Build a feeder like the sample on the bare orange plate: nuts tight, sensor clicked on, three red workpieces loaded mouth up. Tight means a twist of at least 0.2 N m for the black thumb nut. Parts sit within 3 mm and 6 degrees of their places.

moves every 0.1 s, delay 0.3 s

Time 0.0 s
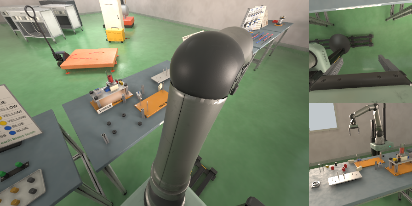C544 R575606357500600500575500567110e518523292 E458544

hold
B500497500
B500488500
B500476500
B500464500
B500454500
B500447500
B499441500
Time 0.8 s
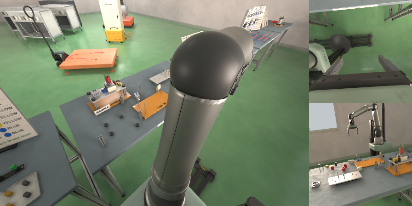C544 R575606357500600500575500567110e516523291 E458544

B499437501
B500436501
B500437500
B500441500
B500447500
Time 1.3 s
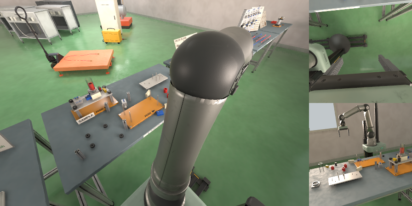C544 R575606357500600500575500567110e515523289 E458544

B499455500
B499464500
B500474500
B500486500
hold
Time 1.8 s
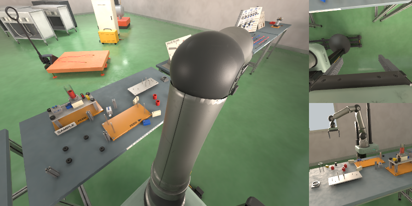C544 R575606357500600500575500567110e517523292 E458544

hold
hold
hold
hold
E501500
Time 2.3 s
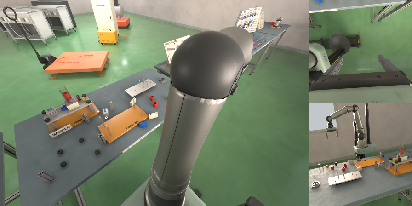C544 R575606357500600500575500567110e518523292 E458544

E516503
E545508
E577514
E600518
E605519
E590516
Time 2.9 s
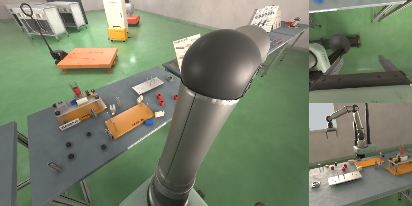C545 R589605349500600500581500558110e524523290 E464545

E558511
hold
hold
hold
hold
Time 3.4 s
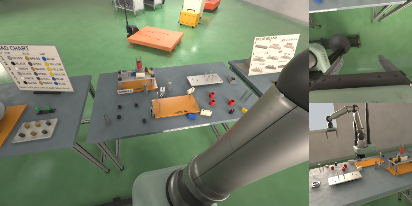C550 R633604297500600500599500515110e549521273 E491550

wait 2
R498493502
R495488507500498500500
R486494520500494500500
R477504533500491500500
R471511542500489500500
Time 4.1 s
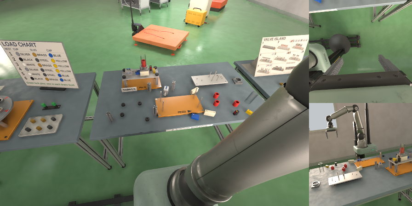C551 R633601295500600500599500514110e548521271 E492550

R468515545500488500500
R467516547500488500500
R466516547500488500500
R466516547500488500500
R467516548500488500500
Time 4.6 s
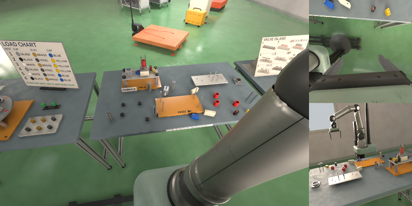C551 R621605312500600500595500530110e545520271 E492550

R467516548501487501500
R467516547501487501500
R466516547500488500500
R466515548500488500460
R466516548501487500460
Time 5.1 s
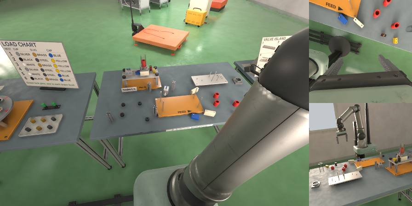C551 R603614339500600500585500552110e544521279 E492550

R467516547501487500460
R467516547500488500466
R467516547500488500500
R466516547501488500500
R467516547501488500500
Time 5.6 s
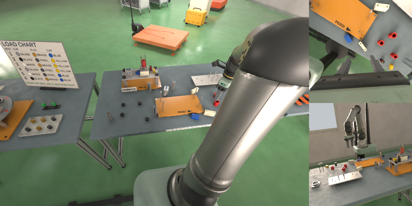C551 R584623366500600500570500571058e546525293 E492550

R467516548501488500500
R466516548500487501500
R466516547500487501500
R467516547501488500500
R467516547501488500500
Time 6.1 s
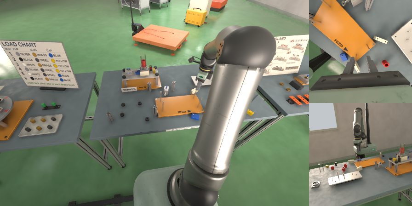C551 R566632392500600500552500585036e545535313 E492550

R467516547501488500500
R471515543501489500500
R474512537501490500500
R481509527500493500500
R488507518500495500500
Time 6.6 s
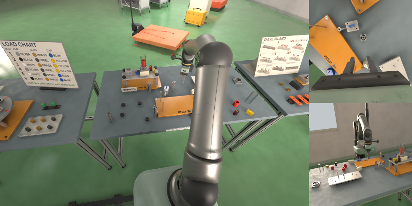C551 R545641421500600499528501596036e540556337 E492550

R494503509
hold
hold
hold
hold
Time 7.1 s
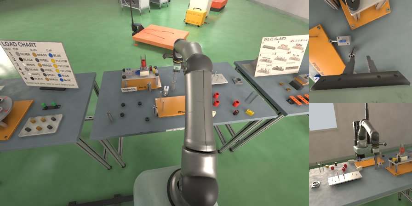C551 R538645432500600499518501598036e538566344 E492550

R498501493500505500500
R496502486500510500500
R495503482500511500500
R496504484500511500500
R497503491
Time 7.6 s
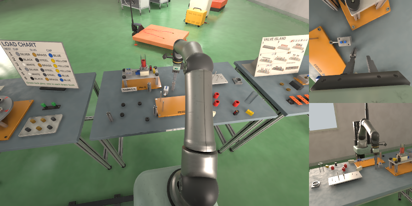C551 R537645429500600500525500597036e537562342 E492550

R499501497500502500500
hold
hold
hold
hold
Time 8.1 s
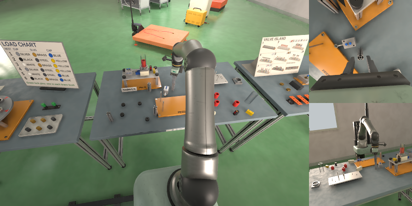C551 R536647424500600500535500594036e536558339 E492550

hold
hold
R499500500
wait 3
R499501500
R499503500
R500505500500499500500
R500506500
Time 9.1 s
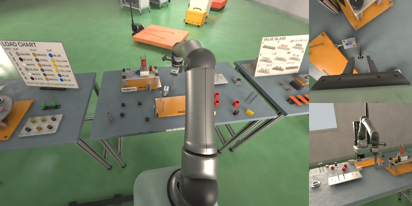C551 R535647424500600500535500594036e536558339 E492550

R499506500
R499505501
R500505501
R500506500
R500506500
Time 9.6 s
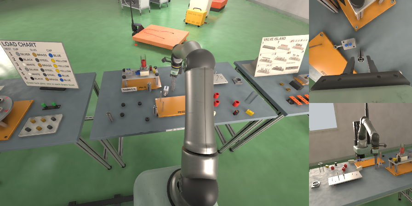C551 R535650424500600500534500594036e536559340 E492550

R500506500
R500506500
R500506500
R500505500
R500505500
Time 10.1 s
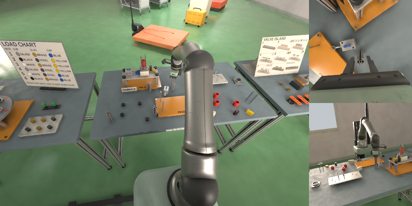C551 R535653424500600500534500594036e536560341 E492550

R500506500
R500506500
R500505499
R500505499
R500505500
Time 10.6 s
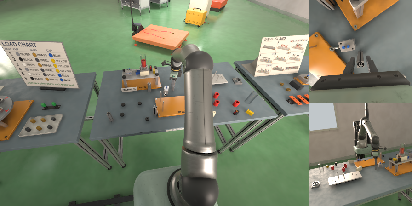C551 R535656425500600500534500594036e536561341 E492550

hold
R500501500500500500464
hold
hold
hold
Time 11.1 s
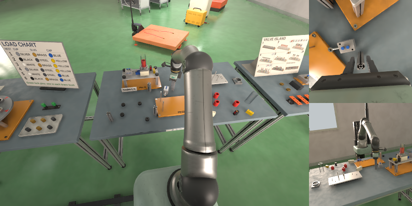C551 R535658424500600500534500594036e536562342 E492550

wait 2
R501492500501499500500
R504483497501498500500
R514475489500494500500
R525471481499490500500
R535467475500487500500
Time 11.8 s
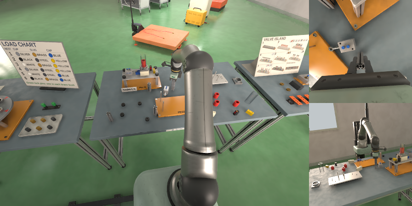C551 R535656424500600500533500594019e536561341 E492550

R539466472500485500500
R540465470499484500500
R540466470499484500500
R537469473499485500500
R532475476499487500500
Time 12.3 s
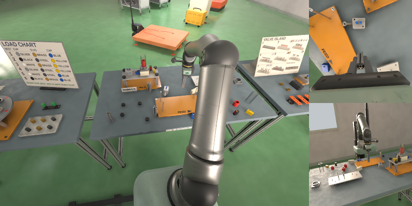C551 R552639412500600501511499599019e544548329 E492550

R522489484500491500500
R513501490500495500500
R506505496
hold
hold
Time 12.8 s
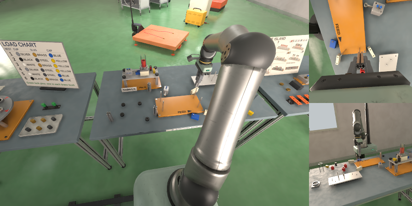C551 R569627399500600500487500599019e552538315 E492550

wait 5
R500501500
R500502500
R500504500
R500504500
R500504500
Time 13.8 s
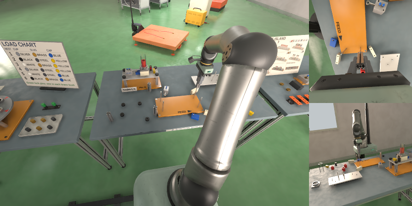C551 R569628399500600500487500599019e553538316 E492550

R500504500
R500505500
R500505500
R500504500
R500503500
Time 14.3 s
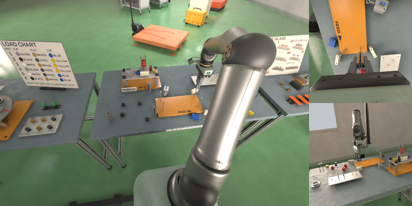C551 R569631399500600500487500599019e553539316 E492550

hold
hold
hold
R500506500
R500514500
R500522500
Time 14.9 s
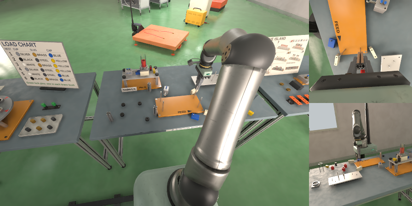C551 R569632399500600500487500599019e553539317 E492550

R500526500
R500528500
R500528500
R500526500
R500523500
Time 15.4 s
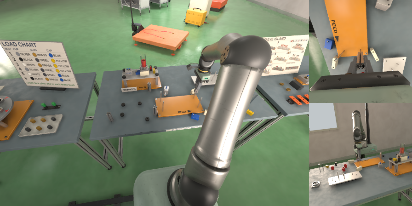C551 R569641399500600500487500599019e554541320 E492550

R500517500
R500510500
hold
hold
hold
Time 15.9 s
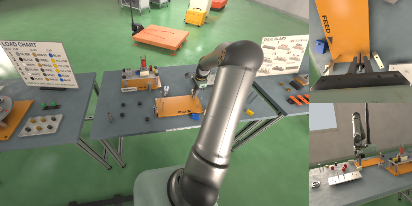C551 R569654399500600500487500599019e556546324 E492550

R500500500500499500513
hold
hold
hold
R500496500
R500489500
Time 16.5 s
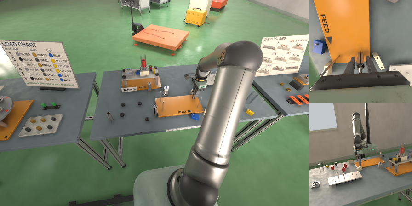C551 R569655399500600500486500599032e556546325 E492550

R499478500
R497465499500501500500
R486464494500502500500
R468473485500504500500
R454484478500506500500
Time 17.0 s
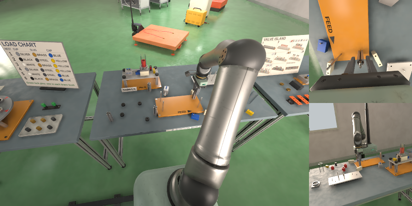C551 R569648399500600500486500599032e555544323 E492550

R449491476500507500500
R448495475499507500504
R447496475499507500500
R447496475500507500500
R447497476500507500500
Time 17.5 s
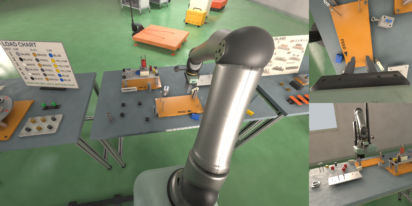C551 R548637389500600500497500600034e545534311 E492550

R448501476500507500500
R449507476499507500500
R453514478499506501500
R460519481500505501500
R470519486500504500500
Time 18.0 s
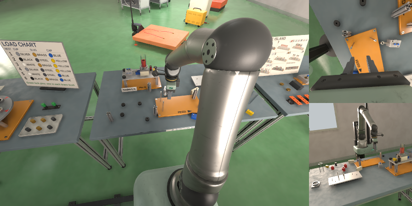C551 R519636375501600501510499599036e534528302 E492550

R480515491
R489510495500501500500
hold
hold
R500500500
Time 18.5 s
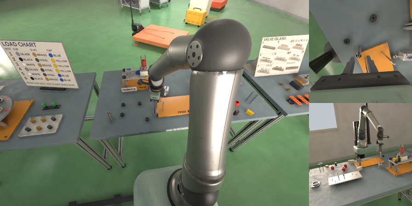C551 R501645367501600500518500598036e527528302 E492550

hold
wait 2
R500501500500502500500
R500503500500505500500
R499505499500507500500
R499506499500508500500
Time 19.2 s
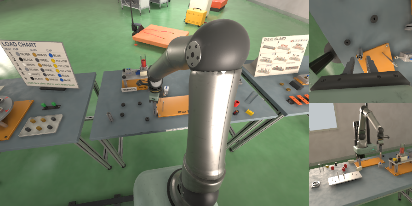C551 R501646367500600500518500598036e526528303 E492550

R500506499500509500500
R500506499500509500500
R500506499500507500500
R500505499
R500505500
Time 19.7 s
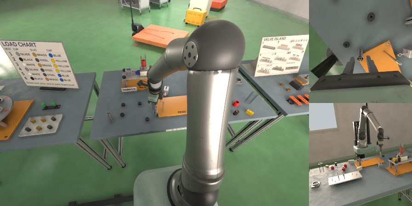C551 R501648367500600500533500594036e525529304 E492550

R500505500
R500506500
R500506500
R500506500
R500505500
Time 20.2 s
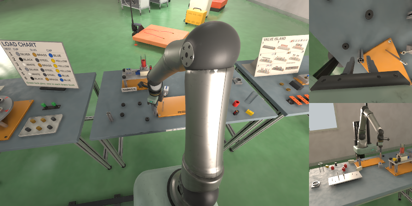C551 R501651366500600500537500593036e525530305 E492550

R500505500
R500506500
R500506500
R500505500
R500505500
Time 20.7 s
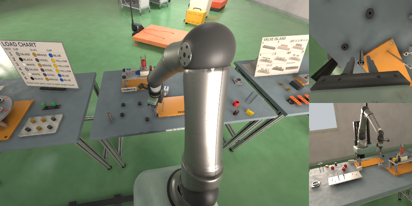C551 R501654366500600500537500593036e524531308 E492550

R500506500
R500505500
hold
R500500500500500500464
hold
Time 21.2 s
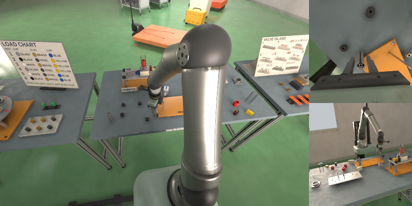C551 R500658366500600500537500593036e524532310 E492550

hold
hold
hold
hold
R500491500
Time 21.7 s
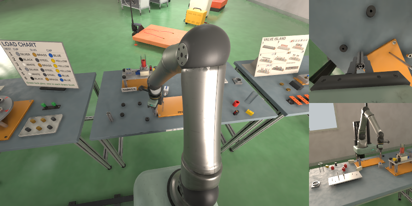C551 R501658366500600500537500593019e524532310 E492550

R501481500500499500500
R504468501500496500500
R507457503500491500500
R511448503500486500500
R515446504499482500500
R520454506499477500500
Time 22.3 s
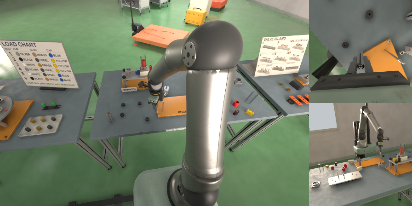C551 R502647367500600500532500595019e525529305 E492550

R522470507500474500500
R516492506500480500500
R509508503500489499500
R504510502
R501504500
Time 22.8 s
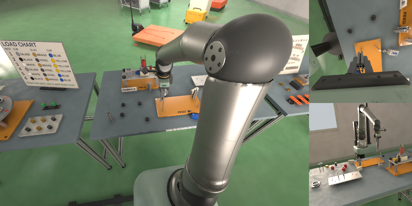C551 R511625370500600500493500600019e531524292 E492550

hold
hold
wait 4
R500501501500500501500
R500503501
R500504500
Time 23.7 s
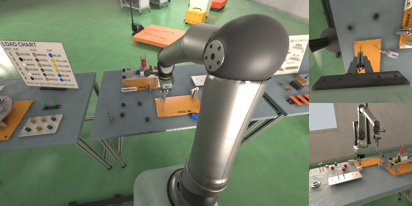C551 R513628370501600500487500599019e531524293 E492550

R500504500
R500504500
R500504500
R500505500
R500505500
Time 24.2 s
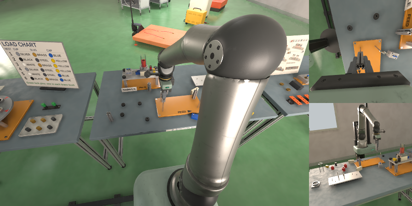C551 R513629370500600500487500599019e532525294 E492550

R500504500
R500503500
hold
hold
hold
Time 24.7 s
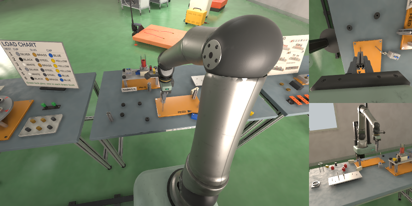C551 R513632370500600500487500599019e532525296 E492550

R500506500
R500514500
R500522500
R500526500
R500528501
R500528500
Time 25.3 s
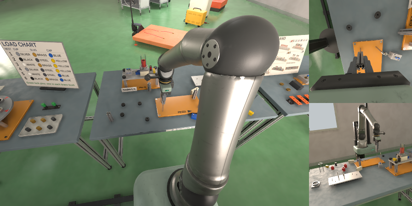C551 R513635370500600500487500599019e532526297 E492550

R500526500
R500523500
R500516500
R500509500
R500504500
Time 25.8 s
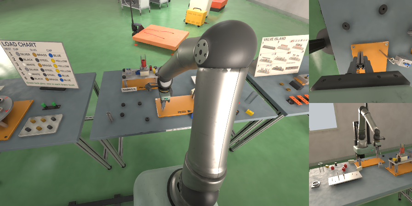C551 R513650370500600500487500599019e531530306 E492550

hold
hold
R500501500500500500513
hold
hold
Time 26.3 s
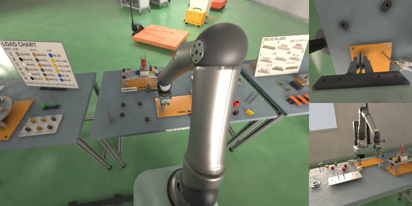C551 R513655370500600500487500599019e531532310 E492550

hold
R500495500
R500488500
R500478500
R500466500
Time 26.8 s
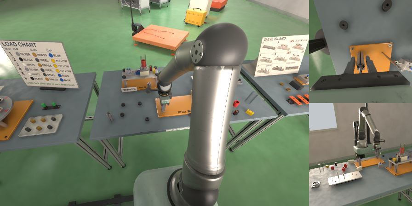C551 R513655370500600500487500599032e531531309 E492550

R497459505500505500500
R493459515500513500500
R487473528499524500500
R480494541499536500500
R476510550500543500504e478524542
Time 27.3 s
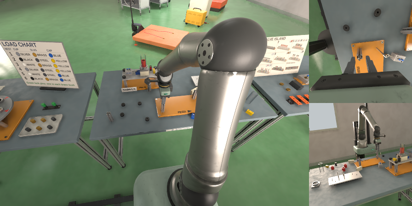C551 R511636373500600501497499600032e531527301 E492550

R476515551500545500500
R476515550500545500500
R477516551501545500500
R477515548501543500500
R479513543501538500500
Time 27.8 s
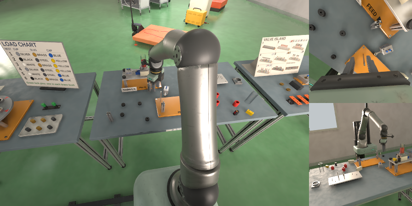C551 R499639399500600499568501573036e520540321 E492550

R484511535501530500500
R489508524501521500500
R494504513501512500500
R498502505
hold
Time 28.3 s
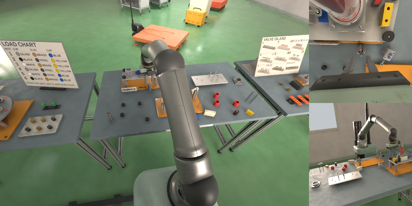C551 R489645420501600500598500517036e510559336 E492550

R500500500500500501500
hold
R500500500500500500500
hold
hold
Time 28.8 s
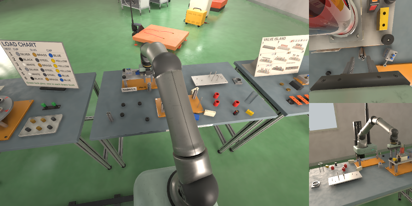C551 R489646421500600500599500513036e509560337 E492550

hold
R501502500500505500500
R502504500500515500500
R502505500500522500500
R502505500500524500500
R502505500500524500500
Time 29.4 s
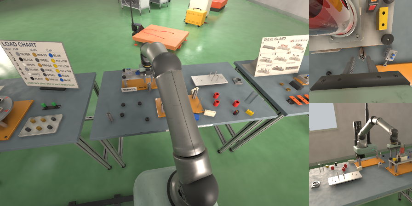C551 R489646421500600500600500507036e509560337 E492550

R502505500500524500500
R501505499500522500500
R500505499500513500500
R501505500
R501506500
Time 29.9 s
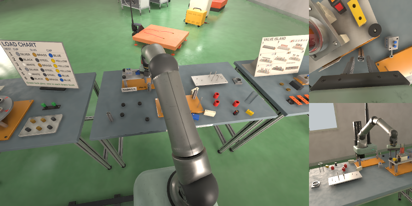C551 R490649421500600500594500466036e506561337 E492550

R500506500
R500505500
R500505500
R500506500
R500506500
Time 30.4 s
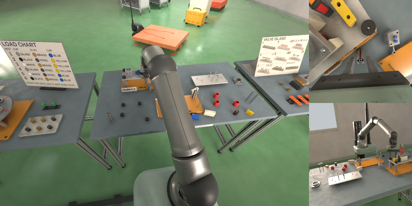C551 R490652421500600500589500455036e506562337 E492550

R500506500
R500505500
R500505500
R500505500
R500506500
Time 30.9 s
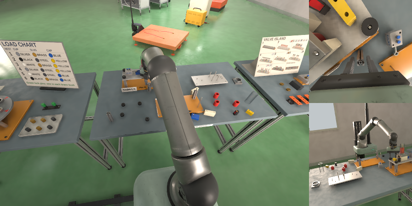C551 R490655421500600500590500455036e505563338 E492550

R500505500
R500503500
R500501500500500500464
hold
hold
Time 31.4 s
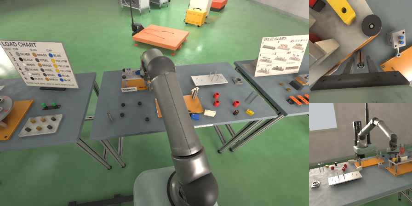C551 R490658421500600500590500455036e505564339 E492550

hold
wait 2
R500492500
R502484500
R511476495500498500500
R522473489500495500500
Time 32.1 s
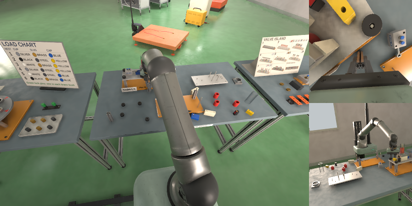C551 R490658421500600500590500456019e505564338 E492550

R535476481500493500500
R545482476500491500500
R550484474500490500500
R550484474499490500500
R549485475499490499500
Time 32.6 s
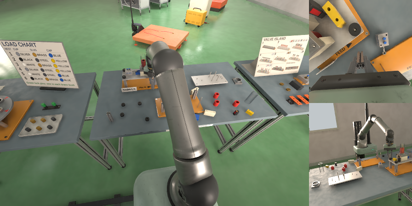C551 R502646415500600500593500463019e514550330 E492550

R549485475499490499500
R550484474499489500500
R550485474500489500500
R550485474500490500500
R549484474499490500500
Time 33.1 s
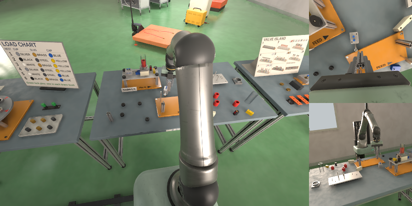C551 R530637400500600500598500482019e527537318 E492550

R549484475499490500500
R549485475500490499500
R545487477500491499500
R538491480500492500500
R525500487499495500500
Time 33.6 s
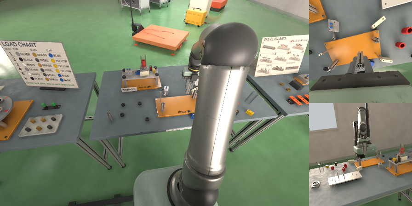C551 R555629387499600500600501501019e536531308 E492550

R513508493499498500500
R505507498
hold
hold
hold
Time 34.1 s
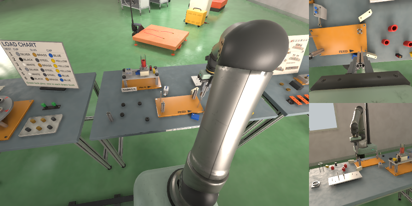C551 R572628378500600499599501513019e542529303 E492550

R500500500
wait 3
R501501501501500500500
R501503501
R500504500
R499504500
R500504500
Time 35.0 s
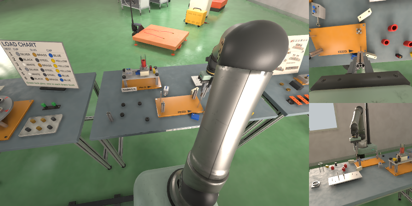C551 R573628378500600500599500513019e542529303 E492550

R500505500
R500505500
R500505500
R500504500
R500503500
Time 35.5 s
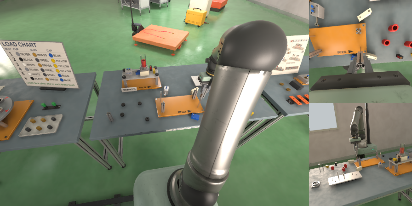C551 R572630378500600500599500513019e542529304 E492550

hold
hold
R500506500
R500514500
R500522501
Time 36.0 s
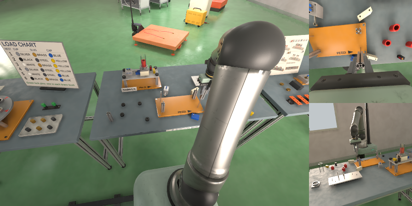C551 R573632378500600500599500513019e542530305 E492550

R500526500
R500528500
R500528500
R500526501
R500523501
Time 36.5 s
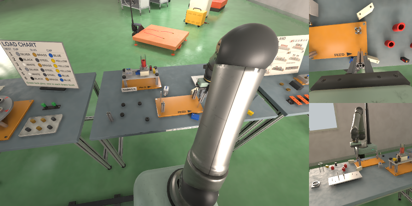C551 R573642378500600500599500513019e544533310 E492550

R500517500
R500510500
R500504500
hold
hold
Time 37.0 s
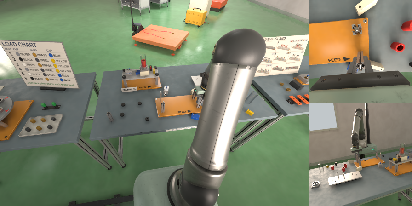C551 R572654378500600500599500513019e545536315 E492550

R500500500500499500513
hold
R500500500500500500500
hold
R500499500
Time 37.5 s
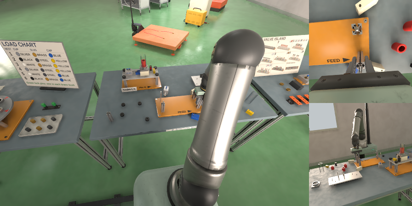C551 R573655378500600500599500513032e545537316 E492550

R500492500
R500483500
R500469500
R497459500
R482461497500498500500
R465472494500496500500
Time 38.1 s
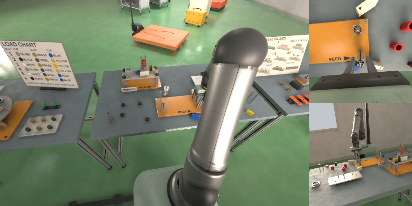C551 R572650378500600500599500513032e545535314 E492550

R451487492500494500500
R444498491500493500500
R441503491499492500500
R441503491499492500500
R441504490500492500500
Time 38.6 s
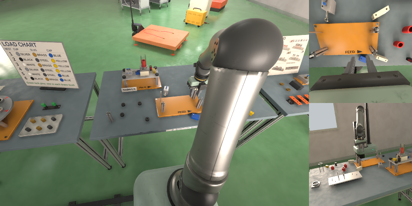C551 R552635375500600501598500521032e536527300 E492550

R440504490500492500500
R440503491500493501500
R441504490500493501504
R441504490500492500500
R441505490500492500500
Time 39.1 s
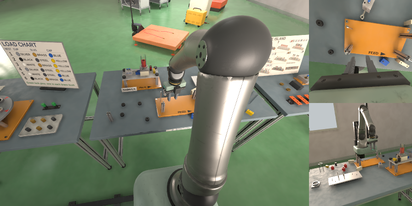C551 R519637370500600500593500536032e528526296 E492550

R441506491500493501500
R441506490500493501500
R441506491500492500500
R441506491500492500500
R441506490500493500500e473510508
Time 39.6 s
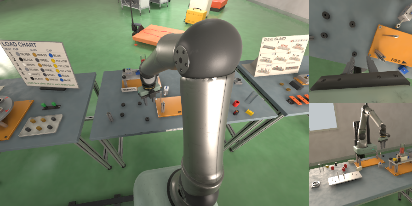C551 R486640364500600500587500549036e518528299 E492550

R441506490500493501500e471512508
R441506490500492501500
R442506491500492500500
R446505491500493500500
R453505492500494501500
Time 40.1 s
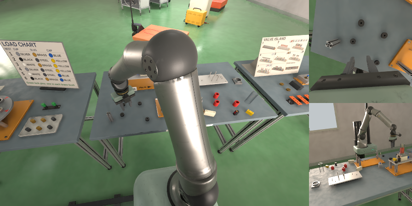C551 R456643360500600500580500560036e506532303 E492550

R466504494500496501500
R478502497500498500500
R490500499500499500500
hold
R500500500
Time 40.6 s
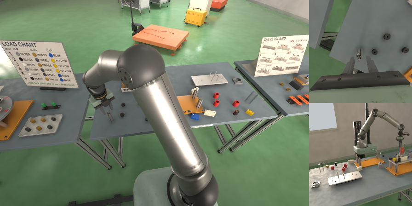C551 R432645356500600500573500568036e493540307 E492550

hold
hold
hold
R501501500500506500500
R502503500500516500500
R502505500500523500500
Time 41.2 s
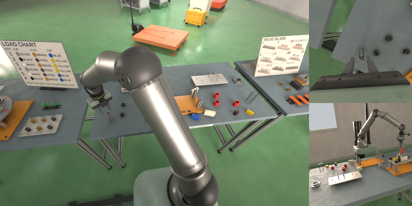C551 R430646355500600500573500569036e491541307 E492550

R502505499500525500500
R502505499500526500500
R502505499500526500500
R502506500500524500500
R501505500500515500500
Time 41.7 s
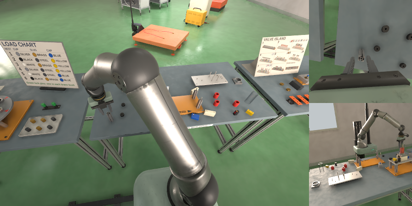C551 R431648355500600500594500534036e489541305 E492550

R501505500501505500500
R500506500
R500506500500500500500
R500506500
R500505500
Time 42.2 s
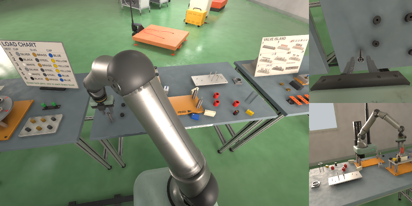C551 R432651355500600500599500511036e487542304 E492550

R500505500
R500506500
R500506500
R500505500
R500505500
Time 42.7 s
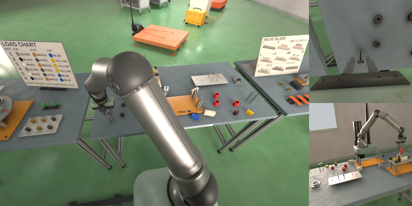C551 R432654355500600500599500511036e486543305 E492550

R500506500
R500506500
R500505500
R500503500
R500501500500500500464
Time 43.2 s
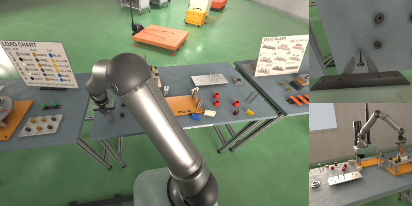C551 R432657355500600500599500511036e485544306 E492550

hold
hold
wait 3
R502493501
R506485502
R519480508
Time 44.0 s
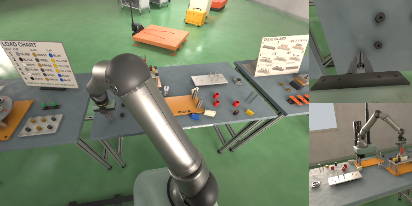C551 R432658355500600500599500511019e485545306 E492550

R533479515
R544480521
R549481523500499500500
R551480524
R552480524
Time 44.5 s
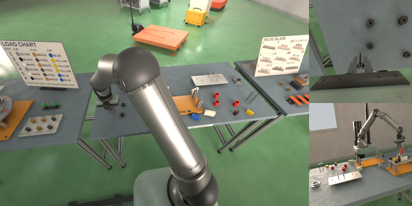C551 R440650359500600500599500511019e491540305 E492550

R552481525
R552481525
R552481524
R551480524500499500500
R551481524
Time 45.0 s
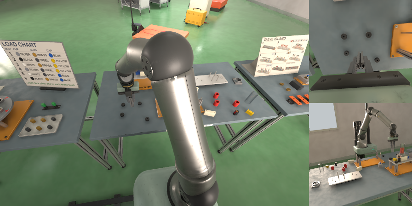C551 R468639372500600500599500512019e507533305 E492550

R551481524
R547483522
R541487519
R528498513
R515506507
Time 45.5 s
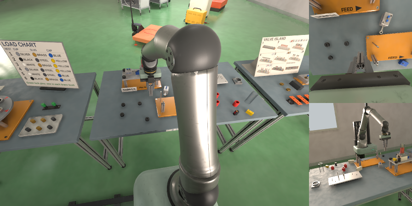C551 R497629385500600500599500513019e518531306 E492550

R505506503
hold
R500501500
hold
hold
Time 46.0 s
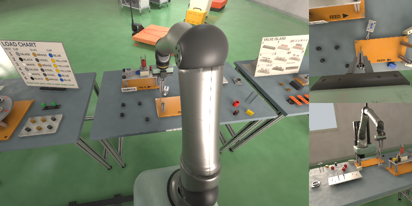C551 R510627391500600500599500513019e522532309 E492550

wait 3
R500501500
R500503500
R500504500
R500504500
R500504500
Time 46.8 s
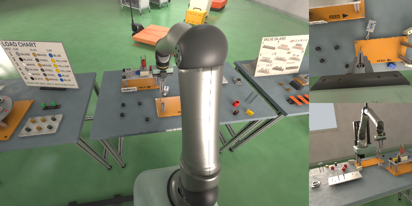C551 R510628391500600500599500513019e522532309 E492550

R500504500
R500505500500499500500
R500504500
R500504500
R500503500
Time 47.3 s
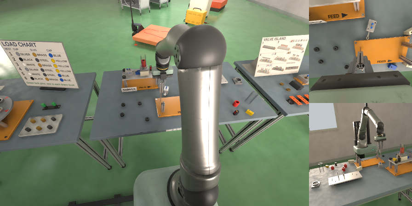C551 R510630391500600500599500513019e522533310 E492550

hold
hold
R500507500
R500514500
R500521500
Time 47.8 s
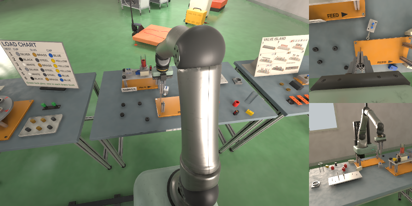C551 R510632391500600500599500513019e522533311 E492550

R500526500
R500529500
R500528500
R500526500
R500523500
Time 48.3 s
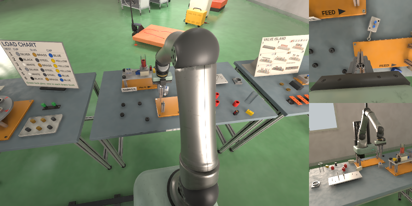C551 R510644391500600500599500513019e521536316 E492550

R500516500
R500510500
hold
R500501500
hold
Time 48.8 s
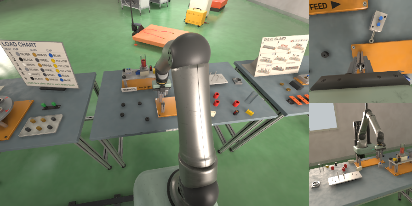C551 R510654391500600500599500513019e520540320 E492550

hold
R500501500500500500513
hold
R500500500
hold
R500497500
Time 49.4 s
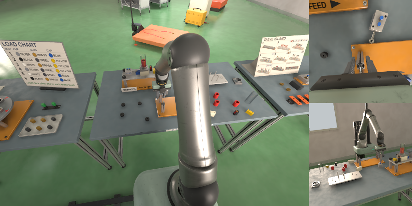C551 R510655391500600500599500513032e520540321 E492550

R500491500
R500482500
R500473500
R500467500
R500465500
R500471500
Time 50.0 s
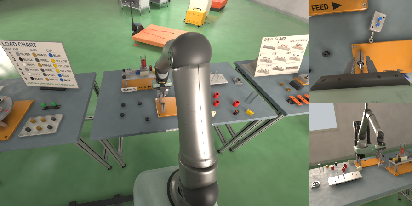C551 R510649391500600500599500513032e521537317 E492550

R500480500
R500488500
hold
hold
hold
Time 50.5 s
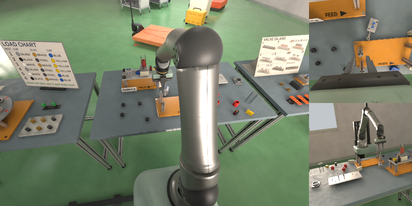C551 R510635391500600500599500513032e522534312 E492550

hold
hold
B500493500
B500480500
B500465500
B500453500
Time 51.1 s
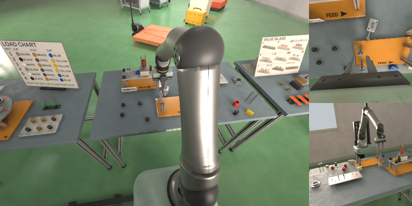C551 R510634391500600500599500513032e522533311 E492550

B500446500
B500442500
B499443501
B499447501
B500455500
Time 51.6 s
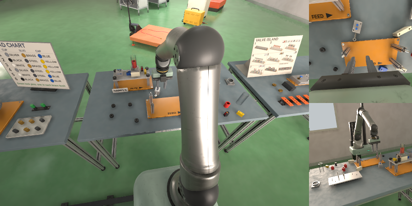C551 R510634391500600500599500513032e522533311 E492550

B500466500
B500480500
hold
hold
hold
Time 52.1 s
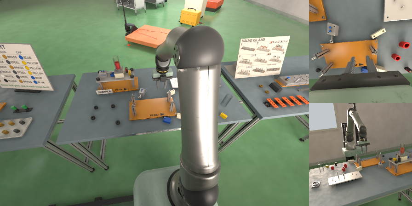C551 R510634391500600500599500513032e521534311 E492550

hold
hold
hold
hold
hold
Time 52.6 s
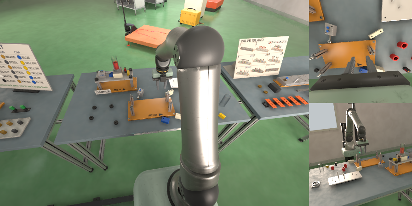C551 R510634391500600500599500513032e522534311 E492550

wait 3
R502493501500499500500
R505488505499496500500
R515492514498487499500
R526501525496478499500
R534508533495471498500
R539511536495467497500
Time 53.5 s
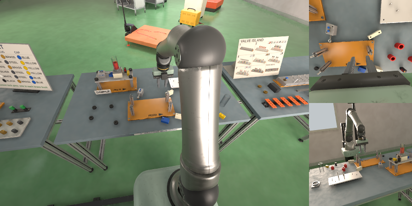C550 R514630394501600499597500523032e523534313 E492550

R541513538495466496500
R541513539496466496540
R541513539496466495500
R542512539497465495500
R542512540498465494500
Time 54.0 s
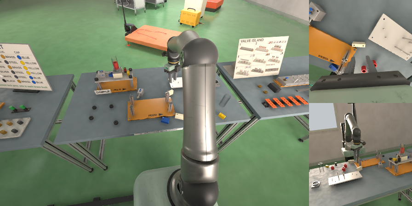C551 R532635412508599492571500570032e530546329 E492550

R540512540499466494500
R536511537500469494500
R531510532501474495500
R522506523501481496500
R515504515501487497500
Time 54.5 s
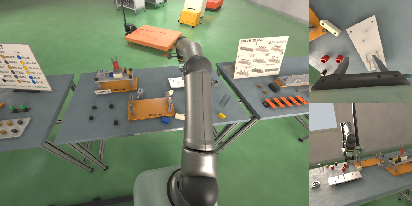C551 R555642433522597496514501599072e538568345 E492550

R507501508
hold
R499500501
hold
R499500500500499500500
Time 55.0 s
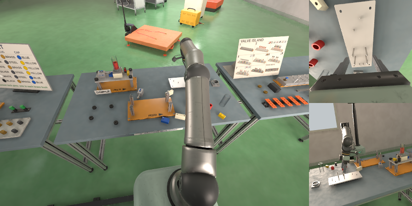C551 R565645442527596503487500599072e542580350 E492550

hold
hold
hold
R501505500
R505531500
R509554499500501500500
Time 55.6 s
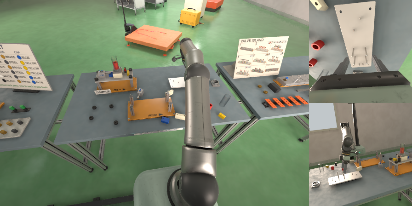C551 R564645442527596504487500599072e542579350 E492550

R507541498
R503513499501500500460
R501500500501500500460
R500500500500500500460
R500500500500500500490
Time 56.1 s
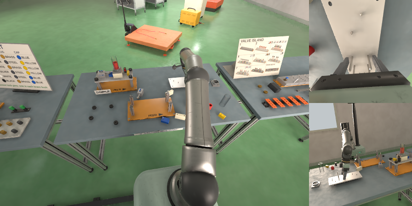C551 R567661442527596503488500599072e544584352 E492550

R500500500500500500490
R500500500500500500490
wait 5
R499493499
R496485496
R487476488
R476471479
R467470471
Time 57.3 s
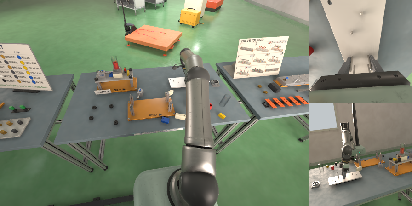C551 R567660441527596504487500599056e544583351 E492550

R462471466
R461472464
R461473465
R460474465
R460475464
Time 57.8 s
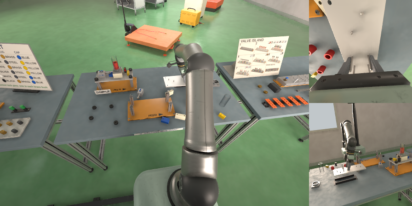C551 R553647429528596504487499599056e537561341 E492550

R459478463
R458482462
R457488461
R457493461
R456496461
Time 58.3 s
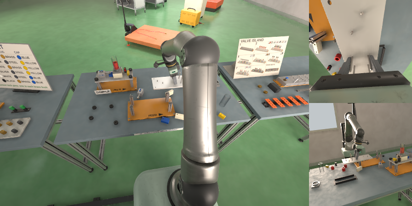C551 R531634409528596504487499599056e528543325 E492550

R456498462
R461500465
R467502470
R478506481
R489509491
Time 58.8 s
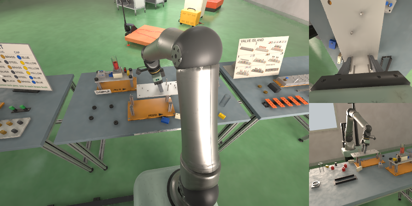C551 R507632388528596504488499599056e520533311 E492550

R496507497
R499501499
hold
hold
hold
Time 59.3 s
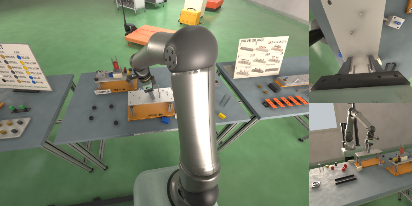C551 R497635379528596504488500599056e517532308 E492550

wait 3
R499499500500500499500
R499501500
R499503500
R500503500
R500504500
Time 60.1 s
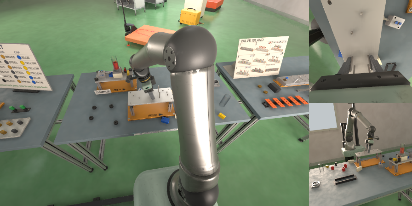C551 R497636379528596504487500599056e517532308 E492550

R500504500
R500504500
R500503500
R500504500
R500503500
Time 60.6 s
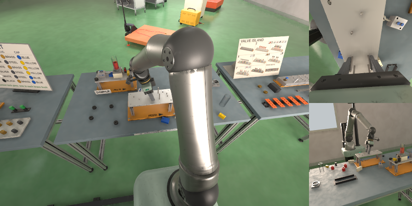C551 R497639379528596504487500599056e516533310 E492550

R500503500
R500503500
R500504500
R500502500
R500500500
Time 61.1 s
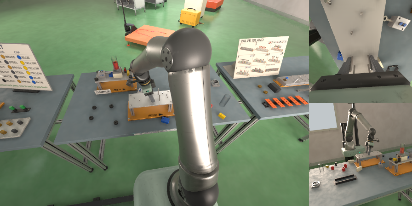C551 R497642379528596504487500599056e516534311 E492550

hold
hold
R500498500500500500500
hold
hold
hold
R500500500500500500512
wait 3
R500498500
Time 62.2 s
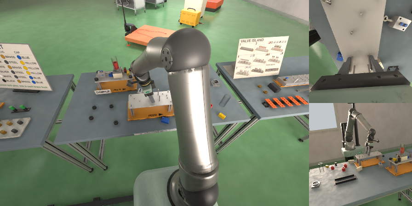C551 R497643379528596504487500599067e516534311 E492550

R500492500500500499500
R499481500
R499468500
R494465496500500501500
R478475488499500503500
R461489480499500505500
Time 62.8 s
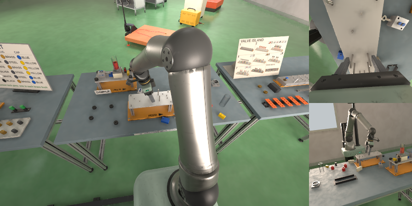C551 R497638379529596504487500599068e516533309 E492550

R453504476499500507500
R450514473499500508474
R450518474499500507500
R451521474499500507500
R454527475498500507500
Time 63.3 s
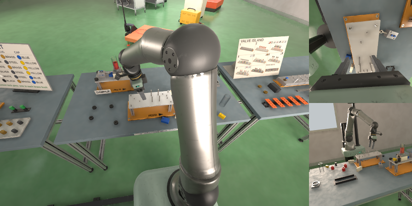C551 R482629371521598503487500599068e515530303 E492550

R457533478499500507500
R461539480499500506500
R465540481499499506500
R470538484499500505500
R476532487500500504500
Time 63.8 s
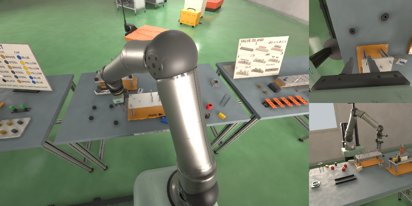C551 R456642358509600501487500599042e506534306 E492550

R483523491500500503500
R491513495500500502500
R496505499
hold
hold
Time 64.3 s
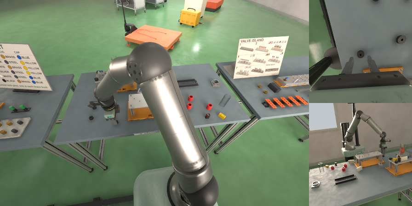C551 R441661350501600500487500599042e496542312 E492550

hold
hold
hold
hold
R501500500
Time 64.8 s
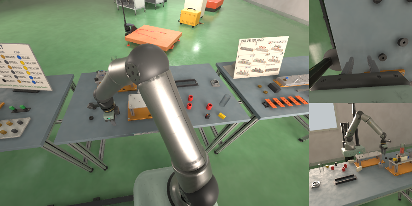C551 R440662349500600500487500599042e495543313 E492550

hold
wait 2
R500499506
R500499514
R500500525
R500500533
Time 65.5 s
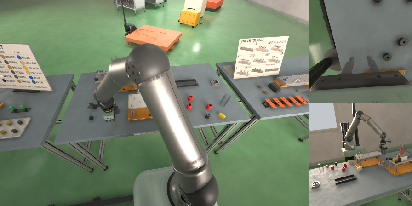C551 R440662350500600500487500599042e496543313 E492550

R500501537
R500501536
R499501528
R499501518
R500500508
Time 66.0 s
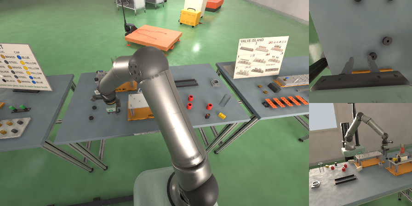C551 R440662364500600500487500599042e496548320 E492550

hold
hold
hold
hold
R499501500
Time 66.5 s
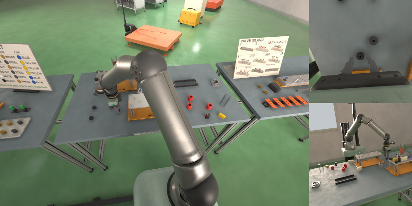C551 R440662372500600500487500599042e496552324 E492550

R499504500
R499505500
R499505499
R499506499
R500506500
R500506500
R500505500
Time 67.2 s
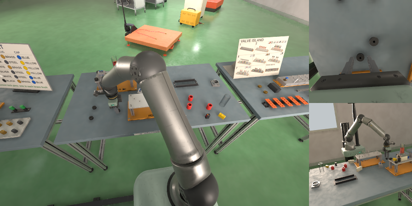C551 R439664372500600500487500599042e495553324 E492550

R500506500
R500506500
R500504500
R500502500
R500501500500500500460
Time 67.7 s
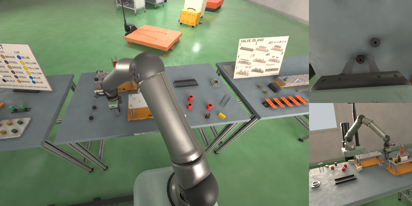C551 R439668372500600500487500599042e494555326 E492550

R500500500500500500460
R500500500500500500473
hold
hold
hold
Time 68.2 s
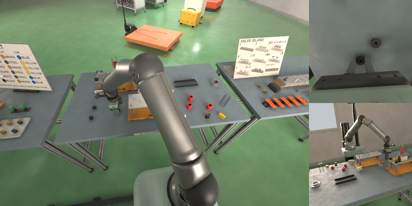C551 R439669372500600500487500599025e494555326 E492550

R501491500500498500500
R503481501500494500500
R510470505500482500500
R517462510500468500500
R523455513500456500500
R526454514500449500500
R527461515500447500500
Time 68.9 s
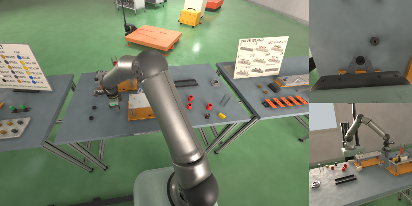C551 R441661373500600500474500596024e498551325 E492550

R527469515500447500500
R525479514500451499500
R522488513500457499500
R515500509499470500500
R508508504499484500500
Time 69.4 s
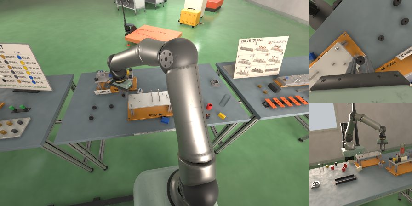C551 R455639381499600500406499535024e517544324 E492550

R503508501500493500500
hold
R500500500
hold
hold
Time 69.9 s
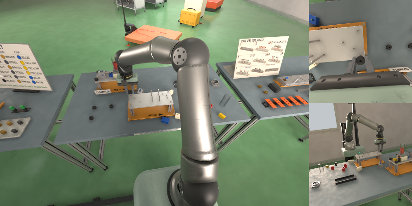C551 R463638385500600500401500487024e524545327 E492550

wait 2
R500501500
hold
R499503501
R499504501
R500505500
R501505500
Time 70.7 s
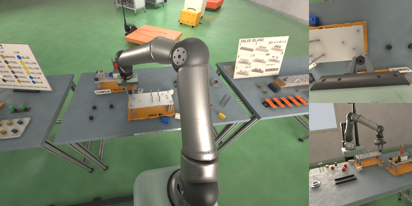C551 R462639385500600500401500487024e523546328 E492550

R500505500
R500505500
R500505500
R500505500
R500504500
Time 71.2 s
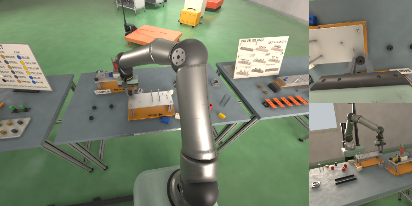C551 R462642385500600500401500487024e523547329 E492550

hold
hold
R500501501500525500500
R500501501500550500500
R500501501500558500500
R500501501500559500500
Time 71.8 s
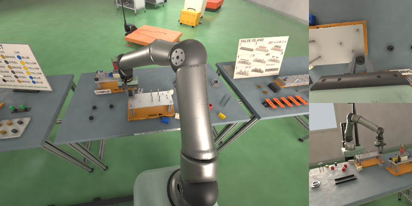C551 R462643385500600500401500487024e523547329 E492550

R500501501500559500500
R500501501500559500500
R500501501500559500500
R500501501500558500500
R500501501500559500500
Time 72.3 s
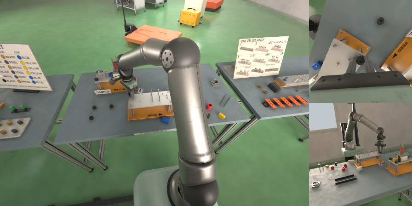C551 R462643385500600500439500579024e516544324 E492550

R500501501500559500500
R500501501500558500500
R500501501500559500500
R500501501500559500500
R500501501500559500500
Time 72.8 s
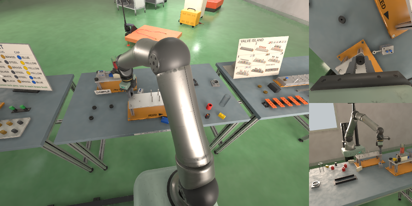C551 R462643385500600500555500584024e506542318 E492550

R500501501500558500500
R500501501500558500500
R500501501500559500500
R500501501500559500500
R500501501500559500500
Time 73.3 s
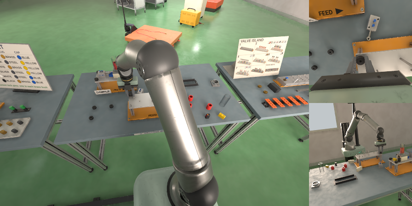C551 R462643385500600500600500499024e500542315 E492550

R500501501500559500500
R500502501500558500500
R500502501500558500500
R500502501500558500500
R500502501500554500500e482506492
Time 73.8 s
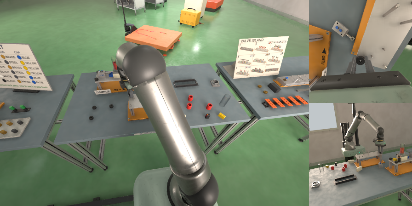C551 R462643385500600500542500409024e493543311 E492550

R500501501500534500500
hold
hold
R500501501500500500500
hold
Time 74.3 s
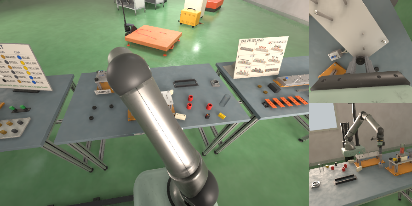C551 R462643385500600500450500413024e485545307 E492550

R500500500
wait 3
R500501501500475500510
R500501501500450500508
R500501501500442500500
R500499500500442500500
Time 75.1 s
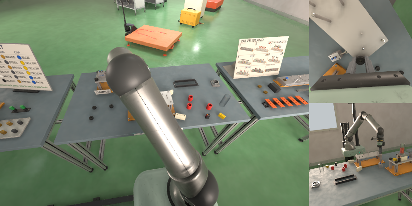C551 R462643385500600500453500412024e485545307 E492550

R500499499500441500500
R500500500500441500500
R500500500500442500500
R500500500500443500500
R500499500500442500500
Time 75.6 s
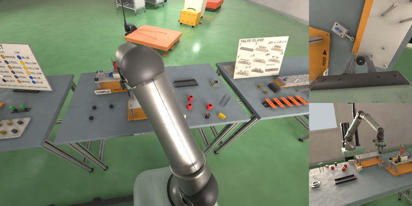C551 R462643385500600500567500426032e494542312 E492550

R500499500500442500500
R500500500500442500500
R500500500500442500500
R500500500500442500500
R500500500500442500500
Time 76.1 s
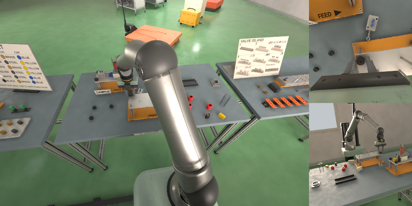C551 R462643385500600500599500516032e500542315 E492550

R501500500500442499500
R500499500500442499500
R500499500500442500500
R500500500500442500500
R500500500500442500500
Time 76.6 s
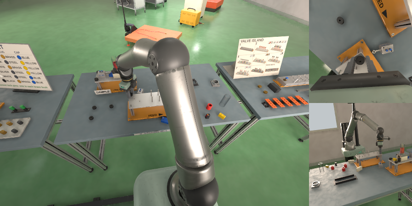C551 R462643385500600500517500599032e510542320 E492550

R500500500500442500500
R500500500500442500500
R500500500500442500500
R500500500500442500500
R500499500500446500500
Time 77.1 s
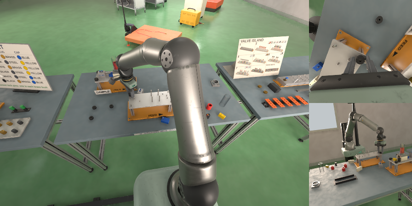C551 R462643385500600500426500567032e516544324 E492550

R500500500500466500500
hold
hold
hold
R500500500500525500468
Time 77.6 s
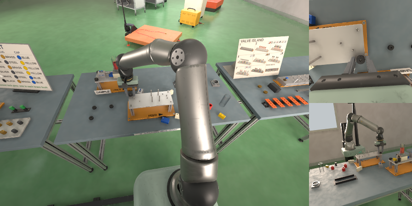C551 R462643385500600500401500487032e523547328 E492550

R500500500500550500500
R499499500500558500500
R500499500500558500500
R500499500500558500500
R500499500500558500500
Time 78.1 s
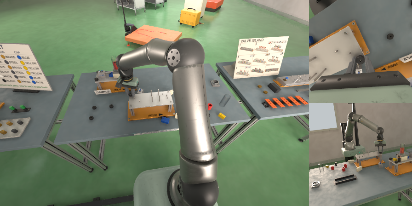C551 R462643385500600500411500546025e518545326 E492550

R499500500500558500500
R499500500500558500500
R499500501500558500500
R499500501500558500500
R499500501500558500500
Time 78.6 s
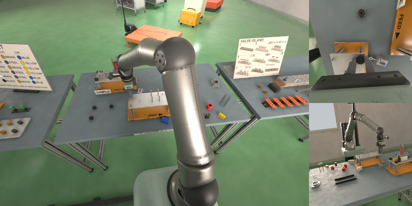C551 R462643385500600500491500600025e512543322 E492550

R499499502500559500500
R499500502500558500500
R500500502501558500500
R500500502501558500500
R500500502501558500500
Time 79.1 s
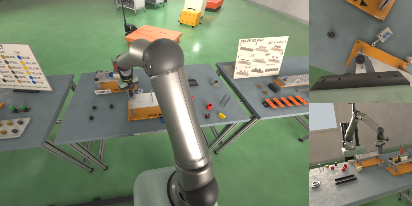C551 R462643385501600499586500551025e505542317 E492550

R500500502501558500500
R501500502501558500500
R501500502500559500500
R501500502500559500500
R501500502501558499500
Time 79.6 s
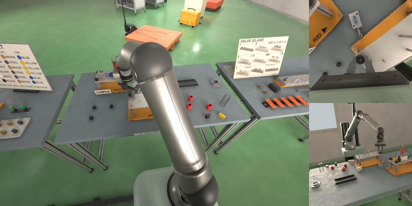C551 R462643385500600499577500437025e496542312 E492550

R501500501500558499500
R502500501500558499500
R502500501500554499500
R501500501500534500500
hold
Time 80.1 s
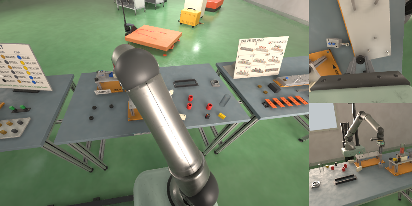C551 R462643385500600500477500403025e488544308 E492550

hold
hold
R501500500500475500510
R501500500500450499508
R501500500500442499500
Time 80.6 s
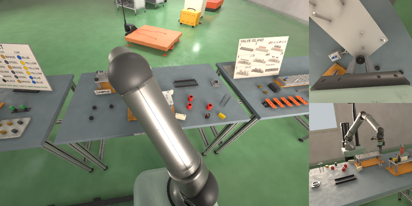C551 R462643385500600500449500414025e486544307 E492550

R500500500500442500500
R501500500499442500500
R500500500499442500500
R499500500500441500500
R500500500500442500500
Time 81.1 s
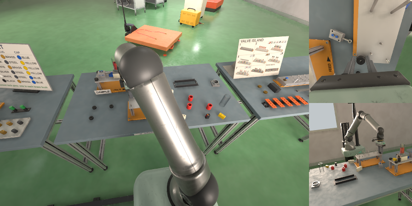C551 R463643385500600500548500412033e493543311 E492550

R500500500500442500500e511499506
R500500500500442500500
R500500499500442500500
R500500500500442500500
R500500500499442500500
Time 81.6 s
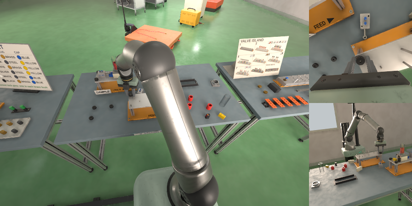C551 R462643385500600500600500494033e499542314 E492550

R500500500499442500500
R500500501500442500500
R500500500500441500500
R500500500500442500500
R500500500500442500500
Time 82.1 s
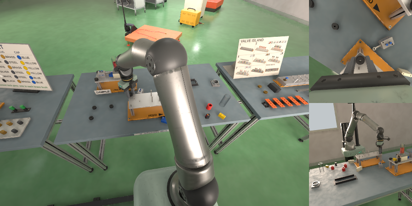C551 R462643385500600500549500587033e507542318 E492550

R500500500500442500500
R500500500500442500500
R500500500500442500500
R500500500500442500500
R500500500500442500500
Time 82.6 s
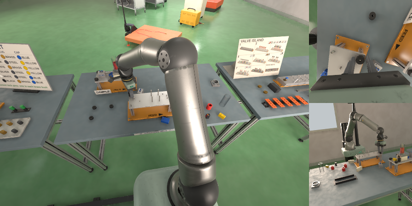C551 R462643385500600500443500582033e514543323 E492550

R500500500500446500500
R500501500500467500500
R500500500500489501500
hold
hold
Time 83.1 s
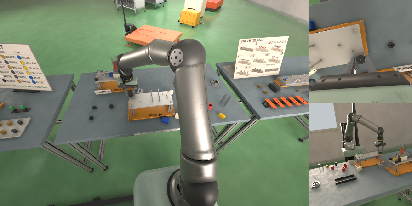C551 R462643385500600500401500489033e522547329 E492550

R500501500500525500468
R500500500500550500500
R500500500500558500500
R500500500500558500500
R500500500500558500500
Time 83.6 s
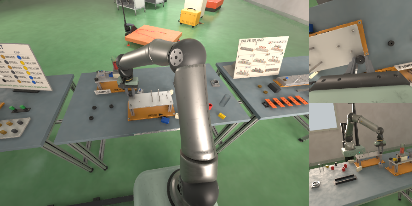C551 R462643385500600500401500514025e522546328 E492550

R500500500500558500500
R499500500500558500500
R499500500500558500500
R499500501500558500500
R499500501500559500500
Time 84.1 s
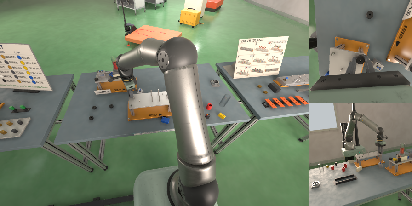C551 R463643385500600501469499595025e514543323 E492550

R499500501500559500500
R499500501500558500500
R499500502500558500500
R500500502500558500500
R500500502501558500500
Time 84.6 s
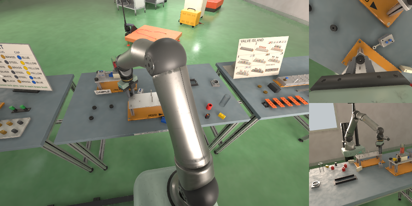C551 R462643385501600500580500560025e505542317 E492550

R500500502501558500500
R500500502501558500500
R501500502501558500500
R501500502500558500500
R501500502500559500500
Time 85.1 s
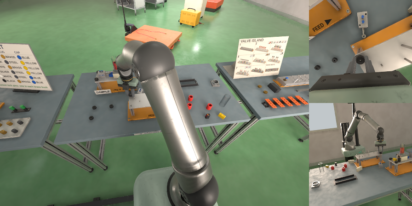C551 R462643385500600499594500465025e499542314 E492550

R501500502500559499500
R501500501500558499500
R501500501500558499500
R502500501500554499500
R502500501500533499500
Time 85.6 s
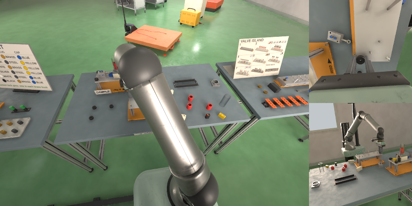C551 R462643385499600500499500400025e490543309 E492550

R501500500500512499500
hold
hold
R501500500500474500510
R501500500500449500508
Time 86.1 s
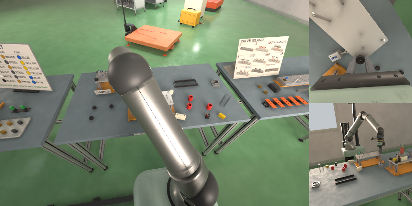C551 R462643385500600500448500415025e486545307 E492550

R501500500500442499500
R500500500500442499500
R500500500500442500500
R500499500500442500500
R500500500500442500500
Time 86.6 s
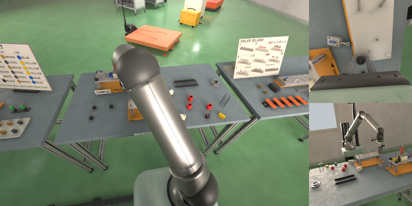C551 R462643385500600500517500401033e490543309 E492550

R500500500500442500500
R500500500500442500500
R500500500499442500500e510500506
R500500500499442500500
R500500500500442500500
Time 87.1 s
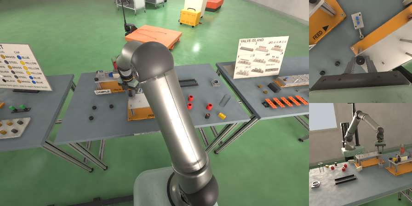C551 R462643385500600501599500483033e500542314 E492550

R500500500500442500500
R500500500500442500500
R500500500500442500500
R500500500500442500500
R500500500500442500500
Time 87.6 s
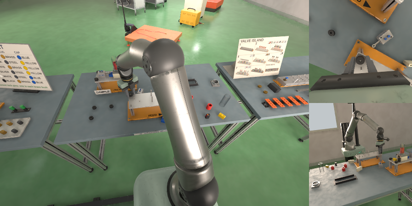C551 R462643385500600500567500574033e505542317 E492550

R500500500500441500500
R500500500500442500500
R500500500500442500500
R500500500500442500500
R500501500500442500500
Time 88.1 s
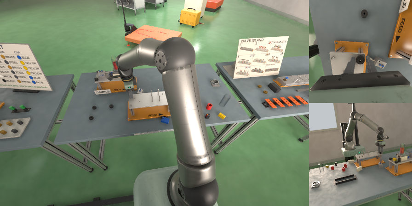C551 R462643385500600500462500592033e512543322 E492550

R500501500500442500500
R500500500500446500500
R500500500500467500500
R500500500500489500500
hold
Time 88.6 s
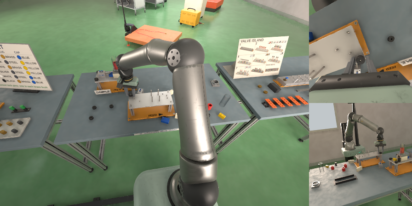C551 R462643385500600500400500507033e520546327 E492550

R500500500
R500500500500505500467
R500500500500525500500
R499500500500547501500
R500500500500557500500
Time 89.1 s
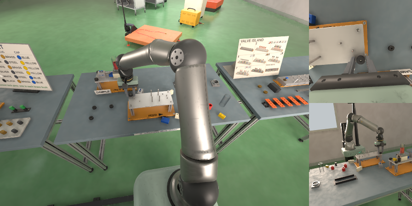C551 R462643385500600500401500488033e522547328 E492550

R500500500500558500500
R500500501500558500500
R500500501500558500500
R500500501500558500500
R500500501500558500500
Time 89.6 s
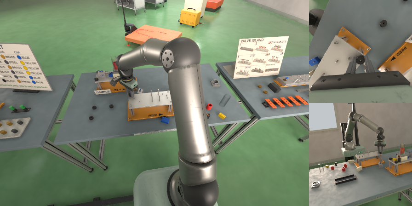C551 R462643385500600500431500572024e517544325 E492550

R500500501500558500500
R500500501500558500500
R500500501500559500500
R500500501500559500500
R500500501500558500500
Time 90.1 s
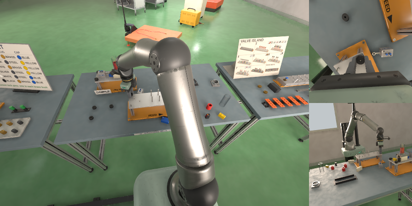C551 R462643385500600500545500589024e507542319 E492550

R500500501500558500500
R500500501500558500500
R500500501500558500500
R500500501500558500500
R501500501500558500500
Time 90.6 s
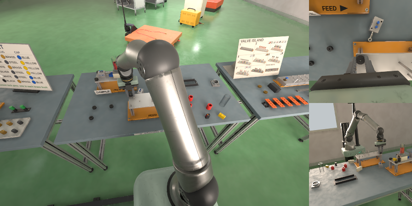C551 R462643385500600500600500509024e501542315 E492550

R501500501500559500500
R501500501500559500500
R501500501500558500500
R501500501500558500500
R501500501500558500500
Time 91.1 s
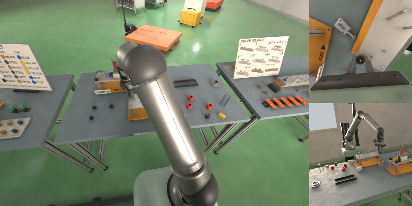C551 R462643385500600500541500409024e492543310 E492550

R501500501500554500500
R501500501500534500500
hold
hold
hold
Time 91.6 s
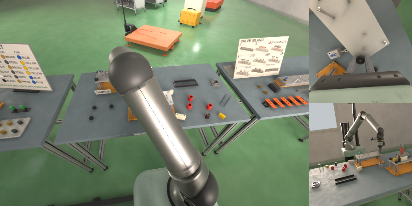C551 R462643385500600500452500412024e486544307 E492550

R501500501500475500510
R501500501500450499508
R501500500500441499500
R499500499500441500500
R500500500499442500500
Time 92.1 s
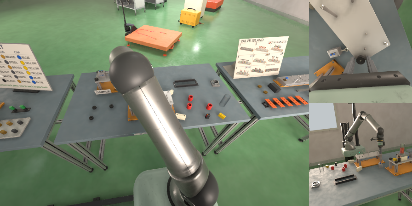C551 R463643385500600500472500404034e487544308 E492550

R500500500499442500500
R500500500500442500500
R500500500500442500500
R500500500500442500500
R500500500500442500500
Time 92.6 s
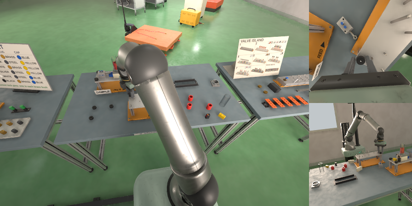C551 R462643385500600500575500434032e495542312 E492550

R500500500500442500500
R500500500500442500500
R500500500500441500500
R500500500500441500500
R500500500500442500500
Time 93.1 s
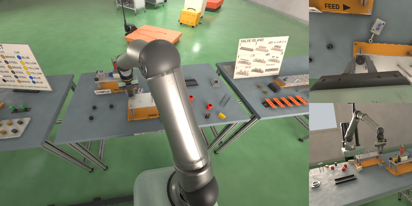C551 R462643385500600501588500548032e504542317 E492550

R500500500500442500500
R500500500500442500500
R500501500500442500500
R500500500500442500500
R500500500500442500500
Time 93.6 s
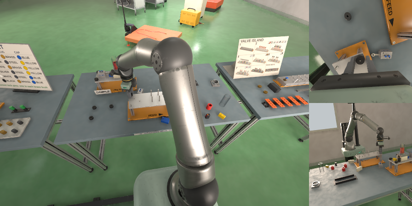C551 R462643385500600500505500600032e510542320 E492550

R500500500500442500500
R500500500500442500500e510504507
R500500500500442500500
R500500500500442500500
R501500500500442500500
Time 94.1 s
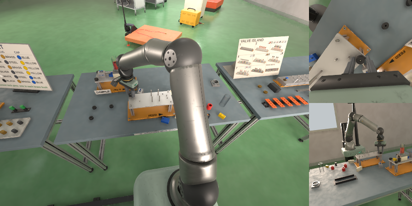C551 R462643385500600500408500538032e519545326 E492550

R500500500500446500500
R500501500500467500500
hold
hold
R499500500500500500500
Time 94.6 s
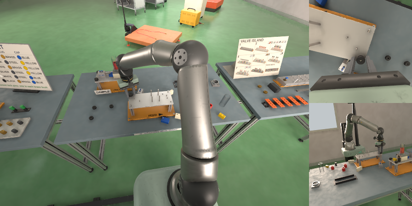C551 R462643385500600499414500449032e525548330 E492550

hold
R500500499500504500468
R500500500500524500500
R500500500500546500500
R500500501500555500500
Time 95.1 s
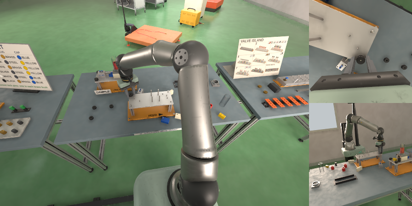C551 R462643385500600500416500446032e525549331 E492550

R500500501500556500500
R500500501501557500500
R500500501501557500500
R500500501500556500500
R500500501500556500500
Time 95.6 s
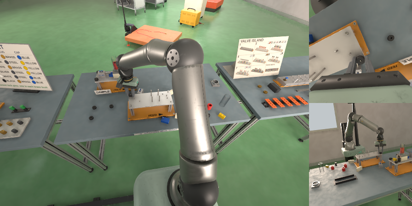C551 R462643385500600500405500532025e520546327 E492550

R500500501500557500500
R500500501500557500500
R500500501500557500500
R500500501500556499500
R500500501500556499500
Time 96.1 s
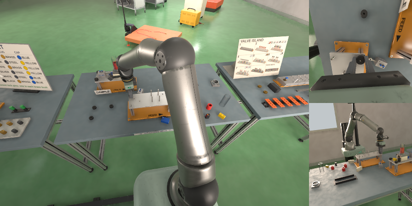C551 R462643385500600500485500599025e512543322 E492550

R500500501500556500500
R500500501500556500500
R500500501500557500500
R500500501500557500500
R500500501500556500500
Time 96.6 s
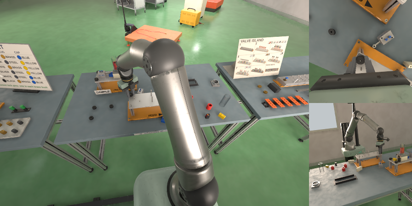C551 R462643385500600500580500560025e505542318 E492550

R500500501500556500500
R500500501500554500500
R501500501500543500500
R501500501500531499500
R501500501500525499500
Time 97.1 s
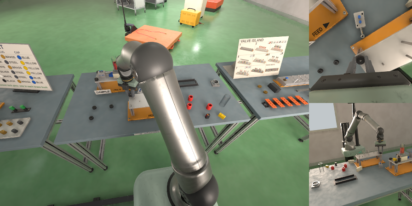C551 R462643385500600500591500458025e498542313 E492550

R501500501500524500500
R500500501500524500500
R500500501500524500500
R500500501500524500500
R500500501501525500500
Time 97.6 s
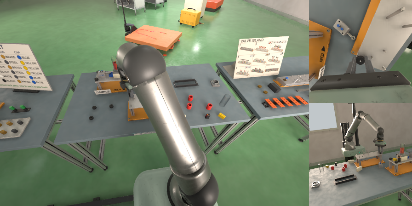C551 R462643385500600499554500416025e493543311 E492550

R500500501501525499500
R499500500500525500500
R499500501500524500500
R499500501500524500500
R499500501500525500500
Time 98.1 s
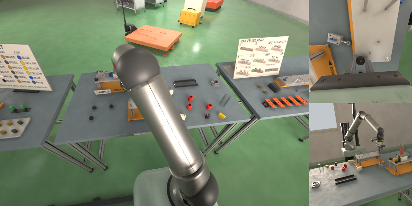C551 R463643385500600500512500401025e490543310 E492550

R500500501500526500500
R500500501500525500500
R500500501501524500500
R500500501501524500500
R500500501500523500500
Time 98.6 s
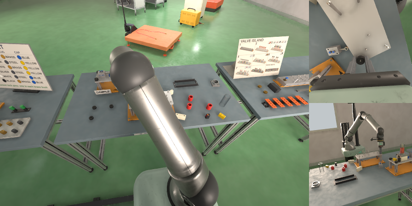C551 R462643385500600499466499406025e487544308 E492550

R500500501500515500500
R501500500500506500500
R501500500
hold
R501500500500501500512
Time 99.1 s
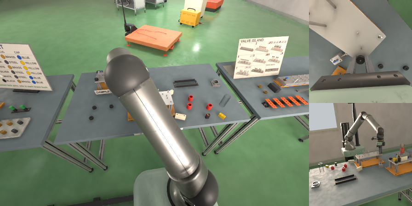C551 R462643385500600500437500423025e484545307 E492550

hold
hold
hold
R500499500
R500492500
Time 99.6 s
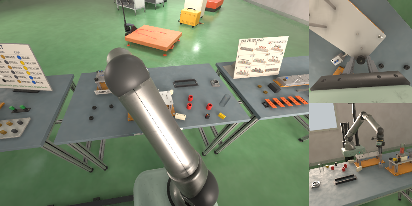C551 R462643385500600500436500424036e484545306 E492550

R498485500500496500500
R491484499500483500500
R483490498500468500500
R477502497500457500500
R474513498500450500500
R472520498500447500500
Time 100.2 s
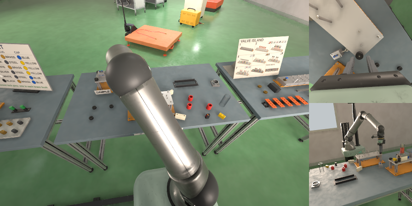C551 R460638385500600500451500413036e485544306 E492550

R472523497500447500505
R472523497500447500500
R472524497500446500500
R472524497500447500500
R472523498500448501500
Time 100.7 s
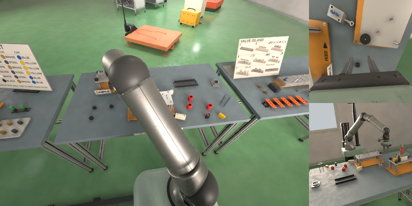C551 R443648383500600500553499415041e484550313 E492550

R474521498500451501500
R478519498500458500500
R484514498500469500500
R490509499500479501500
R495504499500490501500
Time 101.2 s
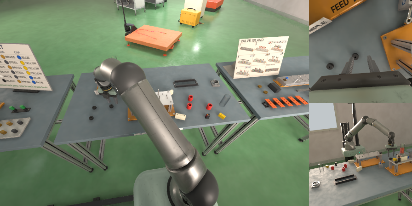C551 R430659382500600500599500487041e481558319 E492550

hold
R499500500500500500500
R500500500
hold
hold
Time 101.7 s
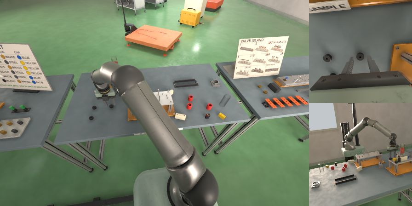C551 R426662382500600500599500513041e480562322 E492550

hold
R500501500
R500503500
R500505499
R500506499
R500506500
R500506500
R500506500
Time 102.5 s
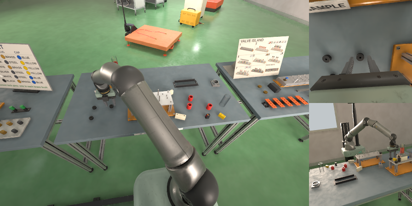C551 R426664382500600500599500513041e479563322 E492550

R500505500
R500505500
R500505500
R500505500
hold
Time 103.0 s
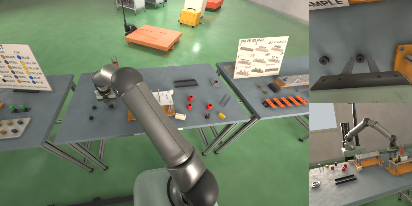C551 R426667382500600500599500513041e479564323 E492550

R500501500500500500460
hold
hold
hold
hold
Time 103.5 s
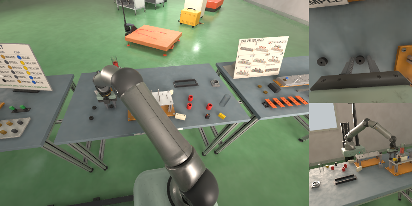C551 R426669382500600500599500513033e478565323 E492550

hold
R501492500500499500500
R503484501500497500500
R513475502500490500500
R523468503500482500500
R533462504500475500500
R538460504500470500500
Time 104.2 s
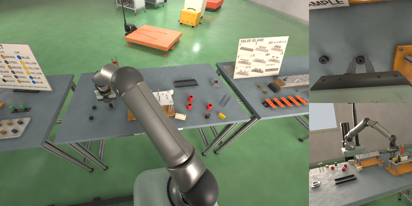C551 R427665382500600500599500515025e480563323 E492550

R542460505500468499500
R543461505500467499500
R546468506499464500500
R551475506499461500500
R554482507500458499500
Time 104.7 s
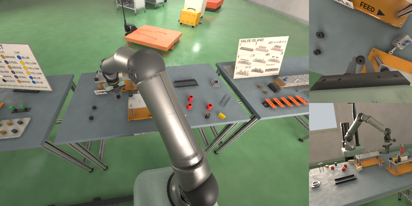C551 R445645384500600500580500560025e496548320 E492550

R555486506500456499500
R556488507500456500500
R557489507500456500500
R556490506500456499500
R556493507500455499500
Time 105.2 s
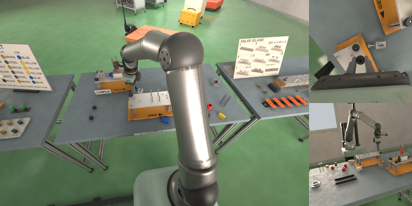C551 R473632387500600500516500599025e517537316 E492550

R556500507500455500500
R555508507500457500500
R548516506500463500500
R538521505500470500500
R523520503500481499500
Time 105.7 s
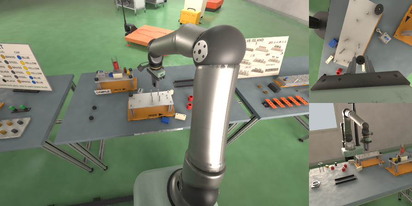C551 R507628391500600500430500572025e538534313 E492550

R510516501500491499500
R503509500
R501503500500499500500
R500500500
hold
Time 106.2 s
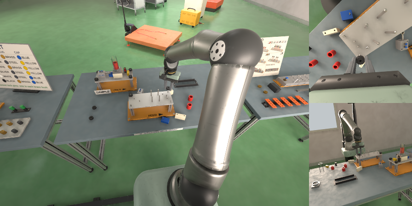C551 R522638392501600500408501539025e544537316 E492550

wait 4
R500501501
R499503501
R499505501
R500505500
R501505500
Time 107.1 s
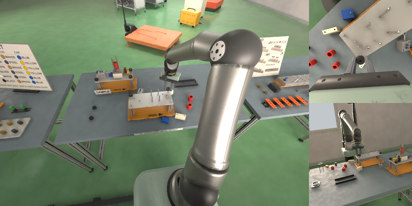C551 R522639393501600500408501539025e544537317 E492550

R500505500
R500505500
R500505500
R500505500
R500504500
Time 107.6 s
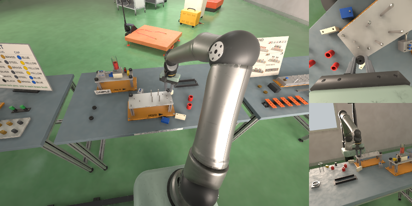C551 R522641393500600500408500539025e545538318 E492550

R500502500
hold
hold
R500502500500525500500
R500502500500550500500
R500502500500558500500
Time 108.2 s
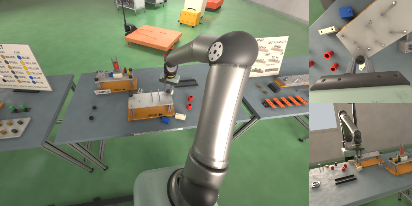C551 R522643393501600500408500539025e545538318 E492550

R500502500500559500500
R500502501501559500500
R500502501501559500500
R499502501500559500500
R499502501500559500500
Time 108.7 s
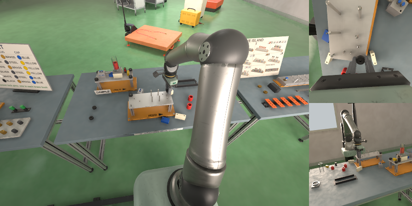C550 R522643393500600500487500599025e537537317 E492550

R499503502501558500500
R500503502501559500500
R500502502500559500500e481501500
R500502502500559500500
R500502502500559500500
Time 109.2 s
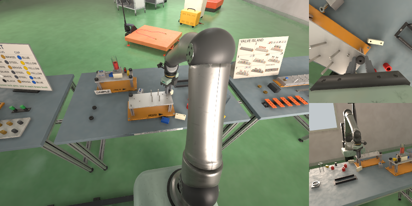C550 R522643393500600500576500564025e530536317 E492550

R500503502500559500500
R500503502500559499500
R501503502500560499500
R501502502500559500500
R501502502500559500500
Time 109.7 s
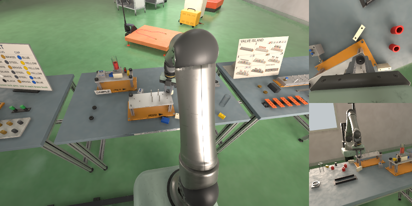C550 R522643392499600500591500459025e522536316 E492550

R501502502500559499500
R501503502500559499500
R502503501500560500500
R502503501500559500500
R502503501500559500500
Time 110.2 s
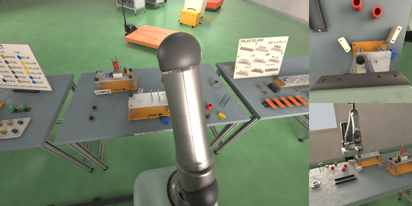C550 R522643393500600500503500400025e513538316 E492550

R501503501500555500500
R501502500500534500500
R501502500500512500500
hold
hold
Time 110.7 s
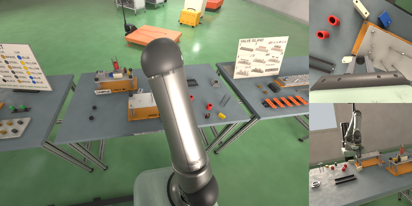C551 R522643393500600501415500447025e504541315 E492550

R500500500
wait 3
R501501500500476500510
R501502500500451500508
R501501500500443500500
R500500500500442500500
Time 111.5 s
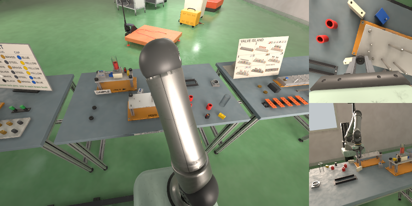C551 R522643393500600501416500446027e503541315 E492550

R500500500500442500500
R500499500500442500500
R499499500500442500500
R500500500500442500500
R500500500500442500500
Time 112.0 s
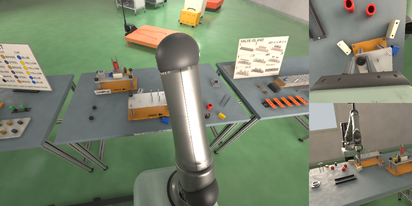C551 R522643393500600500520500402033e514538316 E492550

R500499500500442500500
R500499500500442500500
R500500500500442500500
R500500500500441500500
R500500500500442500500
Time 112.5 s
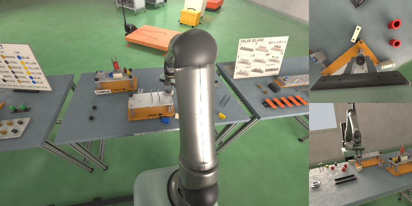C551 R522643393500600500597500476033e523536316 E492550

R500500500500442500500
R500500500500442500500
R500499500500442500500
R500499500500442500500
R500500500500442500500
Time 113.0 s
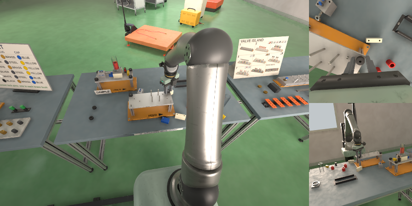C551 R522643393500600500564500577033e531536317 E492550

R500500500500442500500
R500500500500442500500
R500500500500442500500
R500500500501442500500
R501499500501446500500
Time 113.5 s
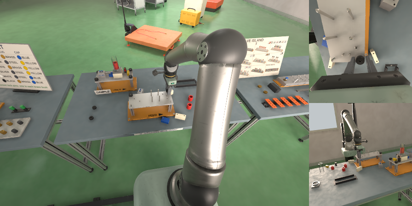C551 R522643393500600500459500591033e539537318 E492550

R501500500500467500500
R500501500499489500500
hold
hold
R500500500501525500468
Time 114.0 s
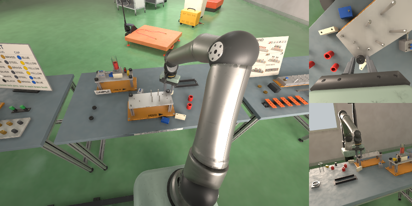C551 R522643393500600500408500539033e545538318 E492550

R500500500501550500500
R500499500500558500500
R499499500500558500500
R499499500500558500500
R499499501500558501500
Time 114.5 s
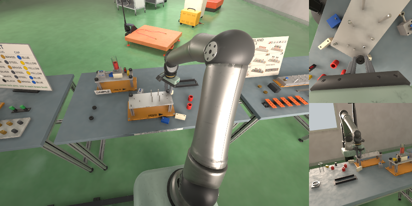C551 R522643393500600500437500577025e542537318 E492550

R499499501500559500500
R499500501500559500500
R499500502501558500500
R499500502500558500500
R499500502500558500500
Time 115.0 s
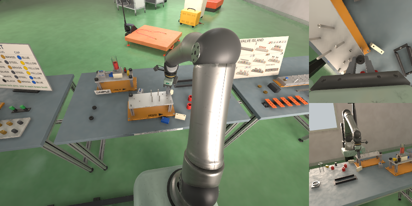C551 R522643392500600499542500591025e534536317 E492550

R500499503501558500500
R500500503501558500500
R500500503501558500500
R500500503501558499500
R501500503500559499500
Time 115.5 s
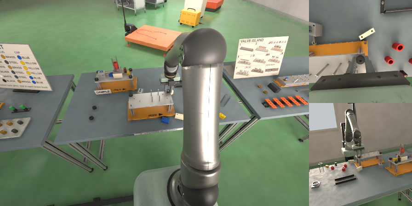C551 R522643392500600499600500502025e526536316 E492550

R501500503500559500500e481503499
R501499502501558499500
R502500502501558499500
R502500502500558500500
R502500501500559499500
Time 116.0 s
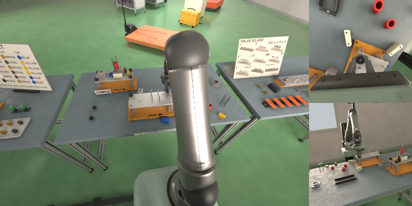C551 R522643392499600499545500411025e517537316 E492550

R502500501500559499500
R502500501500558499500
R502500500500554499500
R502500500500534500500
hold
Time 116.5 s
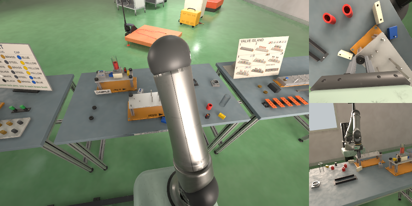C551 R522643393499600500439500420025e508539315 E492550

R501499500
hold
R501499500500496500510
R501500500500475499508
R500500500500453499500
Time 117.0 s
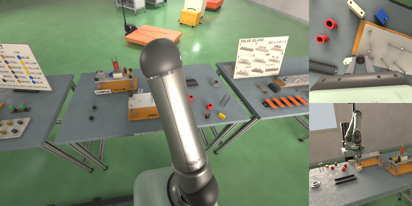C551 R522643393500600500413500451025e503541315 E492550

R500500500500443500500
R500500500500441500500
R500500500499442500500
R500500499499442500500
R500500500500442500500
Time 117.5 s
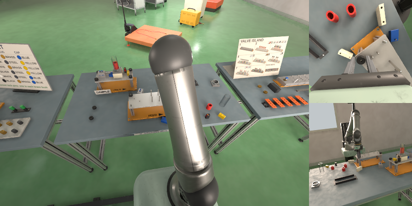C551 R522643393500600501477501403033e510538315 E492550

R500500500500442500500
R500500500500442500500
R500500500500442500500
R500500500500442500500
R500500500500442500500
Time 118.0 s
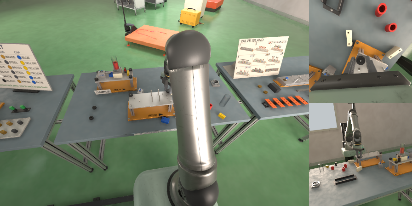C551 R522643393500600500577500436033e519537316 E492550

R500500500499442500500
R500500500499442500500
R500500500500442500500
R500500500500442500500
R500500500500442500500
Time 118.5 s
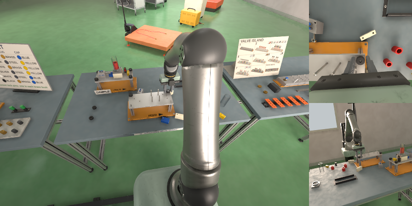C551 R522643393500600499595500531033e526536316 E492550

R500500500500442500500
R501500500500442500500
R500500500500442500500
R500500500500442500500
R500500500500442500500
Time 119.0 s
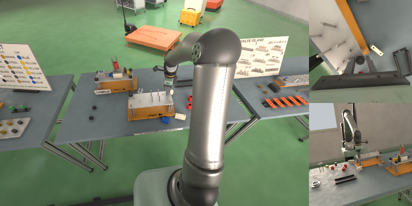C551 R522643393500600500513500599033e534536317 E492550

R500500500500442500500
R500500500500446500500
R500500500500467500500
R500500500500489501500
hold
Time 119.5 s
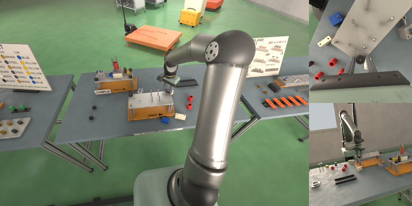C551 R522643393501600500417500556033e542538318 E492550

R500500500500500500500
R500501500500504500467
R500501500500525500500
R500500500500547500500
R500500500500557500500
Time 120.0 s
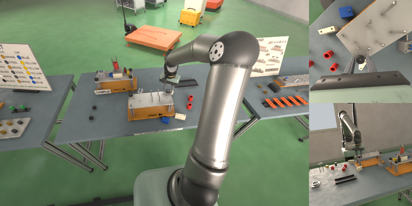C551 R522643393500600500408500539033e545538318 E492550

R499500500500558500500
R499500500500558500500
R499500501500559500500
R499500501500559500500
R499500501500558500500
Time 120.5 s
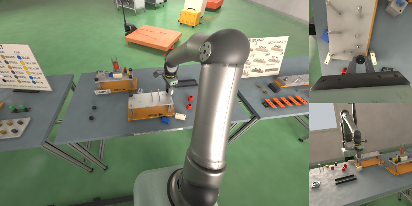C551 R522643393500600500476500597024e539537317 E492550

R499500502500558500500
R499500502500558500500
R499500502500558500500
R499500503500559500500
R500500503501558500500
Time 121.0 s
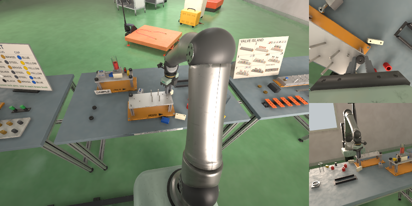C550 R522643392500600500577500564024e530536317 E492550

R500500503501558500500
R500500503501558500500e482502499
R501500503501559500500
R501500503501559500500
R501500502501558500500
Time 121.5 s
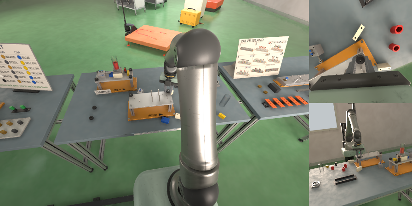C551 R522643392500600499591500459024e523536316 E492550

R502500502501558499500
R502500502500559499500
R502500501500558499500
R502500501500558499500
R502500501500559499500
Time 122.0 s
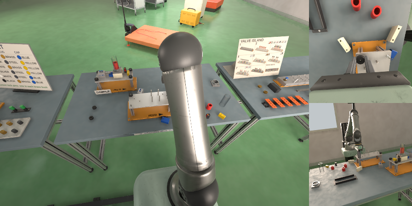C551 R522643393499600500502500400024e514538315 E492550

R502500500500554500500
R502500500500533500500
R501500500500511499500
hold
hold
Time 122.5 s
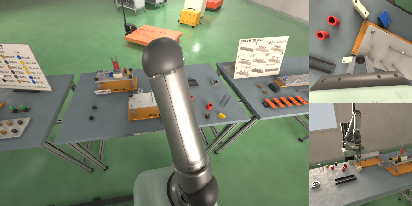C551 R522643393500600500415500448024e504540315 E492550

R501500500500475499510
R501500500500450499508
R501500500500443500500
R500500500500442500500
R500500500500441500500
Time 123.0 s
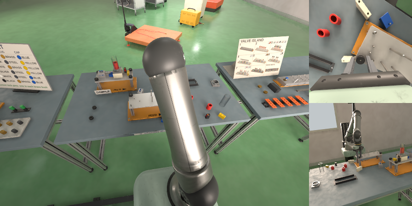C551 R522643393500600500428500430034e505540315 E492550

R500500500500442500500
R500500500500442500500
R500500500500442500500
R500500500500442500500
R500500500500442500500
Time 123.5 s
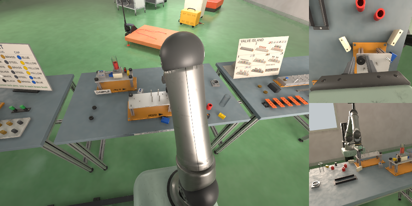C551 R522643393500600500532500405032e515538316 E492550

R500500500500442500500
R500500500500442500500
R500500500500442500500
R500500500500442500500
R500500500500442500500
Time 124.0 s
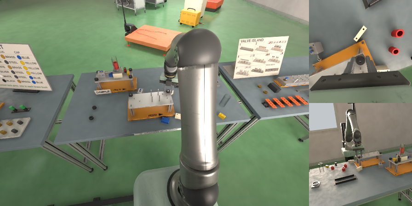C551 R522643393500600500599500487032e523536316 E492550

R500500500500442500500
R500500500500442500500
R500500500500442500500
R500500500500442500500
R501500500500441500500
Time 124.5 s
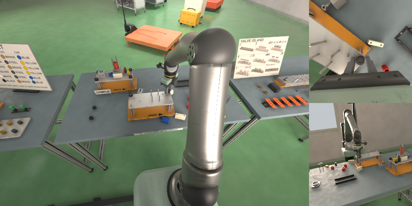C551 R522643393500600500545500589032e533536317 E492550

R500500500500441500500
R500500500500442500500
R500500500501442500500
R500500500500446500500e511501501
R500500500500467500500
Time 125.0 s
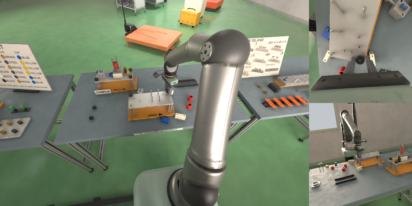C551 R522643393500600500448501586032e539537318 E492550

hold
R500500499500499500500
hold
R500500500500504500468
R500500500500525500500
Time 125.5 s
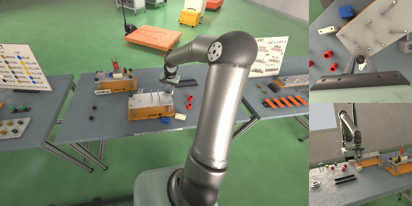C551 R522643393500600500408500539032e544538318 E492550

R500500500500547500500
R500500500500557500500
R500500500500559500500
R499500500500558500500
R499500501500558500500
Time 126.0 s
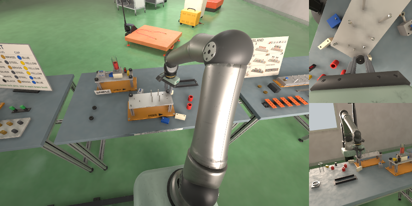C551 R522643393500600500436500577024e541538318 E492550

R499500501500558500500
R499500501500558500500
R499500502500558500500
R499500502500558500500
R499500502500558500500
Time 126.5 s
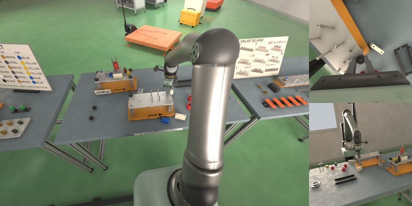C551 R522643392500600499552500585024e532536317 E492550

R500500502501558500500
R500500503501558500500
R500500503500558500500
R500500503500559500500
R501500503501559499500
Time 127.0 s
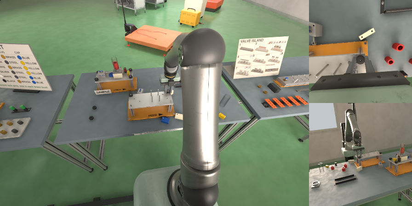C551 R522643392500600499600500502024e525536316 E492550

R501500502501558499500
R501500502500558499500
R501500502500558499500
R502500502500558499500
R502500501500558499500
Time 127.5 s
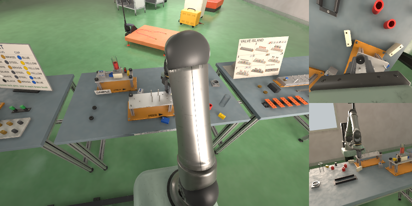C551 R522643392499600500545500411024e517537316 E492550

R502500501500559499500
R502500501500559500500
R502500501500554500500
R501500500500533499500
R501500500500511499500
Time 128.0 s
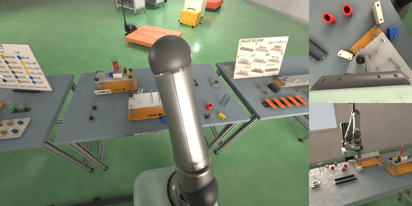C551 R522643393499600500431500428024e506540315 E492550

R501500500500502500500
hold
hold
R501500500500475499510
R501500500500450499508
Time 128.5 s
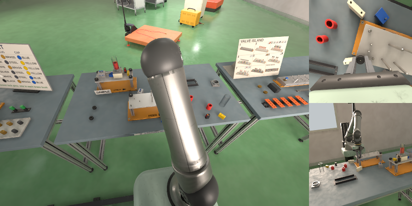C551 R522643393500600500413500451024e504541315 E492550

R501500500500442500500
R500500500500442500500
R500500500500442500500
R500500500500442500500
R500500500500441500500
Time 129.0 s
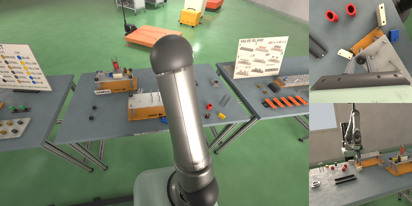C551 R522644393500600500466500406032e509539316 E492550

R500500500500441500500
R500500500500442500500
R500500500500442500500
R500500500500442500500
R500500500500442500500
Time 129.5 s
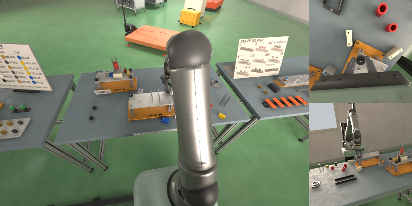C551 R522644393500600500577500437032e520537316 E492550

R500500500500442500500
R500500500500442500500
R500500500500442500500
R500500500500442500500e510501501
R500500500500442500500
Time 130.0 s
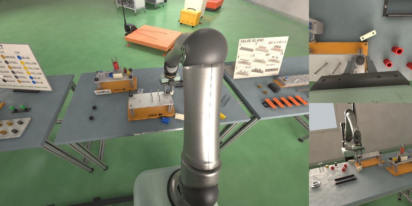C551 R522644393500600500595500531032e527536316 E492550

R500500500500442499500
R500500500500442500500
R500500500500442500500
R500500500500442500500
R500500500500442500500
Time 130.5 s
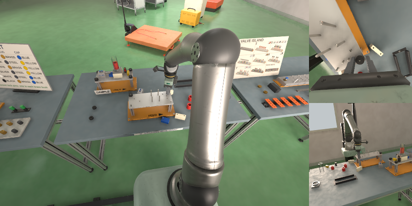C551 R522643393500600500513500599032e534536317 E492550

R500500500500442500500
R500500500500442500500
R500501500500442500500
R500501500500446500500
R500500500500466500500
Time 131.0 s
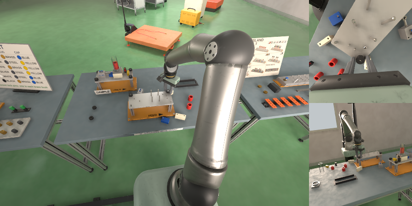C551 R522643393500600500416500555032e542538318 E492550

hold
R500500500
hold
R500500500500504501468
R500500500500524500500
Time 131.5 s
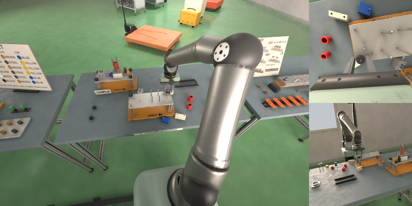C551 R522643393500600500400501494032e548539319 E492550

R501500500500546500500
R500500500500555500500
R500500500500556500500
R500500500500556500500
R500500500500557500500
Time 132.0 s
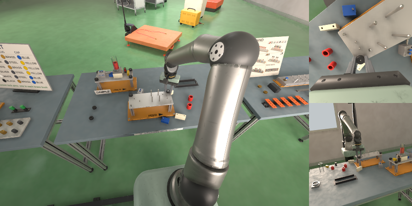C551 R522643393500600500413500550024e544538318 E492550

R499500500500557500500
R499500501500556500500
R499500501500556500500
R499500501500557500500
R499500502500556500500
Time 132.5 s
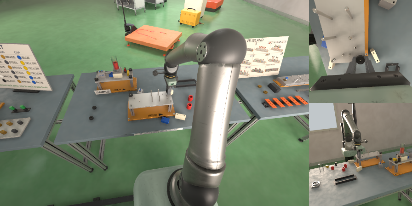C551 R522643393500600500493500600024e537537317 E492550

R499500502500556500500
R499500502500557500500
R499500502500557500500
R500500503500556500500
R500500503500556500500
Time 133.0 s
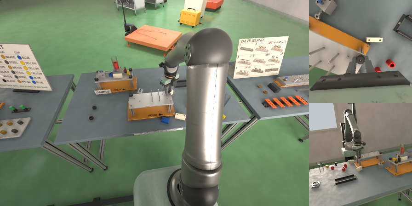C550 R522643392500600500590500543024e528536317 E492550

R500500503501557500500
R501500503501557500500
R501500503501557500500
R501500502500554499500
R501500502500543499500
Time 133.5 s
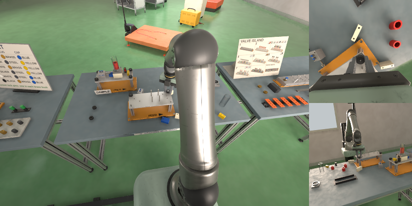C551 R522644392499600499586500449024e522537316 E492550

R502500502500531499500
R502500502500525499500
R502500502501524500500
R501500501501524500500
R500500501500525500500
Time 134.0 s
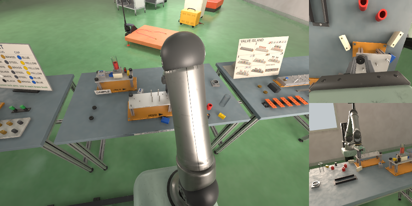C551 R522644392500600499523499403025e515538316 E492550

R499500501500525500500
R500500501500525500500
R500500501500525500500
R500500501500525500500
R500500502500525500500
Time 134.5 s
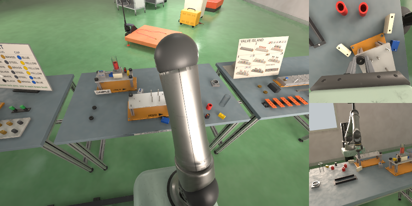C551 R522644392500600500478500402025e511538316 E492550

R500500501500524500500
R500500501501524499500
R501500501500525499500e488504500
R501501501500525500500
R501501501500524500500
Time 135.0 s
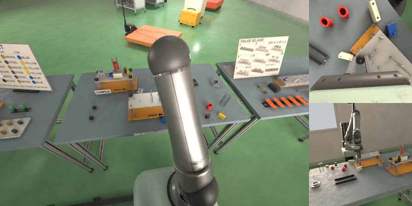C551 R522643393500600500434500425025e507540315 E492550

R501501500500524500500
R501501501500523500500
R501501500500515500500
hold
R501501500500502499500
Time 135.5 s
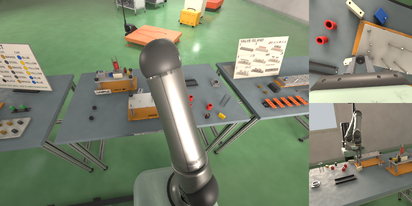C551 R522644393500600500408500461025e502542316 E492550

hold
hold
R501501500500500500511
hold
hold
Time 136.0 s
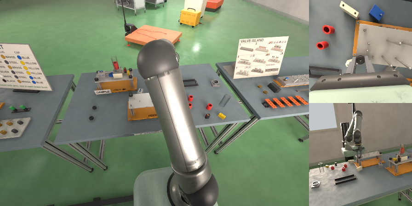C551 R522644393500600500406500465025e501542316 E492550

hold
R499498500
R499492500
R498484500
R492473498500496500500
R483466495500490500500
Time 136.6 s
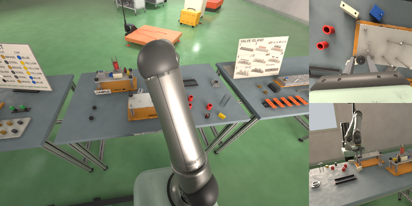C551 R522644393500600500406500465036e502542316 E492550

R468468490500482500500
R455476487500474500500
R447489485500470500500
R445500484500469500500
R444507484499469500500
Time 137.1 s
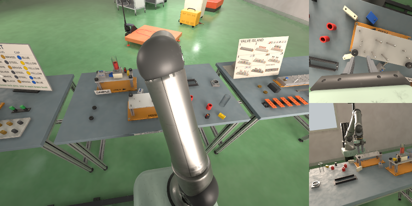C551 R514629390500600500413500451036e502536307 E492550

R445511484499470500500
R446514485500470500500
R446515485500470500506
R446516485500470500500
R446518485500470500500
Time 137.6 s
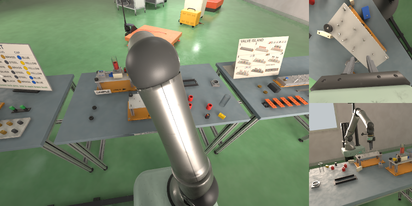C551 R484629382500600500454500411036e498534300 E492550

R447520484500470501500
R448521485500471501500
R448522485500471500500
R448523485500471500500
R449523485500471501500
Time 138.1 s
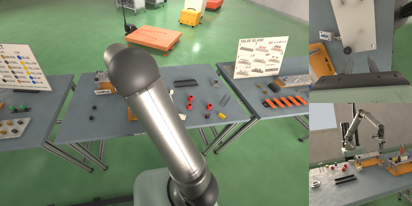C551 R454639374500600500511500401042e488539301 E492550

R449522485500471501500
R448523486500472500500
R449523486500472500500
R454521486500474501500
R460517488500478501500
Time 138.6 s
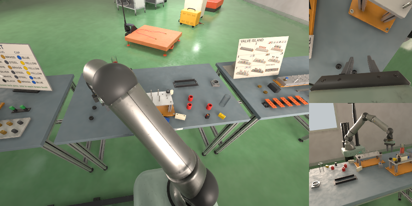C551 R425651365500600500563500422042e476550304 E492550

R471512492500484501500
R481509495500489500500
R491504498
hold
R500499500501500501500
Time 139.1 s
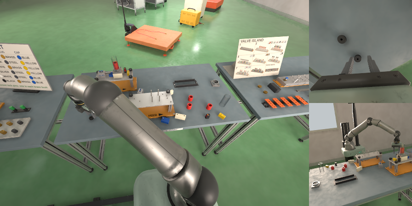C551 R401662359500600499590500457042e465565307 E492550

hold
R500500500500500500500
R501500500
hold
hold
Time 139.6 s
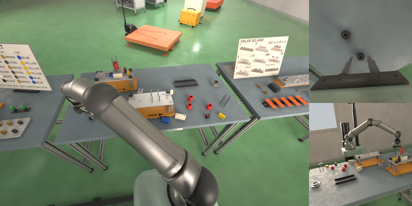C551 R399662358500600500592500462042e463566307 E492550

hold
R500503500
R500505500
R500506499
R501505499
R500505500
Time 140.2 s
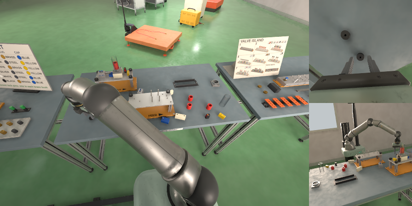C551 R399663358500600500592500462042e463566307 E492550

R500506501
R500506500
R500506500
R500506500
R500505500
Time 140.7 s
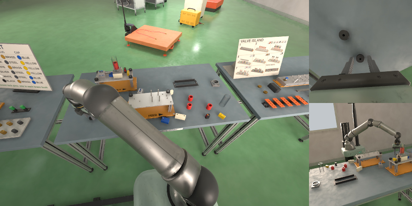C551 R399666358500600500592500462042e463568307 E492550

R500503500
R500501500500500500460
R500500500500500500460
R500500500500500500460
R500500500500500500490
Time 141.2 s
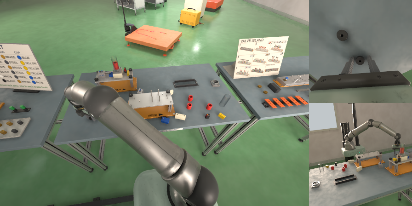C551 R399669358500600500592500462042e462569308 E492550

R500500500500500500490
R500500500500500500490
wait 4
R502492500500498500500
R507483501500495500500
R522477502500485500500
R537476504500474500500
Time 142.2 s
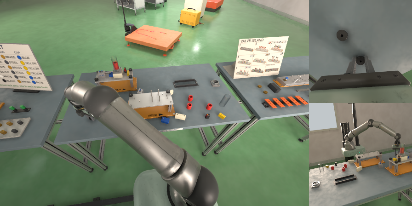C551 R400668358500600500593500463024e463568307 E492550

R549474506500466500500
R554474506499461499500
R557474506499459499500
R557475507500459499500
R557475507500459500500
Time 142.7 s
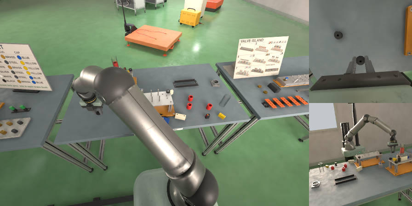C551 R420654360500600500599500514024e480550309 E492550

R557475507499459499500
R558475506500459499500
R557476506500459500500
R558478507500458500500
R559480508500458499500
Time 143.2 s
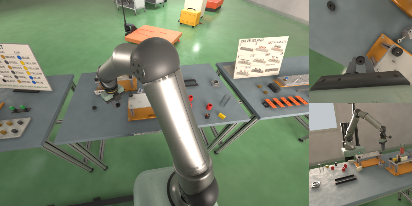C551 R449642363500600500566500575024e500537307 E492550

R559482507500457499500
R559484506499456499500
R560486507499456499500
R561489507500456500500
R561496507500456500500
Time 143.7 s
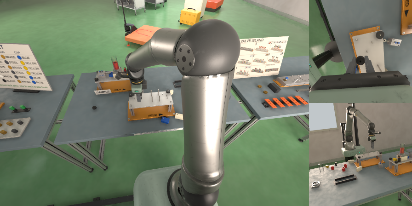C551 R482630367499600500490500600024e521528300 E492550

R560505507500457500500
R552517506500462500500
R541525504500469500500e510504510
R525525503501481499500
R511520501501491499500
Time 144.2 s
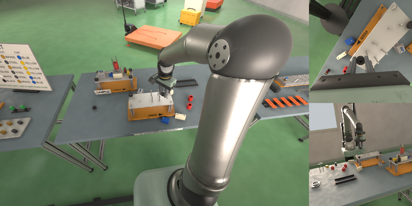C551 R515629371499600500421500561024e533525294 E492550

R504510501
hold
R500500500
hold
hold
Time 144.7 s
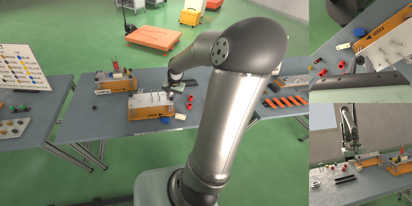C551 R525638372500600500408500539024e537527299 E492550

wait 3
R499501500
R499503500
R500505500
R500505500
R500505500
R500505500
R500505500
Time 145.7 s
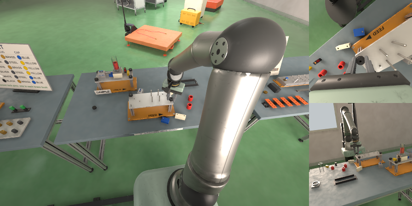C551 R525640372500600500408500539024e537527300 E492550

R500505500
R500505500
R500504500
R500503500
hold
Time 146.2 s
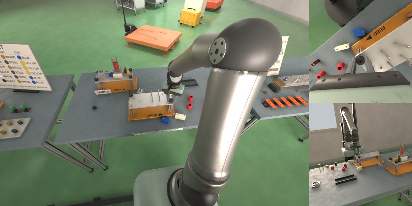C551 R524643372500600500408500539024e537528302 E492550

hold
R500503500500524500500
R500503500500549500500
R500503500500558501500
R500503500500559501500
R500503500500559500500
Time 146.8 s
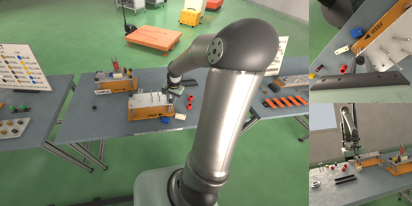C551 R524643372500600500421500561024e537528302 E492550

R500503500500559500500
R500503500500559500500
R500503500500559500500
R500503500500559500500
R500503500500559500500
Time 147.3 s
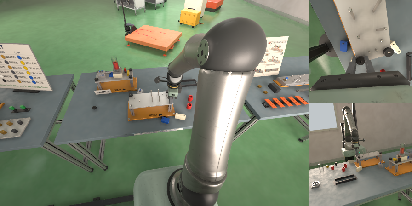C551 R524643372500600500520500598024e531528301 E492550

R500503500500559500500
R500503500500560500500
R500503500500560500500
R500503500500559500500
R500503500500559500500
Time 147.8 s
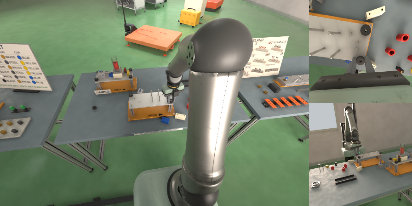C551 R524643372500600500597500525024e526528301 E492550

R500503500500558500500
R500503500500559500500
R500503500500559500500
R500503500500559500500
R500503500500559500500e483504501
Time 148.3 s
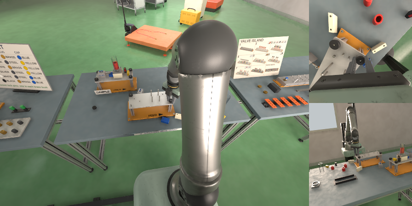C551 R525643372500600500564500424024e521528301 E492550

R500503500500559500500
R500503500500559500500
R500503500500559500500
R500503500500555500500
R500503500500534500500
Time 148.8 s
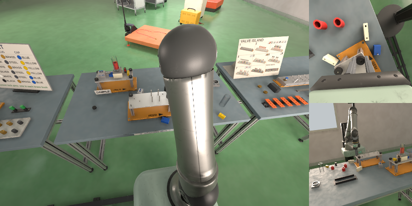C551 R525643372500600500449500414024e512530301 E492550

R500503500500512500500
hold
hold
R500500500
hold
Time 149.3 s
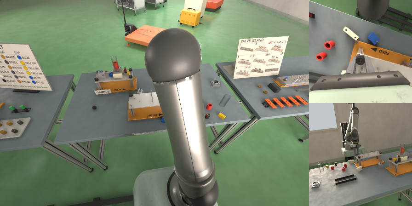C551 R525643372500600500413500451024e507531301 E492550

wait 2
R500501500500476500510
R500502500500451500508
R501502500500442500500
R500500500500441500500
R500500500500442500500
R500500501500442500500
R500499500500442500500
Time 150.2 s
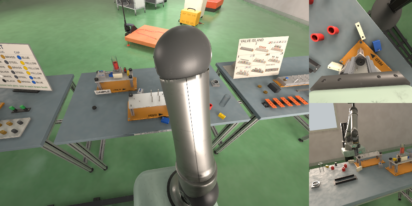C551 R525644371500600500455500411032e512530301 E492550

R500499500500442500500
R500500500500442500500
R500500501500442500500
R500499500500442500500
R500499500500442500500
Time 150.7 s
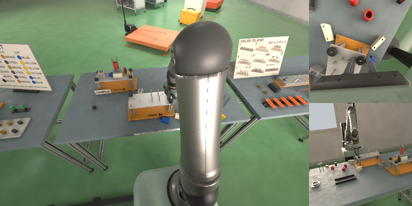C551 R525643372500600500561500421032e520528301 E492550

R500500500500442500500
R500500500500442500500
R500500500500442500500
R500500500500441500500
R500500500500441500500
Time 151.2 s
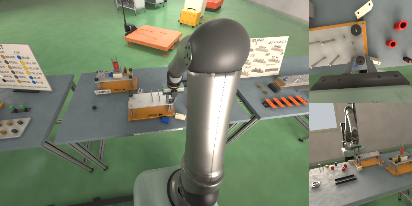C551 R525643372500600501595500531032e527528301 E492550

R500499500500442500500
R500499500500442500500
R500500500500442500500
R500500500500442500500
R500500500500442500500
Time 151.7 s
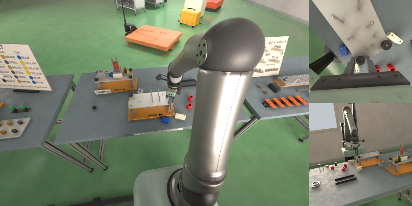C551 R524643372499600500524500597032e531528301 E492550

R500500500500442500500
R500500500500446500500
R500500500501467500500
R500500500501489500500
R500500500500498500500
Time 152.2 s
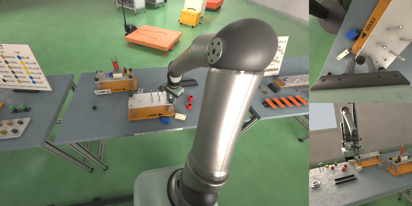C551 R524643372500600499423500564032e537528302 E492550

R500500500
R500500500500505500468
R500500500500525500500
R500500500500547500500
R500500500500557500500
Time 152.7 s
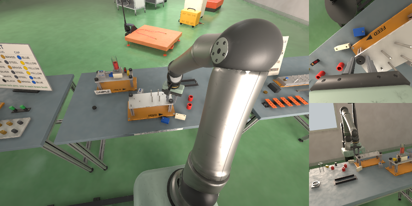C551 R525643372500600500408500538032e538528302 E492550

R500500500500558500500e487499498
R500500500500558500500
R500500500500558500500
R500500500500558500500
R500500500500559500500
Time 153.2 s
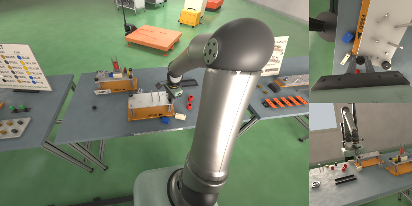C551 R525643372500600500466500594024e534528301 E492550

R500500500500558500500
R500500500500558500500
R500500500500558500500
R500500500500559500500
R500500500500559500500
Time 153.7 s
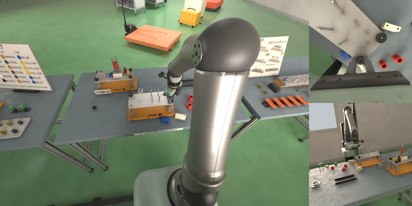C551 R525643372500600500569500572024e528527301 E492550

R500500500500558500500
R500500500500558500500
R500500500500558500500
R500500500500558500500
R500500500500558500500
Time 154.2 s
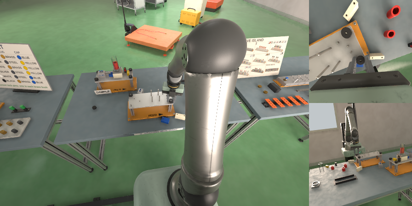C551 R524643372500600500591500458024e522528301 E492550

R500500500500558500500e484502500
R500500500500559500500
R500500500500559500500
R500500500500558500500
R500500500500558500500
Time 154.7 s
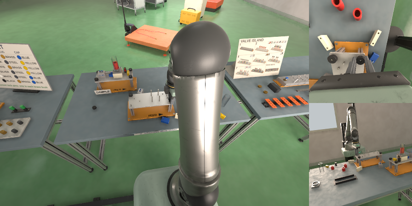C551 R524643372500600500514500401024e517529301 E492550

R500500500500554500500
R500500500500533500500
R500500500500511500500
hold
hold
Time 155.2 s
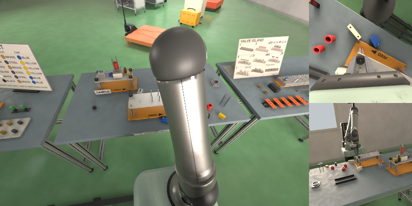C551 R524643372500600500418500443024e509531301 E492550

R500500500500475500510
R500500500500450500508
R500500500500442500500
R500500500500442500500
R500500500500442500500
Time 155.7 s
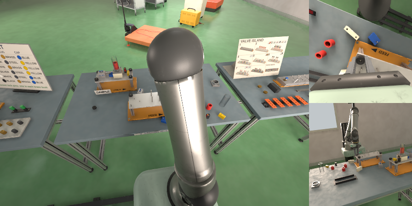C551 R524643372500600500421500439035e509530301 E492550

R500499500500442500500
R500499500500442500500
R500500500500442500500
R501500500500441500500
R500500500500442500500
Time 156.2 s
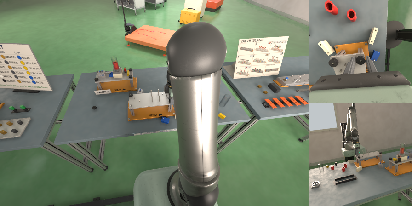C551 R524643372500600500520500402032e517529301 E492550

R500500500500442500500
R500500500500442500500
R500500500500442500500
R500500500500442500500
R500500500500442500500
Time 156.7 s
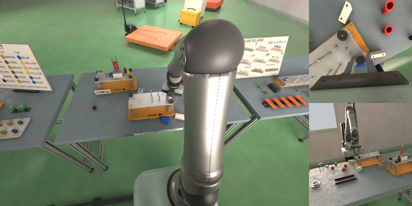C551 R524643372500600500597500476032e524528301 E492550

R500500500500442500500
R500500500500442500500
R500500500500442500500
R500500500500442500500
R500500500500442500500
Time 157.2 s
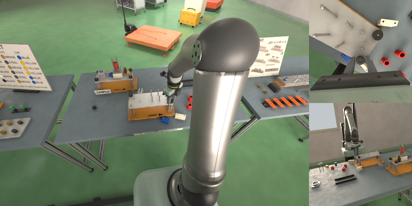C551 R524643372500600500564500577032e529528301 E492550

R500500500500441500500
R500500500500442500500
R500500500500442500500
R500500500500446500500
R500500500500467500500
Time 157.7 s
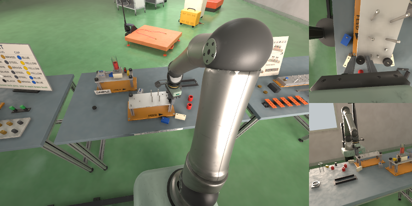C551 R524643372500600500449500586032e536528302 E492550

R500500500500489500500e498500499
hold
hold
R501500500500525500468
R500501500500550500500
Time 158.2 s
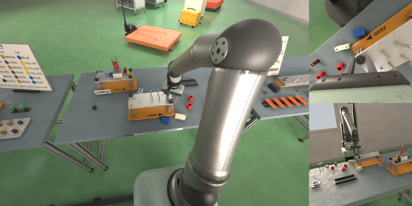C551 R525643372500600499408500539032e538528302 E492550

R500500499500558500500
R500500500500558500500
R500500500501558500500
R499500500501558500500
R499500500500558500500
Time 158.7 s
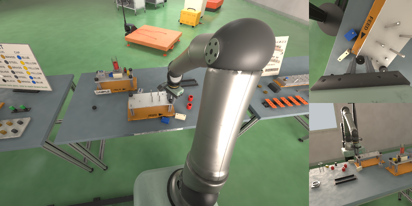C551 R525643372500600500456500590025e534528302 E492550

R500500500500558500500
R500500500500558500500
R500501500500559500500
R500500501500559500500
R500500501500558500500
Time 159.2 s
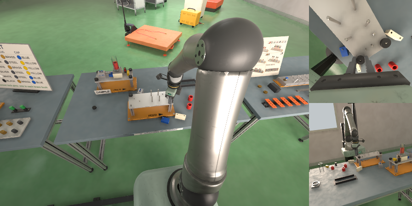C551 R525643372500600500561500579025e529527301 E492550

R500500501500558500500
R500500501500558500500
R500501501500558500500
R500501501500559500500
R501501501500559500500
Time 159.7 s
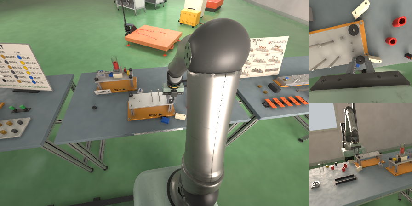C551 R524643372500600500600500491025e525528301 E492550

R501500500500558500500e485502500
R501500500500558500500
R501501500500559500500
R501501500500558500500
R501501500500558500500
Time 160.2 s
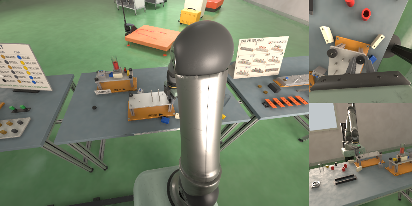C551 R524643372500600500535500406025e518528301 E492550

R501501500500558500500
R501501500500554500500
R501501499500534500500
hold
hold
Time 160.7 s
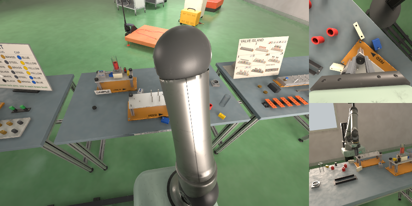C551 R524643372500600500431500428025e510530301 E492550

hold
R500500500500500500500
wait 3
R500500500500474500510
R500500499500450500507
R501500499500443500500
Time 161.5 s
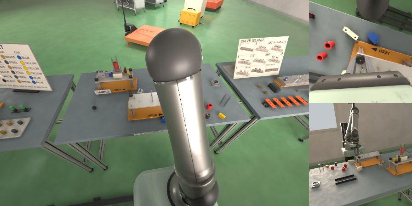C551 R524643372500600500412500452025e508531301 E492550

R500500500500442500500
R500500501499441500500
R500500500500441500500
R500500500500442500500
R500500500500442500500
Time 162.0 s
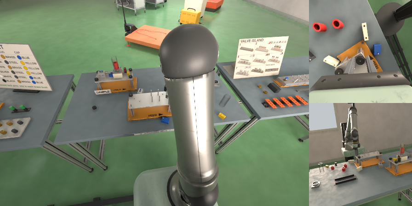C551 R524643372500600500487500401032e516529301 E492550

R500500501500442500500
R500500500500442500500
R500500500500442500500
R500500500500442500500
R500500500500442500500
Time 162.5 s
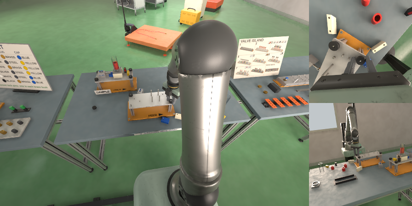C551 R525643372500600500577500436032e521528301 E492550

R500500500500442500500
R500500500500442500500
R500500499500442500500
R500500500500442500500
R500500500500442499500
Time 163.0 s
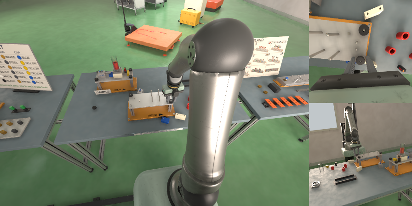C551 R525643372500600501591500542032e527528301 E492550

R500500500500442499500
R500500500500442500500
R500500500500442500500
R500500500500442500500
R500500500500442500500
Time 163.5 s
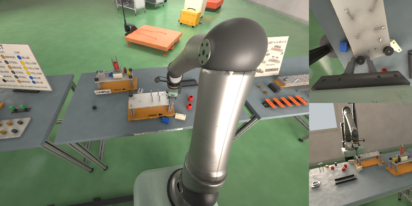C551 R525643372500600500491500600032e534528302 E492550

R500500500500446500500
R500500500500467500500
R500500500500489500500
hold
hold
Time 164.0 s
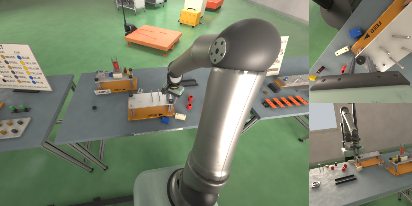C551 R524643372500600500412500548032e538528302 E492550

R500500500500525500468
R500500500500550500500
R499500500500558500500
R500500500500558500500
R500500500500558500500
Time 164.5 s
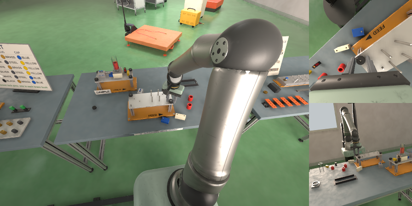C551 R525643372500600500415500553032e538528302 E492550

R500500500500558500500e487499499
R500500500500558500500
R500500500500558500500
R500500500500558500500
R500500500500558500500
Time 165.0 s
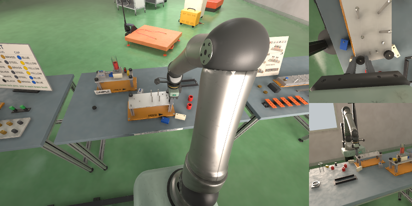C551 R524643372500600500510500600025e532528302 E492550

R500500500500558500500
R500500500500558500500
R500500500500558500500
R500500500500558500500
R500500500500558500500
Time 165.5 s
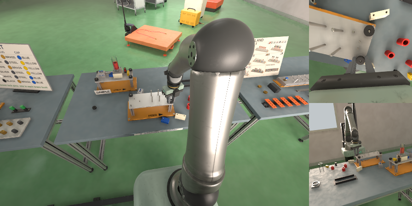C551 R524643372500600500597500524025e525528301 E492550

R500500500500559500500
R500500500500558500500
R500500500500558500500
R500500500500558500500
R500500500500559500500
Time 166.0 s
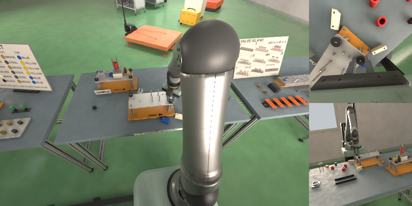C551 R524644372500600500572500431025e521528301 E492550

R500500500500558500500e483504500
R500500500500558500500
R500500500500558500500
R500500500500554500500
R500500500500533500500
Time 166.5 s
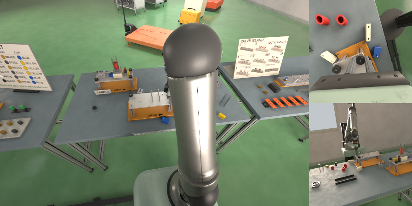C551 R524644372500600500469500405025e514529301 E492550

R500500500500511500500
hold
hold
R500500500499475500510
R500500500499450500507
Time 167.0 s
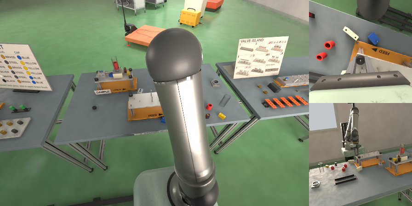C551 R524643372500600500413500451025e508531301 E492550

R500500500500442500500
R500500500500442500500
R500500500500442500500
R500500500500442501500
R500500500500442500500
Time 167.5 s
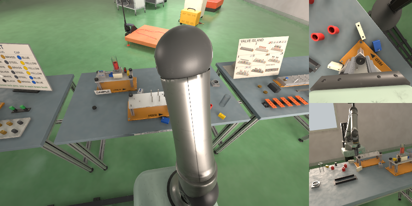C551 R524643372501600500466500406032e514529301 E492550

R500500500500442500500
R500500500500442500500
R500500500500442500500
R500500500500442500500
R500500500500442500500
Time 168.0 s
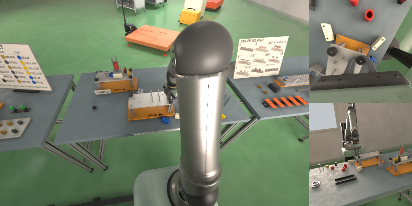C551 R525644372500600500561500421032e520528301 E492550

R500500500500441500500
R500500500500442500500
R500500500500442500500
R500500500500442499500
R500500500500442499500
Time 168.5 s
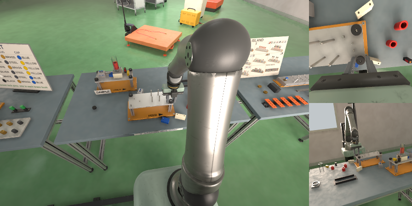C551 R524644372500600501598500521032e526528301 E492550

R500500500500442500500
R500500500500442500500
R500500500500442500500
R500500500500442500500
R500500500500441500500
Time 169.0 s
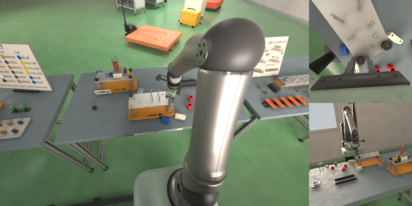C551 R525644372500600501524500597032e532528302 E492550

R500500500500442500500
R500500500500442500500
R500500500500442500500
R500500500500446500500e507501501
R500500500500467500500
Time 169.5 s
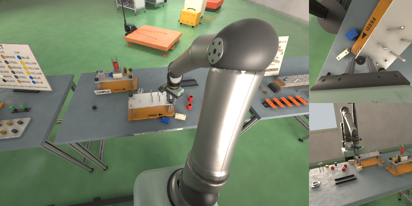C551 R524644372500600500423500564032e537528302 E492550

R499500500500489500500
hold
hold
R501500500500524500468
R501500500500548500500
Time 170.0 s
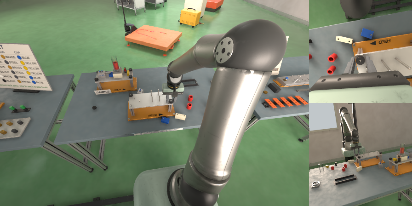C551 R524644372500600500400500494032e541529303 E492550

R500500500500556500500
R500500500500557500500
R500500500500557500500
R500500500500557500500
R500500500500556500500
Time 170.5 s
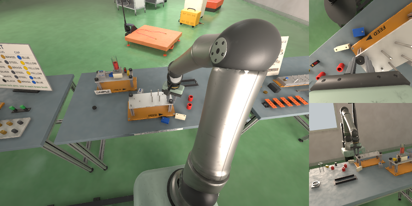C551 R524644372500600500419500559025e536528302 E492550

R500500500500556500500
R500500500500557500500
R500500500500557500500
R500500500500556500500
R500500500500556500500
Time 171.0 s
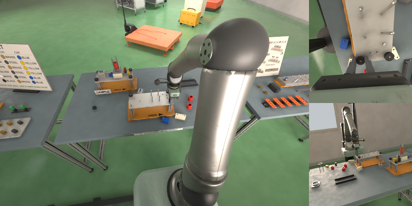C551 R524644372500600500515500599025e531528302 E492550

R500500500500557500500
R500500500500556500500
R500500500500556500500
R500500500500557500500
R500500500500557500500
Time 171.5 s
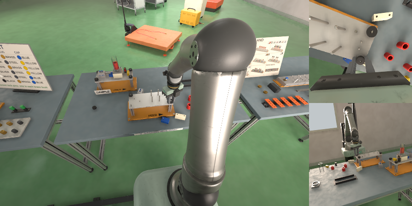C551 R524644372500600500595500533025e526528301 E492550

R500500500500556500500
R500500500500556500500
R500500500500554500500e486502500
R500500500500542500500
R500500500500530500500
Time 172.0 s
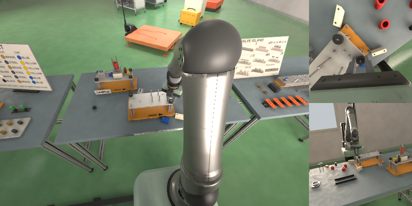C551 R524644372500600500580500440025e522528301 E492550

R500500500500525500500
R500500500500524500500
R500500500500523500500
R500500500500523500500
R500500500500523500500
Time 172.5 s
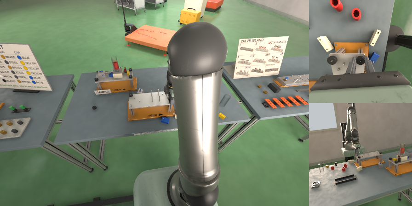C551 R524644372500600500513500401025e516529301 E492550

R500500500500523500500
R500500500500524500500
R500500500500524500500
R500500500500524500500
R500500500500524500500
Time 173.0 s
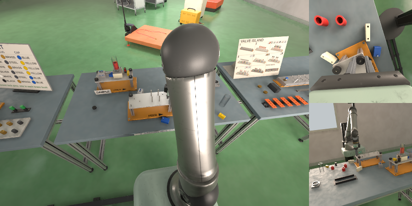C551 R525644372500600500468500405025e513530301 E492550

R500500500500524500500
R500500500500524500500
R500500500500524500500
R500500500500525500500
R500500500500525500500
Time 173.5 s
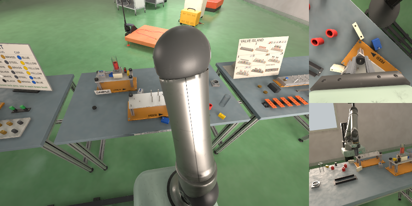C551 R524644372500600500430500428025e510530301 E492550

R500500500500523500500
R500500500500515500500
hold
hold
R500500500500501500512
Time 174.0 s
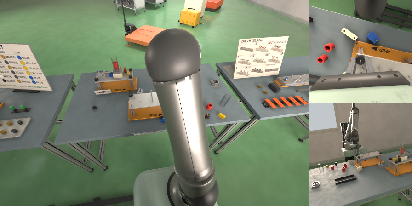C551 R524644372500600500408500461025e507531301 E492550

hold
hold
hold
R500499499
R500492499
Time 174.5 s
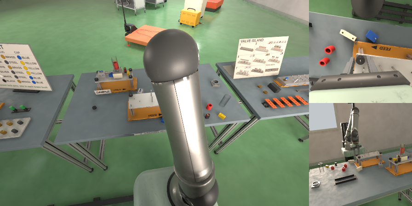C551 R524644372500600500406500466036e507531301 E492550

R498482500500498500500
R487472501500492500500
R473467501500485500500
R457473502500477500500
R446484503499471500500
R440496504499468500500
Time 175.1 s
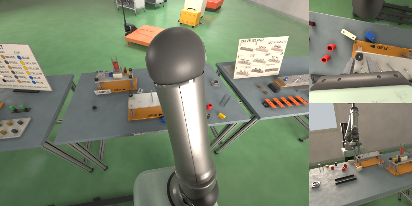C551 R522636372500600500408500461036e508529296 E492550

R438505503500467500500
R438510503500466500500
R438511503500467500500
R439512503500467501500
R439513503500467501505
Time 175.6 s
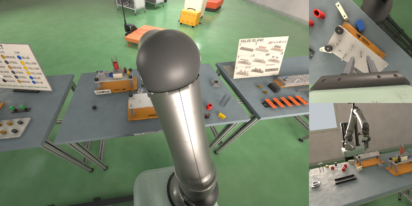C551 R493629373500600499442500419036e503529294 E492550

R440515504501467501500
R441518503501468501500
R442521503500469500500
R443524504500469500500
R443526503500469501500
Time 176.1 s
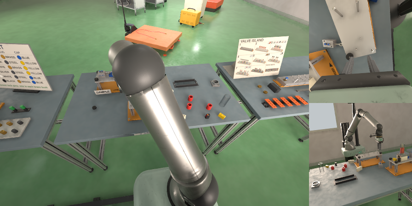C551 R459636375500600500503500400041e491538301 E492550

R444526503500469501500
R444526504500470501500
R444526504500470501500
R448524503501472501500
R454521503501475501500
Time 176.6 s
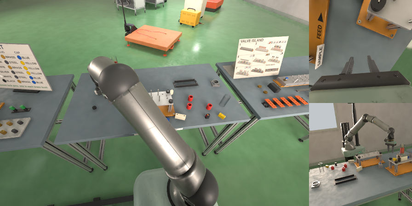C551 R424651377501600499564499423041e473560313 E492550

R466515502500482501500
R479511502500488500500
R490505501
hold
hold
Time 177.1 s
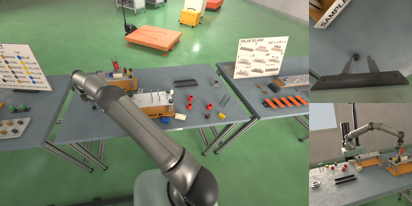C551 R401661378500600499590500457041e464579318 E492550

hold
hold
R500501500
R499503501
R499505501500499500500
R500506501
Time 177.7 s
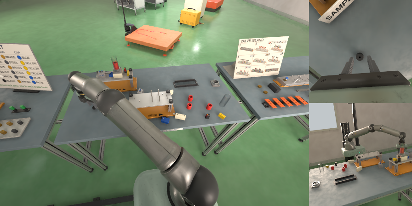C551 R398663379500600500592500461041e462583319 E492550

R500506500
R500506500
R500506500
R500506500
R500505500
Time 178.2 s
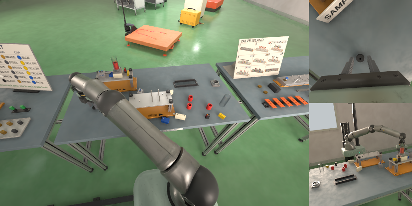C551 R398665379500600500592500462041e462585320 E492550

R500505500
R500504500
hold
R500501500500500500460
hold
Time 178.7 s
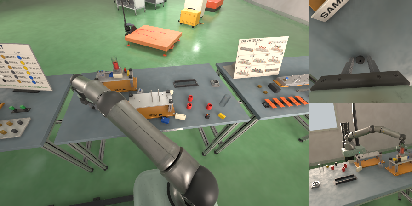C551 R398668379500600500592500462041e462586320 E492550

hold
hold
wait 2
R501493499500499500500
R504485499500495500500
R513481497500482500500
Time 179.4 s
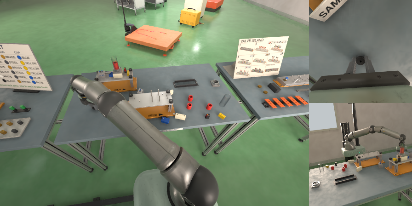C551 R398669379500600500592500462025e462587320 E492550

R522482496500468500500
R529483494500458500500
R533484492500452500500
R535485492500450500500
R535485493500450499500
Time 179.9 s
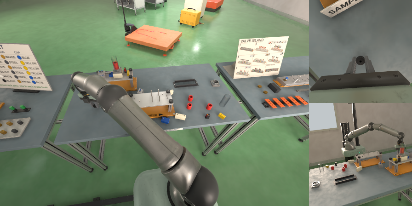C551 R405661378500600500600500497025e469571319 E492550

R535485493500450499500
R535485492499449499500
R535484492499449499500
R534485492500450500500
R535485492500450500500
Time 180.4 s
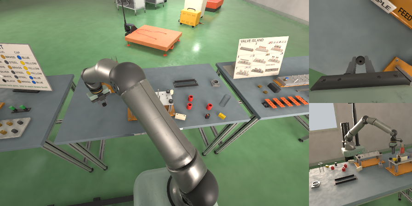C551 R422654374500600501568500574025e483556319 E492550

R535485493500450499500
R534485493500450499500
R534485492499449500500
R535485493499449500500
R534486493500451500500e529485488
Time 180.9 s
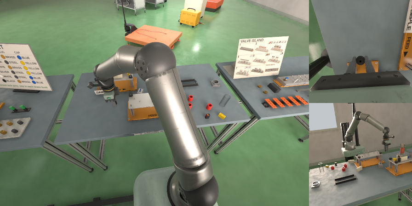C551 R443644369500600501468499595025e506541317 E492550

R531488493500455500500
R526491494500461500500
R518500497500474500500
R509507498500486499500
R503507499500494499500
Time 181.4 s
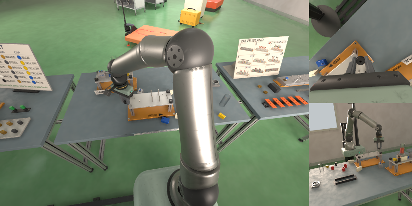C551 R460637365499600500408499539025e519534312 E492550

hold
hold
hold
hold
hold
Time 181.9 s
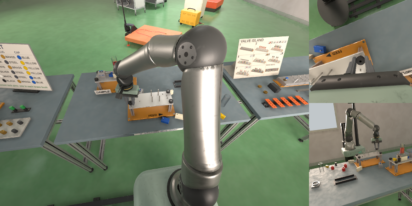C551 R465638364500600500401500513025e523533311 E492550

hold
R500501500
R500502500
R500503500
R500504500
R500505500
R500505500
R500505500
R500506500
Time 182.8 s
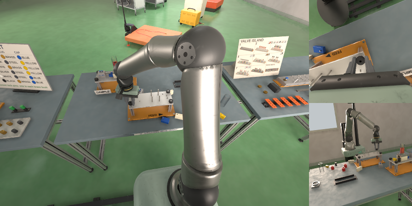C551 R465640364500600500401500513025e523534312 E492550

R500506500
R500505500
R500503500
hold
hold
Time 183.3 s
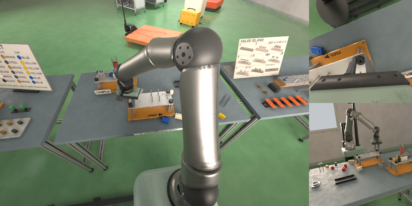C551 R465643364500600500401500513025e522535314 E492550

R500503500500525500500
R500503500499550500500
R500503500499558500500
R501503500500558500500
R501503500500558500500
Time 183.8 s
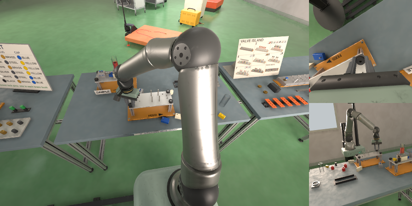C551 R465643364500600500408499539025e521535313 E492550

R501503500500559500500
R501503500500559500500
R501503500500559500500
R501503500500560500500
R501503500500559500500
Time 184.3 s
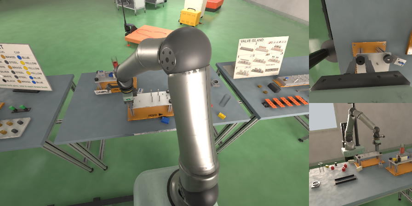C551 R465643364500600500504500600025e513533307 E492550

R501503500500559500500
R501503500500559500500
R501503500500559500500
R501503500500559500500
R501503500500559500500
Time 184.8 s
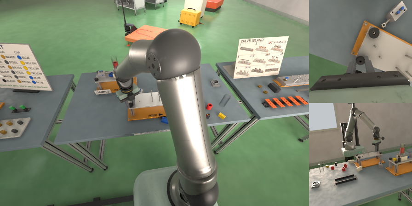C551 R465643364500600500587500550025e508532304 E492550

R500503500500559500500
R500503500500559500500
R500503500500559500500
R500503500500559500500
R500503500500559500500
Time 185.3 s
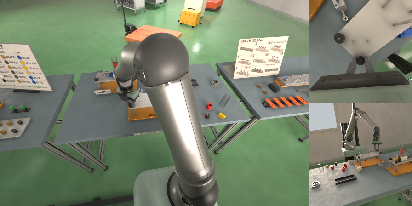C551 R465643364500600500582500443025e502532300 E492550

R500503500500559500500
R500503500500560500500
R500503500500559500500
R500503500500555500500
R500503500500534500500
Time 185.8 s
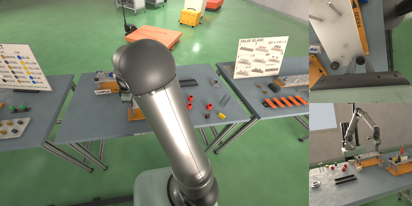C551 R465643364500600499474499404025e495534296 E492550

R500503500500512500500
hold
hold
R500500500
hold
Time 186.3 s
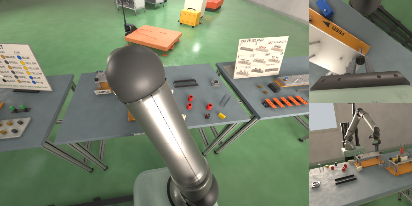C551 R465643364500600499429499430025e491534294 E492550

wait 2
R500501500501475500510
R500502500501450500507
R500502500500443500500
R500500500500442500500
R500499500500441500500
R500500500500442500500
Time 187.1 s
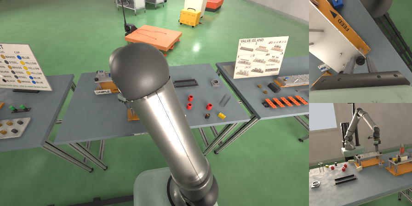C551 R465644364500600500459500409033e494534295 E492550

R500500501500442500500
R500500500500442500500
R500499500500442500500
R500499500500442500500
R500500500500442500500
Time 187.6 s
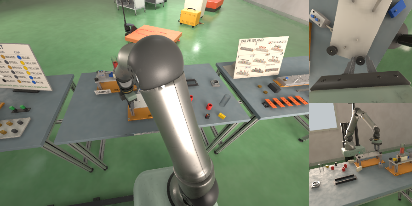C551 R465644364500600500573500431032e502533300 E492550

R500500500500442500500
R500500500500442500500
R500500500500442500500
R500500500500442500500
R501500500500442500500
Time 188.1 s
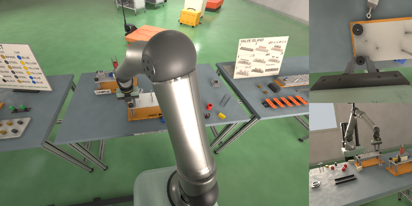C551 R465643364500600500597500525032e507532303 E492550

R500500500500442499500
R500499500500442499500
R500499500500442500500
R500500500500442500500
R500500500500442500500
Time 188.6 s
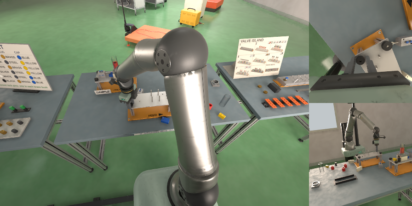C551 R465643364500600500520500598032e513533307 E492550

R500500500500442500500
R500500500500442500500
R500500500500445500500
R500500500500467500500
R500500500500489500500
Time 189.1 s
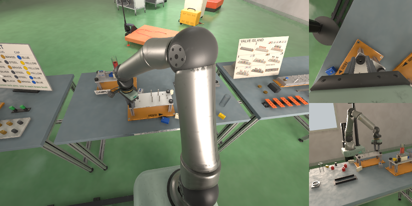C551 R465643364500600500421500561032e519534312 E492550

hold
hold
R500500500500525500468
R500500500500550500500
R500500500500558500500
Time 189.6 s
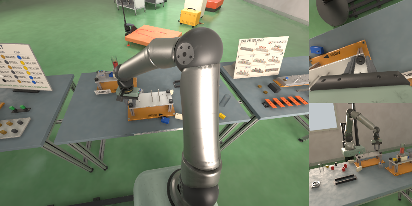C551 R465643364500600500401500513032e523535314 E492550

R500500500500558500500
R500500500500559500500
R500500500500559500500
R500500500500558500500
R500500500500558500500
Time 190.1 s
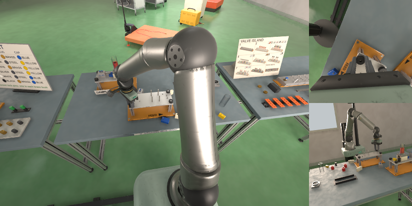C551 R465643364500600500442500581024e518534310 E492550

R500500500500558500500
R500500500500558500500
R500500500500558500500
R500500500500558500500
R500500500500558500500
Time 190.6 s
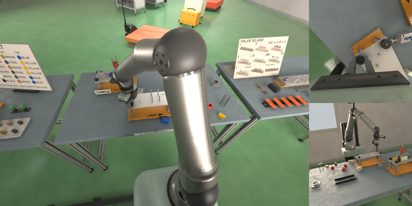C551 R465643364500600500548500588024e511532306 E492550

R500500500500558500500
R500500500500558500500
R500500500500558500500
R501500500500558500500
R501500500500558500500
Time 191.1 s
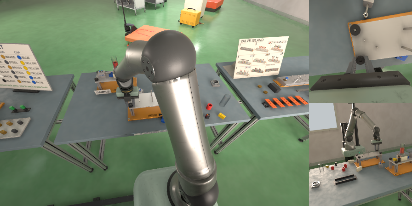C551 R465643364500600500600500495024e505532302 E492550

R501500500500559500500
R501500500500559500500
R501500500500558500500
R501500500500558499500
R501500500500558499500
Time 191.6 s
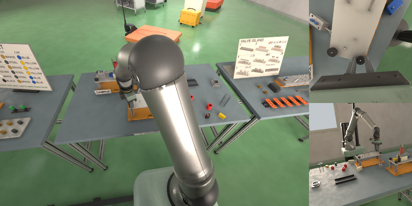C551 R465643364500600500539500408024e499533298 E492550

R501500500500554500500
R501500500500533500500
R501500500500511500500
hold
hold
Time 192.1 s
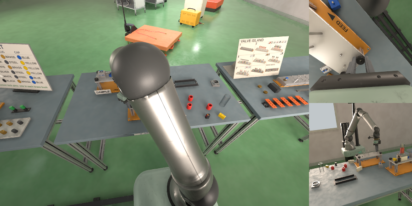C551 R465643364499600500436499423024e493534294 E492550

R501500499500475500510
R501500499500450499508
R500500500500442500500
R499500500500442500500
R500500500500442500500
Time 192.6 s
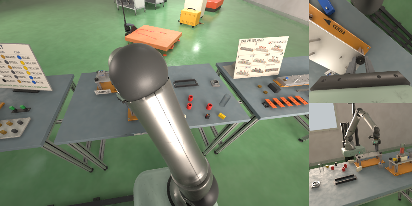C551 R465643364500600500449500414034e495533295 E492550

R500500500500442500500
R500499501500442500500
R500499500500441500500
R500500500500441500500
R500500500500442500500
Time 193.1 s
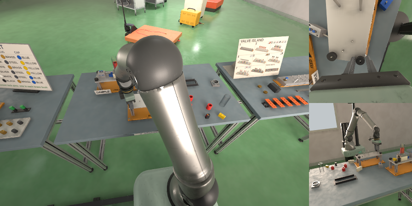C551 R465643364500600500545500411032e500533299 E492550

R500500500500442500500
R500500500500442500500
R500501500500442499500
R500501500500442499500
R500500500500442500500
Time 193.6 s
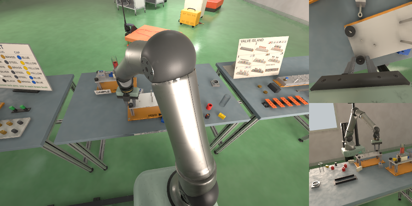C551 R465643364500600501600500503032e506532302 E492550

R500499500499442500500
R500500500500442500500
R500500500500442500500
R500500500500442500500
R500500500500442500500
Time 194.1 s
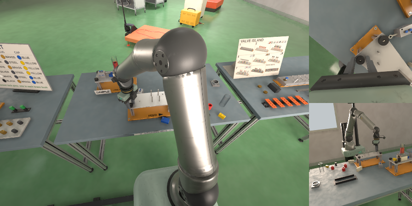C551 R465643364500600500541500591032e512533306 E492550

R500500500500442500500
R500500500500442500500e509503507
R500500500500442500500
R500500500500446500500
R500501500500467500500
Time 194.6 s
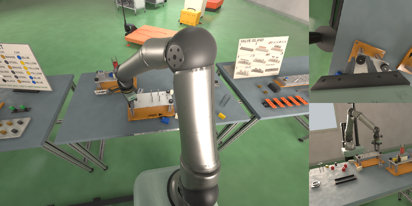C551 R465643364500600500436500577032e519534311 E492550

R500500500500489500500
hold
R500500500
R500500500500504500468
R500500500500525500500
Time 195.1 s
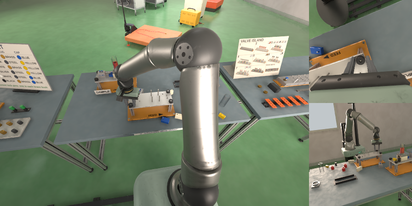C551 R465643364500600500401500513032e523535314 E492550

R500500500500547500500
R500500500500556500500
R500500500500558500500
R500500500500558500500
R500500500500559500500
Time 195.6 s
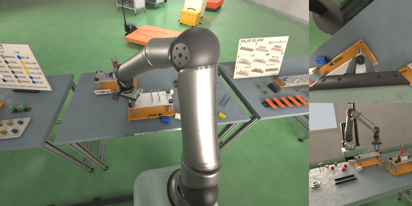C551 R465643364500600500412500548025e520534312 E492550

R500500500500559500500
R500500500500558500500
R500500500500558500500
R500500500500558500500
R500500500500558500500
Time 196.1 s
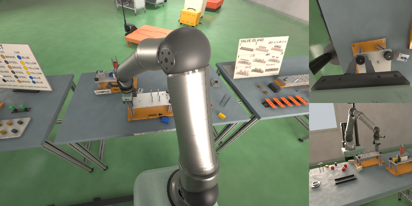C551 R465643364500600500506500600025e513533307 E492550

R500500500500558500500
R500500500500558500500
R500500500500558500500
R501500500500558500500
R501500500500559500500
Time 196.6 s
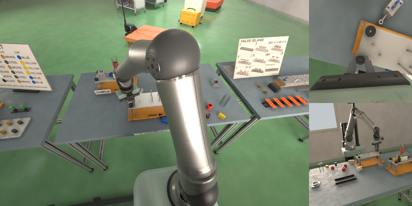C551 R465643364500600500592500539025e507532303 E492550

R500500500500559500500
R500500500500558500500
R500500500500558500500
R501500500500558500500
R501500500500558500500
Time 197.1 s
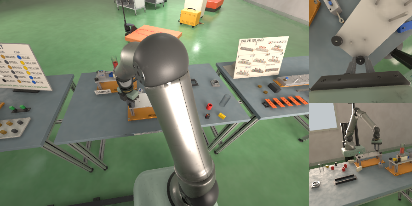C551 R465643364500600500567500426025e500533299 E492550

R500500500500558500500
R500500500500558500500
R500500500500554500500
R500500500500533500500
R500500500500511500500
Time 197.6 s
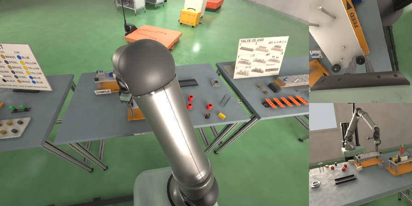C551 R465643364500600500473500404025e495533296 E492550

R500500500500502500500
hold
R500500500500496500510
R500500500500475500508
R500500500500453500500
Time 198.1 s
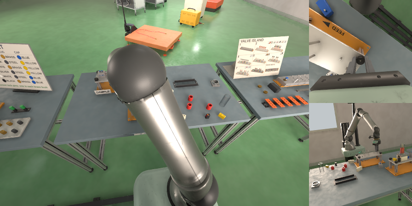C551 R465643364500600500428500430025e492534294 E492550

R501500500500443500500
R501500500500442500500
R500500500500442500500
R500500500500442500500
R500500500500442500500
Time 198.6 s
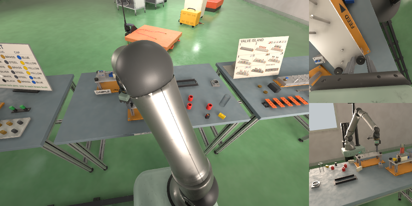C551 R465643364500600500492500400033e497533297 E492550

R500500500500441500500
R500500500500442500500
R500500500500442500500
R500500500500442500500
R500500500500442500500
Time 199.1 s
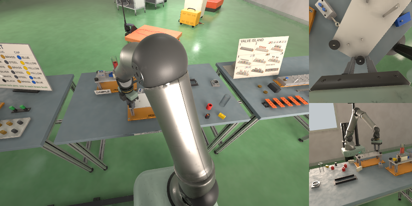C551 R465643364500600500580500440033e502532300 E492550

R500500500500442500500
R500500500500442499500
R500500500500442499500
R500500500500442500500
R500500500500442500500
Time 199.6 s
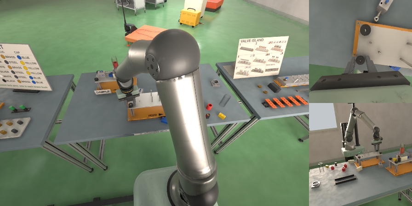C551 R465643364500600501583500555033e509532305 E492550

R500500500500442500500
R500500500500442500500
R500500500500442500500
R500500500500442500500
R500500500500442500500
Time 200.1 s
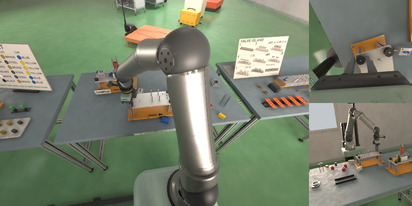C551 R465643364500600500487500599033e516533309 E492550

R500500500500442500500
R500500500500446500500
R500500500500466500500
R500500500
hold
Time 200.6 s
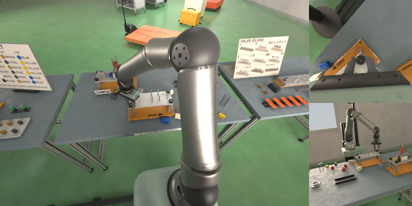C551 R465643364500600500405500532033e523535314 E492550

hold
R500500500500525500468
R500500500500550500500
R500500500500557500500
R500500500500558500500
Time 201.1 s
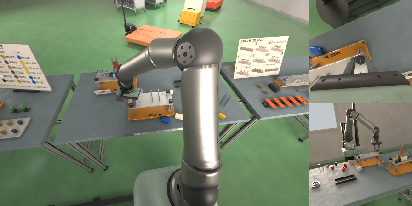C551 R465643364500600500402500519033e522535314 E492550

R500500500500559500500
R500500500500559500500
R500500500500558500500
R500500500500558500500
R500500500500558500500
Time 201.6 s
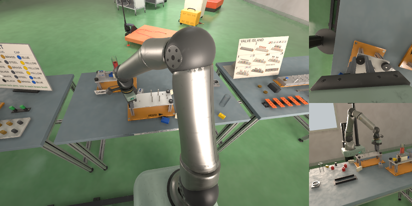C551 R465643364500600500472500596025e515533309 E492550

R500500500500558500500
R500500500500558500500
R500500500500558500500
R500500500500558500500
R500500500500559500500
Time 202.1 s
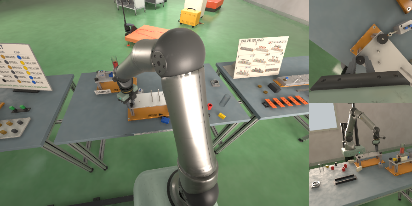C551 R465643364500600500566499575025e510532305 E492550

R500500500500558500500
R500500500500558500500
R501500500500558500500
R501500500500558500500
R501500500500558500500
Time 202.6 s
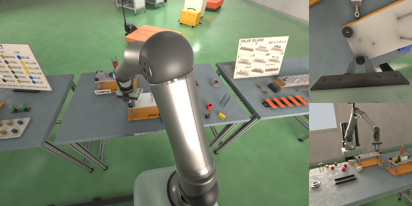C551 R465643364501600500593499463025e503532301 E492550

R501500500501559500500
R501500500501559500500e485502490
R501500500500558500500
R501500500500558500500
R501500500500554500500
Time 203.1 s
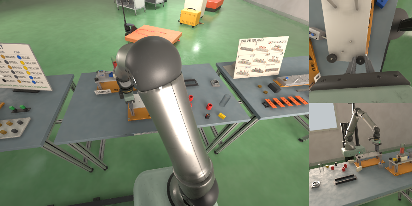C551 R465643364500600499517499402025e498533298 E492550

R501500500500534500500
hold
hold
hold
R501500500500475499510
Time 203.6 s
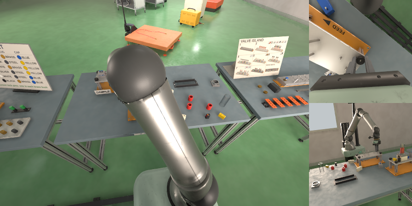C551 R465643364499600500429499429025e492534294 E492550

R501500500500450499508
R500500500500442500500
R499500499500441500500
R500500500500441500500
R500500500500442500500
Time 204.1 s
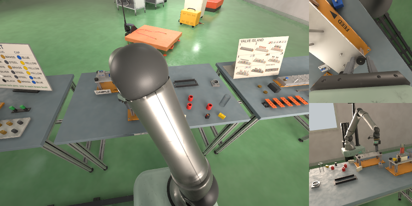C551 R465644364500600500469500405033e495534296 E492550

R500500500500442500500
R500500500500442500500
R500500500500442500500
R500500500499442500500
R500499500499441500500
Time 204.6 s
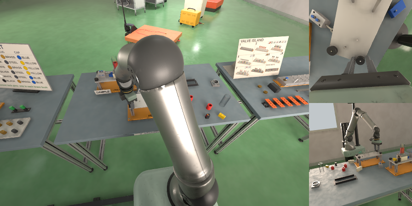C551 R465644364500600500564500423033e500533299 E492550

R500500500500442500500
R500500500500442500500
R500500500500442500500
R500500500500442500500
R500500500500442500500
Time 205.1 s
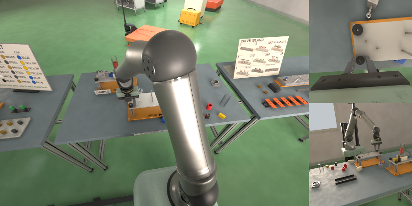C551 R465643364500600500597500525033e507532303 E492550

R500500500500442500500
R500500500500442500500
R500500500500442500500
R500500501500442500500
R500500500500442500500
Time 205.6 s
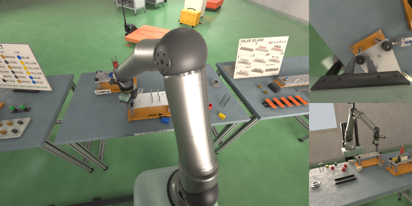C551 R465643364500600500520500598033e513533307 E492550

R500500500500441500500
R500500500500442500500
R500501500500442500500
R500501500500442500500
R500500500500446500500
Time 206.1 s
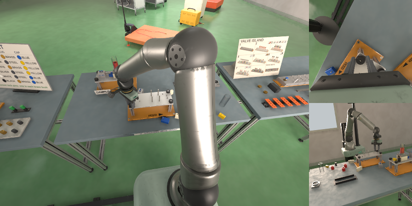C551 R465643364500600500420500560033e519534312 E492550

R500500500500467500500
R500500500500489500500
hold
hold
R500500500500524500468
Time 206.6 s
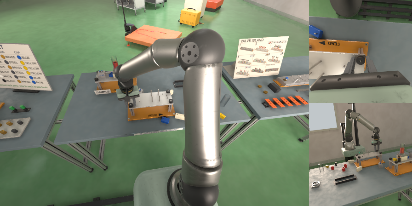C551 R465643364500600500405500470033e526537317 E492550

R500500500500548500500
R499500499500556501500
R500500500500557501500
R500500500500557500500
R500500500500556499500
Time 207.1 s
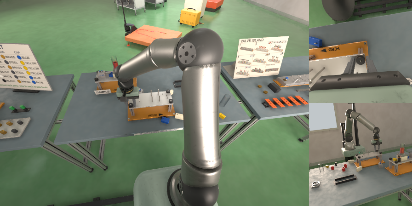C551 R465644364500600500401500515033e522535314 E492550

R500500500500556500500
R500500500500556500500
R500500500500556500500
R500500500500557500500
R500500500500557500500
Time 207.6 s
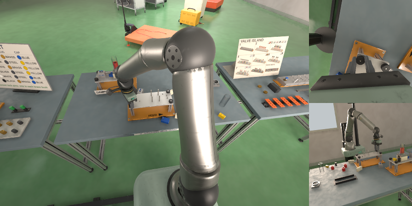C551 R465644364500600501457499590025e517533310 E492550

R500500500500556500500
R500500500500556500500
R500500500500557500500
R500500500500557500500
R500500500500556500500
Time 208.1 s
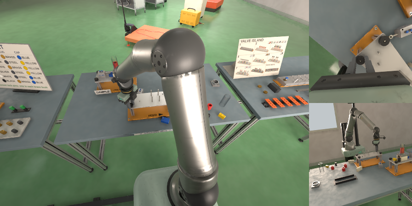C551 R465644364500600501568499573025e509532305 E492550

R500500500500556501500
R500500500500557501500
R500500500500557500500
R501500500500554500500
R501500500500542500500
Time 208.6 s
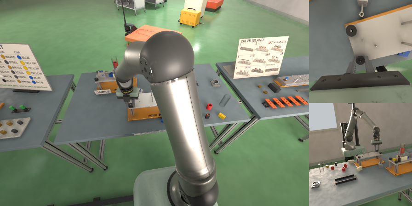C551 R465644364501600500599499484025e504532302 E492550

R501500500500530500500
R501500500500524500500
R501500500500523500500
R501500500500524500500
R501500500501524500500
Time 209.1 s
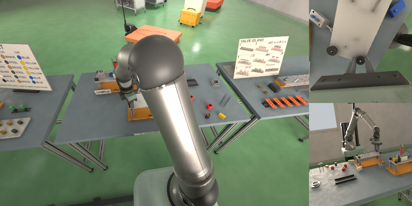C551 R465644364500600499551499414025e500533299 E492550

R501500500501523500500
R501500500500523500500
R501500500500523500500
R501500500500523500500
R501500500500524500500
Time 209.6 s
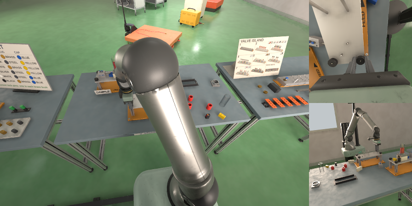C551 R465644364500600500508500400025e497533297 E492550

R501500500500524500500
R501500500500524500500
R500500500500524500500
R500500500500524500500
R500500500500524500500
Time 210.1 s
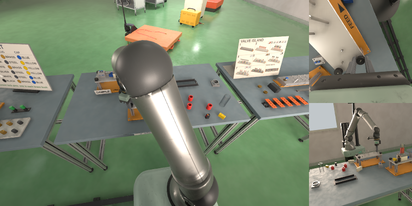C551 R465644364500600500464499407025e495534296 E492550

R500500500500524500500
R500500500500523500500
R500500500500515500500
hold
hold
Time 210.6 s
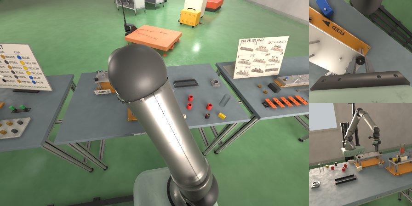C551 R465644364499600500427500432025e492534294 E492550

R500500500500501500512
hold
hold
hold
R500499500
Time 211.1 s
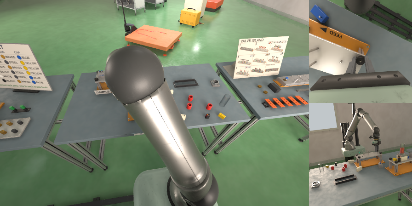C551 R465644364499600500419500441026e491534293 E492550

R500492500
R503485500
R514479499500496500500
R528476498500492500500
R543480498500489500500
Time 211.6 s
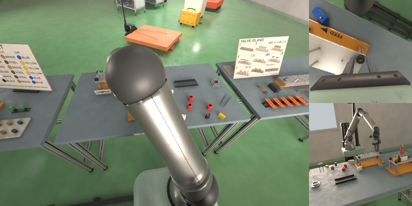C551 R466640364499600500419500442036e492533292 E492550

R553488497499486499500
R558494496499485499500
R558498496500485500496
R558502497500485500500
R558507496500485499500
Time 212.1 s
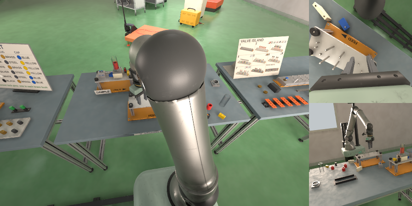C551 R486632363500600500432500427036e505527288 E492550

R557512496500485500500
R555517496500485500500
R550527497500487499500
R543536497500489499500
R535539499500490500500
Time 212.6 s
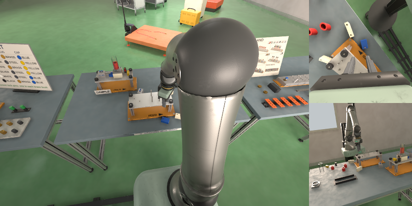C551 R518636360499600500455500411032e518524287 E492550

R528535499500492500500
R520526498500495499500
R512517499501497500500
R506509500501498500500
hold
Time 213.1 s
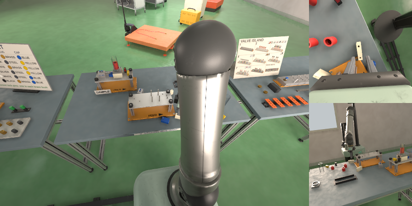C551 R539654359500600499473499404032e520528300 E492550

hold
hold
hold
R500501500
R499503500
R499505500
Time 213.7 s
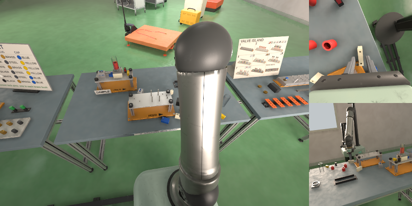C551 R541657359500600500475500403032e521530304 E492550

R499506499
R499506499
R499505500
R500505501
R500506500
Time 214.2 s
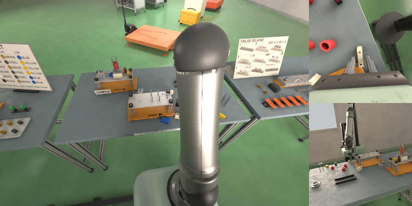C551 R541660358500600500475500403032e520530305 E492550

R500506500
R500505500
R501505500
R500506500
R500506500
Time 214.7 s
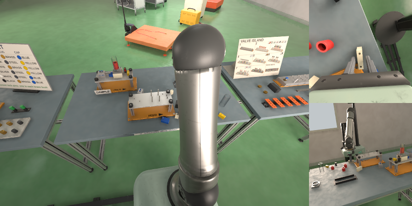C551 R540663359500600500475500403032e520532308 E492550

R500504500
R500502500
R500501500500500500468
hold
hold
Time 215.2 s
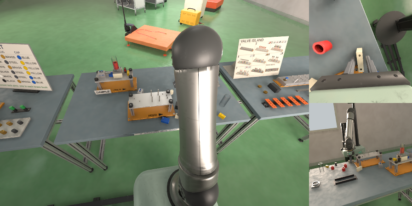C551 R541666359500600500475500403032e520533310 E492550

hold
hold
hold
hold
hold
hold
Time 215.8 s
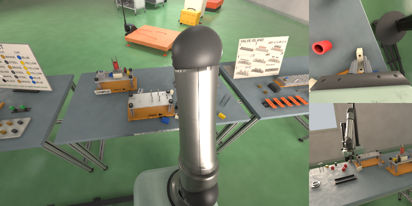C551 R541666359500600500475500403015e520533310 E492550

hold
R500492500
R499483501
R497471502
R495461504500499500500
R491452506499497500500
R487448508499496500500
R481449512500495500500
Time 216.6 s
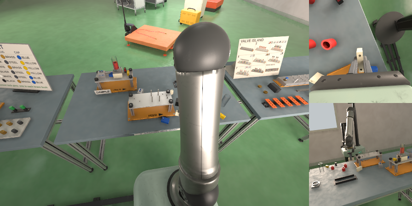C551 R539654360500600501476501403015e520528301 E492550

R475454517500494500500
R466465523500491500500
R458477528500488500500
R454487530500487500500
R454493531500488500500e475512522
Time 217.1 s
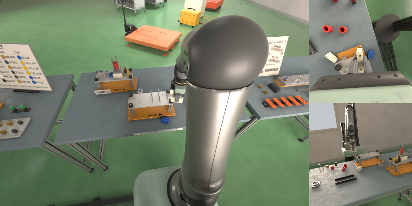C551 R529629366500600500485500401015e522524289 E492550

R457496529500489500500
R463499524500490500500
R477505515500493501500
R489510508
R496507503501499500500
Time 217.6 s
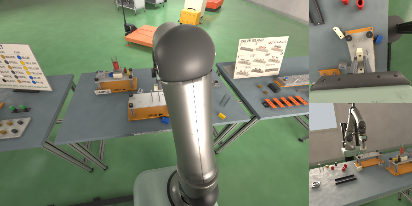C551 R505624382501600500508500400015e511529298 E492550

hold
R500500500500500500500
hold
R501500500
hold
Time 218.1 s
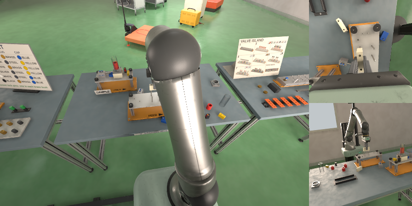C551 R500626386500600500513500401015e508532303 E492550

hold
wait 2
R499501500
R499502499
R499504499
R500504500
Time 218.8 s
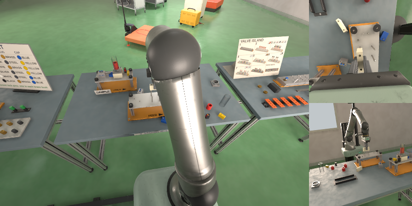C551 R501627386500600500512500401015e508532303 E492550

R500505501
R500505500500500501500
R500505500
R500505500
R500506500
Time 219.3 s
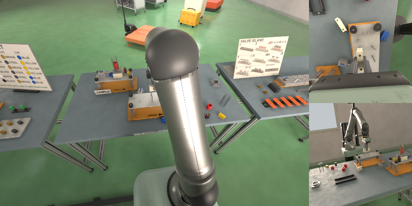C551 R500629385500600500512500401015e508532304 E492550

R500506500
R500505500
R500505500
R500505500
R500505500
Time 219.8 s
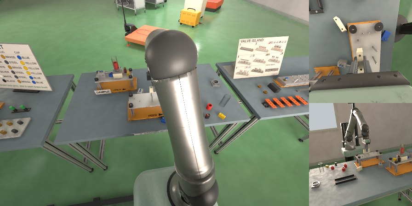C551 R500632386499600500512500401015e507533305 E492550

R500505500
R500505500
R500505500
R500505500
R500505500
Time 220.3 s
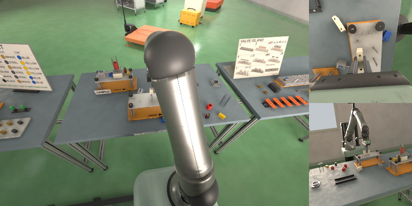C551 R500635386499600500512500401015e506534306 E492550

R500505500
R500505500
R500505500
R500505500
R501506500
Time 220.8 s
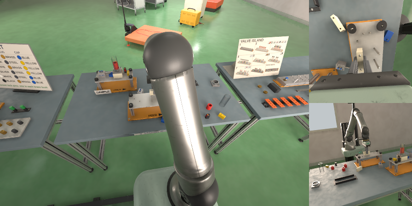C551 R500638386499600500512500401015e506534307 E492550

R501506500
R500504500
R500502500
hold
hold
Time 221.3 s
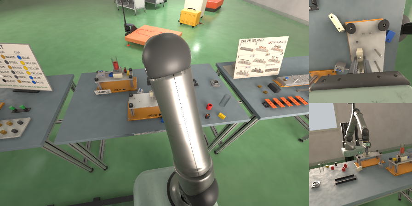C551 R500641386499600500512500401015e505535308 E492550

R500501500500500500513
hold
hold
hold
R500496500
R500489500
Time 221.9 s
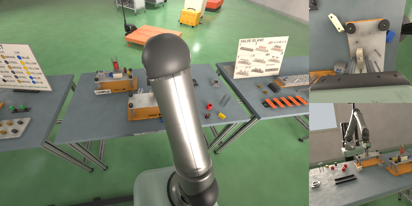C551 R500641385500600500512500401028e505536308 E492550

R501477501
R502465502500499500500
R512468511500494500500
R528486525500487500500
R539506536499482499504
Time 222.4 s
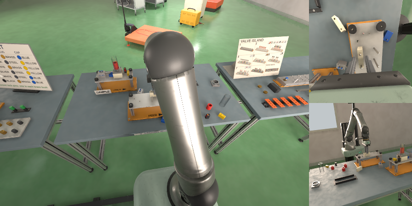C551 R501631386500600500513500401028e507533305 E492550

R540518537500482500500
R536528532500484500500
R531539527500486500500
R522546521501489500500
R515545514501493500500
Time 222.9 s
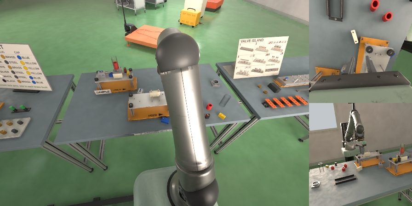C551 R519635403500600499541499409032e513541320 E492550

R509537509501496500500
R506526505500497500500
R504515502
hold
hold
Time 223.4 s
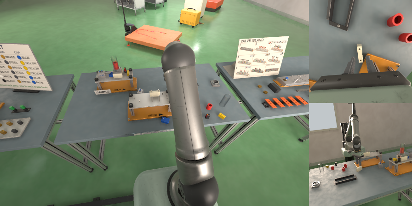C551 R527655410500600500553500415032e517551331 E492550

hold
R500500500
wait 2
R500501500
R499504500
R498505500
R498505500
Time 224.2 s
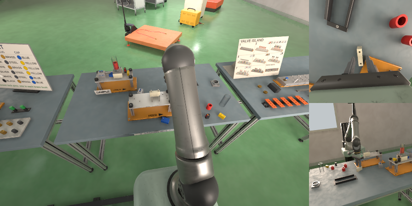C551 R528657410500600500553500416032e517553333 E492550

R498505499
R499506500
R500506500
R500505500
R500505500
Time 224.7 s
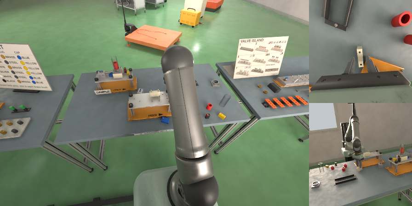C551 R527660410500600499554500416032e517554334 E492550

R500506500
R500506500
R500505500
R500505500
R500506500
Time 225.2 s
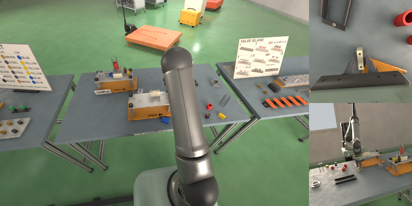C551 R527663410500600500553500415032e517555335 E492550

hold
R500501500501500500468
hold
hold
hold
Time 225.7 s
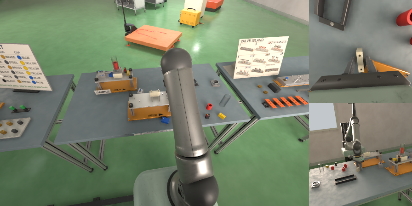C551 R527666410500600500553500415032e517556336 E492550

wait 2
R499491500
R498481499500501500500
R496467494500502500500
R493456488499504500500
R490447483499506500500
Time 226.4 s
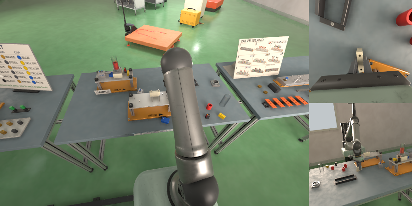C551 R527664410500600500553500415015e517555335 E492550

R486445480500507500500
R482448474500509499500
R478454467499511499500
R473464460499513500500
R470475455499515500500
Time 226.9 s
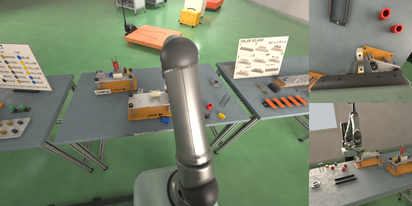C551 R521637402500600501544501410015e514539317 E492550

R470488455499515500500
R473499459500514500500
R481508472500510500500
R490512485499505500500
R496509495
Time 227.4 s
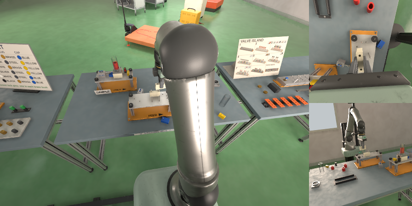C551 R507623381500600500522500403015e513528298 E492550

R499503499
hold
hold
hold
hold
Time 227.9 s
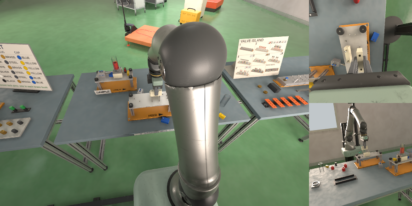C551 R502626373500600500513500401015e513527294 E492550

hold
R500500500
R499501500
R499503500
R500505500
R500505500
R500505500
R500505500
R500505500
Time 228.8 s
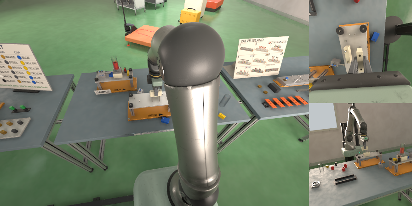C551 R502628373500600499513499401015e513527294 E492550

R500505500
R500505500
R500505500
R500505500
R500505500
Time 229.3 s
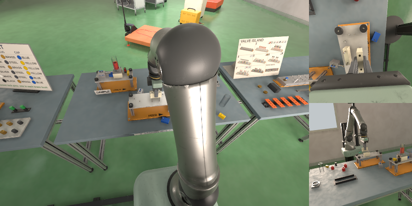C551 R502631373500600500513500401015e512527295 E492550

R500505499
R500505499
R500505500
R500506500
R500505500
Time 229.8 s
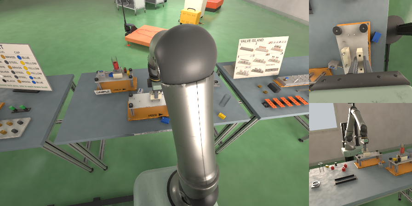C551 R502634373500600500513500401015e511528297 E492550

R500505500
R500505500
R500505500
R500505500
R500505500
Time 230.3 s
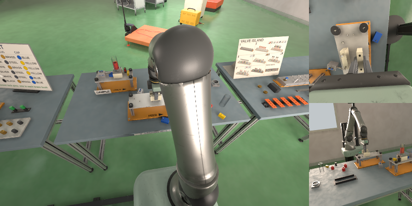C551 R502636373500600500513500401015e510529298 E492550

R500505500
R500505500
R500505500
R500504500
hold
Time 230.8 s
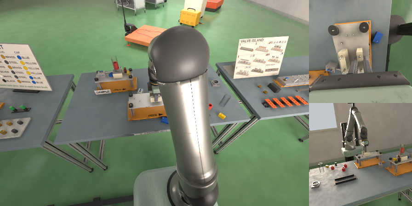C551 R502640373500600500513500401015e509530299 E492550

hold
R500501500500500500513
hold
hold
hold
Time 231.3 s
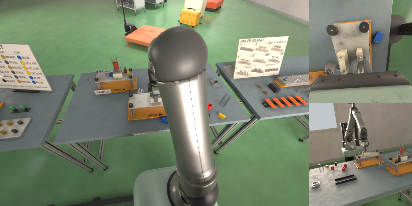C551 R502641373500600500513500401015e509530300 E492550

R500496500
R500489500
R501478500
R504467499500498500500
R516470497500491500500
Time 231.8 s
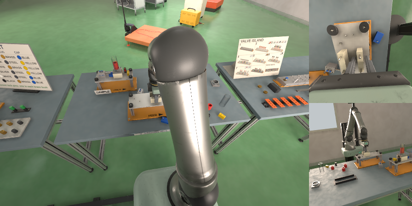C551 R502640373500600500513500401028e509530299 E492550

R535485494500481500500
R549502493500475500500
R553514492500473500500
R552521492500473500500
R552522492500473500500
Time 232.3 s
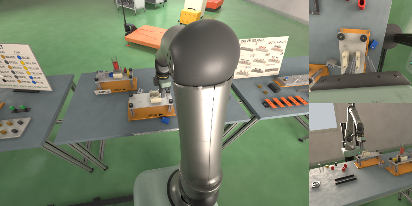C551 R513628371500600500532500405028e516526293 E492550

R552522491500472500508
R552522491500472499500
R552521492500472499500
R551521492500473500500
R552522492500473500500
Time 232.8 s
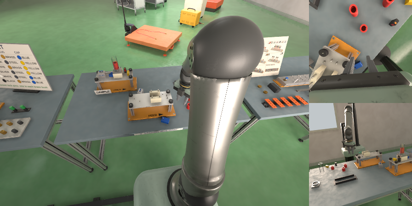C551 R542639366499600500576501434036e526525296 E492550

R552521492500472499500
R548520492500474499500
R543518493500477500500
R535514495500482500500
R524509496500487499500
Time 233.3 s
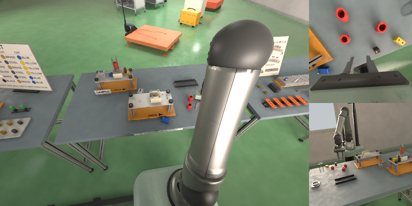C551 R570651362500600500598500481036e537529304 E492550

R513505498501492499500
R505502499
R501501500500500500500
hold
hold
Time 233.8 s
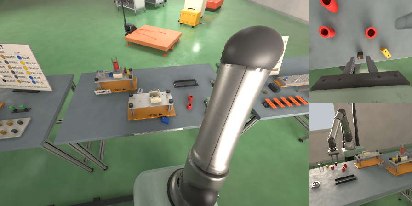C551 R584657359500600500600500507036e547533309 E492550

hold
R499501500500499500500
R499503500500498500500
R500505500500498500500
R500506500500498500500
R499506500500498500500
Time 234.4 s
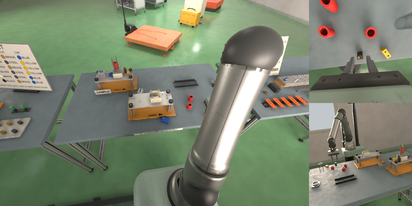C551 R584658360500600500600500508036e548533310 E492550

R499506500e498503505
R500505500
R500505500
R500506500
R500506500
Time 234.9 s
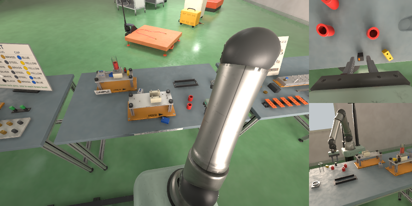C551 R584661359500600500599500511036e548534312 E492550

R500505500
R500505500
R500506500
R500506500
R500505500
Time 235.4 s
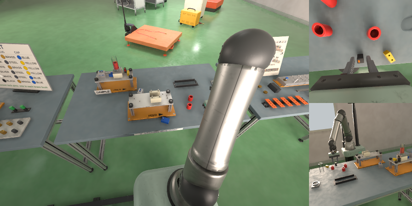C551 R584663360500600500599500511036e548536313 E492550

R500503500
R500502500500500500464
hold
R500500500
hold
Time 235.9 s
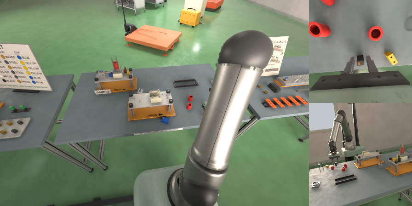C551 R584666360500600500599500511036e549537315 E492550

hold
hold
R498492501500498500500
R493483503500495500500
R479478508500487500500
R464478514500477500500
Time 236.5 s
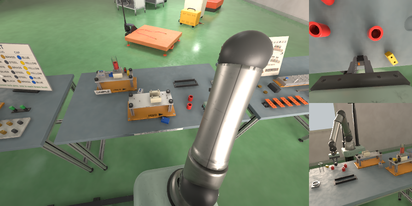C551 R584666359500600500599500511019e549537315 E492550

R453477519500470500500
R448477521500467500500
R446477522500466500500
R446477522500466500500
R446478521500465500500
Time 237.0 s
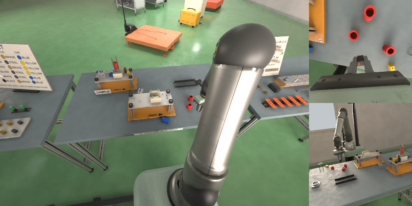C551 R567654367500600500587500548019e542532308 E492550

R445478522500465501500
R446478522499466501500
R447479522500466500500
R449483520500468500500
R455489518500472500500
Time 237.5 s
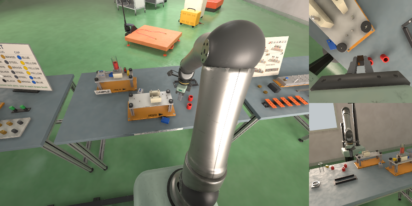C551 R536641379500600500538500592019e535529305 E492550

R469501513500481501500
R484509506500490501500
R494508502501496500500
hold
R500500500500500500500
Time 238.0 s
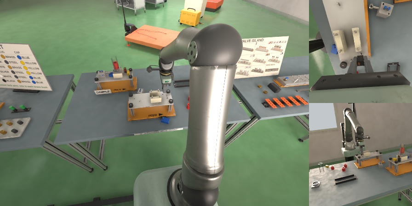C551 R514636388500600499490501599019e530532311 E492550

hold
hold
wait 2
R500501500
R499502499
R499503499
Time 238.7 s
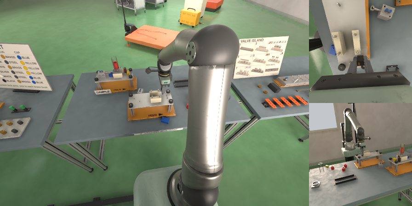C551 R513638389500600500488500599019e529533312 E492550

R499504500
R500504500
R500505500
R500505500
R500505500
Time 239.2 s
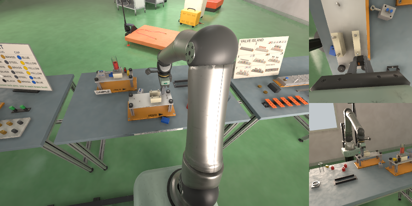C551 R513639388500600500488500599019e529534312 E492550

R500505500
R500505500
R500506500
R500508500
R500510500
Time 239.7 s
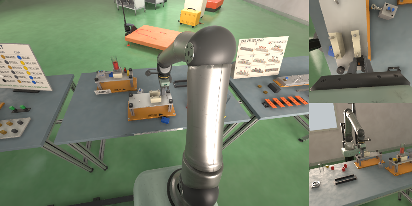C550 R513641389500600500488500599019e529534314 E492550

R500512500
R500512500
R500501501
R500501500
hold
hold
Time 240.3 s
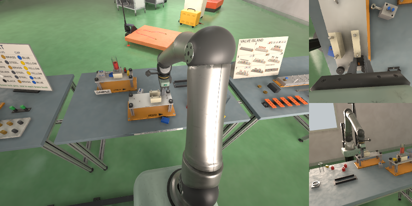C550 R513642389500600500488500599019e529534314 E492550

hold
hold
R500499500
R500497500
hold
hold
hold
R500500500
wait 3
R500500500500500500513
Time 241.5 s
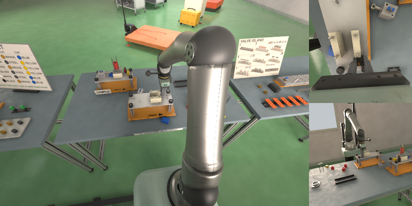C551 R513641388500600500487500599019e529534314 E492550

hold
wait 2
R500496499
R500487499
R503478499500501500500
R513473497500504500500
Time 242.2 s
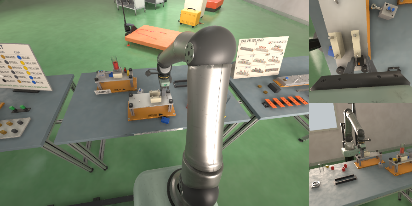C551 R513641388500600500487500599032e529534314 E492550

R527479493500508500500
R543498488500513500500
R553515485500516500500
R557520484500517500500
R557520484500517500500
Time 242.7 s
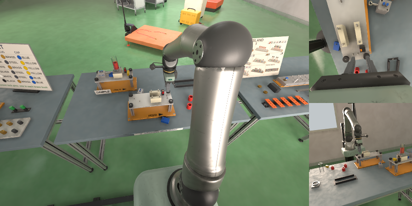C551 R521631386500600500497500600032e531530307 E492550

R557520484499517500500
R557520484499517500500
R557520484500518500500
R557520484500518500500
R557520484500517499500
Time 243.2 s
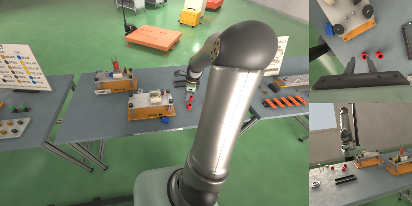C551 R553642377500600500529500596032e539529305 E492550

R557520484500517499500
R557519484500517500500
R555519485500516500500
R551518486500515499500
R543515488500513499500
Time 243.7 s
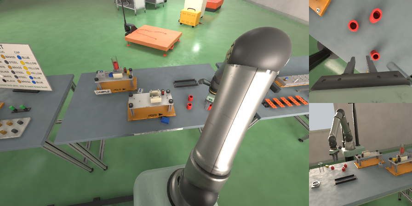C551 R588654367499600500562501579032e554534309 E492550

R531510491500510500500
R518506495500506500500
R508502498
hold
hold
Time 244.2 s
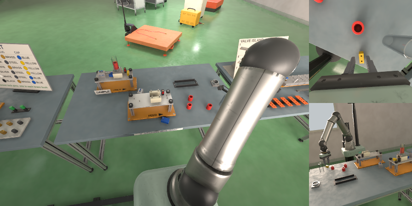C551 R607661361499600500577501564032e563539313 E492550

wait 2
R499501500
R499504500
R499505500
R499505500501500500500
R499505499
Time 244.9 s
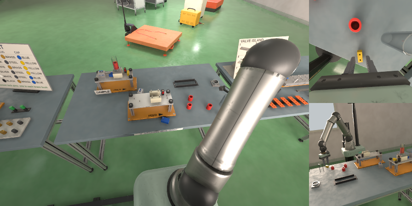C551 R608661361500600500577500563032e564540313 E492550

R499506499
R500506500
R500505500
R500505500
R500506500
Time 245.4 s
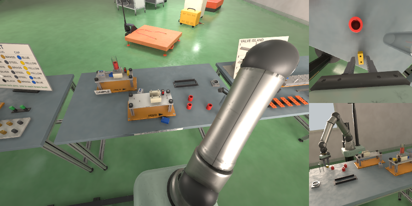C551 R608665361500600500577500563032e565541314 E492550

R500506500
R500506500
R500504500
R500501500500500500468
R500500500
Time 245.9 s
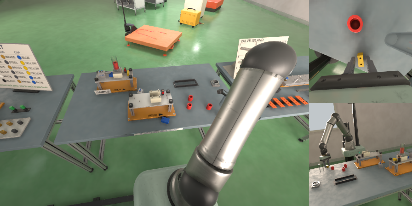C551 R608668361500600500577500563032e566542315 E492550

hold
hold
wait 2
R498493500
R494485501500501500500
R481480504500504500500
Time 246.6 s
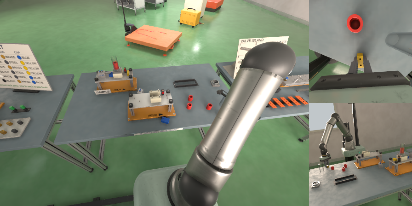C551 R608668361500600500577500563015e566543315 E492550

R466479508500506500500
R454479511500508500500
R448480512499509500500e464487494
R446480513499510500500e464488493
R445480513500510500500
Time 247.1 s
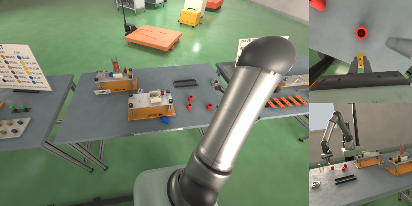C551 R599660363500600501581499559015e559538312 E492550

R446479512500510501500
R446479513500510501500
R446480514500510501500
R445480513500509500500
R445480513500509500500
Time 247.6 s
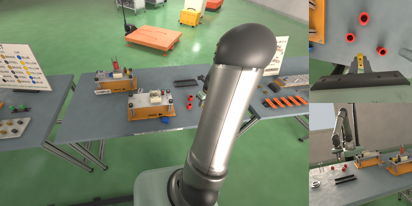C551 R567648370500600500591500541015e538530306 E492550

R445480512500510501500
R447480513500510501500
R449482512500510500500
R458494510500508500500
R470506507500505501500
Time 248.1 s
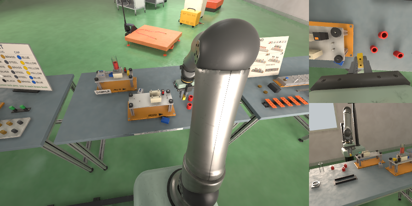C551 R536636378500600501597500523015e527528302 E492550

R484513504500503501500
R495515501
R500509500
hold
R500500500
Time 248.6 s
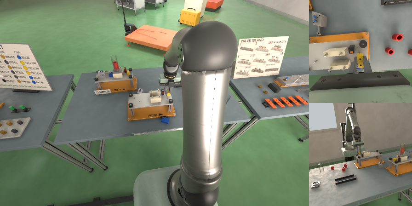C551 R520636382500600500599500513015e523530305 E492550

hold
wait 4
R499501500
R498503500
R499505500
R500505500
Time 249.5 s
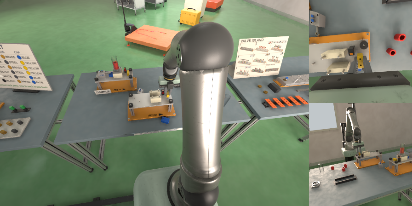C551 R519639382500600500599500512015e522530306 E492550

R500505500
R500505500
R500505500
R500505500
R500505500
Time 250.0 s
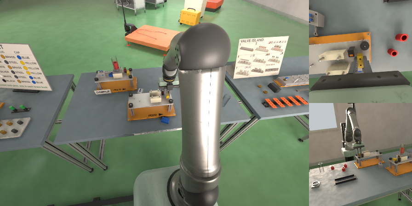C551 R519641382500600500599500512015e522531307 E492550

R500504500
hold
hold
R500501500500500500513
hold
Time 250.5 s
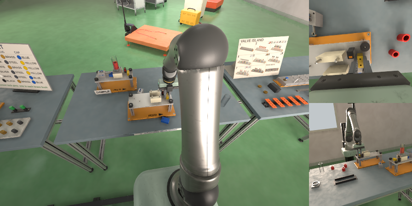C551 R519643382500600500599500512015e522532308 E492550

hold
hold
R500496500
R500490500
R500480497500501500500
R499470493500503500500
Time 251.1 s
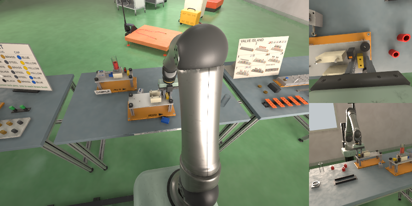C551 R519643382500600500599500512028e522532308 E492550

R498467483500508500500
R497471469500515500500
R497491462500518500528
R498520465499517500500
R498541471499515500500
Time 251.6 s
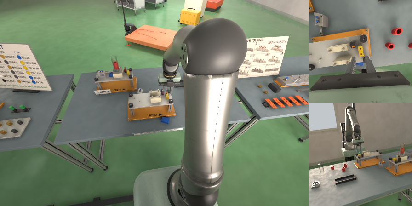C551 R518630376500600501600500503028e523527299 E492550

R498548475500513500500
R498545478500510500500
R498540482499508500500
R499532486500507500500
R500522490500505500500
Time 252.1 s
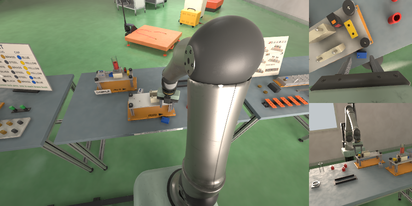C551 R517645359500600501597500474056e523524292 E492550

R499512494
hold
R500501500
hold
hold
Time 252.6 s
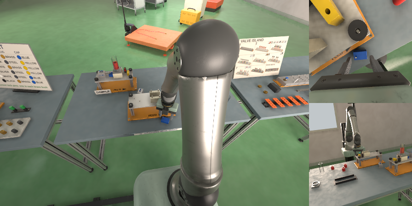C551 R517658353500600500594500465056e520527299 E492550

hold
R500501500500500500508
R500503500
R500505500500499500500
R500506500500498500500
R500506500500498500500
R500506500
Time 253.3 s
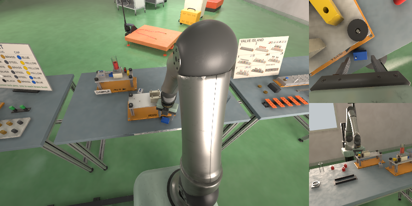C551 R517659353500600500594500465064e520528299 E492550

R500505500
R500505500
R500506499
R500506500
R500505500
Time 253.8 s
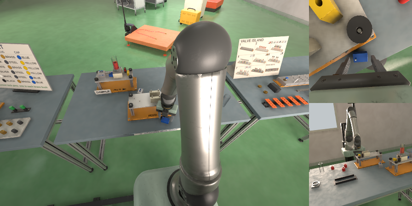C551 R517663353500600500595500468064e519529302 E492550

R500505500
R500506500
R500506500
R500506500
R500505500
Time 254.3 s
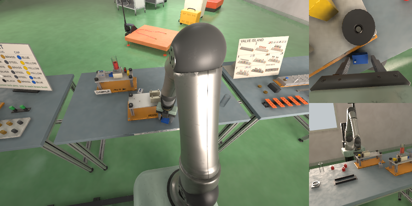C551 R517666353500600500595500467064e519531305 E492550

R500504500
R500502500500500500460
R500500500500500500460
R500500500500500500460
R500500500500500500490
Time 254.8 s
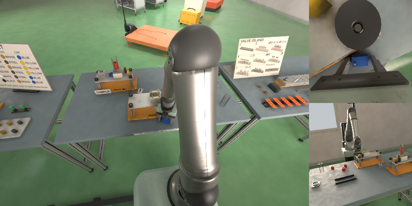C551 R517668353500600500595500468061e518532307 E492550

R500500500500500500490
R500500500500500500490
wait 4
R499492500
R499482501
R496469503500498500500
R493459507500496500500
R489450511500494500500
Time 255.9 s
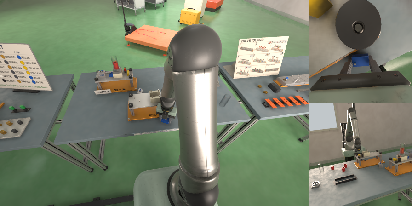C551 R517667353500600500595500468047e518531306 E492550

R485447515500492500500
R481448519500490500500
R477451522499489500500
R471460527499486500500
R465473532500483500500
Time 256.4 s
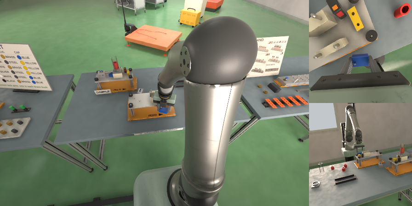C551 R512644358500600501597500476047e522524291 E492550

R465494533500483500500
R470512528500485500500e479515529
R482519517500491500500
R493518507501496500500
R499511501
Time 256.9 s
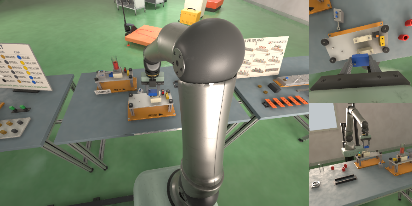C551 R494627375500600499600500506047e515528299 E492550

hold
R500500500
hold
hold
hold
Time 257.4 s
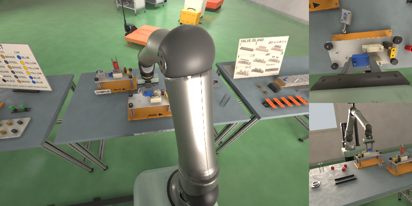C551 R491633378500600500599500513047e513530302 E492550

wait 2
R499501500
R499503500
R499504500
R500505500
R500505500
R500505500
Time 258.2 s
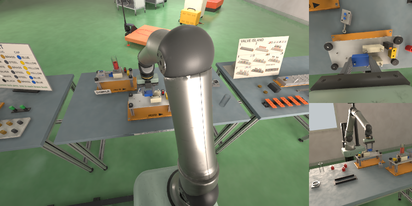C551 R491634378500600500599500512047e513530302 E492550

R500505499
R500505500
R500505500
R500505500
R500505500
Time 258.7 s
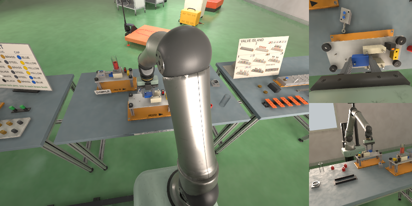C551 R490637378500600500599500513047e512531304 E492550

R500505500
R500505500
R500505500
R500505500
R500505500
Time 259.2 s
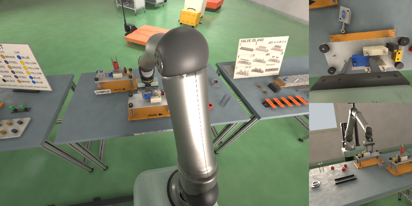C551 R490640378500600500599500512047e512532305 E492550

R500505500
R500505500
R500504500
R500503500
hold
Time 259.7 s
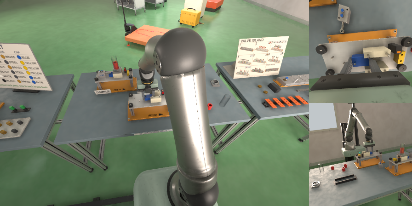C551 R490643378500600500599500513047e511533306 E492550

hold
R500500500500500500513
hold
hold
hold
R500499500
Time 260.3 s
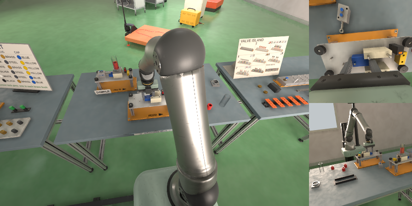C551 R490644378500600500599500513060e511533307 E492550

R500493500
R500484500
R500471500
R499462503499501500500
R492468517499505500500
R484484532500510500490
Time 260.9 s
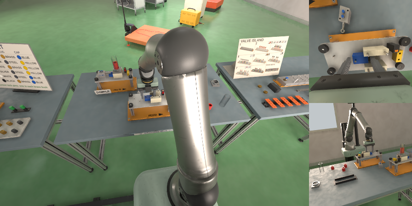C551 R490638378500600500599500512060e512532305 E492550

R480509540500512500500
R481529540500512500500
R481540539500511500500
R482542536501510500500
R484539532501510501500
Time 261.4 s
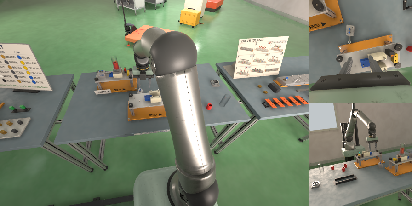C551 R483633394500600499600500495050e506539315 E492550

R487535527501509501500
R491526520501506500500
R494517513501504500500
R497508507
hold
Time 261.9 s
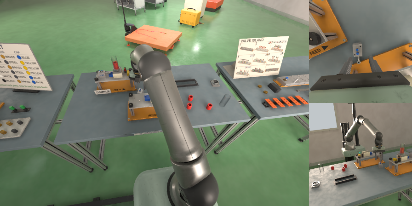C551 R475651409500600500598500480050e499555329 E492550

R500500500500500500500
hold
hold
R500502499
R500504500
R500505500
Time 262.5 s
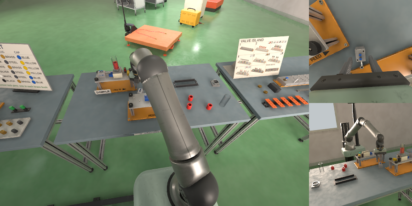C551 R474654412500600500597500477050e498560332 E492550

R500506500
R500506500
R500505500
R500505500
R500505500
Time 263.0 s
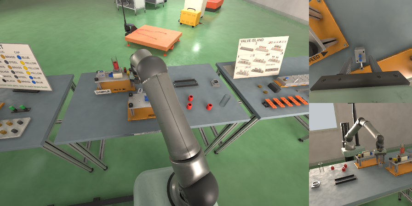C551 R474657412500600500597500477050e497561333 E492550

R500506500
R500506500
R500505500
R500505500
R500506500
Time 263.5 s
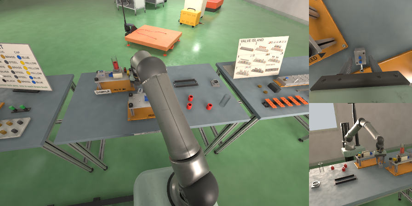C551 R474660412500600500597500477050e497562334 E492550

R500506500
R500506500
R500505500
R500505500
R500505500
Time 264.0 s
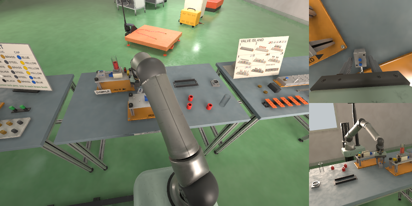C551 R474663412500600500597500477050e497563334 E492550

R500506500
R500505500
hold
R500500500500500500460
R500500500500500500460
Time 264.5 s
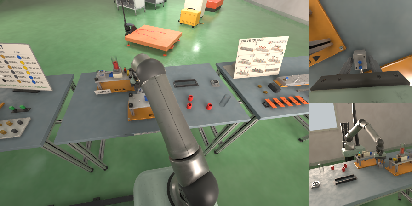C551 R474666412500600500597500477050e496565335 E492550

R499500500500500500460
hold
R500500500
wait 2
R500492500
R500482499500498500500
R500468497500495500500
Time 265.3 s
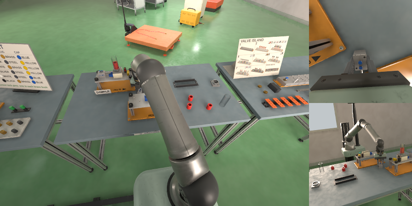C551 R474666412500600500597500477034e496565335 E492550

R500457494500490500500
R500449488500481500500
R500448481500472500500
R500461474499461500500
R500478468499452500500
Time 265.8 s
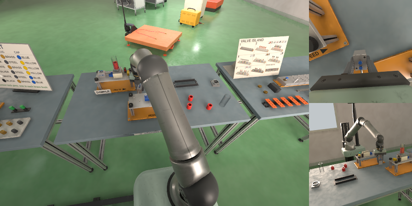C551 R474650410500600500599500489034e500555329 E492550

R500489467500449500500
R500492466500448500500
R500494466500447499500
R500495466500448499500
R499496469499453500500
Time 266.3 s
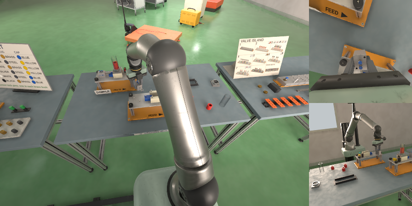C551 R474636396500600500581500559034e507542319 E492550

R500498474499460500500
R500505482500472500500
R500510490500485500500
R500508497500494500500
hold
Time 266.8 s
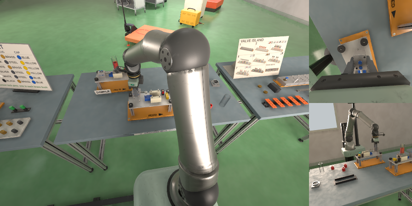C551 R474633378500600500502500600034e515533309 E492550

hold
hold
hold
hold
hold
hold
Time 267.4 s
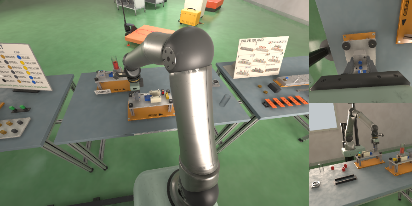C551 R474636376500600500488500599034e516533309 E492550

R499501500
R499503500
R499504500
R500504499
R500505499
R500505500
R500505500
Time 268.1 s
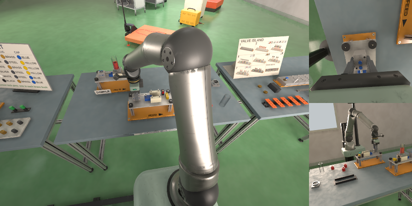C551 R473638376500600500488500599034e516534310 E492550

R500505500
R500505500e496501501
R500503500
hold
hold
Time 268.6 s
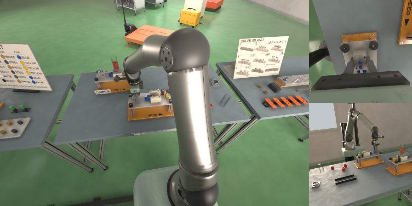C551 R473641376500600500488500599034e514535311 E492550

R500501500500500500512
hold
hold
hold
R500496500
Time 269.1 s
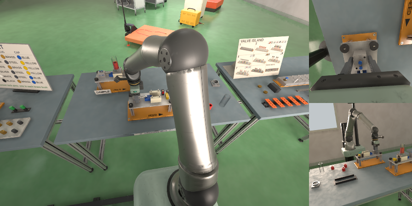C551 R473641376500600500488500599046e514535311 E492550

R500489500
R505479500500502500500
R513471501500507500500
R528473502500514500500
R545483503499523500500
R555491503499529500500
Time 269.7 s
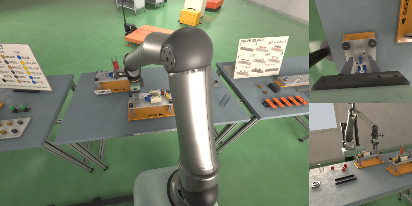C551 R475635376500600500490500600046e516533309 E492550

R558494503500530500500
R558496502500530500503
R558500503500531500500
R557507504500530499500
R555516503500528499500
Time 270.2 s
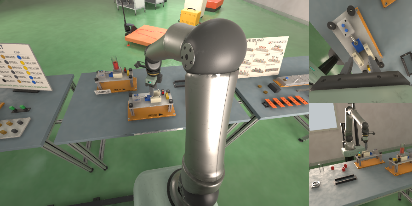C551 R501627377500600500538500593048e524528300 E492550

R552525503500527500500
R549530503500526500500
R547534503500524500500
R545536502500523500500
R542535502500522500500
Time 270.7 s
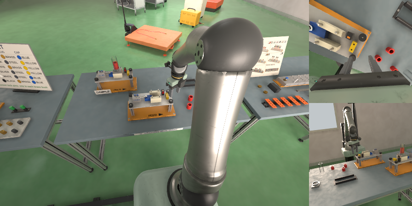C551 R532635379500600500581500558049e530528301 E492550

R537532502500520499500
R529526502500516499500
R520517501500510500500
R512510500500506500500
hold
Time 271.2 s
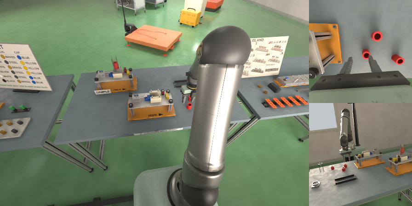C551 R555654380500600500598500520049e536534314 E492550

hold
hold
hold
hold
R500501500
R500503500
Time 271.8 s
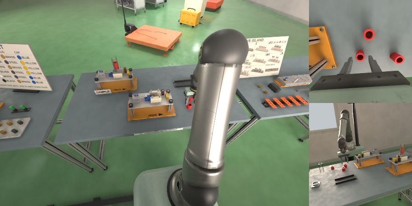C551 R559658380500600500599500513049e538537318 E492550

R499505500
R499506500
R499506500
R500505500
R500505500
R500506500
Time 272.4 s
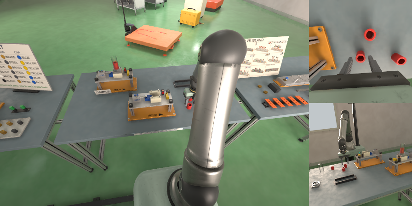C551 R559660380500600500599500513049e538538319 E492550

R500506500
R500504500
R500501500501500500460
R500500500501500500460
R500500500500500500460
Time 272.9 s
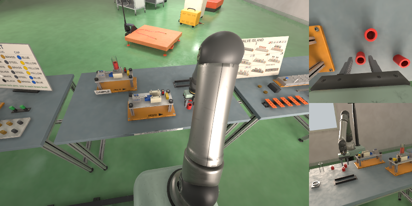C551 R559663380500600499599500513049e539539320 E492550

R500500500500500500490
R500500500500500500490
R500500500500500500490
hold
hold
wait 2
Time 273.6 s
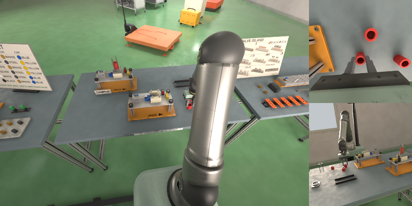C551 R559663380500600500599500513031e539539320 E492550

R499493500
R496484500
R487475500
R476469500
R466464499
R460462499
R458461500
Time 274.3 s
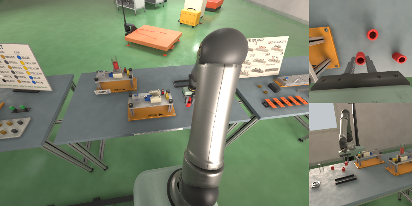C551 R553653380500600500599500513031e535534314 E492550

R457462500
R455465499
R452468499
R449474499
R449479500
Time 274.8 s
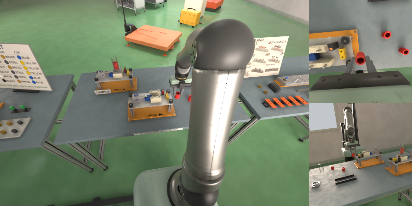C551 R532634380500600500599500513031e529529303 E492550

R453490500
R461501500
R477510500
R491514500
R498510500
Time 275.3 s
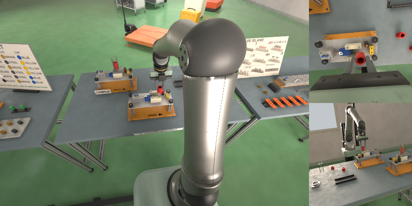C551 R505623379500600500599500513031e522527298 E492550

hold
hold
hold
hold
hold
hold
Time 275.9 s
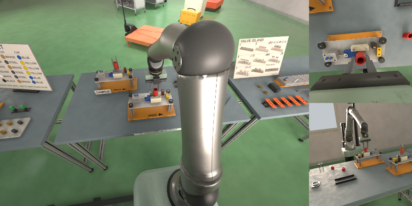C551 R501628379500600500599500513031e520528301 E492550

hold
R499501500
R499503500
R500505499
R500505500
R500505500
R500505500
R500505500
R500505500500501500500
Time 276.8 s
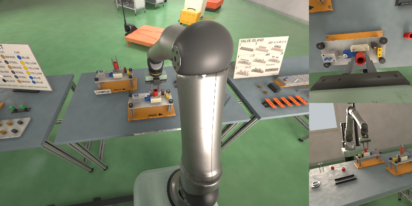C551 R501629379500600500599500513031e519529301 E492550

R500505500
R500505500
R500505500
R500505500
R500505500
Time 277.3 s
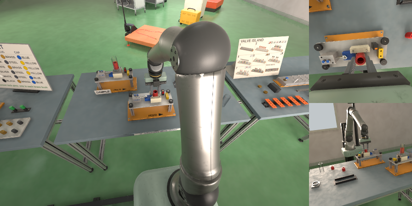C551 R501632379500600500599500512031e519529302 E492550

R500505500
R500505500
R500505500
R500505500
R500505500
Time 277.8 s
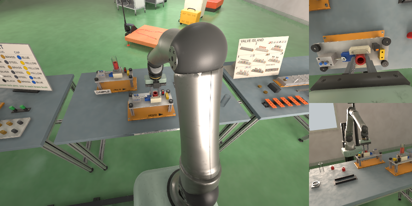C551 R501635379500600500599500512031e518530304 E492550

R500505500
R500504500
hold
hold
R500501500500500500513
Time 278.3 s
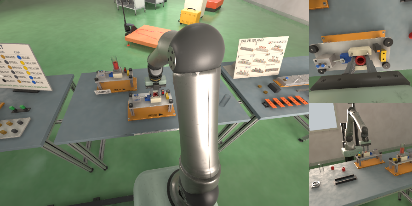C551 R501638379500600500599500512031e518531305 E492550

hold
hold
hold
R500495500
R500487500
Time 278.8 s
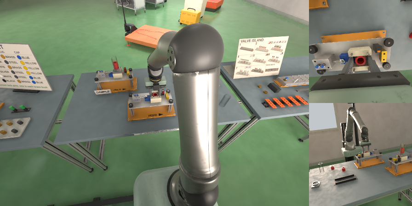C551 R501639379500600500599500512044e518531305 E492550

R505478502
R512470506501499500500
R525476512503499500500
R541492519504500501500
R551506525504499501500
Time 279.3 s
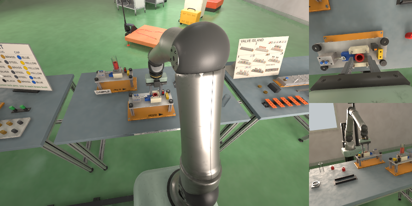C551 R502631380500600501599500513044e519529303 E492550

R554512526505499501500
R553514525506499501500e512508517
R553515525505499500500
R553516525505499500500
R553515525506499501500
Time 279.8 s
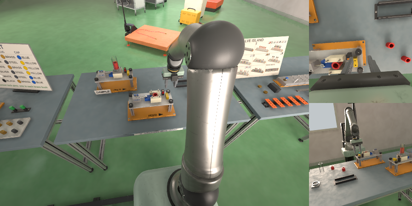C551 R527630392498600509599501514044e526530305 E492550

R553514525506499501530
R552515526505499500500
R553516525505499500500
R553515525506499501500
R552514525506500501500
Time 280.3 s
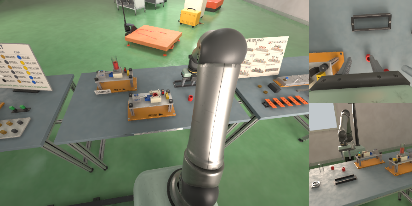C551 R557639406497598518599500516070e537536317 E492550

R552515525506500501500
R552515525506499501500
R553515525505499501500
R552515525505499501500
R552515525506499501500
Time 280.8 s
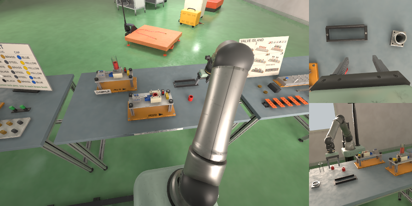C551 R586647419495596528598500518074e554549328 E492550

R550514524506499501500
R545513522505499500500
R536510518504500500500
R525507513503500501500
R514504508
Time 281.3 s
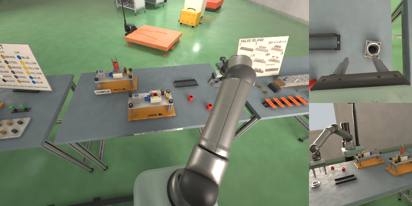C551 R615655432492593536598500520074e574571336 E492550

hold
hold
hold
hold
R500500500
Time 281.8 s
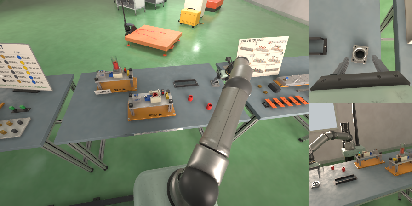C551 R624658437491592539598500521074e582587339 E492550

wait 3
R500502501500502500500
R499505502500503500500
R499506502500503500500
R499505502501503500500
R499504502501504500500
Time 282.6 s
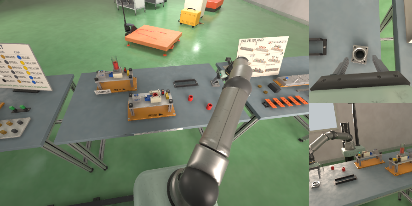C551 R624659437492592540598500519074e581587339 E492550

R499504503500504500500
R500505503500503500500
R500506502500503500500
R499505501500504499500
R499505502500504499500
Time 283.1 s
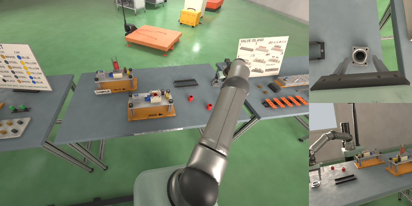C551 R624661439495591541599500512074e580587340 E492550

R499505502500503500500
R500506502500504500500
R499505503500504500500
R499504502500503500500
R500505502500503500500
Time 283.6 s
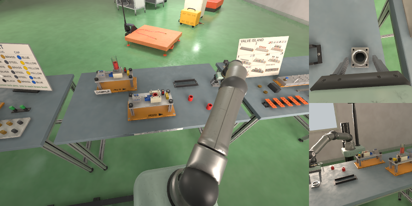C551 R623665440498591541600500505074e579588341 E492550

R500504502500504500500
R499505502500504500500
R499503501
R499501501500500500460
R500500500500500500460
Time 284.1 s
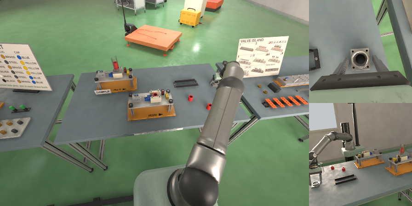C551 R623667441501591541600500497074e577589343 E492550

R500500500500500500460
R500500500500500500490
R500500500500500500490
R500500500500500500490
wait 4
R498493499
R494485497
R482481491500499500500
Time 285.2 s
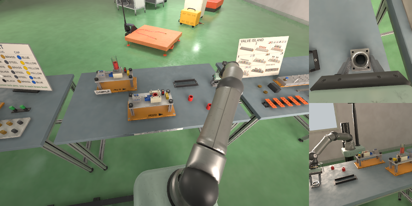C551 R623668441501591541600500497057e577589343 E492550

R469481484
R458481478500498500500
R452482475
R449483474499498500500
R448483474
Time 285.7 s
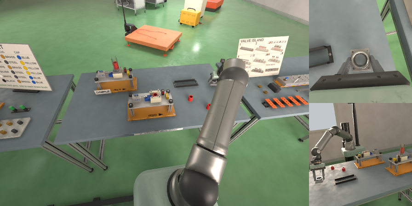C551 R613659436501591541600500498057e572575340 E492550

R449483474499498501500
R450483474499498501500
R450483474499498500500e469470478
R449483474500498500500e469472476
R449483474500498500500
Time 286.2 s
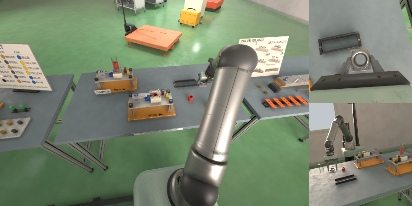C551 R584650422499591541600500502057e557550328 E492550

R450483474499498500500
R449483475499498501500
R450483475500498500500
R450483474500498500500
R449484474
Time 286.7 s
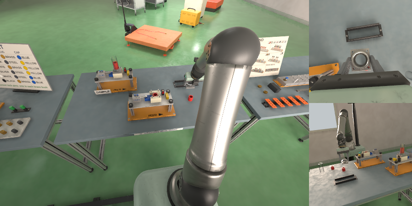C551 R556641407498591541600500506057e541535314 E492550

R450484475499498500500
R449483475
R449484474500498500500
R450486474500498500500
R454489476500498501500
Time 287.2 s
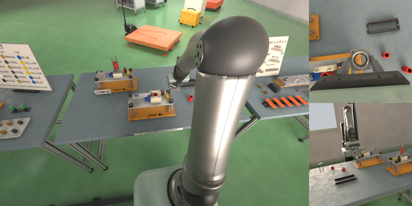C551 R525631392497591541600500509057e527525294 E492550

R460494480500498501500
R473502487
R486509493
R495507498
R499502499
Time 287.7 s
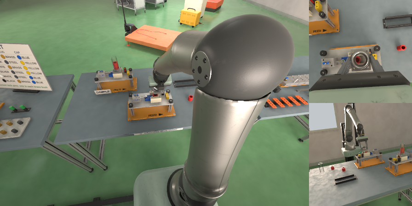C551 R503626380495591541599500512057e524522284 E492550

hold
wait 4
R500500501
R499501501
R499503501499500499500
R499504500
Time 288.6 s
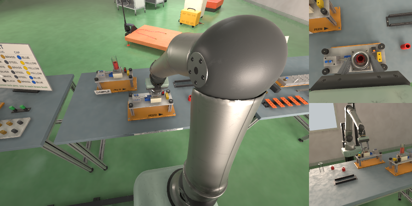C551 R501628380495591541599500512057e523522284 E492550

R500505500
R500505500
R500506500
R500505500
R500505500
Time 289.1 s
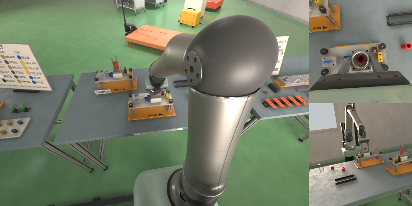C551 R501630380495592540599500512057e522523286 E492550

R500505500
R500504500
hold
hold
R500501501500500500513
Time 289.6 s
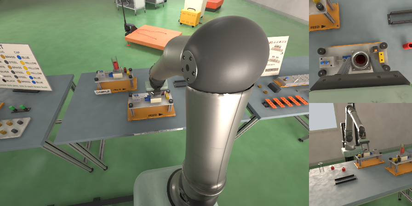C551 R501633380495592540599500512057e521523288 E492550

hold
hold
hold
R500495499
R500487500
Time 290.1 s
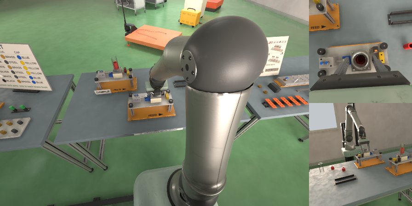C551 R501634380495591540599500512070e521523288 E492550

R506478502499500500500
R517472505497500500500
R532478509494500499500
R546496513491500499500
R553514516489500499500
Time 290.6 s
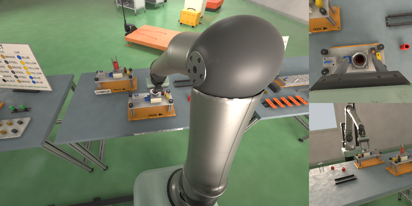C551 R504625381495592538599500512070e524522284 E492550

R554526516490500499500
R552533515491500498478
R550536515491500498500
R548537515491500499500
R549537514491500499500
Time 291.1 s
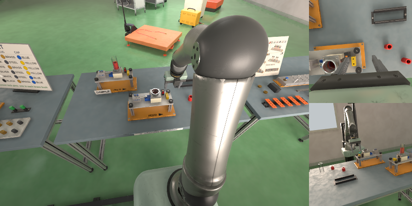C551 R529631388497597523599500513070e527525295 E492550

R546535513492500498500
R543532512493500498500
R534526510494500499500
R524518507496500499500
R513510504498500499500
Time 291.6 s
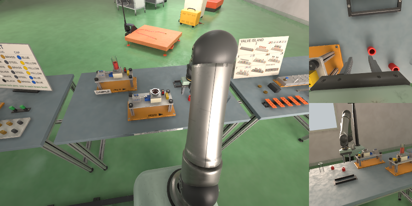C551 R555651396499600506599500513048e534538319 E492550

R505504501
hold
hold
hold
hold
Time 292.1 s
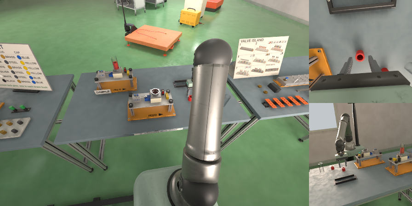C551 R565658398500600500599500513048e539547329 E492550

R500501500
R499503500
R499505499
R499506499
R499506500
R500505500
R500505500
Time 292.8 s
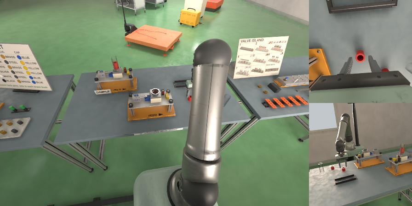C551 R565659398500600500599500513048e539547329 E492550

R500506500
R500505500
hold
R500500500500500500460
R500500500500500500460
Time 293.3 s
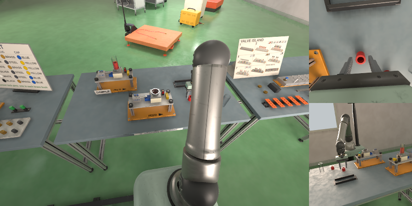C551 R564662398500600500599500513048e539548330 E492550

R500500500500500500460
R500501500500500500490
R500500500500500500490
R500500500500500500490
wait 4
R499492500e496497498
R495483499e493492493
R483475495
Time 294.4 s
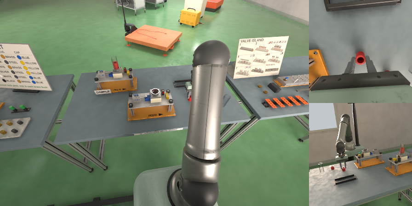C551 R564663398500600500599500513031e539548331 E492550

R471470491
R461466488
R455465487
R453465486
R453465486
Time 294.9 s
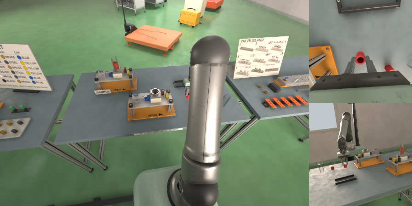C551 R555651395500600501599500513031e532540321 E492550

R452465485
R451466485
R451468485
R451470485
R453476486
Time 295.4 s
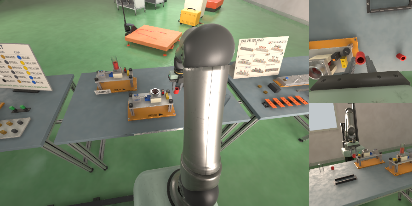C551 R529631387500600501599499513031e523530305 E492550

R458484488
R471497492
R485507496
R494507498
R498502499
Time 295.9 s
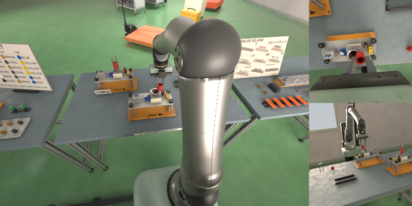C551 R504618380501600500599499513031e519527297 E492550

hold
hold
hold
hold
hold
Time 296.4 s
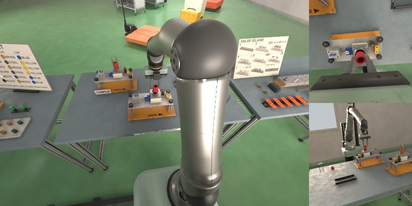C551 R501620379500600500599500513031e518527297 E492550

R500501500
R499502500
R499503500
R499504500
R500505500
R500505500
R500505500
R500505501
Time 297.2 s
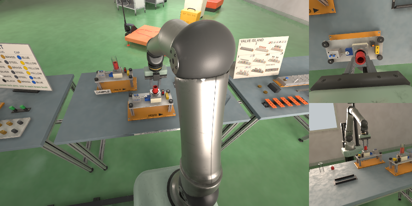C551 R501622379500600500599500513031e518527298 E492550

R500505501
R500505500
R500505499
R500505500
R500505500
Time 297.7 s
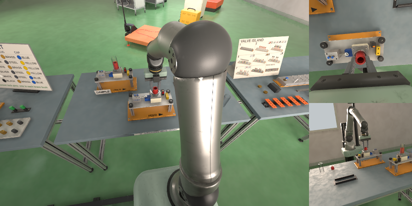C551 R501625379500600500599500513031e518528299 E492550

R500505500
R500504500
hold
hold
hold
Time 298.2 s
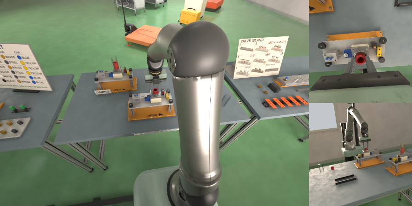C551 R501628379500600500599500513031e517528300 E492550

R500500500500501500513
hold
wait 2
R501496500
R502489500
R512486500
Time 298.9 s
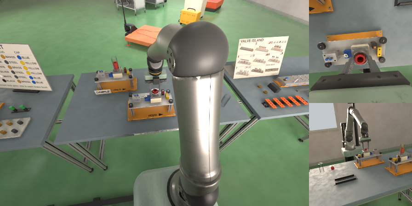C551 R501628379500600500599500512044e517528300 E492550

R527490500
R540499500
R548510500
R552518500500499500500
R553522500
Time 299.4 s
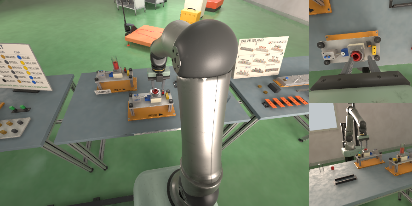C551 R507623379500600500599500512044e520527298 E492550

R552523500
R552523500
R553522499500500500504
R553522500
R552523500e514511520
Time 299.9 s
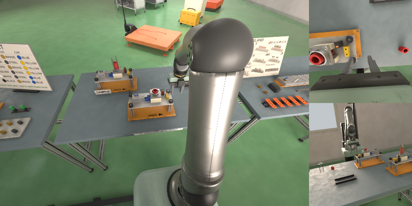C551 R535633379500600500599500513044e527528302 E492550

R552523500
R552522500
R553522500
R549521500
R543519500
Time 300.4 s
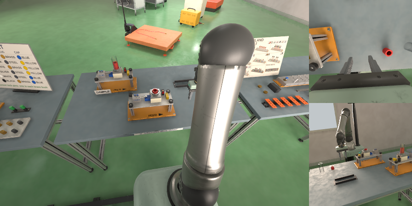C551 R564645379500600500599500513048e536533312 E492550

R534515500
R524511500
R513506500
R505502500
hold
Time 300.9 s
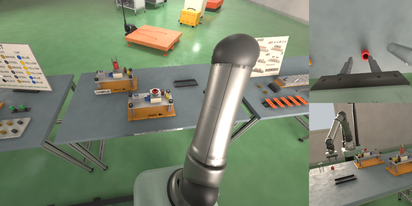C551 R589656379499600500599501513048e549541321 E492550

R500500500
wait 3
R500502500
R499505500
R499506500
R499505500
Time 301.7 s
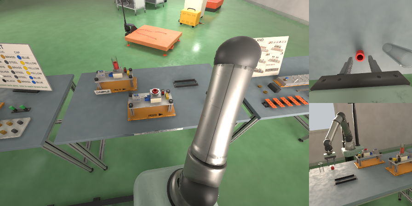C551 R593658379500600500599500513048e551542322 E492550

R500505500
R500506500
R500506500
R500505500
R500505500
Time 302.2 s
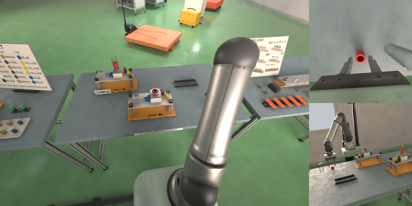C551 R592661379500600500599500513048e551543323 E492550

R500506500
R500505500
hold
R500500500500500500460
R500500500500500500460
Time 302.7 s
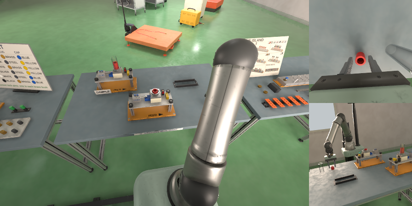C551 R592664379500600500599500513048e552545325 E492550

R500500500500500500467
hold
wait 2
R499493500
R495485500
R482478500
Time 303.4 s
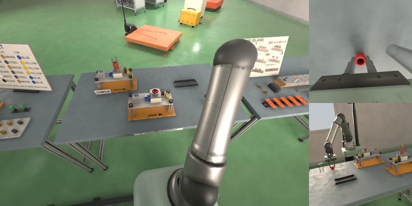C551 R592664379500600500599500513031e552545325 E492550

R468476500
R456475500
R450475500
R447475500
R447475500
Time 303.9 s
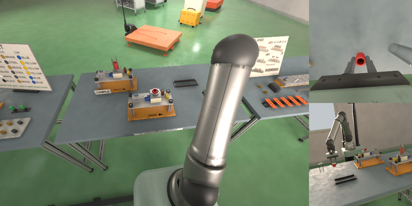C551 R584656379500600500599500513031e546540320 E492550

R447474500
R448475500
R448475500
R447475500
R447474500
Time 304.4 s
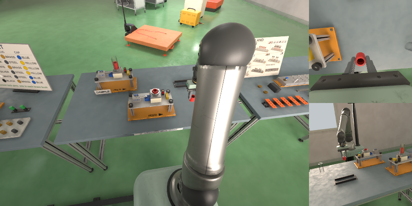C551 R556642379500600500599500513031e533531308 E492550

R448474501
R447475501
R448477500
R451480500
R458486500
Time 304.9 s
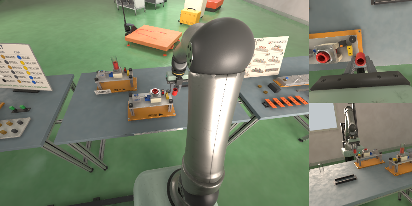C551 R526627379500600500599500513031e525527299 E492550

R472498500
R485507500
R494506500
hold
R500500500
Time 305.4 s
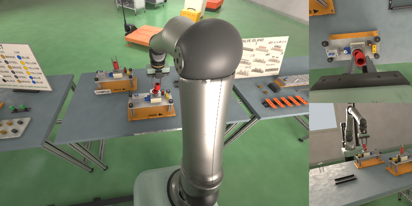C551 R503619379500600500599500513031e519527297 E492550

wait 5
R500501501
R499503501
R499504500500501500500
R500504500
hold
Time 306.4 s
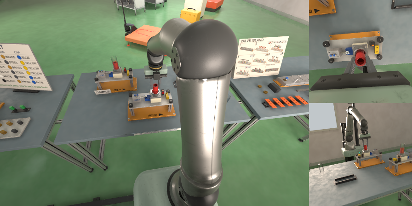C551 R501621380500600500599500513031e519527298 E492550

hold
hold
R500501500500500500513
hold
hold
hold
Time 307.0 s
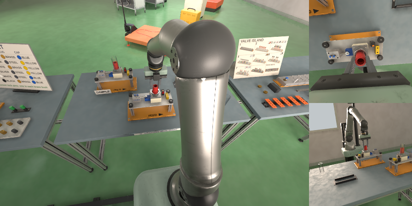C551 R501622380500600500599500512031e518527298 E492550

R500495500
R500488500
R505480500
R513474501
R527481502
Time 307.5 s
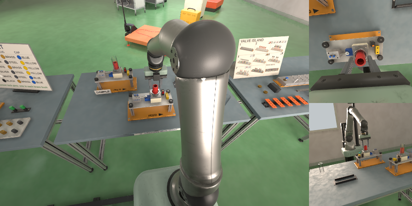C551 R501621379500600500599500512044e518527298 E492550

R543500502
R553513503
R556516503
R556515503e508502508
R556515504
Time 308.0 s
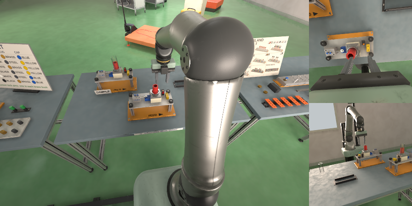C551 R516614380500600500599500512044e524526296 E492550

R556516504
R557516503
R556515503500499499512
R556515503
R556516504
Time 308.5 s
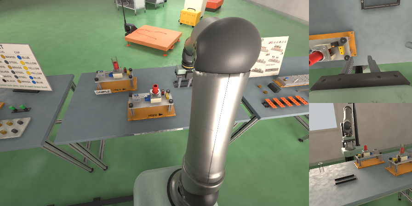C551 R544622382499600500599501512044e529527300 E492550

R556515503
R556515503
R556515503
R556516504
R556516504
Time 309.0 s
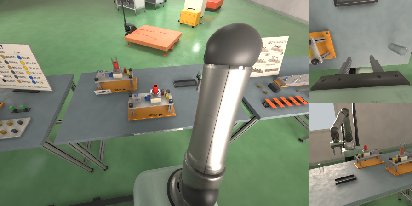C551 R575631383500600499599500513056e539533311 E492550

R552515503
R546513502
R538510502
R527507502
R514504501
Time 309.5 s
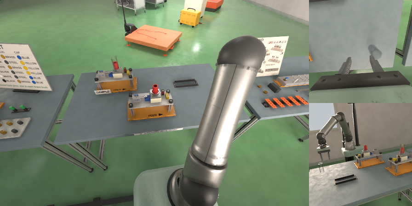C551 R608640385500600499599500513056e557545323 E492550

R505502500
hold
hold
hold
hold
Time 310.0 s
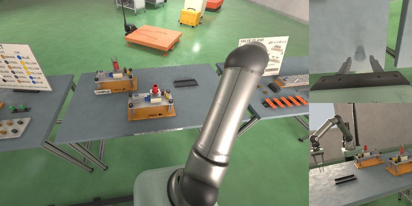C551 R619643386500600500599500513056e562549325 E492550

R500501500
R499503500
R499505500
R499506500
R499506500
R499505500
R499505500
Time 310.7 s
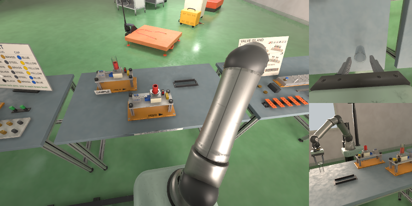C551 R618645386500600500599500513056e562549325 E492550

R500506500
R500506500
R500506499
R500506500
R500506500
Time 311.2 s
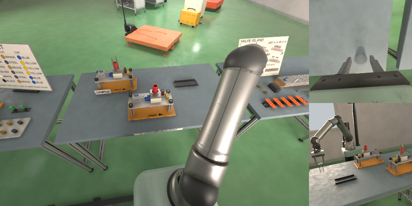C551 R618647386500600500599500513056e562550326 E492550

R500505500
R500505500
R500506500
R500506500
R500504500
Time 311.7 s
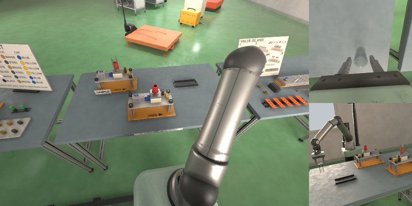C551 R618650385500600500599500513056e563551327 E492550

hold
R500500500500500500460
R501500500500500500460
R501500500500500500460
R500500500500500500490
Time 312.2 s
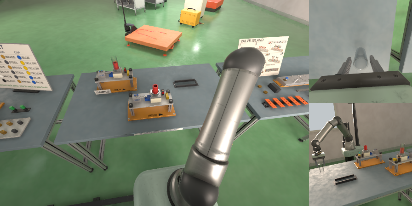C551 R618653386500600500599500513056e563552327 E492550

R500500500500500500490
R500500500500500500490
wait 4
R498493500
R494485500e491493497
R481479499
R467477498
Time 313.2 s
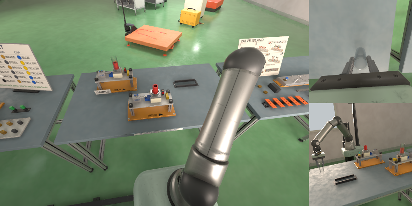C551 R618653385500600500599500513039e563552327 E492550

R456475497
R449475497
R446475497
R446475497
R446476497
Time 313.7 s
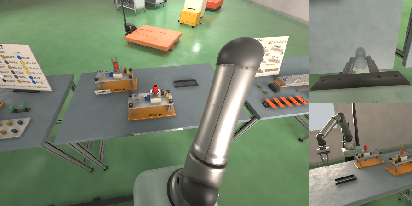C551 R602640385500600500599500513039e553543322 E492550

R447476497
R447475497
R446475496
R446475497
R447476497
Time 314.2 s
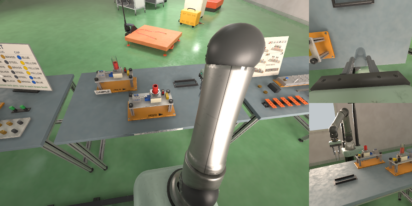C551 R572627383500600500599500513039e538532309 E492550

R447476497
R446476497
R446475497
R446476497
R446476497
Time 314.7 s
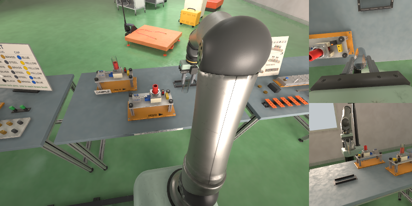C551 R539612381500600500599500513039e529525296 E492550

R447477497
R451482498
R457488498
R471499498
R485508499
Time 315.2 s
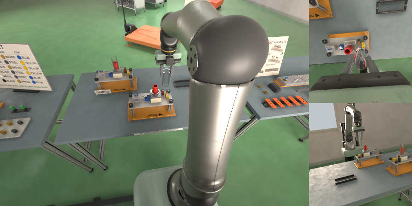C551 R512600380500600500599500513039e524524292 E492550

R495507500
hold
hold
R500500500
hold
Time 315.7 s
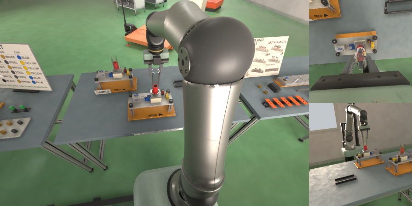C551 R501600379500600500599500513039e521525293 E492550

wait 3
R499501500
R499503501
R499505500
R500505500
R500504500
R500505500
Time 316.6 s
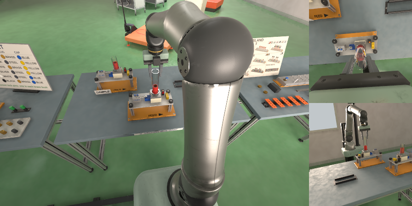C551 R501601379500600500599500513039e521525293 E492550

R500505500
R500505500
R500505500
R500505500
R500505500
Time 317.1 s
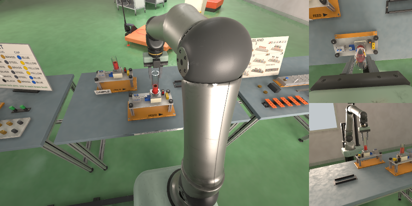C551 R501604379500600500599500513039e521525293 E492550

R500506500
R500505500
R500505500
R500505500
R500505500
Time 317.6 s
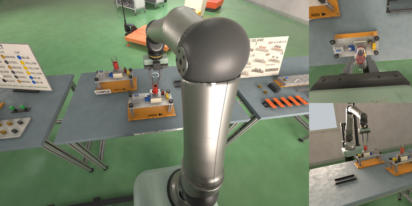C551 R501607379500600500599500513039e520525294 E492550

R500505500
R500505500
R500505500
R500505500
R500505500
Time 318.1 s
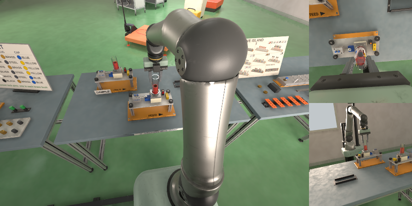C551 R501610379500600500599500513039e520526295 E492550

R500505500
R500505500
R500505500
R500505500
R500505500
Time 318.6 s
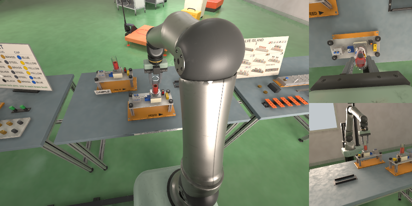C551 R501613379500600500599500513039e520526296 E492550

R500505500
R500504500
hold
hold
R500501500500501500513
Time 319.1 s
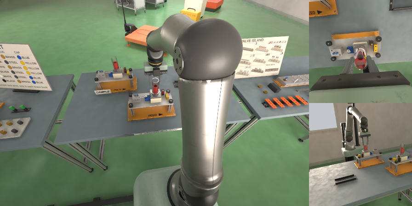C551 R501616379500600500599500513039e519526296 E492550

hold
hold
hold
R500498500
R500491500
R500482500
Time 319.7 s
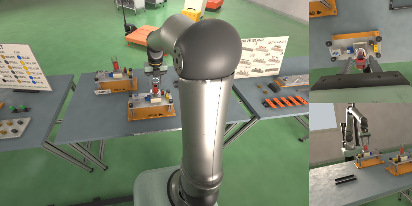C551 R501616379500600500599500512052e519526296 E492550

R500469500
R500457500
R500452500
R500454500500500500540
R500465500500500500540
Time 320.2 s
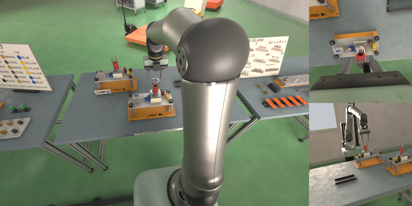C551 R501605379500600500599500512052e520526294 E492550

R500477500500500500537
R500490501
R500497500
hold
hold
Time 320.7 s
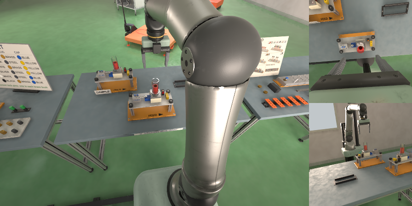C551 R501586379500600500599500512107e522524291 E492550

hold
hold
hold
hold
hold
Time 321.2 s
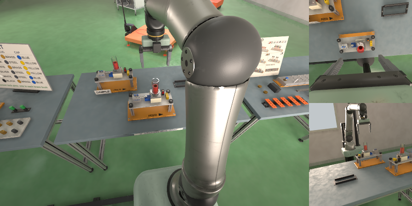C551 R501586379500600500599500512110e522524291 E492550

hold
hold
hold
hold
hold
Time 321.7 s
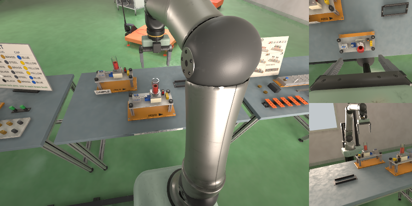C551 R501586379500600500599500512110e522524291 E492550

done
